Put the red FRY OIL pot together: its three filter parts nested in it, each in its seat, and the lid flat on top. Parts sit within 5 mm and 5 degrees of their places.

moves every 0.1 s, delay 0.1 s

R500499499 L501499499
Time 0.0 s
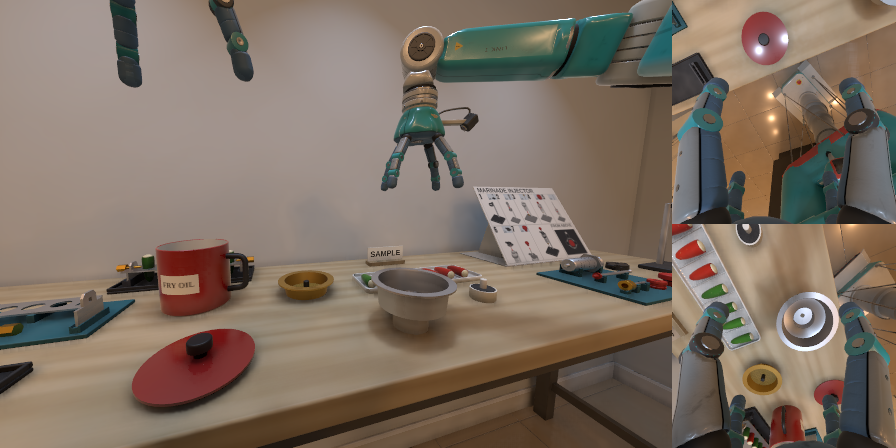C506 R535492354500600499423500436126t500427623i572500623m500572623r428500623e600451324 L465471288499600501577500564126t500573623i573500623m500427623r427500623e420431233

Rt500497499i503500499m500503499r497500499
Rt500488494i513500494m500513494r487500494
Rt500476485i524500485m500524485r476500485
Rt500472478i528500478m500528478r472500478
R501498500t500479481i522500480m500522480r478500480
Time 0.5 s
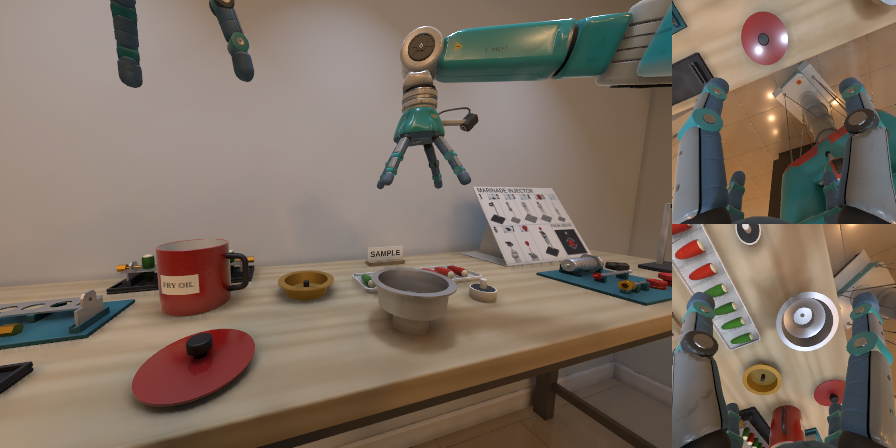C506 R535492354500600499423500436126t500417618i583500619m500583619r417500619e600451324 L465471288499600501577500564126t500573623i573500623m500427623r427500623e420431233

Rt500488488
hold
hold
R500500499t500499498i502500498m500502498r498500498 L499498499
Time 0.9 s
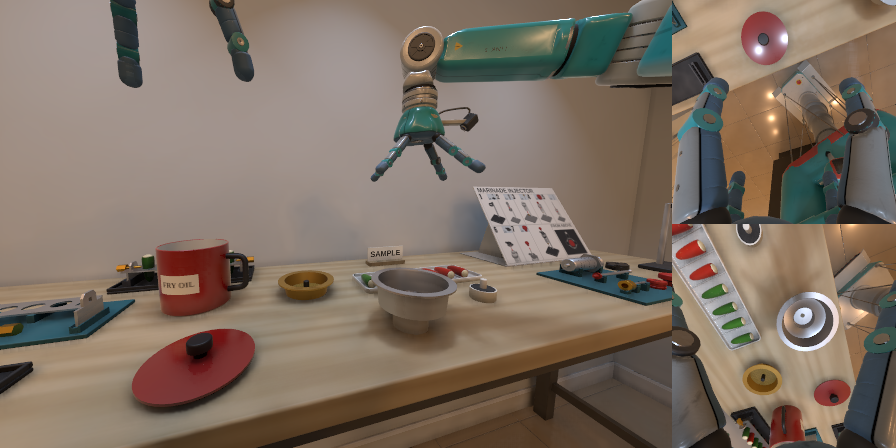C506 R535492354500600499423500436126t500396601i602500602m500602602r398500602e600451324 L465471288499600501577500564126t500573623i573500623m500427623r427500623e420431233

R499503496t500508507i493500506m500493506r507500506 L495498497
R498509493t500512510i489500509m500489509r511500509 L489499493
R497518488t500508506i487500510m500487510r513500510 L478499487
R495526483t500500498i494500504m500494504r506500504 L468499483
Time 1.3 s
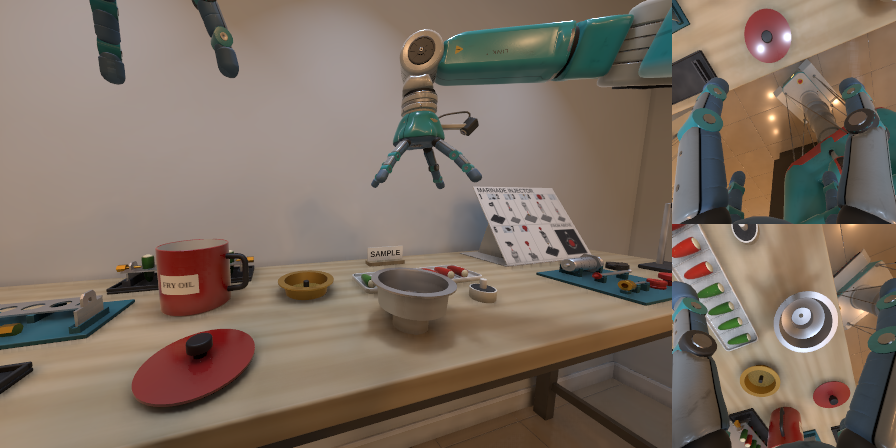C506 R534495352500600499423500436126t500410613i595500609m500595609r405500609e600451324 L461471286499600501577500564126t500573623i573500623m500427623r427500623e417431232

R493532479501500500500i495500503m500495503r505500503 L462499479
R493536478t500496494i496500502m500496502r504500502 L459499477
R495536482t500504502i497500502m500497502r503500502 L458499477
R496533488t500504502i490500506m500490506r510500506 L458499477
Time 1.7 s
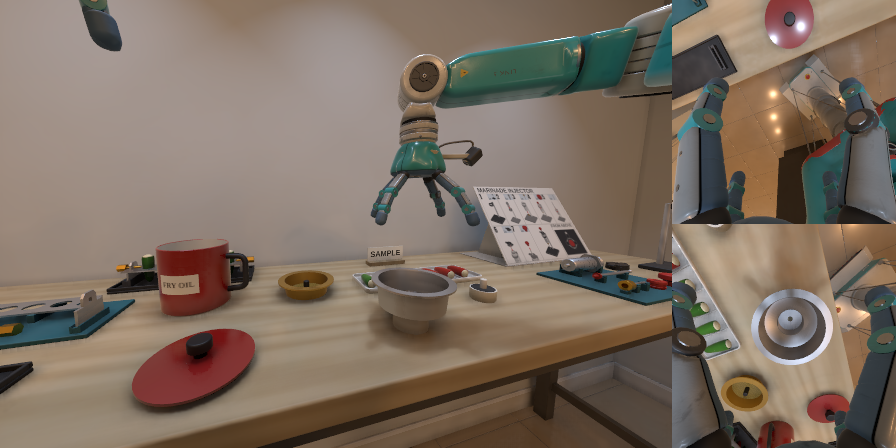C506 R532511344500600500423500436126t500407610i588500613m500588613r412500613e601453324 L444471277500600501577500564126t500573623i573500623m500427623r427500623e403433221

R498524494t500503502i499500501m500499501r501500501 L458498477
R500514498t500504502i494500504m500494504r506500504 L458498477e477505467
R501506499t500508505i488500506m500488506r512500506 L458499477e480505467
Rt500499500i501500500m500501500r499500500 L459499477e481508468
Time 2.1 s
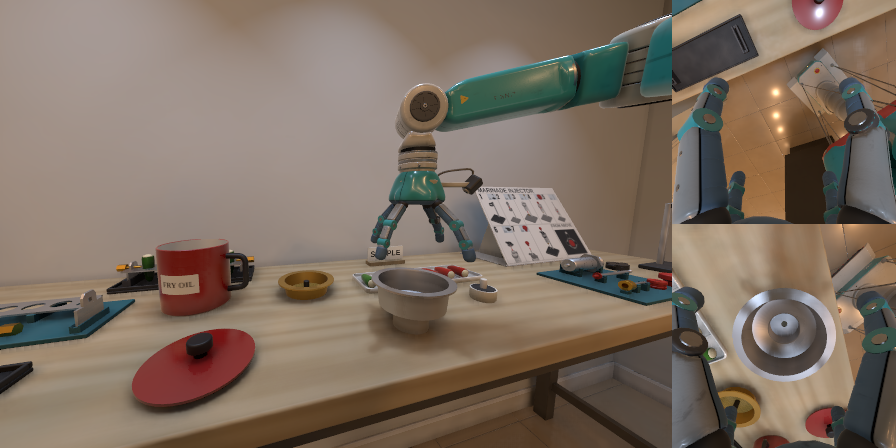C506 R531520342500600500423500436126t500412613i584500616m500584616r416500616e601456326 L425471267500600501577500564126t500573623i573500623m500427623r427500623e391436207

Rt500499500i506500497m500506497r494500497 L461499479e484508471
Ri509500495m500509495r491500495 L465499481e488507474
L476499486
L486498492
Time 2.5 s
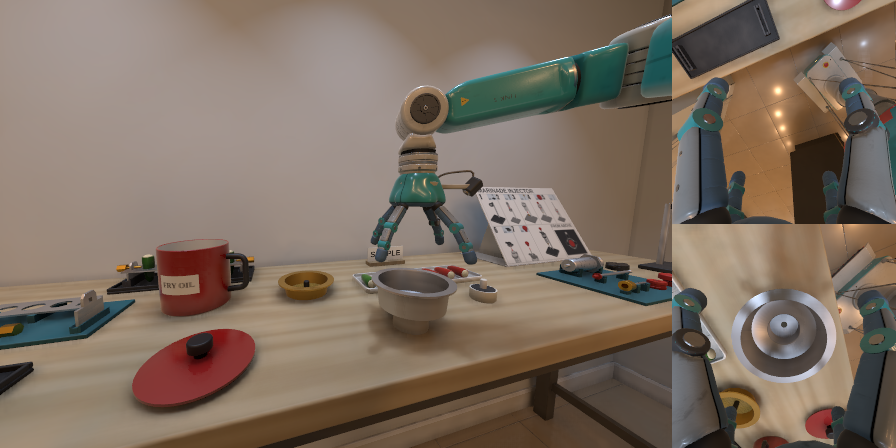C506 R531521342500600500423500436126t500413614i586500615m500586615r414500615e601456326 L408472258500600501577500564126t500573623i573500623m500427623r427500623e384439194

L494498496
hold
hold
hold
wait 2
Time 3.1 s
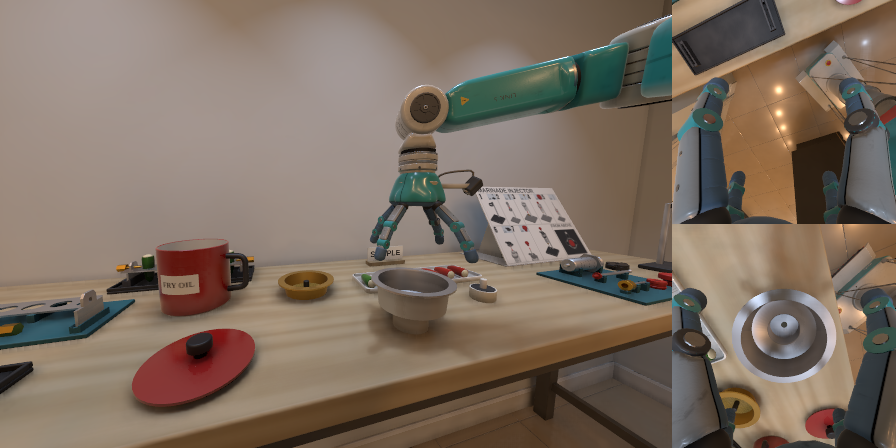C506 R531521342500600500423500436126t500413614i587500614m500587614r413500614e601456326 L406471257499600500577500564126t500573623i573500623m500427623r427500623e383440191

R500498499 L501497500
hold
hold
L501499499500500499500
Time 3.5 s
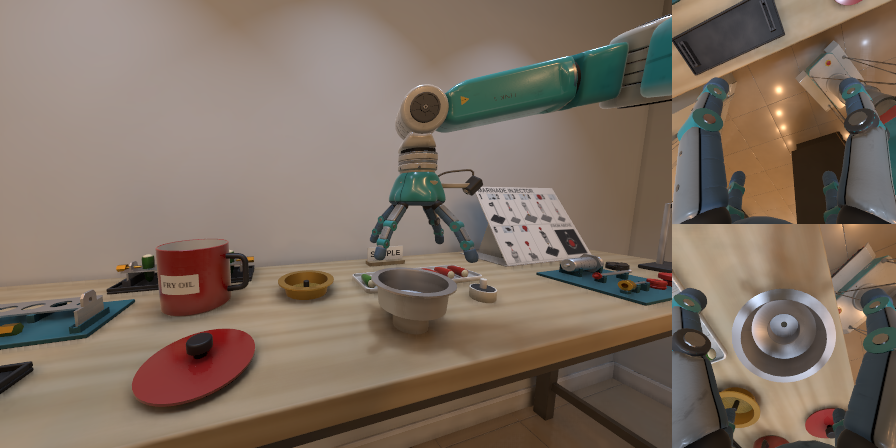C506 R531520341500600500423500436126t500413614i587500614m500587614r413500614e601456326 L406471257499600500577500564126t500573623i573500623m500427623r427500623e383440191

hold
L500498499
R500505500
R500513500t500504503i495500503m500495503r505500503
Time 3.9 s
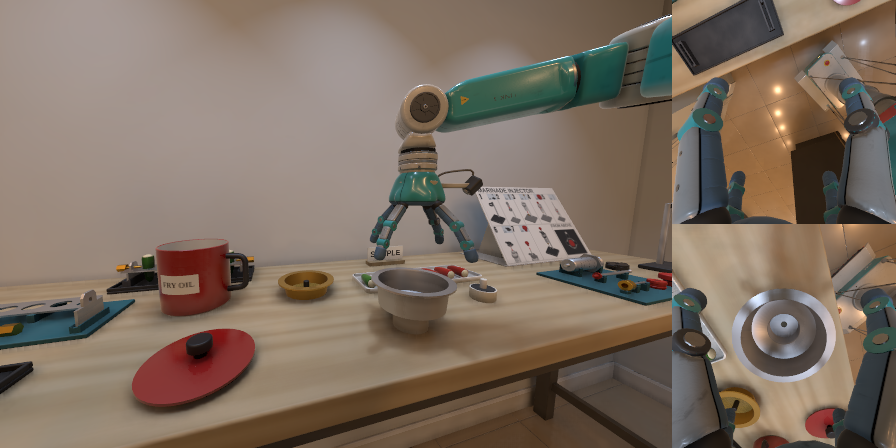C506 R531521342500600500423500436126t500413614i587500614m500587614r413500614e601456326 L406471257500600500577500564126t500573623i573500623m500427623r427500623e383440191

R500522499t500511508i487500508m500487508r513500508
R500527499t500512508
R500523499t500512507i489500507m500489507r511500507
R500515500t500511504i489500504m500489504r511500504
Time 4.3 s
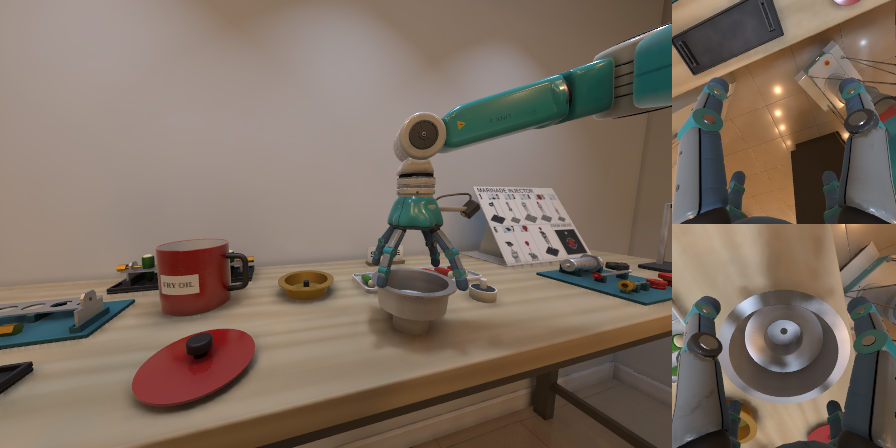C506 R531531341500600500423500436126t500423621i577500620m500577620r423500620e599458327 L406471257500600500577500564126t500573623i573500623m500427623r427500623e383440191

R500507500t500509502i489500502m500489502r511500502
R501502499t500500499i495500502m500495502r505500502
Rt500508503i482500506m500482506r518500506
Rt500517505i468500507m500468507r532500507
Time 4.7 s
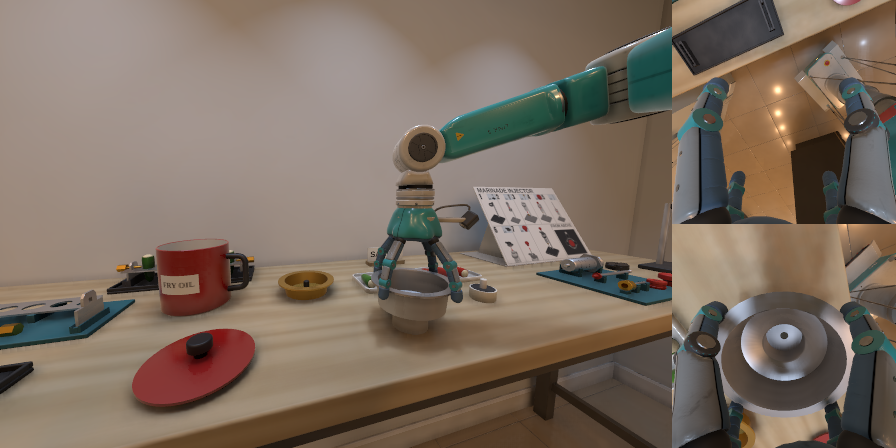C506 R530534342500600500423500436126t500426622i573500622m500573622r427500622e599459328 L406471257500600500577500564126t500573623i573500623m500427623r427500623e383440191

Rt500521505i464500506m500465506r536500506
Rm500467505
hold
hold
R501494500
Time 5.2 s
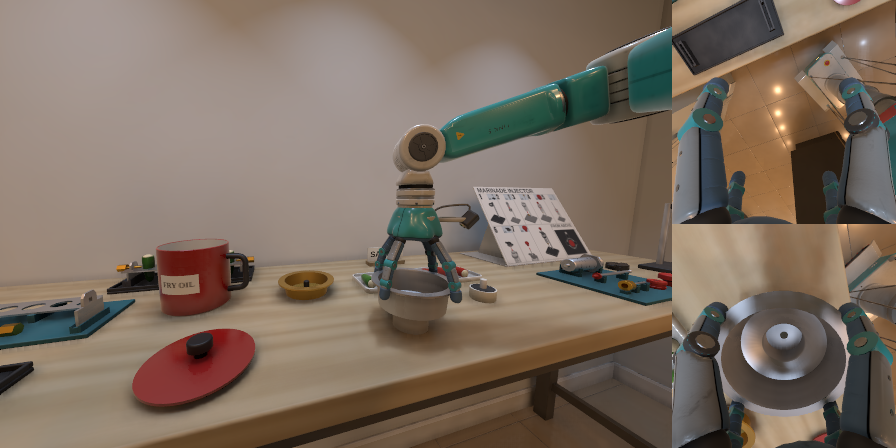C506 R530534342500600500423500436126t500428622i572500623m500571623r428500623e599459328 L406471257500600500577500564126t500573623i573500623m500427623r427500623e383440191

R501486500
R500471500
R500458499e505486492
R501451499
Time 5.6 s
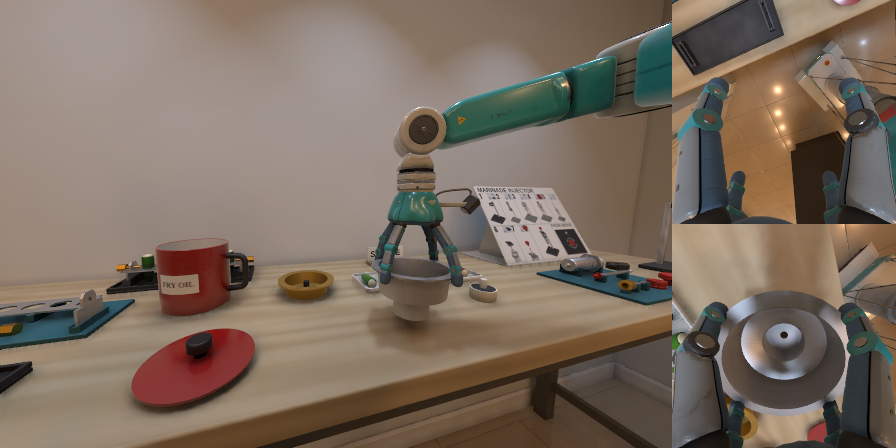C506 R530526342500600500423500436126t500428622i572500623m500571623r428500623e600458327 L406471257500600500577500564126t500573623i573500623m500427623r427500623e383440191

R501449499
R500452499t500521505i466499505r534499505
R500456499i466499505r534499505
R500467499i466498505r534498505
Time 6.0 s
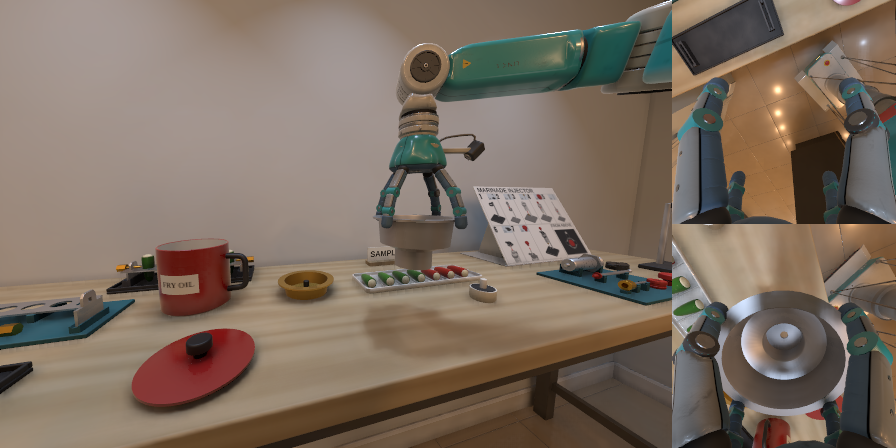C506 R530505342500600500423500436126t500428622i572500623m500571623r428500623e601453324 L406471257500600500577500564126t500573623i573500623m500427623r427500623e383440191

R501479499i466498505r534498505
R501490500i466498505m500468505r534498505
Ri466498505r534498505
Ri466498505r534498505
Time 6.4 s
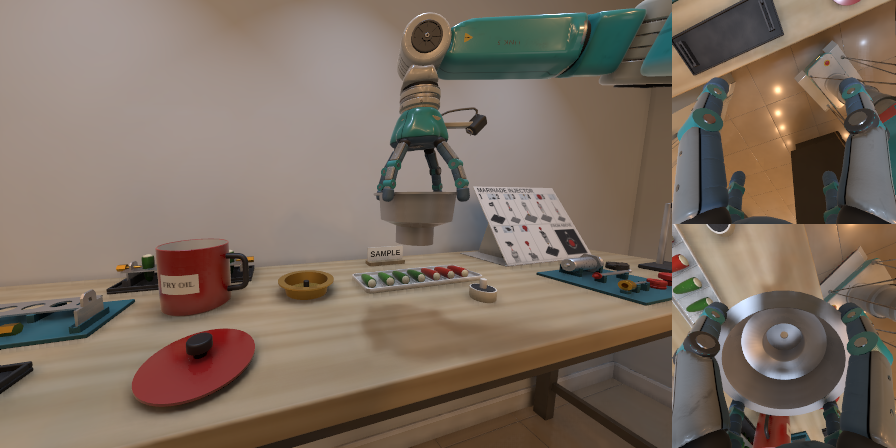C506 R531497342500600500423500436126t500428622i572500623m500571623r428500623e601451324 L406471257500600500577500564126t500573623i573500623m500427623r427500623e383440191

Ri466498505r534498505
Ri466498505r534498505 B501500500
R500498499i466498505r534498505 B509500500
Ri466497505r534497505 B524500501
Ri466497505r534497505 B537500501
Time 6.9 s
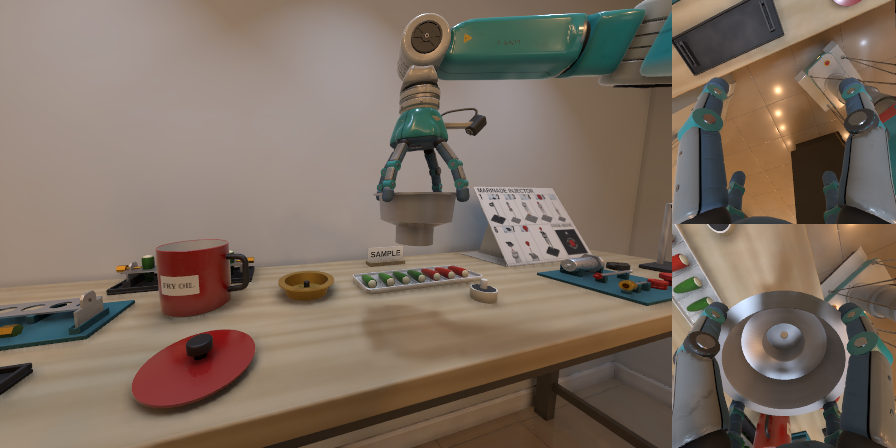C506 R530497342500600500423500436126t500428622i572500623m500571623r428500623e600451325 L406471257500600501577500564126t500573623i573500623m500427623r427500623e383440192

Ri466497505r534497505 B545500502
Ri466497505r534497505 B546500502
Ri466497505r534497505 B539500503
Ri466497505r534497505 B527500502
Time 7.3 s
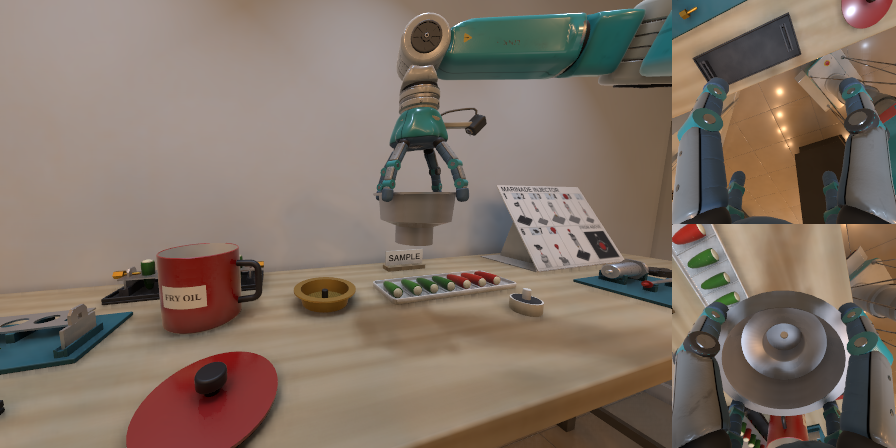C506 R530498342500600500423500436126t500428622i572500623m500571623r428500623e601451323 L406471257500600500577500564126t500573623i573500623m500427623r427500623e384440191

Ri466497505r534497505
Ri466497505r534497505
Ri466497505r534497505
Rt500522505i466496505m500469505r534496505
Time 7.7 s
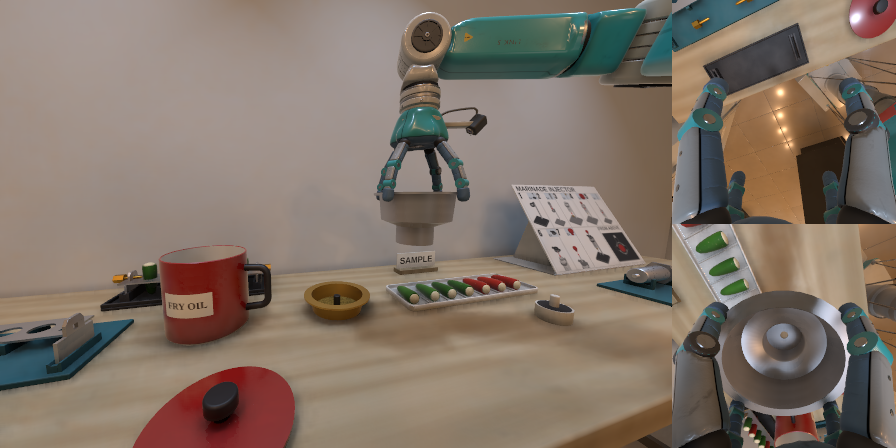C506 R531497341500600500423500436126t500428622i572500623m500571623r428500623e601451324 L406471257500600500577500564126t500573623i573500623m500427623r427500623e383440191

Ri466496505r534496505
Ri466496505r534496505
Ri466496505r534496505
Ri466496505r534496505
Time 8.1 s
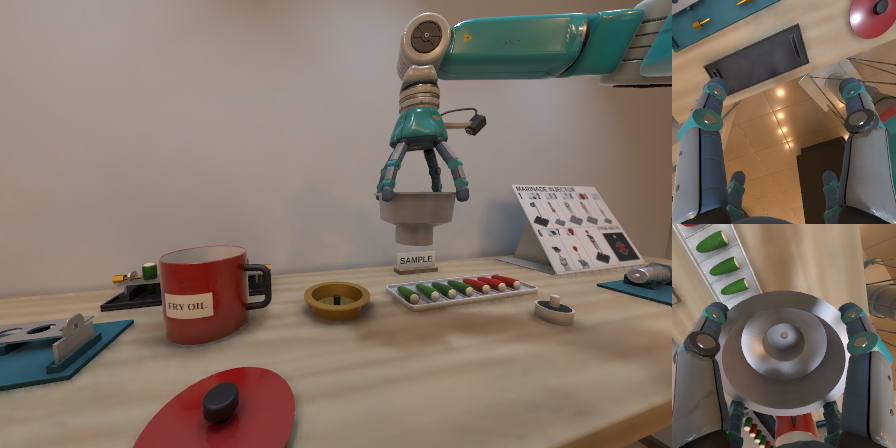C506 R530497342500600500423500436126t500428623i572500623m500571623r428500623e601451324 L406471257500600500577500564126t500573623i573500623m500427623r427500623e383440191

Ri466496505r534496505
Ri466496505r534496505
R499498499i466496505r534496505
R493498498500498500500i466496505r534496505
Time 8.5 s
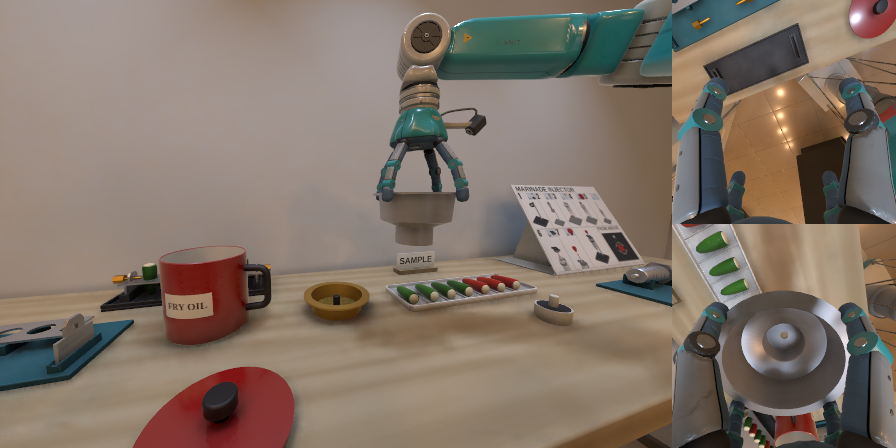C506 R530497342500600500423500436126t500428623i572500623m500571623r428500623e601451324 L406471257500600500577500564126t500573623i573500623m500427623r427500623e383440191

R484498497500496500500i466495505r534495505
R470498496500493500500i466495505r534495505
R458498495500490500500i466495505r534495505
R451498495500488500500i466495505r534495505
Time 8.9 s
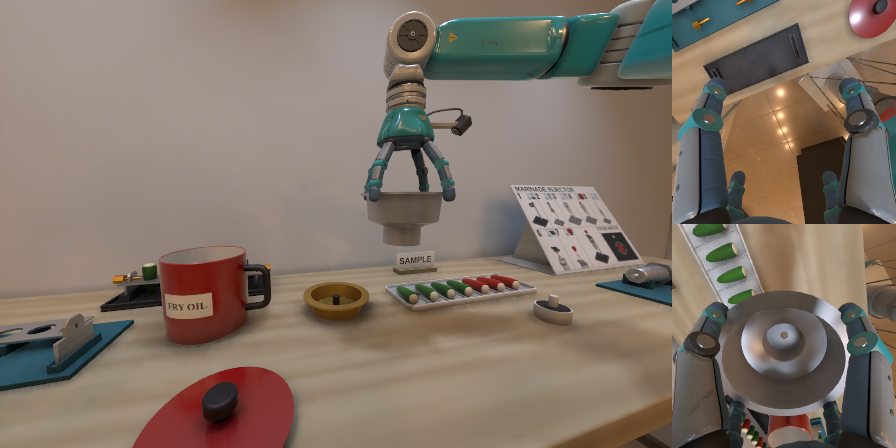C506 R523497341500600500427500432126t500428623i572500623m500571623r428500623e594450328 L406471257500600500577500564126t500573623i573500623m500427623r427500623e383440191

R448497494500487500500i466495505r534495505
R448497493500487501500i466495505r534495505
R448498493500488501500i466495505r534495505e450496509
R448498494501488500500t500523505i466495505m500470505r534495505
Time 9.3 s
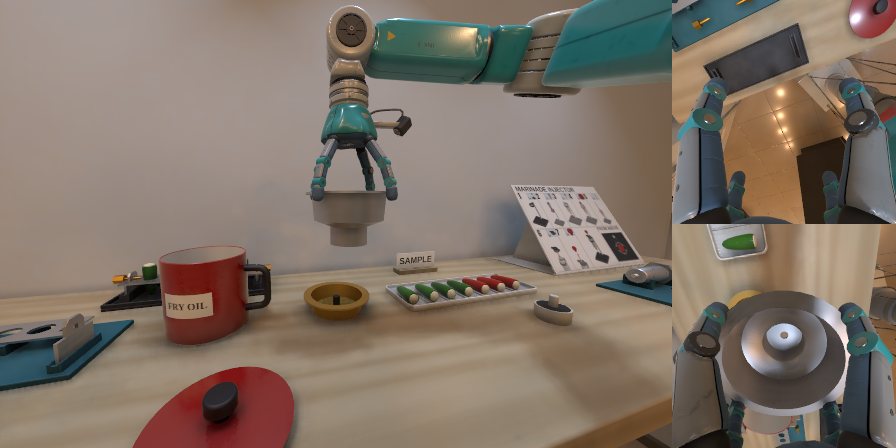C506 R500497338500600499442500419126t500428623i572500623m500571623r428500623e573449336 L406471257500600500577500564126t500573623i573500623m500427623r427500623e383440191

R448497494501487500500i466495505r534495505
R449497494500487501500i466495505r534495505
R449498494500488501500i466495505r534495505
R449498493500488501500i466495505r534495505
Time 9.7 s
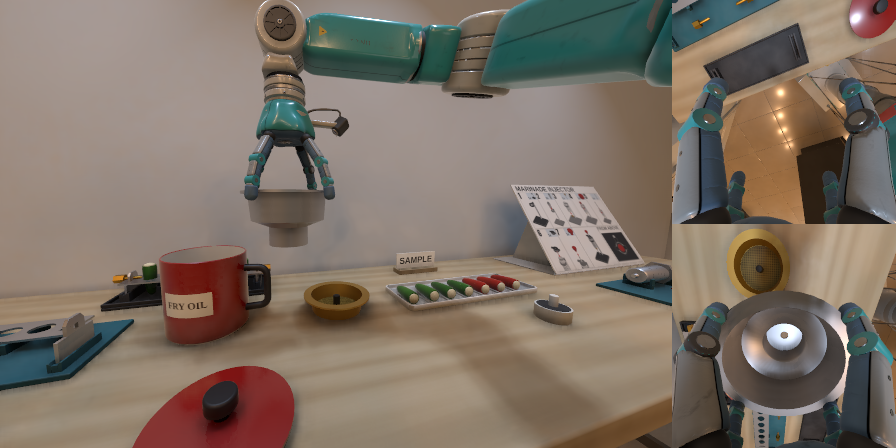C506 R477497336500600500458500409126t500428623i572500623m500571623r428500623e549448337 L406471257500600500577500564126t500573623i573500623m500427623r427500623e383440191

R450497493500488500500i466495505r534495505
R458498494501489500500i466495505r534495505
R468499496501491501500i467495505r534495505
R481503498500495501500i467495505r534495505
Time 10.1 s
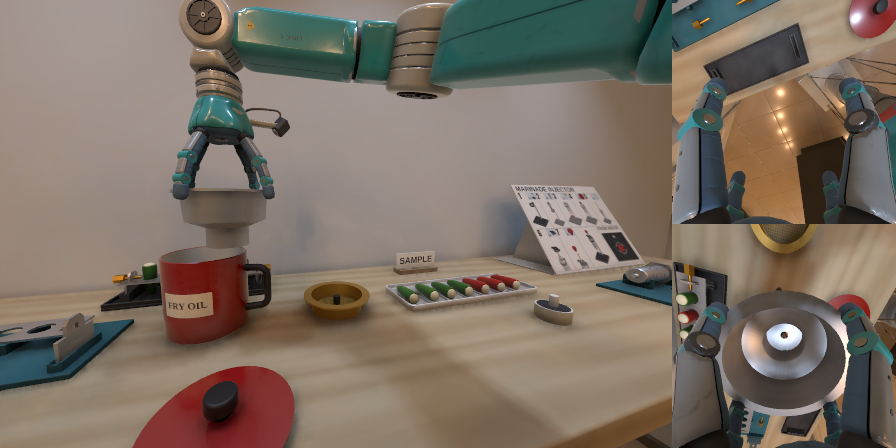C506 R455497333501600500476500403126t500428623i572500623m500571623r428500623e527450332 L406471257500600500577500564126t500573623i573500623m500427623r427500623e384440191

R491506498i467495505r534495505
R497504499i467495505r534495505
Ri467494505m500471505r534494505
Rt500524505i467494505r534494505
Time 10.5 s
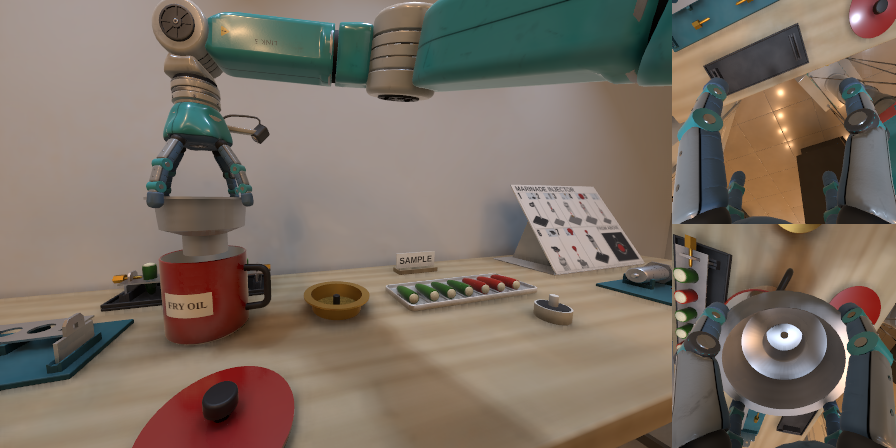C506 R449499332500600500480500402126t500428623i572500623m500571623r428500623e521452330 L406471257500600500577500564126t500573623i573500623m500427623r427500623e383440191

Ri467494505r534494505
Ri467494505r534494505
Ri467494505r534494505
R499498503i467494505r534494505
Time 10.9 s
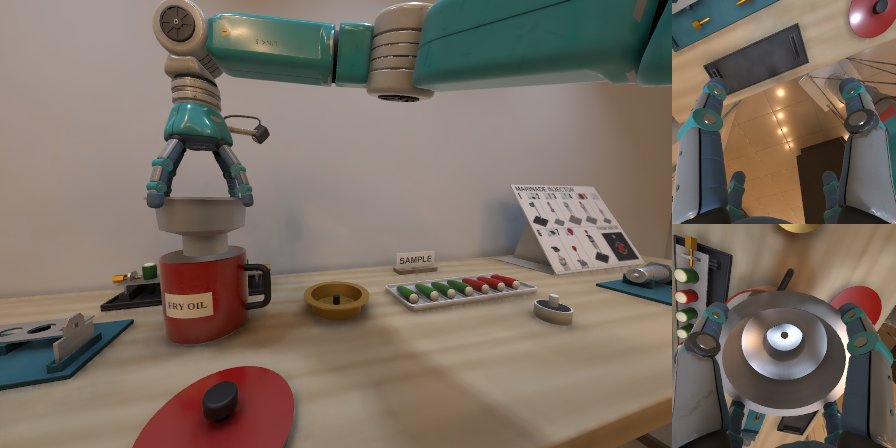C506 R449499333500600500480500402126t500428623i572500623m500571623r428500623e522452330 L406471257500600500577500564126t500573623i573500623m500427623r427500623e383440191

R495498509i467494505r534494505
R491504513i467494505r534494505
R490512515i467494505r534494505
R492520513i467494505r534494505
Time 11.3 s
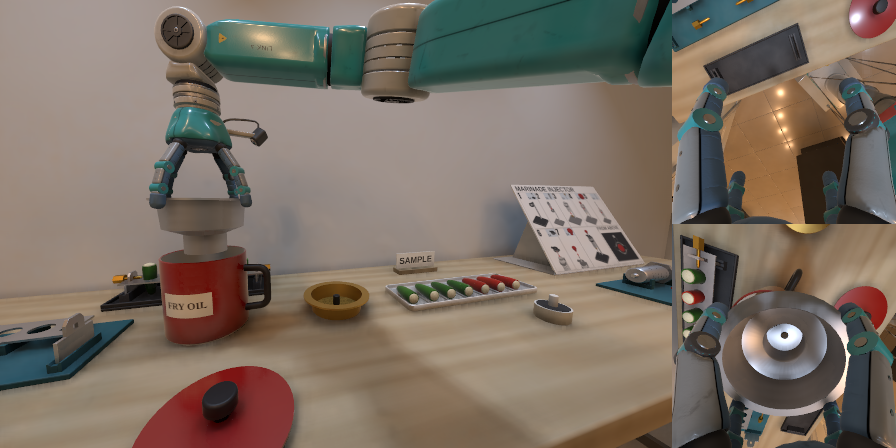C506 R447500336500600500480500402126t500428623i572500623m500571623r428500623e519454329 L406471257500600500577500564126t500573623i573500623m500427623r427500623e383440191

R494525509i467494505r534494505
R497526505i467494505r534494505
R499524501i467494505r534494505
R501520499i467494505r534494505
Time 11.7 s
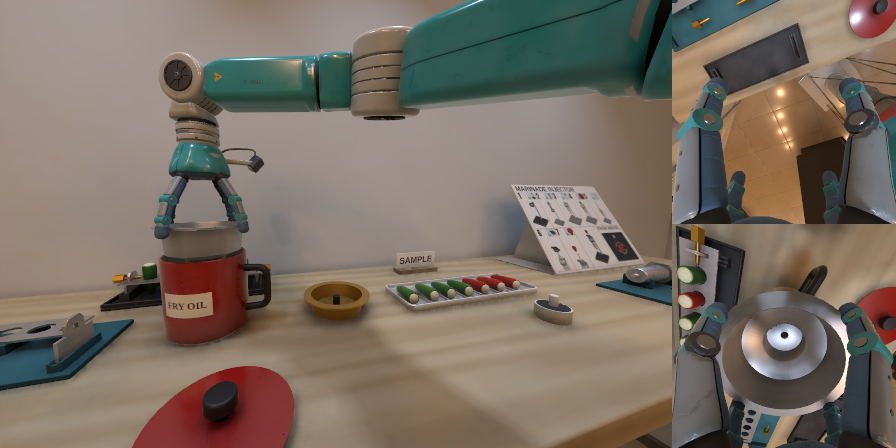C506 R444512341500600500480500402126t500428623i572500623m500571623r428500623e515460329 L406471257500600500577500564126t500573623i573500623m500427623r427500623e383440191

R501517499i467494505m500471505r534494505
R501513499i467494505r534494505
R501509499i467494505r534494505
R501504499t500524505i467494505r534494505
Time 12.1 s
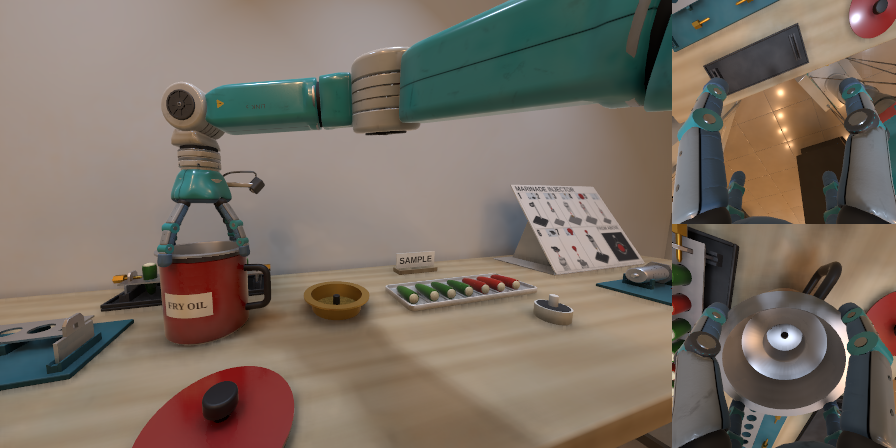C506 R444520341500600500480500402126t500428623i572500623m500571623r428500623e516464330 L406471257500600500577500564126t500573623i573500623m500427623r427500623e383440191

Ri467494505r534494505
Rt500523505i467494505m500472505r534494505
Ri467494505r534494505
Rt500524505i467494505r534494505
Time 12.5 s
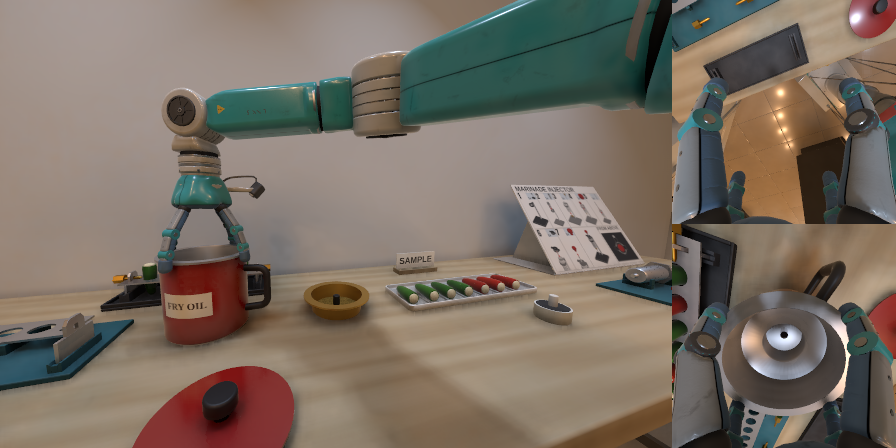C506 R444522341500600500480500402126t500428623i572500623m500571623r428500623e516465330 L406471257500600500577500564126t500573623i573500623m500427623r427500623e383440191

Rt500525505i467494505r534494505
Ri467494505r534494505
Rt500524505i467494505r534494505
Ri467494505r534494505
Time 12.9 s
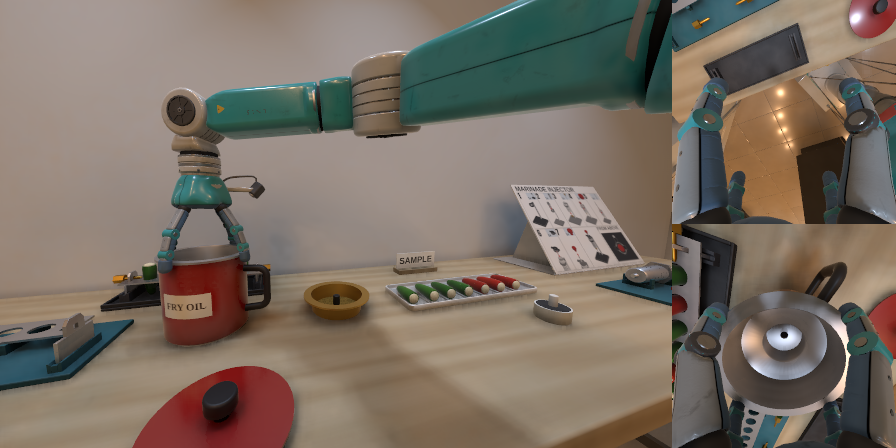C506 R444522341500600500480500402126t500428623i572500623m500572623r428500623e516465330 L406471257500600500577500564126t500573623i573500623m500427623r427500623e383440191

Ri467494505r534494505
Rt500512503i483497504m500486504r517497504
Rt500501500i500500501m500500501r500500501
Rt500498500i501500500m500501500r499500500
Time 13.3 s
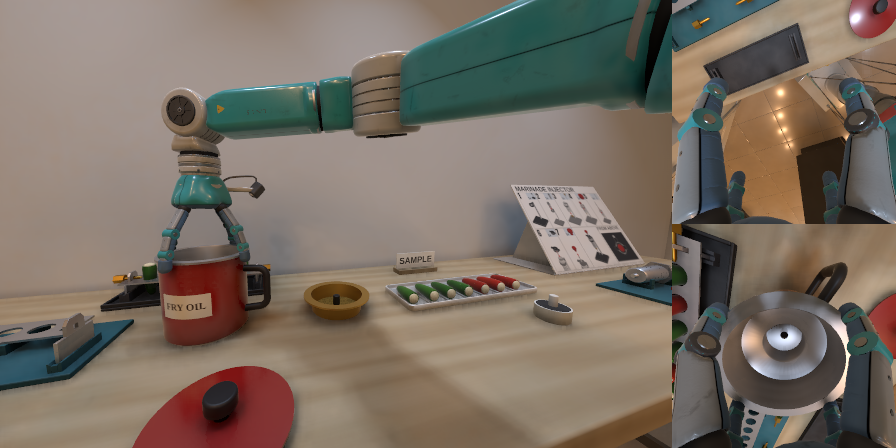C506 R444522341500600500480500402126t500428623i572500623m500572623r428500623e516465330 L406471257500600500577500564126t500573623i573500623m500427623r427500623e383440191

R500498500t500497499i502500499m500502499r498500499
Rt500497499i502500499m500502499r498500499
Rt500493496i507500496m500507496r493500496
Ri508500495m500507495
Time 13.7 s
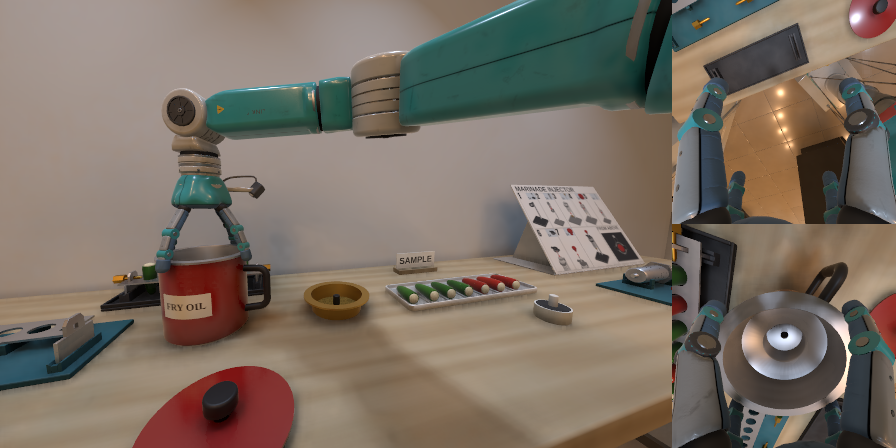C506 R444522341500600500480500402126t500425622i575500622m500575622r425500622e516465330 L406471257500600500577500564126t500573623i573500623m500427623r427500623e383440191

Ri505500497m500505497
hold
hold
R501492499
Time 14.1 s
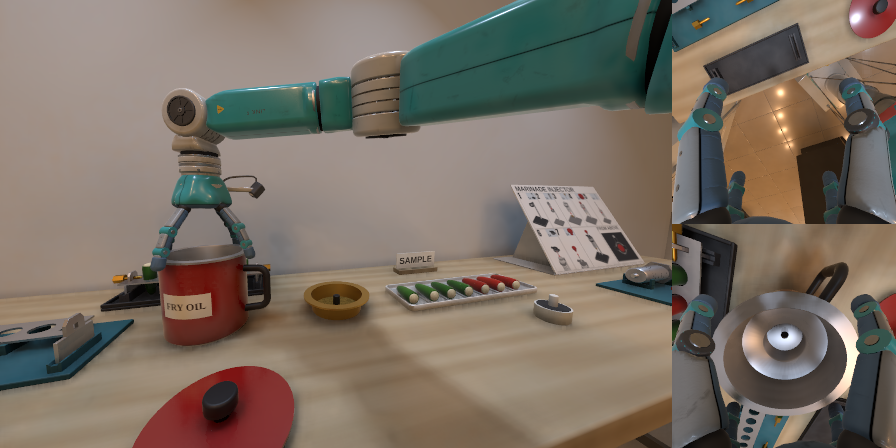C506 R444522341500600500480500402126t500419618i581500618m500581618r419500619e516465330 L406471257500600500577500564126t500573623i573500623m500427623r427500623e383440191

R502484499m500499500
R507478502
R515477505t500506504i496500503m500495503r505500503
R529485510t500513505i488500505m500490505r513500505
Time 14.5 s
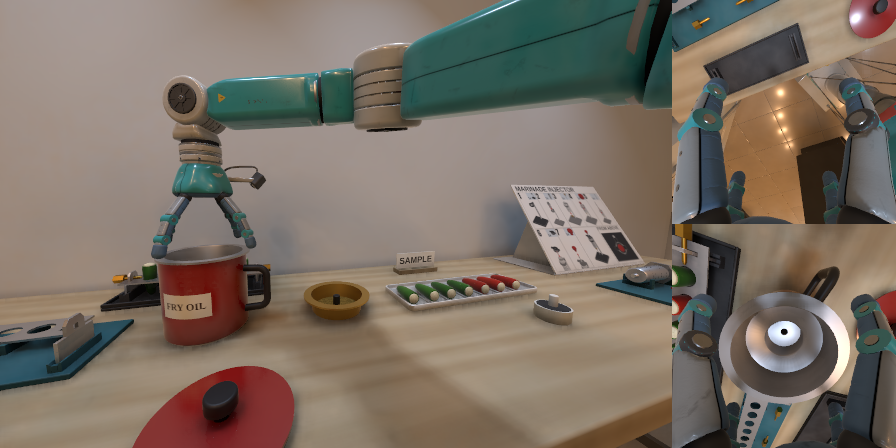C506 R444517341500600500480500402126t500419618i581500618m500581618r419500618e517462330 L406471257500600500577500564126t500573623i573500623m500427623r427500623e383440191

R541495515i488500505m500490505
R548500517t500510502i488500503m500490503r511500503
R549501516i489500501m500489501r511500501
R550501514i487500500m500487500r513500500
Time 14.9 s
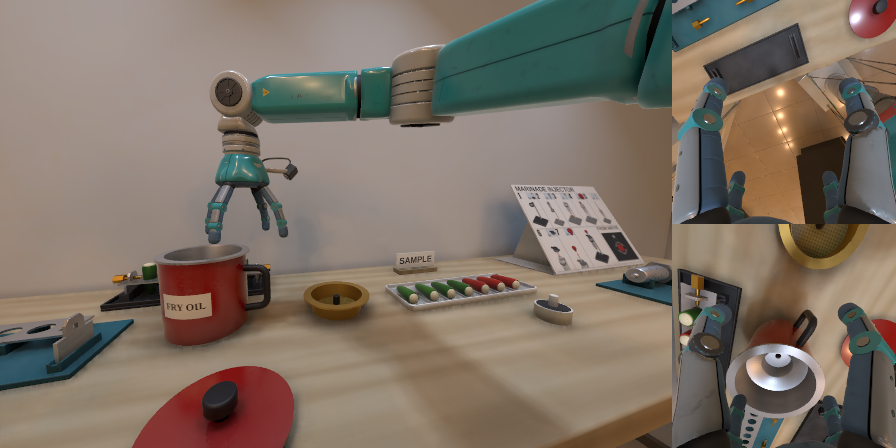C506 R461513348500600500480500402126t500431623i570500623m500571623r431500623e533459337 L406471257500600500577500564126t500573623i573500623m500427623r427500623e383440191

R551501513t500501500i488500500m500488500r512500500
R551501512t500506500i488500500m500488500r511500500e547495503
R551501510t500510500i488500500m500488500r512500500
R551501509t500510500i488500500m500488500r512500500
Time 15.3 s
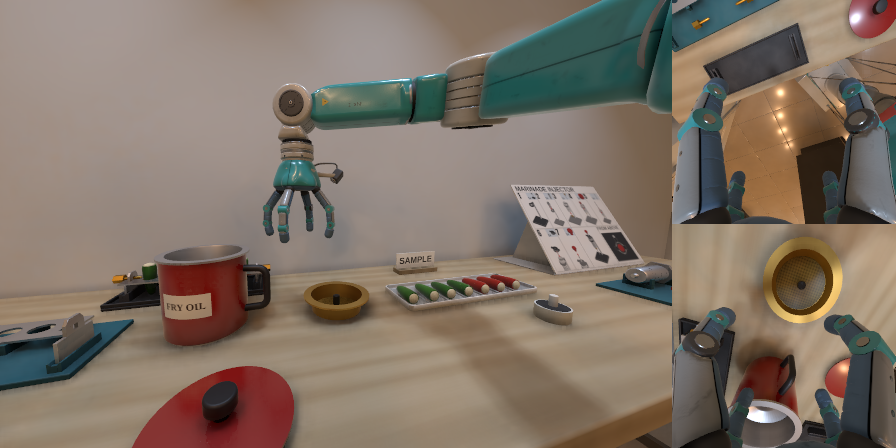C506 R483514354500600500480500402109t500435623i556500623m500557623r444500623e555458341 L406471257500600500577500564126t500573623i573500623m500427623r427500623e383440191

R552501508t500509500i488500500m500488500r512500500
R552501506t500509500i488500500m500488500r512500500
R551501504t500509500i488500500m500488500r512500500
R551501503t500510500i488500500m500488500r512500500
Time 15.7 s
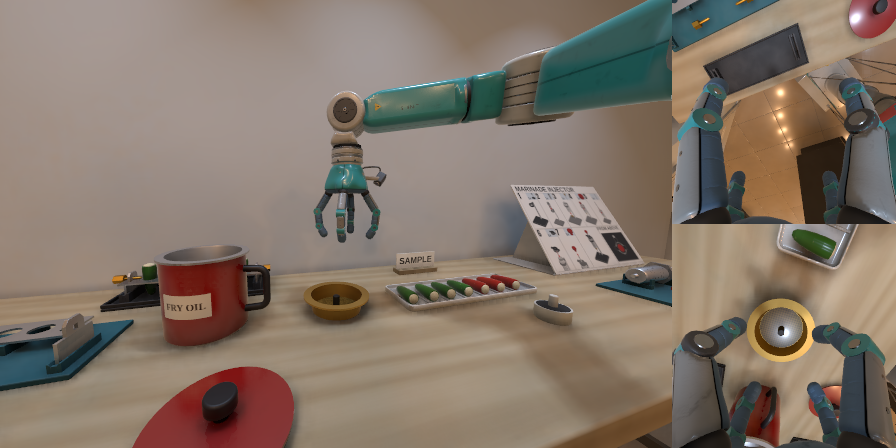C506 R503515358499600500480500402086t500446623i544500623m500545623r456500623e576458338 L406471257500600500577500564126t500573623i573500623m500427623r427500623e383440191

R552501502t500510500i488500500m500488500r512500500
R552501501t500510500i495500500m500493500r505500500
R553501499500500499500t500512500i495500500m500495500r505500500
R553501497t500512500i497500500m500496500r503500500
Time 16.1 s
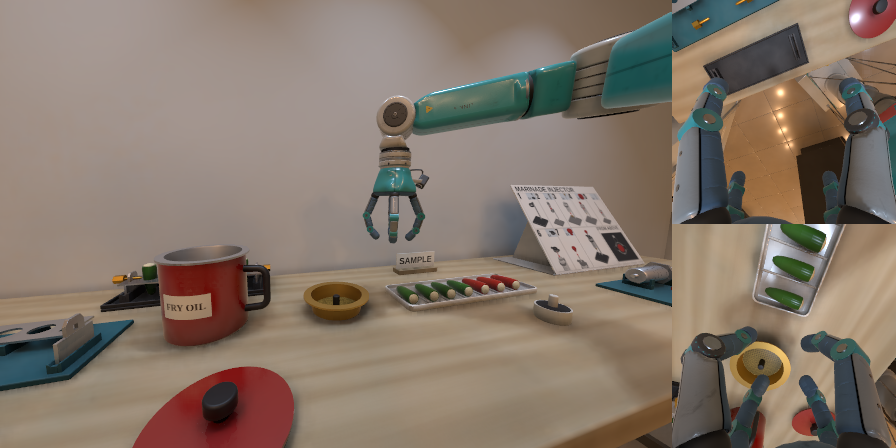C506 R529517359499600500480500402059t500459623i530500623m500531623r470500623e595457330 L406471257500600500577500564126t500573623i573500623m500427623r427500623e383440191

R552501496t500507500i498500500m500499500r502500500
R551501494t500505498i489500497m500489497r511500497
R551501493t500504500i499500500m500499500r501500500
R551502491t500505499i494500498m500494498r507500498
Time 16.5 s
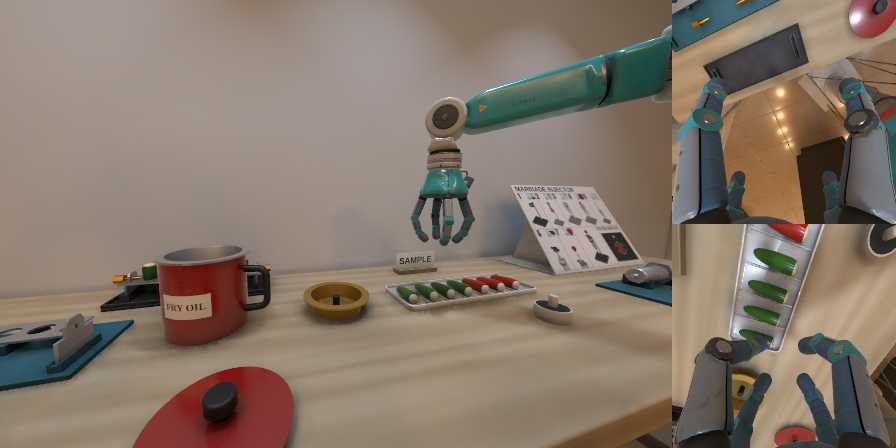C506 R552518358500600500480500402044t500469623i527500623m500527623r473500623e611456316 L406471257500600500577500564126t500573623i573500623m500427623r427500623e383440191

R551501490t500510497i489500496m500489496r511500496
R551501489t500501500i501500500m500501500r499500500e522499463
R551502488i506500502m500505502r494500502e520501463
R550504487t500496502i509500503e516500464
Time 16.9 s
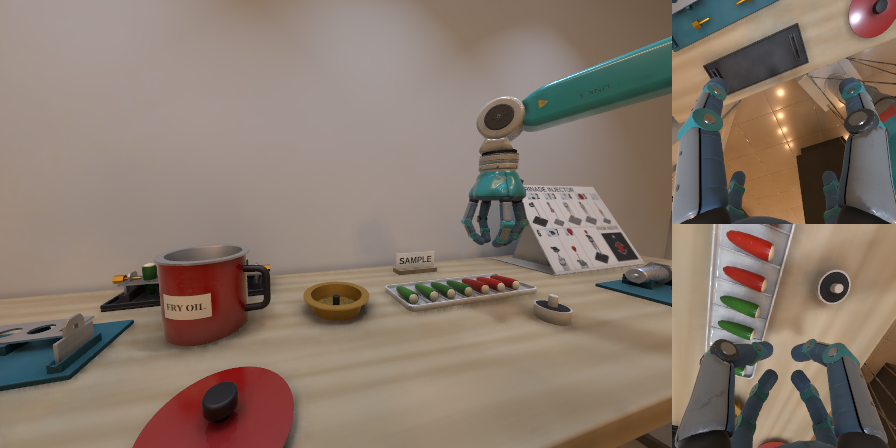C506 R572518355500600500480500402029t500477621i519500621m500519620r482500621e622454300 L406471257500600500577500564126t500573623i573500623m500427623r427500623e383440191

R547509486e512499467
R536520488
R523528492
R511525497
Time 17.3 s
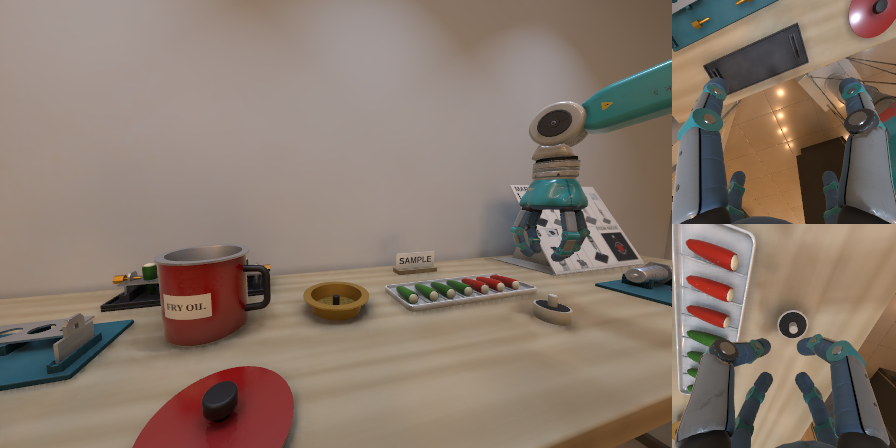C506 R594524349500600500480500402040t500473623i526500623m500526623r474500623e628454286 L406471257500600500577500564126t500573623i573500623m500427623r427500623e383440191

R504517499
R501508500
hold
hold
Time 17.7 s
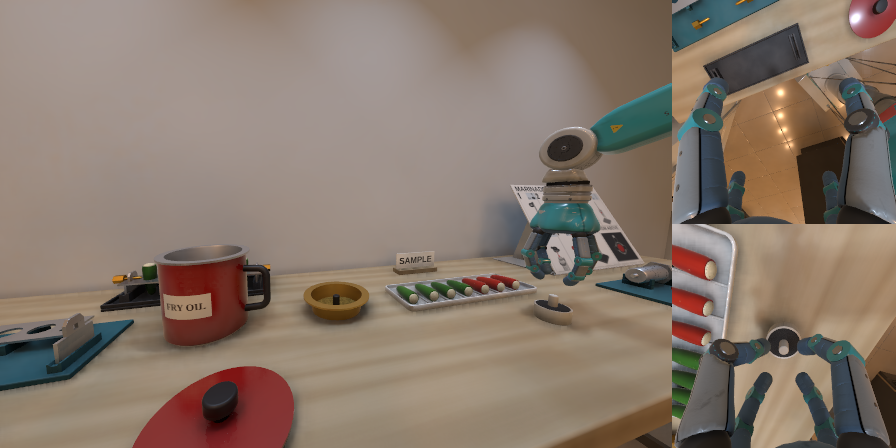C506 R597532348500600500480500402040t500473623i526500623m500526623r474500623e628454287 L406471257500600500577500564126t500573623i573500623m500427623r427500623e383440191

hold
hold
R499504498t500504500i496500500m500496500r505500500
R497510498t500505500i495500500m500495500
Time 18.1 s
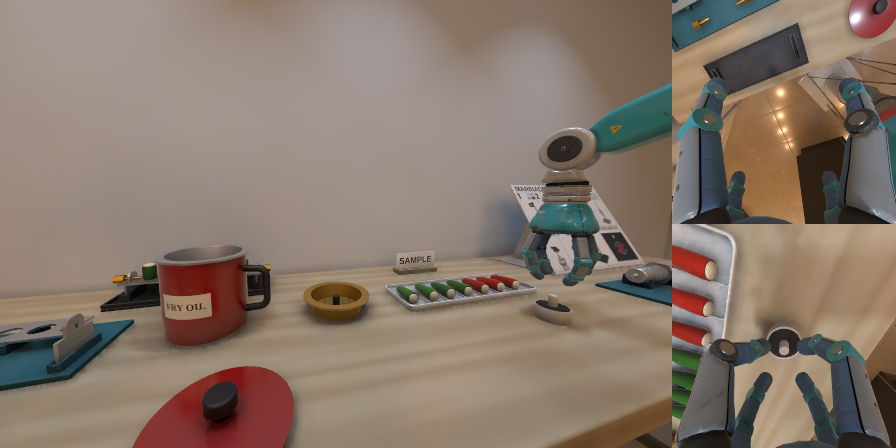C506 R597532348500600500480500402040t500473623i526500623m500526623r474500623e628454287 L406471257500600500577500564126t500573623i573500623m500427623r427500623e383440191

R497517498i495500500m500495500r506500500
R497522498500499500500t500505500i495500500m500495500r506500500
R498519498t500505500i495500500m500495500r506500500e499504508
R500513499i495500500m500495500r506500500
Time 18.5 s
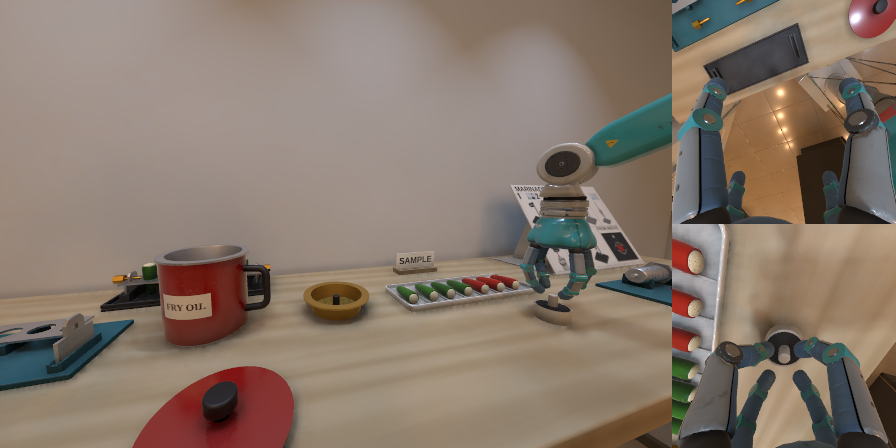C506 R596540347500600500480500402030t500478623i522500623m500522623r479500624e627454290 L406471257500600500577500564126t500573623i573500623m500427623r427500623e383440191

R500506500t500505500i495500500m500495500r506500500
Rt500505500i495500500m500494500r506500500
Rt500505500i495500500m500494500r506500500
Rt500505500i494500500m500494500r506500499
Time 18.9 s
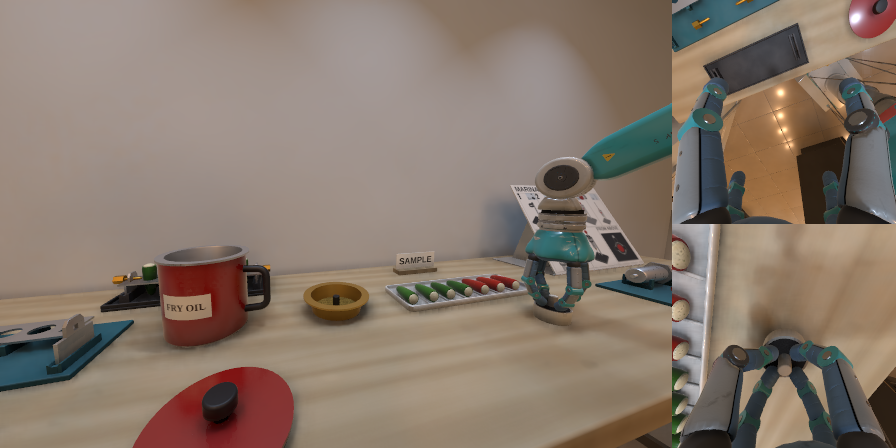C506 R596544347500600500480500402019t500484623i516500623m500516623r485500624e627455291 L406471257500600500577500564126t500573623i573500623m500427623r427500623e383440191

Rt500505500i494500499m500494499r507500499
Rt500505500i494500499m500494499r506500499
Rt500502499i495500498m500496498r504500498
Rt500507496i488500494m500489494r512500493
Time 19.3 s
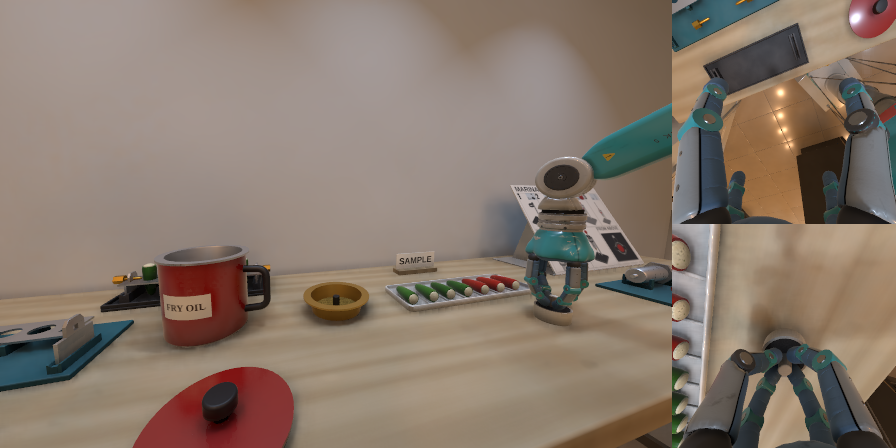C506 R596544347500600500480500402010t500488624i513500624m500512624r490500624e627455291 L406471257500600500577500564126t500573623i573500623m500427623r427500623e383440191

R501498499t500512492i481500488m500482488r518500487
R500492499t500514491i479500486m500480487r520500486
R500482500t500513492i479500487m500481488r519500487
R500468500r519500488
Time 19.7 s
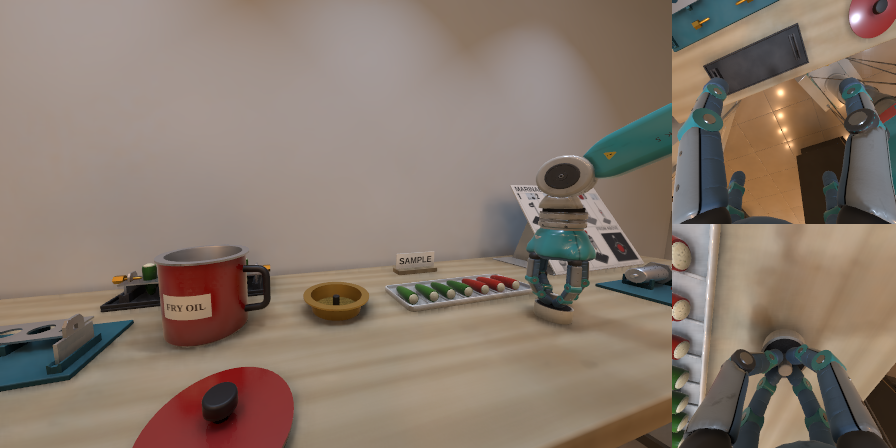C506 R596543347500600500480500402007t500490623i512500623m500510623r491500623e627455291 L406471257500600500577500564126t500573623i573500623m500427623r427500623e383440191

R499456500t500512493i480500488
R494449501e503501490
R487448504e501502498
R477454509e496500512
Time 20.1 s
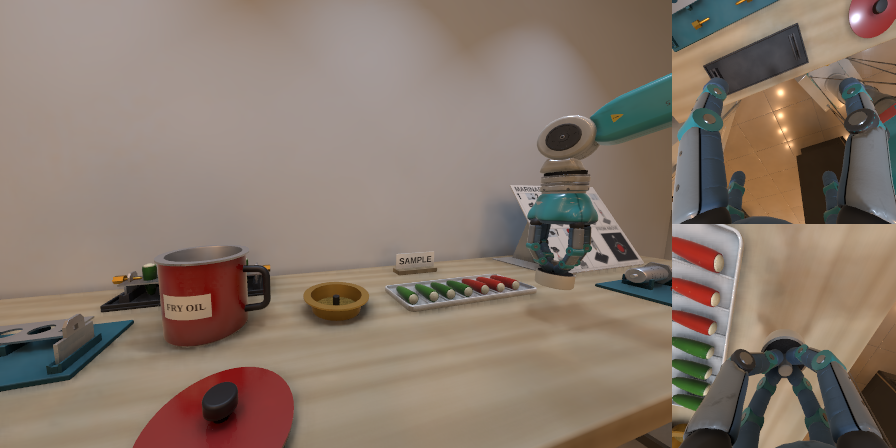C506 R595525347500600500481500402007t500490623i512500623m500510623r491500623e628454285 L406471257500600500577500564126t500573623i573500623m500427623r427500623e383440191

R467462512e492500525
R457472514
R451482515
R449491515
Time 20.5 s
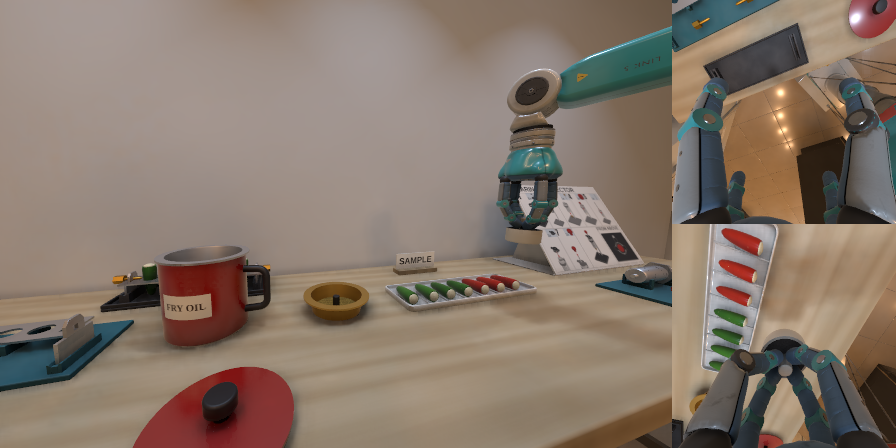C506 R580508352500600500481500402007t500490623i512500623m500510623r491500623e625454295 L406471257500600500577500564126t500573623i573500623m500427623r427500623e383440191

R448497513
R447499511
R447499509
R446499507
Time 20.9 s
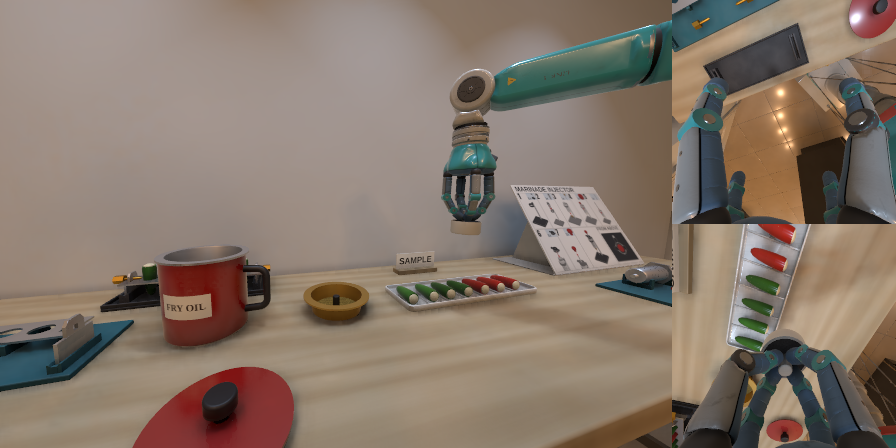C506 R560506357500600500481500402007t500490623i512500623m500510623r491500623e614455313 L406471257500600500577500564126t500573623i573500623m500427623r427500623e383440191

R446499506
R446498504
R447498502e459500526
R446499500
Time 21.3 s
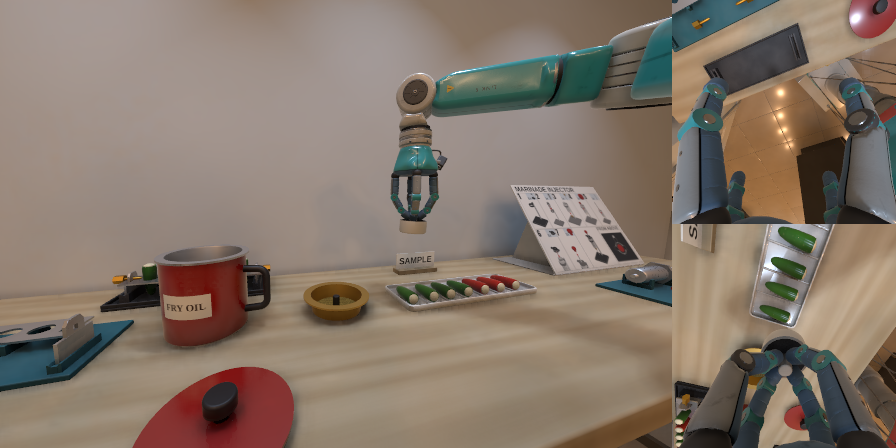C506 R533506361501600500481500402007t500490623i512500623m500510623r491500623e598457328 L406471257500600500577500564126t500573623i573500623m500427623r427500623e383440191

R446498497
R447499495
R447499494i480500487m501482489r518500489
R446498492
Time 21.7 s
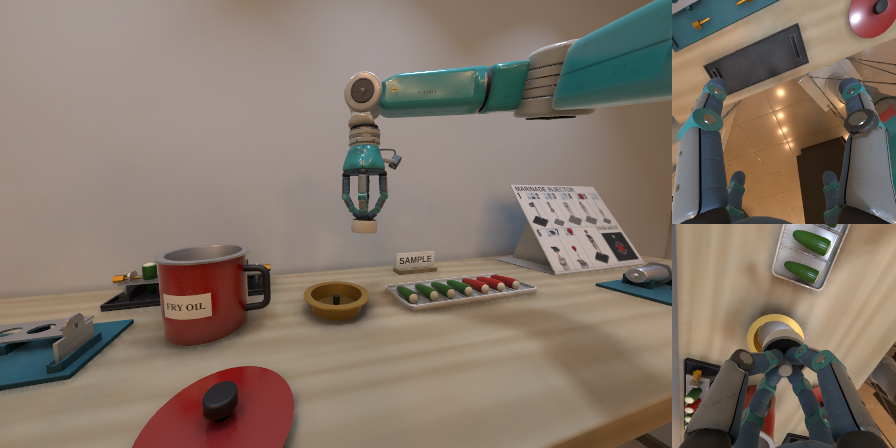C506 R509506360501600500481500402007t500490623i512500623m500510623r491500623e577457337 L406471257500600500577500564126t500573623i573500623m500427623r427500623e383440191

R447498491
R448499489
R448498487
R449498485
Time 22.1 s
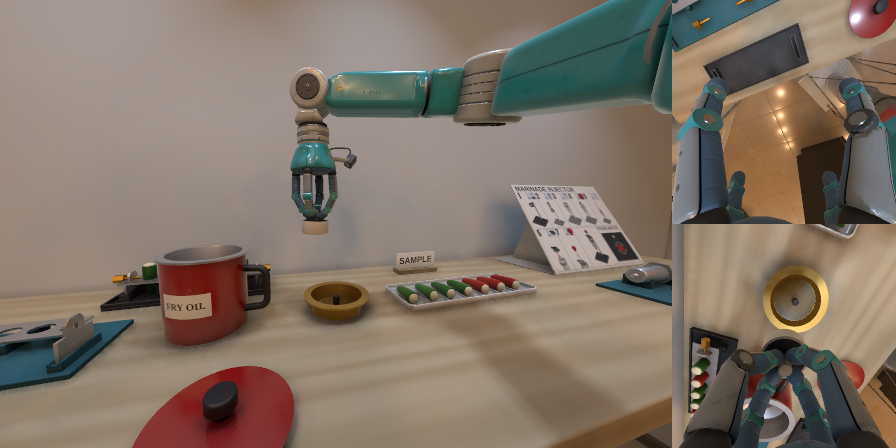C506 R485506356501600500481500402007t500490623i512500623m500510623r491500623e555458340 L406471257500600500577500564126t500573623i573500623m500427623r427500623e383440191

R449498483
R449499481
R450499481
R455498481
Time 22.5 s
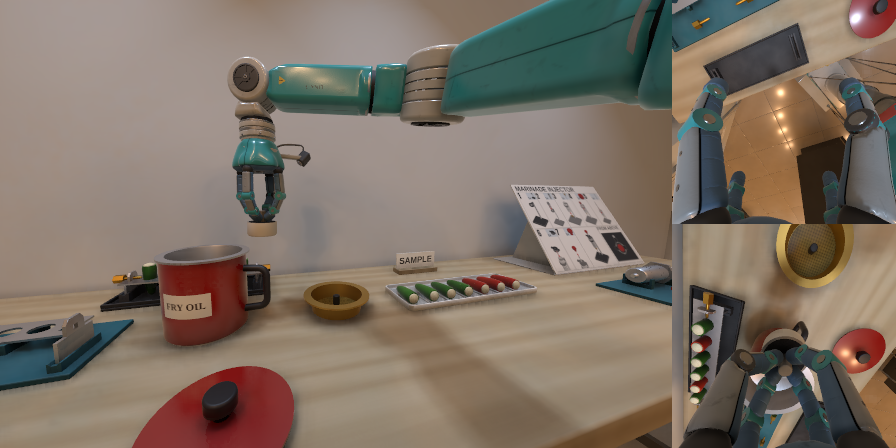C506 R462506349501600500481500402007t500490623i512500623m500510623r491500623e533459337 L406471257500600500577500564126t500573623i573500623m500427623r427500623e383440191

R461499482
R475503488
R489507493
R497505498500501501500
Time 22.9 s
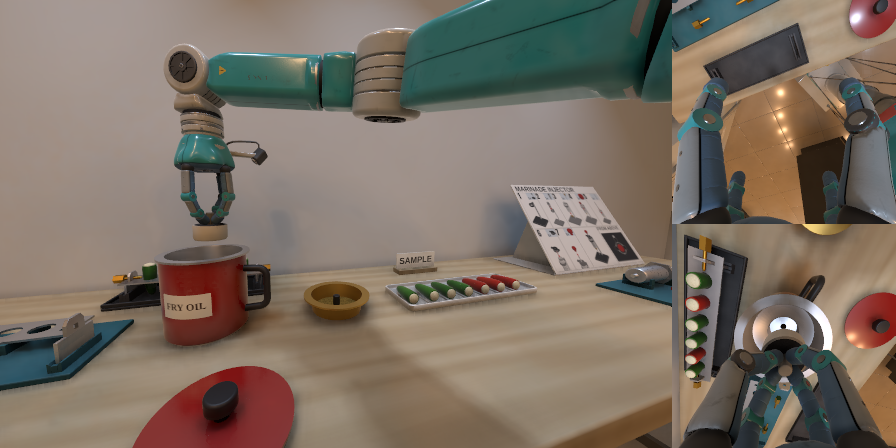C506 R445507342501600500481500402007t500490623i512500623m500510623r491500623e516460329 L406471257500600500577500564126t500573623i573500623m500427623r427500623e384440191

hold
hold
hold
R501504499
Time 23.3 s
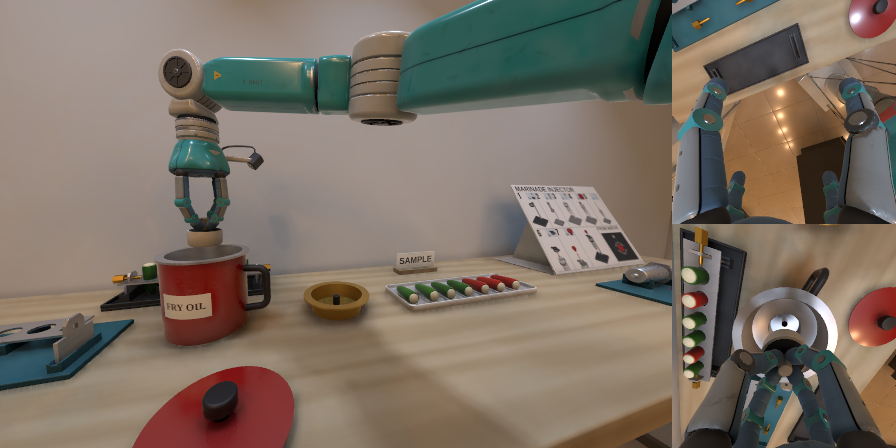C506 R444509341500600500480500402007t500490623i512500623m500510623r491500623e515461329 L406471257500600500577500564126t500573623i573500623m500427623r427500623e383440191

R501511499
R501521499
R500527499
R500527499
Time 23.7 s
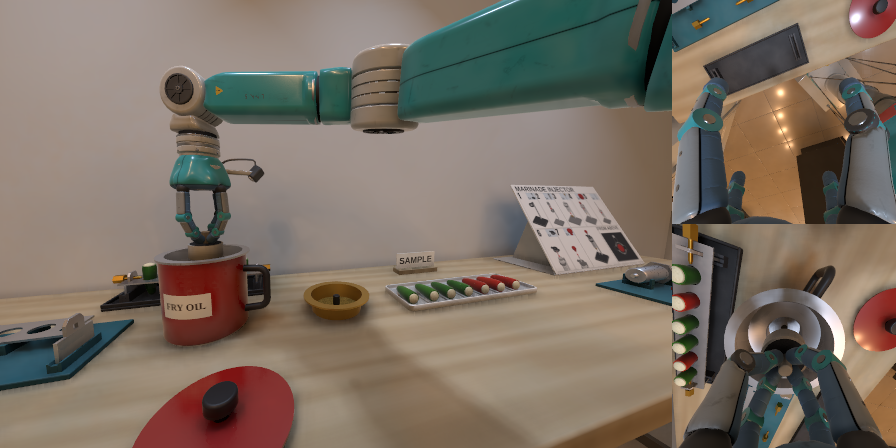C506 R444516341500600500480500402007t500490623i512500623m500510623r491500623e515464330 L406471257500600500577500564126t500573623i573500623m500427623r427500623e383440191

R500522499t500513492m501482489
R501517499m501482489
R501513499m501482489
R501511499m501482489
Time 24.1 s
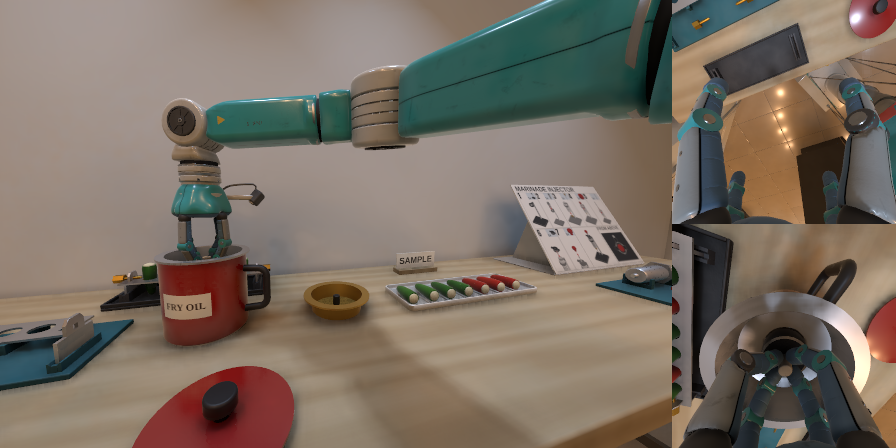C506 R444526341500600500480500402007t500490623i512500623m500510623r491500623e516469331 L406471257500600500577500564126t500573623i573500623m500427623r427500623e383440191

R500510499m501482489
R500508499m501482489
R501506499m501482489
Ri479500487m501482489
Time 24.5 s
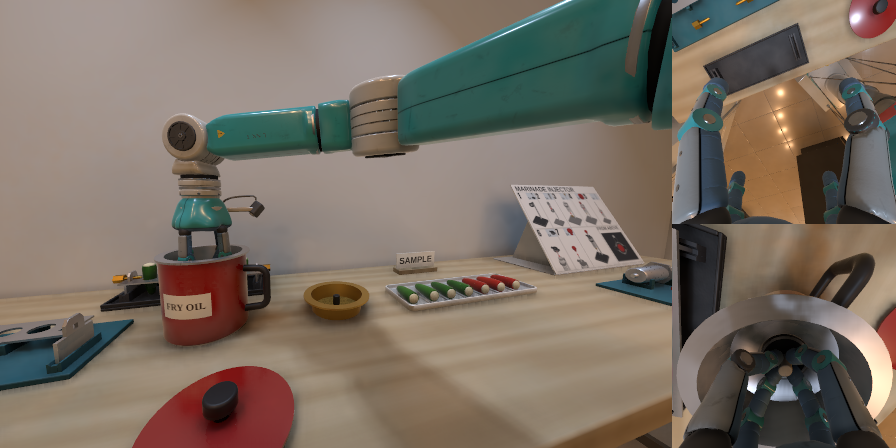C506 R444531341500600500480500402007t500490623i512500623m500510623r491500623e515472331 L406471257500600500577500564126t500573623i573500623m500427623r427500623e383440191

R501499500m502482489
Rm502482489
Rm502482489
Rt500510494i484500491m501486492r514500492
Rt500503499i494500498m500495498r505500498
R501498499t500499500i501500500m500501500r499500500
Rt500498500i502500500m500502500r498500500
R500498500t500497499i503500499m500503499r497500499
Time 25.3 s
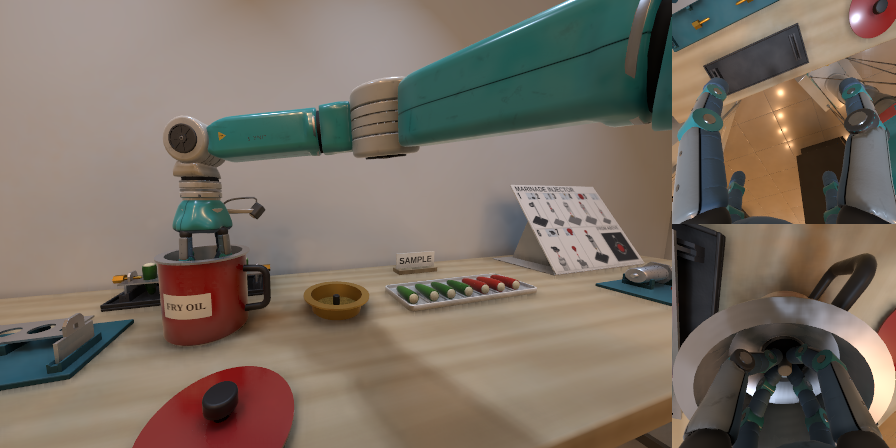C506 R444531341500600500480500402010t500488623i513500624m500512623r489500624e516472331 L406471257500600500577500564126t500573623i573500623m500427623r427500623e383440191

Rt500496499i504500499m500504499r496500499
Rt500494500i505500500m500506500r493500500
Rt500496500i504500500
Rt500498501
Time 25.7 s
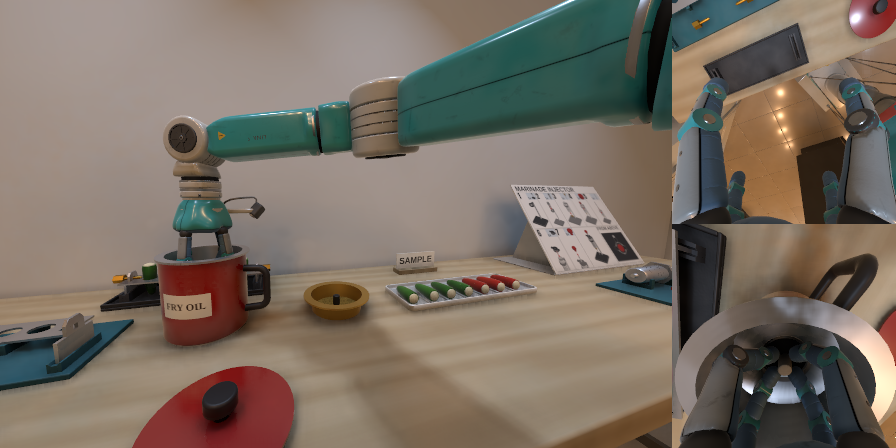C506 R444531341500600500480500402019t500483622i517500623m500516623r485500623e515472331 L406471257500600500577500564126t500573623i573500623m500427623r427500623e383440191

R501495499
R501489499
R501479499
R501467499
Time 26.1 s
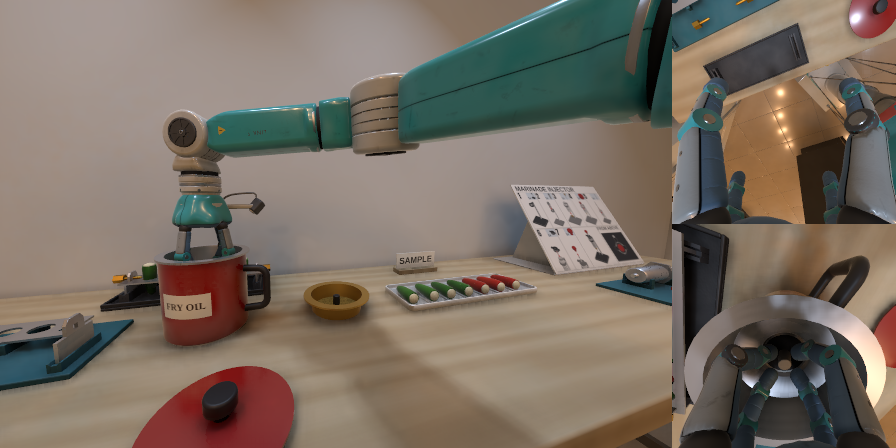C506 R444528341500600500480500402023t500482623i519500623m500518623r482500623e516471331 L406471257500600500577500564126t500573623i573500623m500427623r427500623e383440191

R503462500
R509467501
R520478504500501500500t500491500i508500500m500508500r492500500
R533491509501504500500r491500500
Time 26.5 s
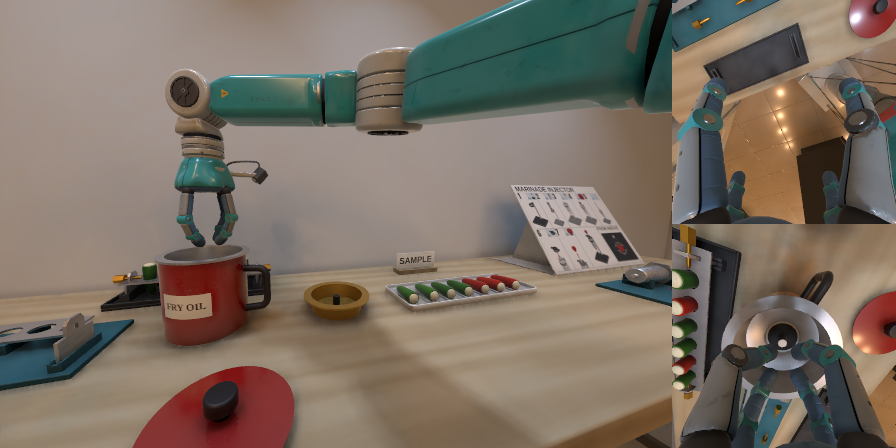C506 R446514342500600500480500402023t500482623i519500623m500518623r482500623e517464331 L406471257500600500577500564126t500573623i573500623m500427623r427500623e383440191

R542500511500506500500r492500500e542493517
R547503512500506500500m500504500e546495516
R548503512500505500500
R548503513500505500500
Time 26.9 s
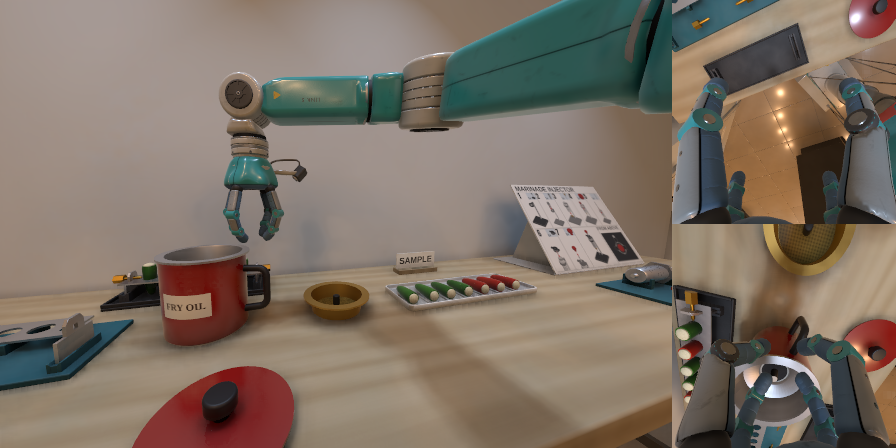C506 R465514347500600501472501404039t500473623i526500623m500526623r473500623e535461338 L406471257500600500577500564126t500573623i573500623m500427623r427500623e383440191

R548504513500506500500
R548505512500508500500
R546510512500507499500
R542519511500505499500
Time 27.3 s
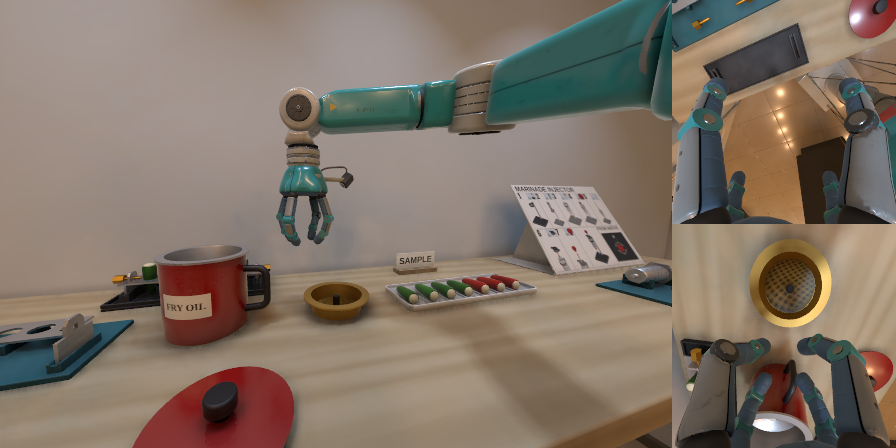C506 R486517353500600501462501407040t500473623i527500623m500527623r473500623e556461341 L406471257500600500577500564126t500573623i573500623m500427623r427500623e383440191

R532528508
R520535505
R510532502
R504522501
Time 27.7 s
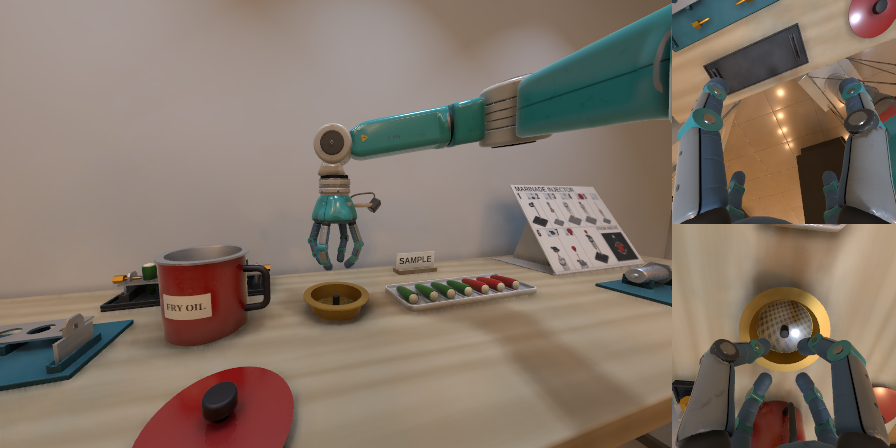C506 R498531356500600501459501409040t500473623i527500623m500527623r473500623e568465341 L406471257500600500577500564126t500573623i573500623m500427623r427500623e383440191

R501512500
hold
hold
hold
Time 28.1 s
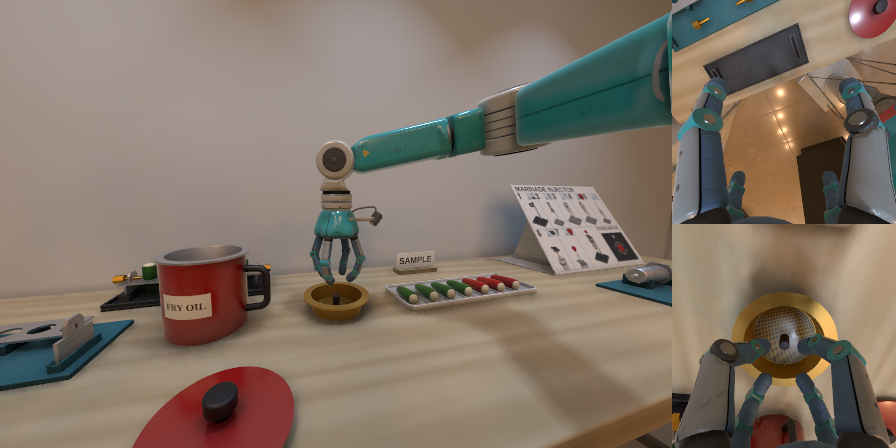C506 R499536356500600501459501409040t500473623i527500623m500527623r473500623e568468342 L406471257500600500577500564126t500573623i573500623m500427623r427500623e383440191

hold
R500505499t500504500i496500500m500496500r504500500
R500512499499500500500t500505500m500495500r505500500
R500520499t500505500i496500500r505500500
R500525499t500505500i495500500m500495500r505500500
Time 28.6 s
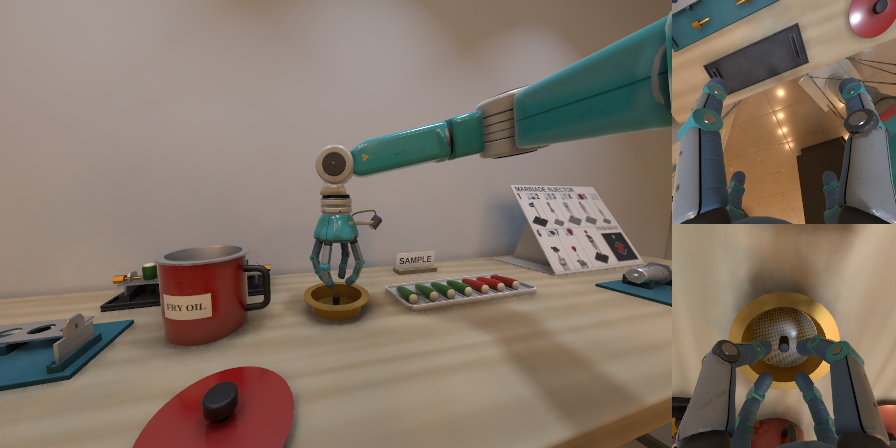C506 R498538356500600500459501409037t500475623i525500623m500525623r474500623e568470342 L406471257500600500577500564126t500573623i573500623m500427623r427500623e383440191

R500521499500500501500t500505500m500495500r505500500e498508501
R500514500t500505500i495500500m500495500r505500500e497505501
R501506500t500505500i495500500m500495500r505500500e499501500
R501501499t500505500i495500500m500495500r505500500e500500500
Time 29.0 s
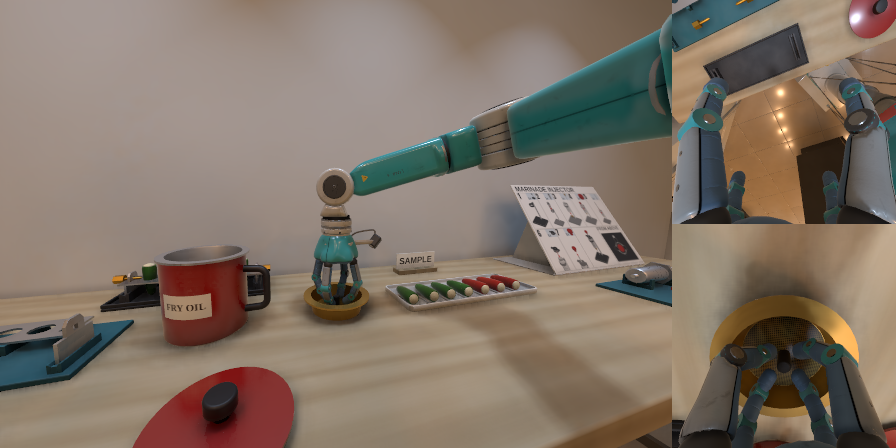C506 R498548356500600500459500409024t500482623i520500623m500519623r481500623e567474343 L406471257500600500577500564126t500573623i573500623m500427623r427500623e383440191

Rt500505500i495500500m500495500r506500500
Rt500505500i495500500m500495500r506500500
Rt500505500i495500500m500495500r506500500
Rt500505500i495500500m500494500r506500500
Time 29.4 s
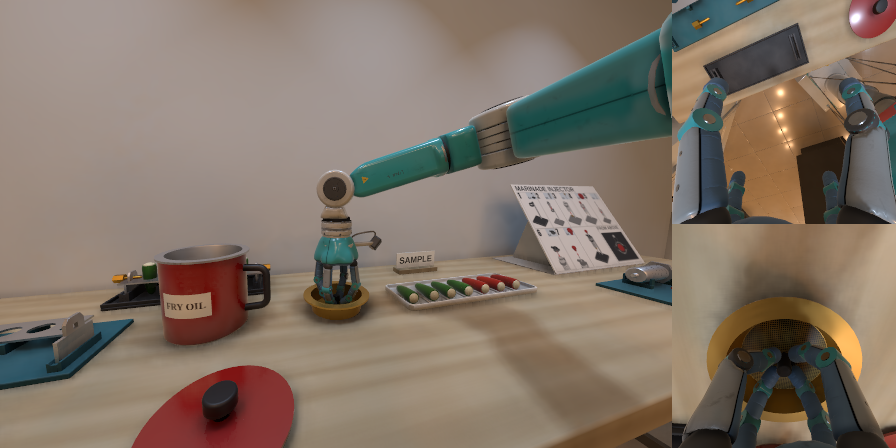C506 R498548356500600500459500409013t500487623i515500623m500514623r486500624e567473343 L406470257500600500577500564126t500573623i573500623m500427623r427500623e383440191

Rt500500499i495500500m500499500r502500500
Rt500505497i494500497m500493496r507500496
R500498499t500510494i487500492m500486491r514500491
R500492499t500515492i481500488m500479487r520500487
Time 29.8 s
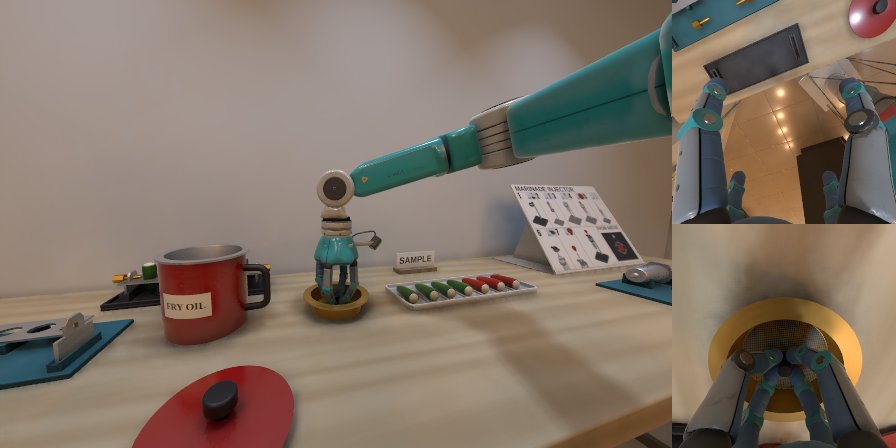C506 R498548356500600500459500409010t500489623i512500624m500513624r489500624e567473343 L406470257500600500577500564126t500573623i573500623m500427623r427500623e383440191

R500483499i481500487r520500487
R501469500t500514492i481500488
R500456499t500513492r519500488
R495449497
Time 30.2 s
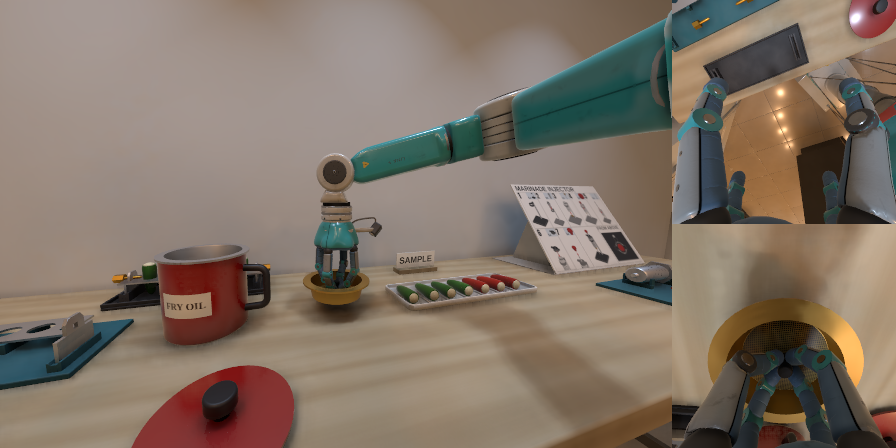C506 R498539356500600500459500409008t500490623i511500623m500512623r490500623e568470342 L406470257500600500577500564126t500573623i573500623m500427623r427500623e383440191

R489448496
R479453493
R470460490
R460471487
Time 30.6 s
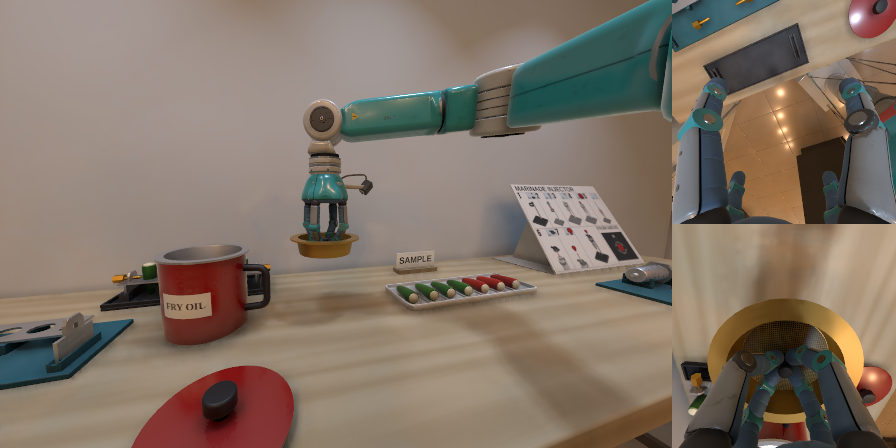C506 R491518354500600500460500409008t500490623i511500623m500512623r490500623e564462341 L406470257500600500577500564126t500573623i573500623m500427623r427500623e383440191

R454481485
R451490484
R450495484
R450498484
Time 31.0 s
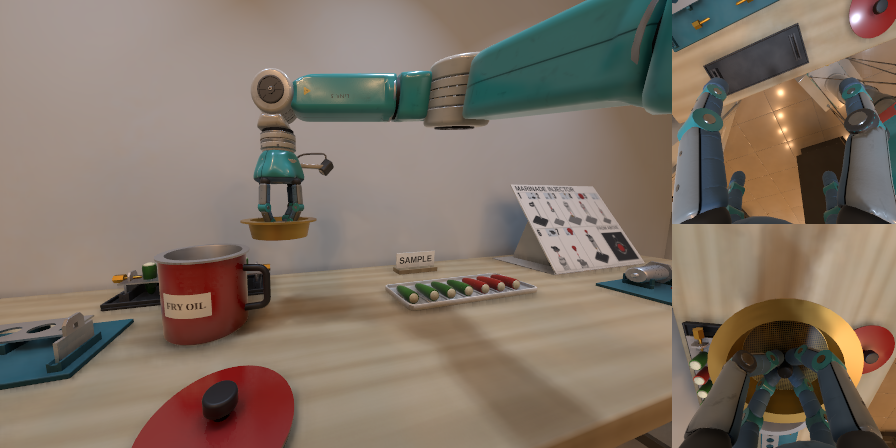C506 R470511348500600500460500409008t500490623i511500623m500512623r490500623e546459340 L406470257500600500577500564126t500573623i573500623m500427623r427500623e383440191

R451498485
R455499486
R463499487
R477503491
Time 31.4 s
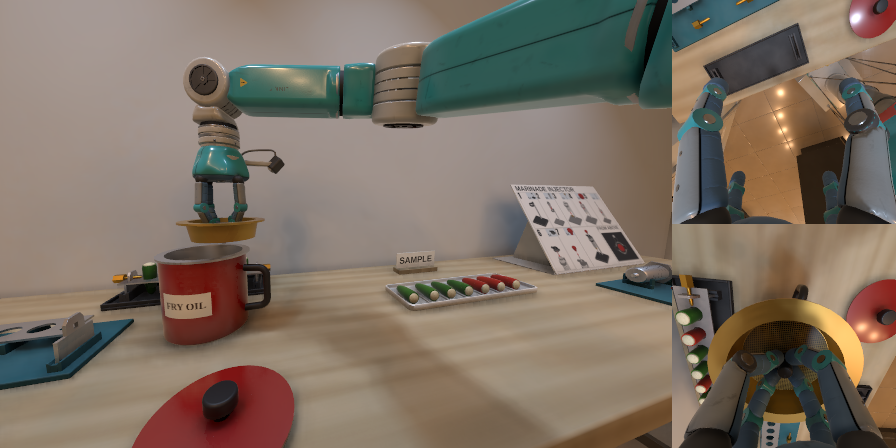C506 R450511341500600500460500409008t500490623i511500623m500512623r490500623e524460334 L406470257500600500577500564126t500573623i573500623m500427623r427500623e384440191

R489506496
R497505499
hold
hold
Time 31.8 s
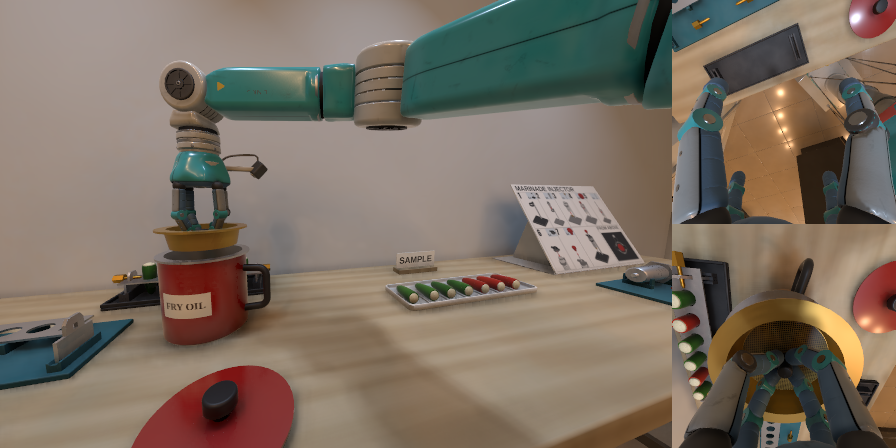C506 R445514340500600500459500409008t500490623i511500623m500512623r490500623e517462330 L406470257500600500577500564126t500573623i573500623m500427623r427500623e383440191

hold
R499502502
R498506504
R499511502
R500514500
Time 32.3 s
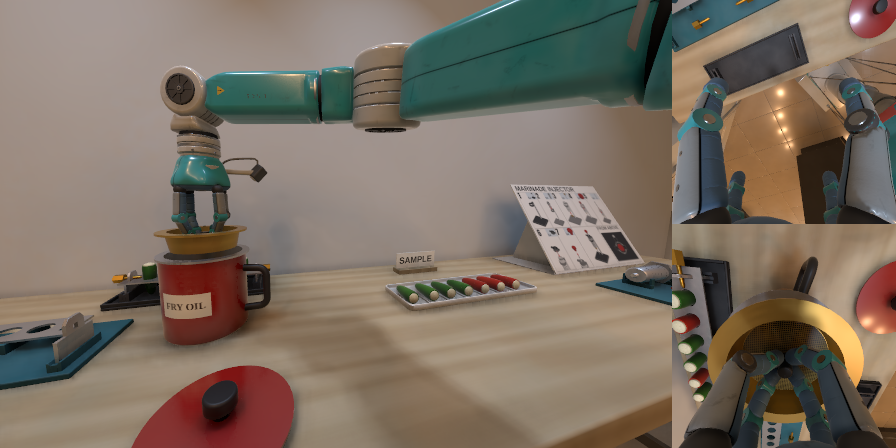C506 R444515341500600500460500409008t500490623i511500623m500512623r490500623e516463330 L406470257500600500577500564126t500573623i573500623m500427623r427500623e383440191

R501513500
R501510500
R500508499
R500506499
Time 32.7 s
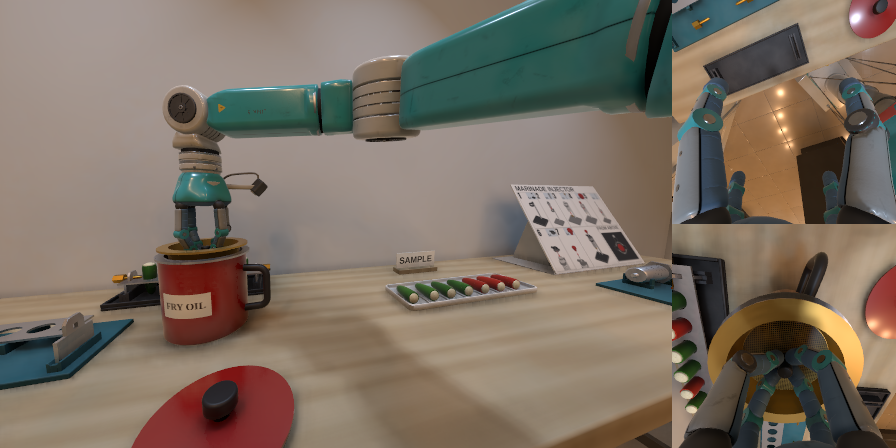C506 R444521341500600500459500409008t500490623i511500623m500512623r490500623e516466331 L406470257500600500577500564126t500573623i573500623m500427623r427500623e383440191

R501502499
hold
hold
hold
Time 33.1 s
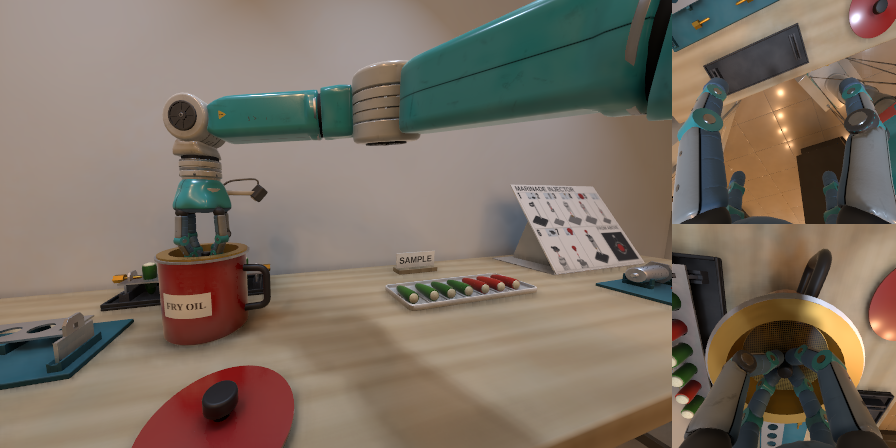C506 R444523341500600500459500409009t500490623i512500623m500512623r489500623e516467331 L406470257500600500577500564126t500573623i573500623m500427623r427500623e383440191

Rt500506497i490500495m500489495r510500495
R501498499t500499500i499500500m500499500r501500500
Rt500499500i501500500m500501500r499500500
Rt500498500i503500500m500503500r497500500
R500498500t500497499i503500499m500504499r496500499
Rt500493499i506500499m500506499r493500499
Rt500494500i506500500r494500500
Ri503500500m500503500
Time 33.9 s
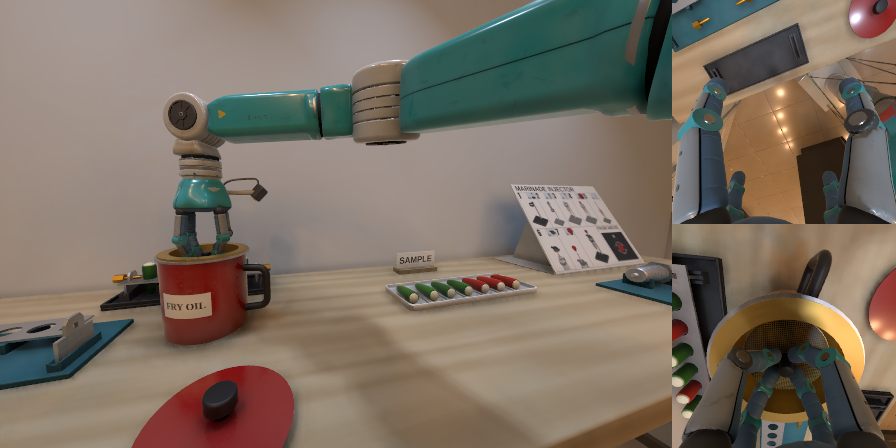C506 R444523341500600500459500409017t500486623i515500623m500516623r485500623e516467331 L406470257500600500577500564126t500573623i573500623m500427623r427500623e383440191

hold
R501495499
R501488499
R503479496
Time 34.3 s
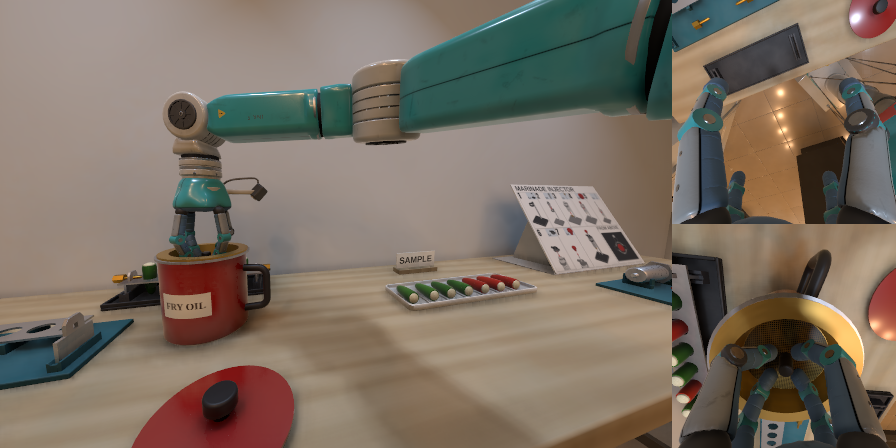C506 R444522341500600500460500409024t500482623i519500623m500519623r481500623e516467331 L406470257500600500577500564126t500573623i573500623m500427623r427500623e383440191

R506473491
R512478481
R520490467e520485508
R526499459t500491500i509500500m500508500r491500500e524490510
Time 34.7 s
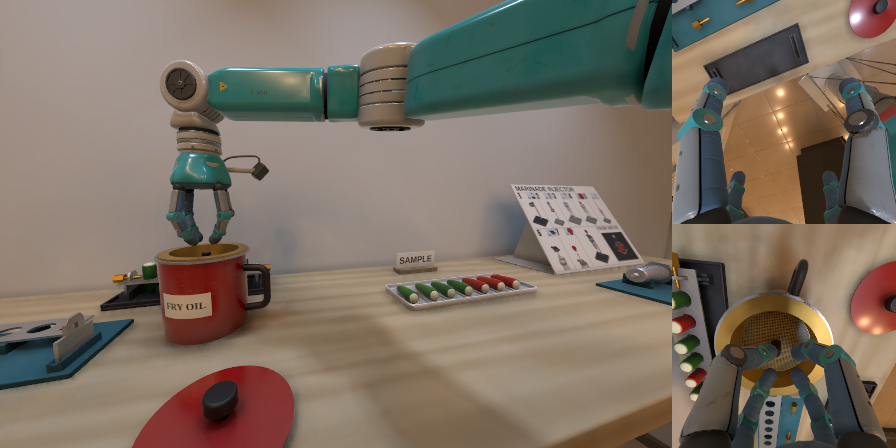C506 R447513337500600500460500409024t500482623i518500623m500519623r481500623e519462332 L406470257500600500577500564126t500573623i573500623m500427623r427500623e383440191

R529503455t500485500i515500500m500514500r485500500e521492508
R529505453e518495506
R529503453r491500500
R528507454
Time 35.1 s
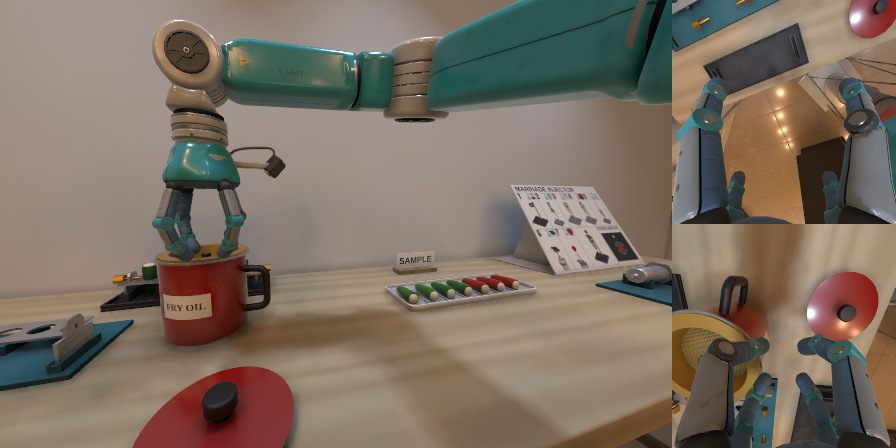C506 R459515318500600500459500409046t500470623i529500623m500529623r471500623e529458335 L406471257500600500577500564126t500573623i573500623m500427623r427500623e383440191

R527514456m500502500
R523525464500500499500
R515535475
R508535486
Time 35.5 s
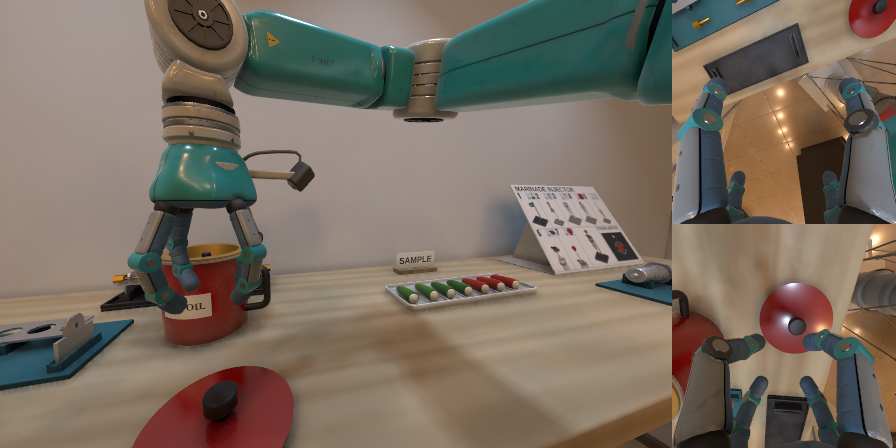C506 R470522300500600501459501409053t500467623i533500623m500533623r467500623e532458336 L406471257500600500577500564126t500573623i573500623m500427623r427500623e383440191

R504526494
R502514498
R500504500
R500500500
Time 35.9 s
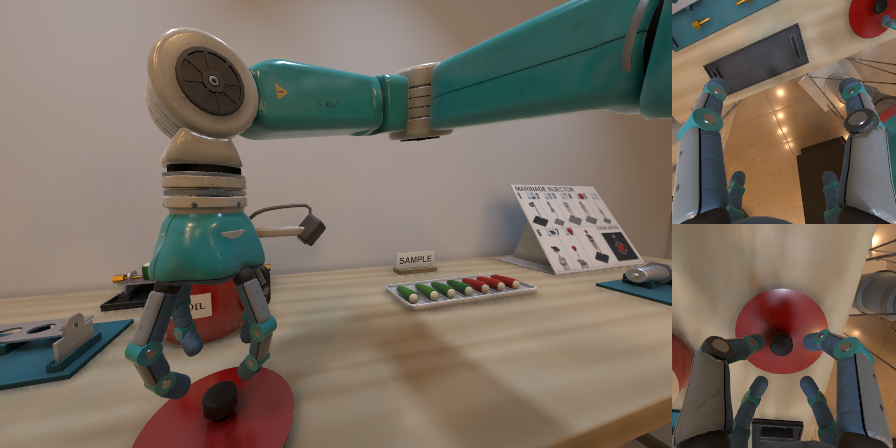C506 R473534296501600500459500409053t500467623i533500623m500533623r467500623e530464337 L406471257500600500577500564126t500573623i573500623m500427623r427500623e383440191

hold
hold
R500504500t500505500i496500500m500495500r505500500
R500511500
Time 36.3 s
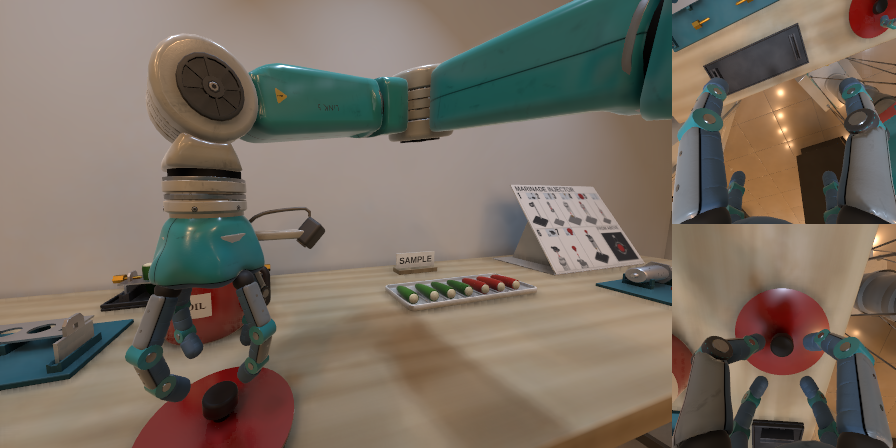C506 R472534296501600500459500409053t500467623i533500623m500533623r467500623e530465337 L406471257500600500577500564126t500573623i573500623m500427623r427500623e383440191

R500518500500500501500t500505500r505500500
R500521501t500505500i496500500m500495500r505500500
R500519500t500505500i496500500m500495500r505500500
R500513499t500505500i496500500r505500500
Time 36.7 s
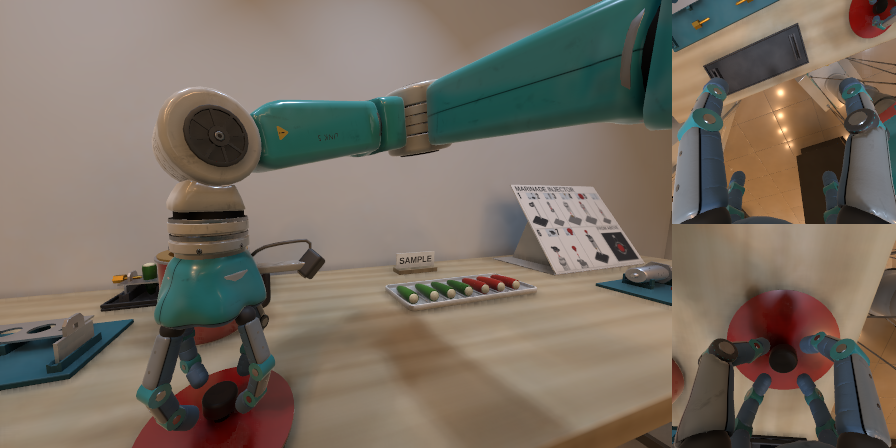C506 R472543297500600500459500409041t500473623i529500623m500528623r473500623e529470338 L406471257500600500577500564126t500573623i573500623m500427623r427500623e383440191

R500506499t500505500i496500500m500495500r505500500
Rt500505500i496500500m500495500r505500500
Rt500505500i496500500m500495500r505500500
Rt500503500i496500500m500495500r505500500
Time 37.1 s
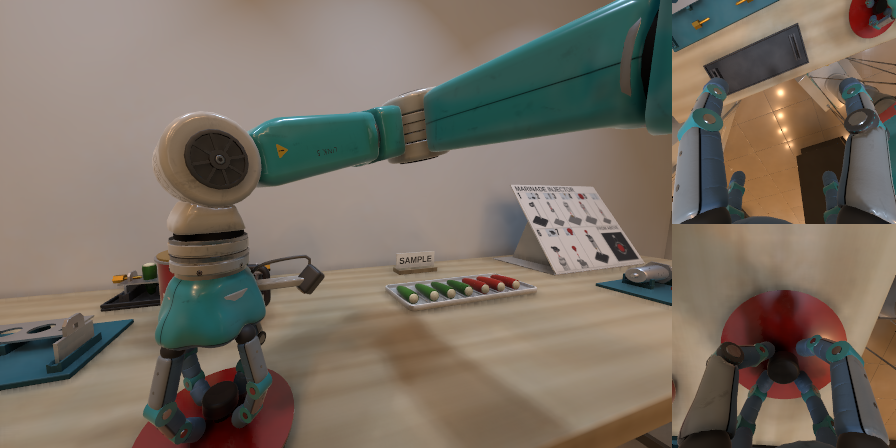C506 R472546296500600500459500409030t500479623i524500623m500522623r478500623e528472338 L406471257500600500577500564126t500573623i573500623m500427623r427500623e383440191

Rt500499500i496500500m500495500r506500500
Ri496500501m500500499r501500500
Ri496500500m500500499r500500499
Rt500504499i497500499m500494498r507500498
Rt500511496i487500494m500484494r517500493
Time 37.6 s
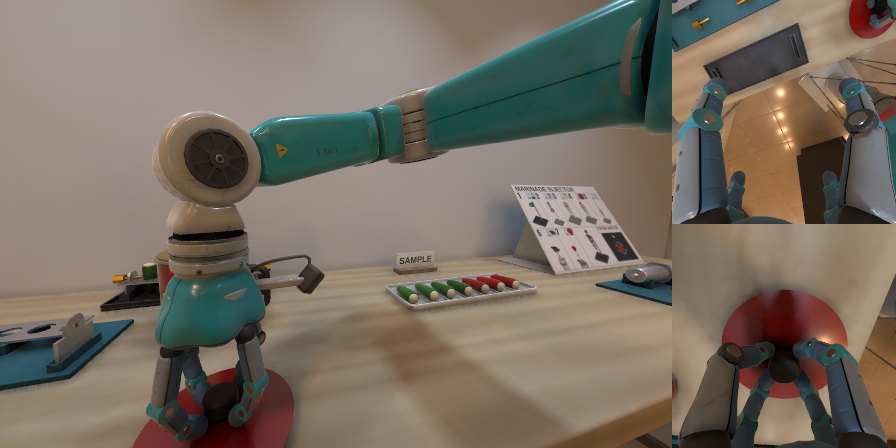C506 R472546296500600500459500409028t500479623i520500623m500521623r480500624e528472338 L406471257500600500577500564126t500573623i573500623m500427623r427500623e383440191

Rt500515493i482500490m500479490r522500489
R501498500
R501492500
R501484499t500512494
R500471499
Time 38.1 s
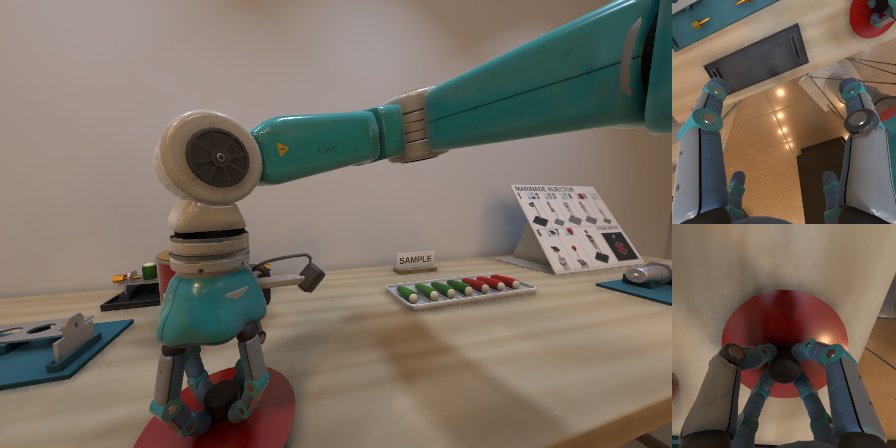C506 R472545297500600500459500409024t500481623i519500622m500519623r482500623e529471338 L406471257500600500577500564126t500573623i573500623m500427623r427500623e383440191

R500459499
R499452501t500514493i481500490m500479489r522500488e506472497
R498450505t500516492i479500489m500476487r525500486e507471496
R493452512t500517491i477500487m500474485r527500484
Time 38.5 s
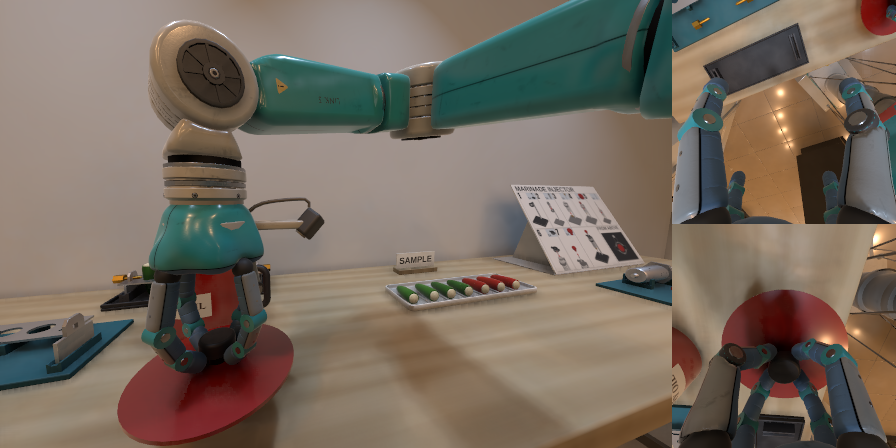C506 R472529297500600500459500409024t500481623i519500622m500519623r482500623e531462337 L406471257500600500577500564126t500573623i573500623m500427623r427500623e383440191

R487456520
R481465528500498499500
R478476535500495499500
R475486538500495500500
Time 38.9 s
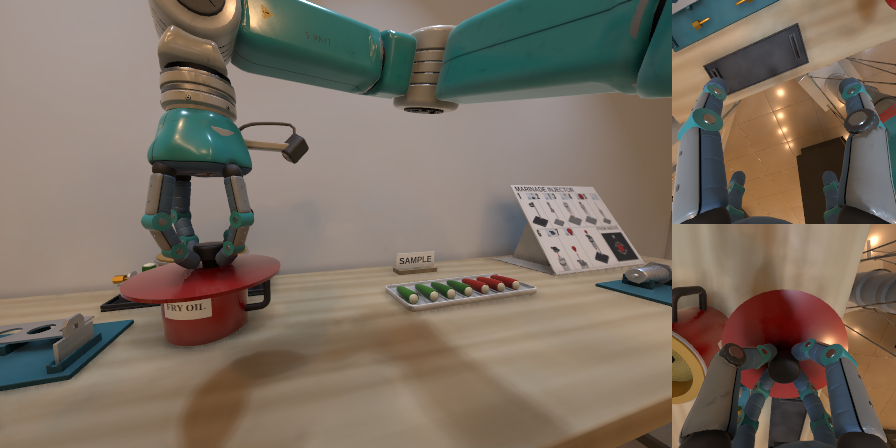C506 R466511306500600500460500408024t500481623i519500622m500518623r482500623e532454335 L406471257500600500577500564126t500573623i573500623m500427623r427500623e383440191

R474493541500496501500
R473497542500496500500
R474498541501496500500
R477499535501496500500
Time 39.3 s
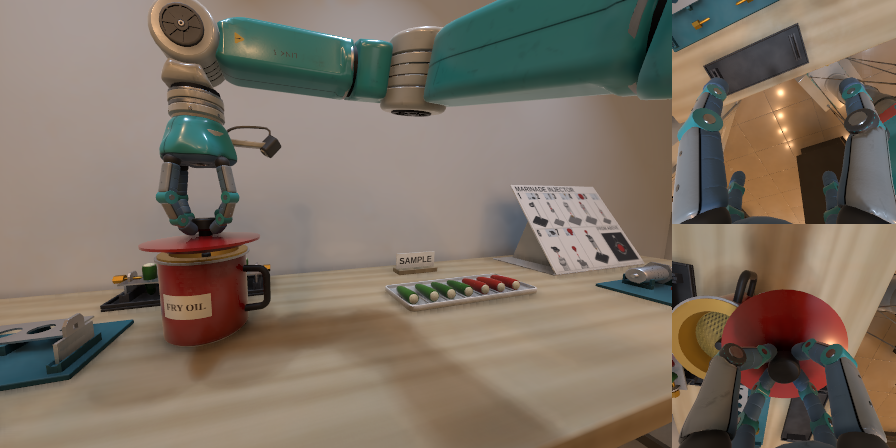C506 R454507324501600499467499406024t500481623i519500622m500518623r482500623e526456333 L406471257500600500577500564126t500573623i573500623m500427623r427500623e383440191

R482500529501497500500
R488503518
R495506508
R499504503500500501500m501474485
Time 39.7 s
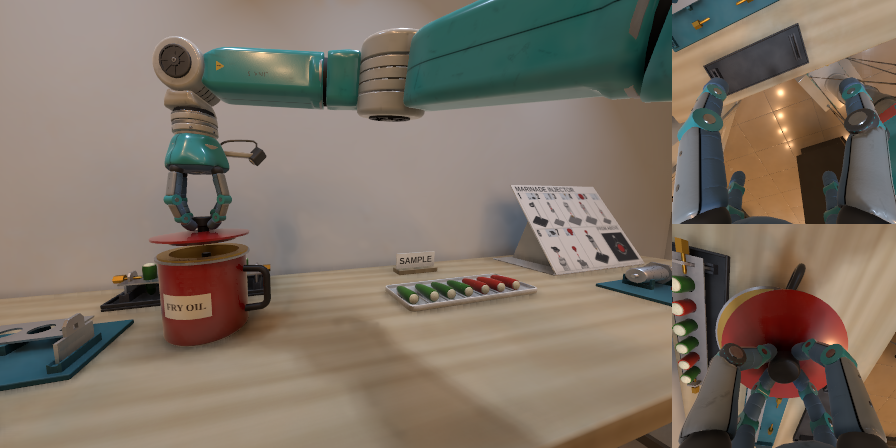C506 R446509337501600500471500404024t500481623i519500622m500518623r482500623e518459330 L406471257500600500577500564126t500573623i573500623m500427623r427500623e383440191

Rm501474485
Rm501474485
Rm501474485
Rm501474485
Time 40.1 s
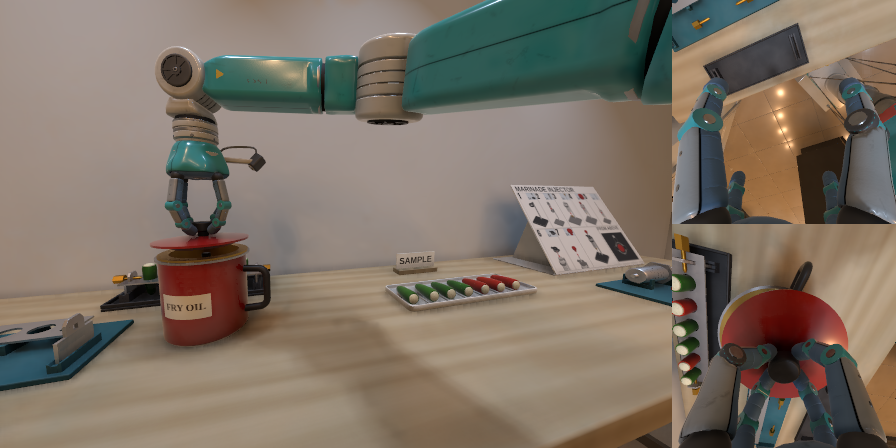C506 R445510338500600500471500404024t500481623i519500622m500518623r482500623e517460330 L406471257500600500577500564126t500573623i573500623m500427623r427500623e383440191

Rm502474485
R500498502501500501500m502474485
R498499507501500502500m502474485
R498502508501500502500m502474485
R499507504i477500488m502474485
R499509501m502474484r527500483
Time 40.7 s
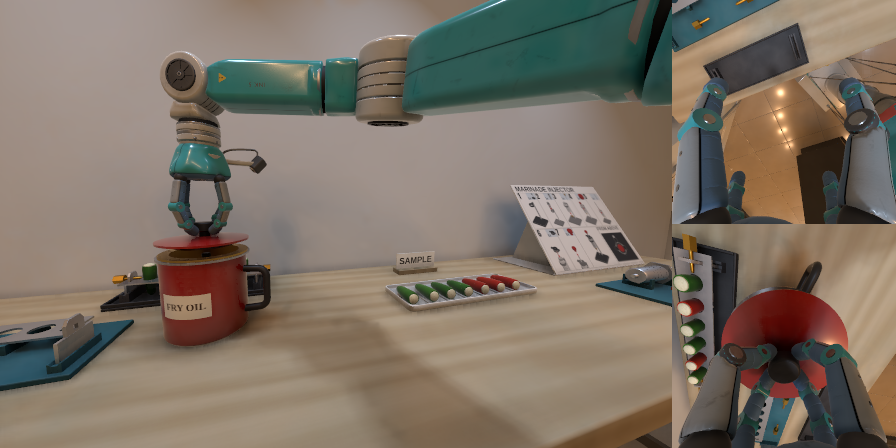C506 R444511340498600501471500404024t500481623i519500622m500518623r482500623e517461330 L406471257500600500577500564126t500573623i573500623m500427623r427500623e383440191

R500508499m502474484
R501505499m502474484
Rm502474484
Ri478500488m502474484
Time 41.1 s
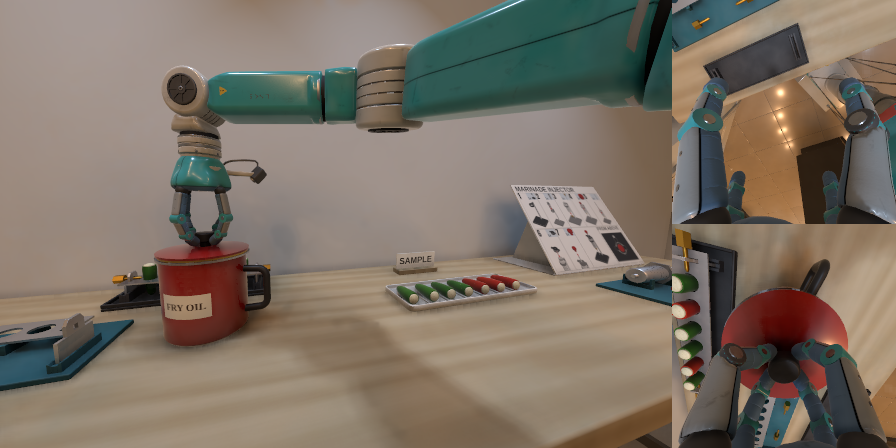C506 R444515341498600501471500404024t500481623i519500622m500518623r482500623e517463331 L406471257500600500577500564126t500573623i573500623m500427623r427500623e383440191

Rm502474484
Rm502474484
Rt500509496i488500495m501486493r515500493
R500498499t500500501i499500500m500499500r501500500
Rt500498500i501500500m500501500r499500500
Rt500497500i503500500m500502500r498500500
R501498499t500497499i503500499m500503499r497500499
Rt500494500i506500500m500506500r492500499
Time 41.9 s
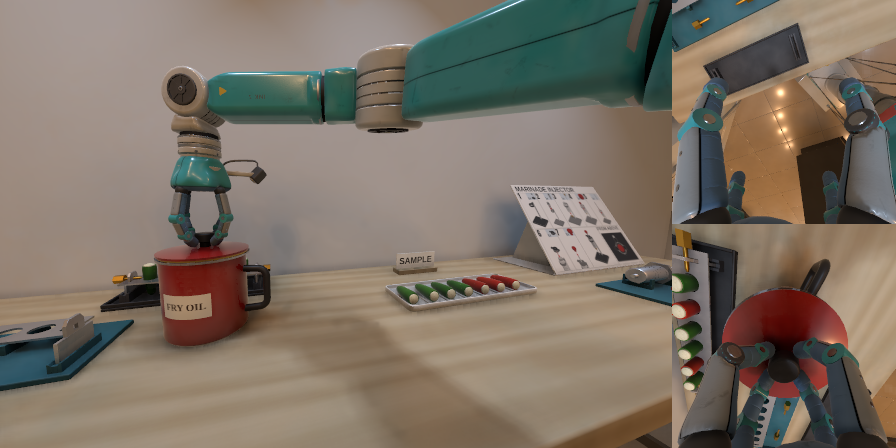C506 R444515341498600501471500404029t500478623i522500623m500521623r480500624e517463331 L406471257500600500577500564126t500573623i573500623m500427623r427500623e383440191

Rt500496500m500506500
Rt500497500r495500500
R501498500
R501493500
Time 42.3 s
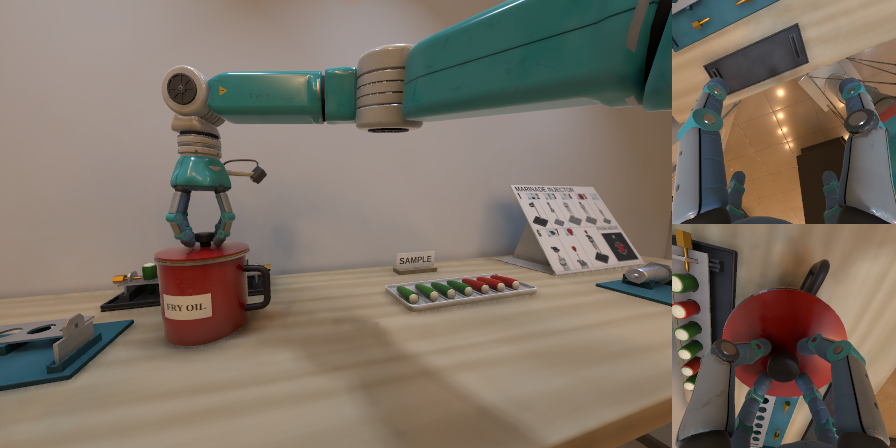C506 R444515341498600501471500404039t500474623i527500623m500526623r473500623e517463331 L406471257500600500577500564126t500573623i573500623m500427623r427500623e383440191

R501485499
R502473495500500499500
R505466489499500498500
R511469478
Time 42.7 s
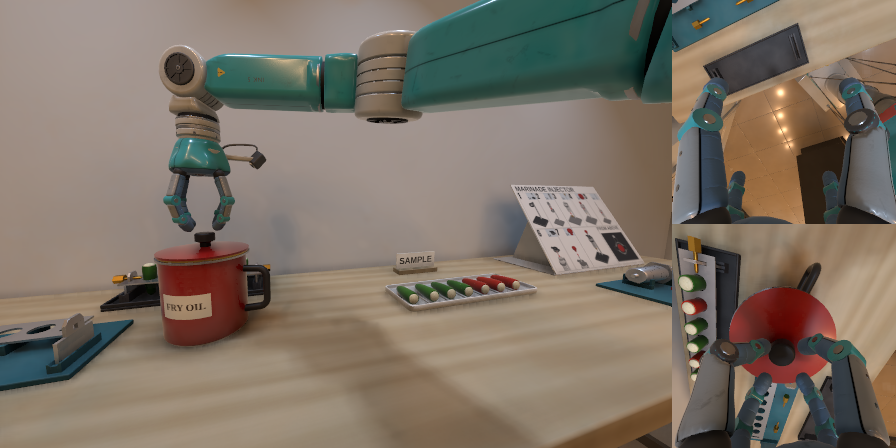C506 R444507339499600501471500404040t500474623i527500623m500527623r473500623e517460330 L406471257500600500577500564126t500573623i573500623m500427623r427500623e383440191

R517477468
R520484463
R519490464
R514494473
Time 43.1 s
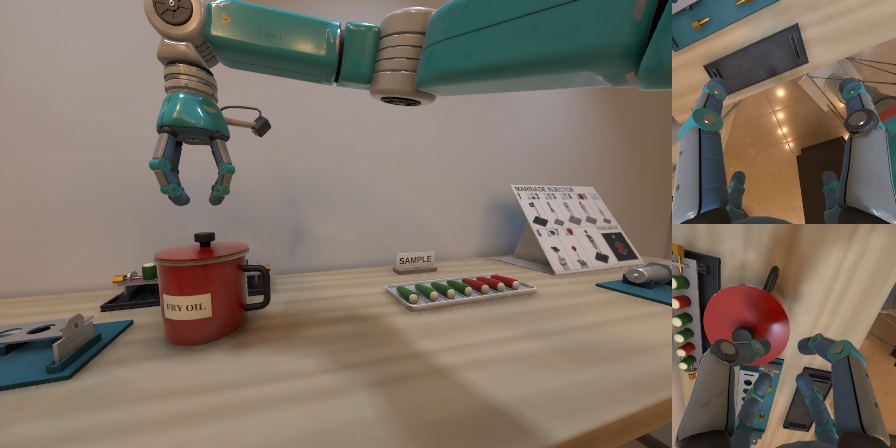C506 R452498326499600500471500404040t500474623i527500623m500527623r473500623e523453331 L406471257500600500577500564126t500573623i573500623m500427623r427500623e383440191

R509496484
R504497492
hold
hold
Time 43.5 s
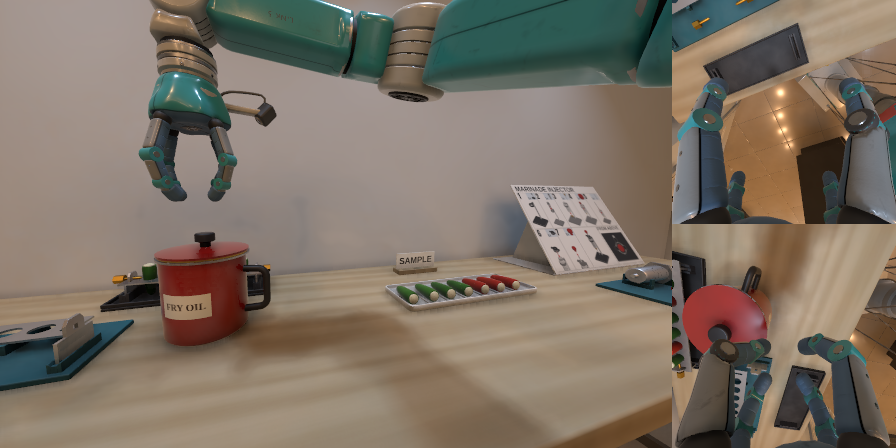C506 R455497320499600500471500404040t500474623i527500623m500527623r473500623e526451332 L406471257500600500577500564126t500573623i573500623m500427623r427500623e383440191

hold
hold
hold
hold
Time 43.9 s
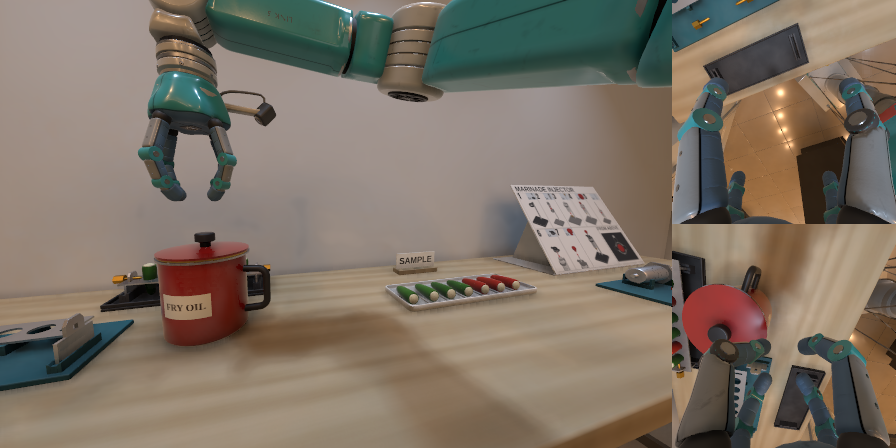C506 R455497320500600500471500404040t500474623i527500623m500527623r473500623e526451332 L406471257500600500577500564126t500573623i573500623m500427623r427500623e383440191

hold
R501499499
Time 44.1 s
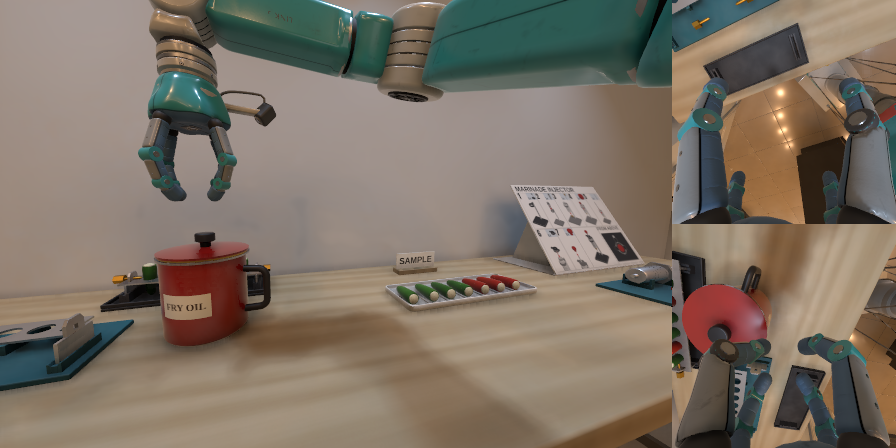C506 R455497320500600500471500404040t500474623i527500623m500527623r473500623e526451332 L406471257500600500577500564126t500573623i573500623m500427623r427500623e383440191

done
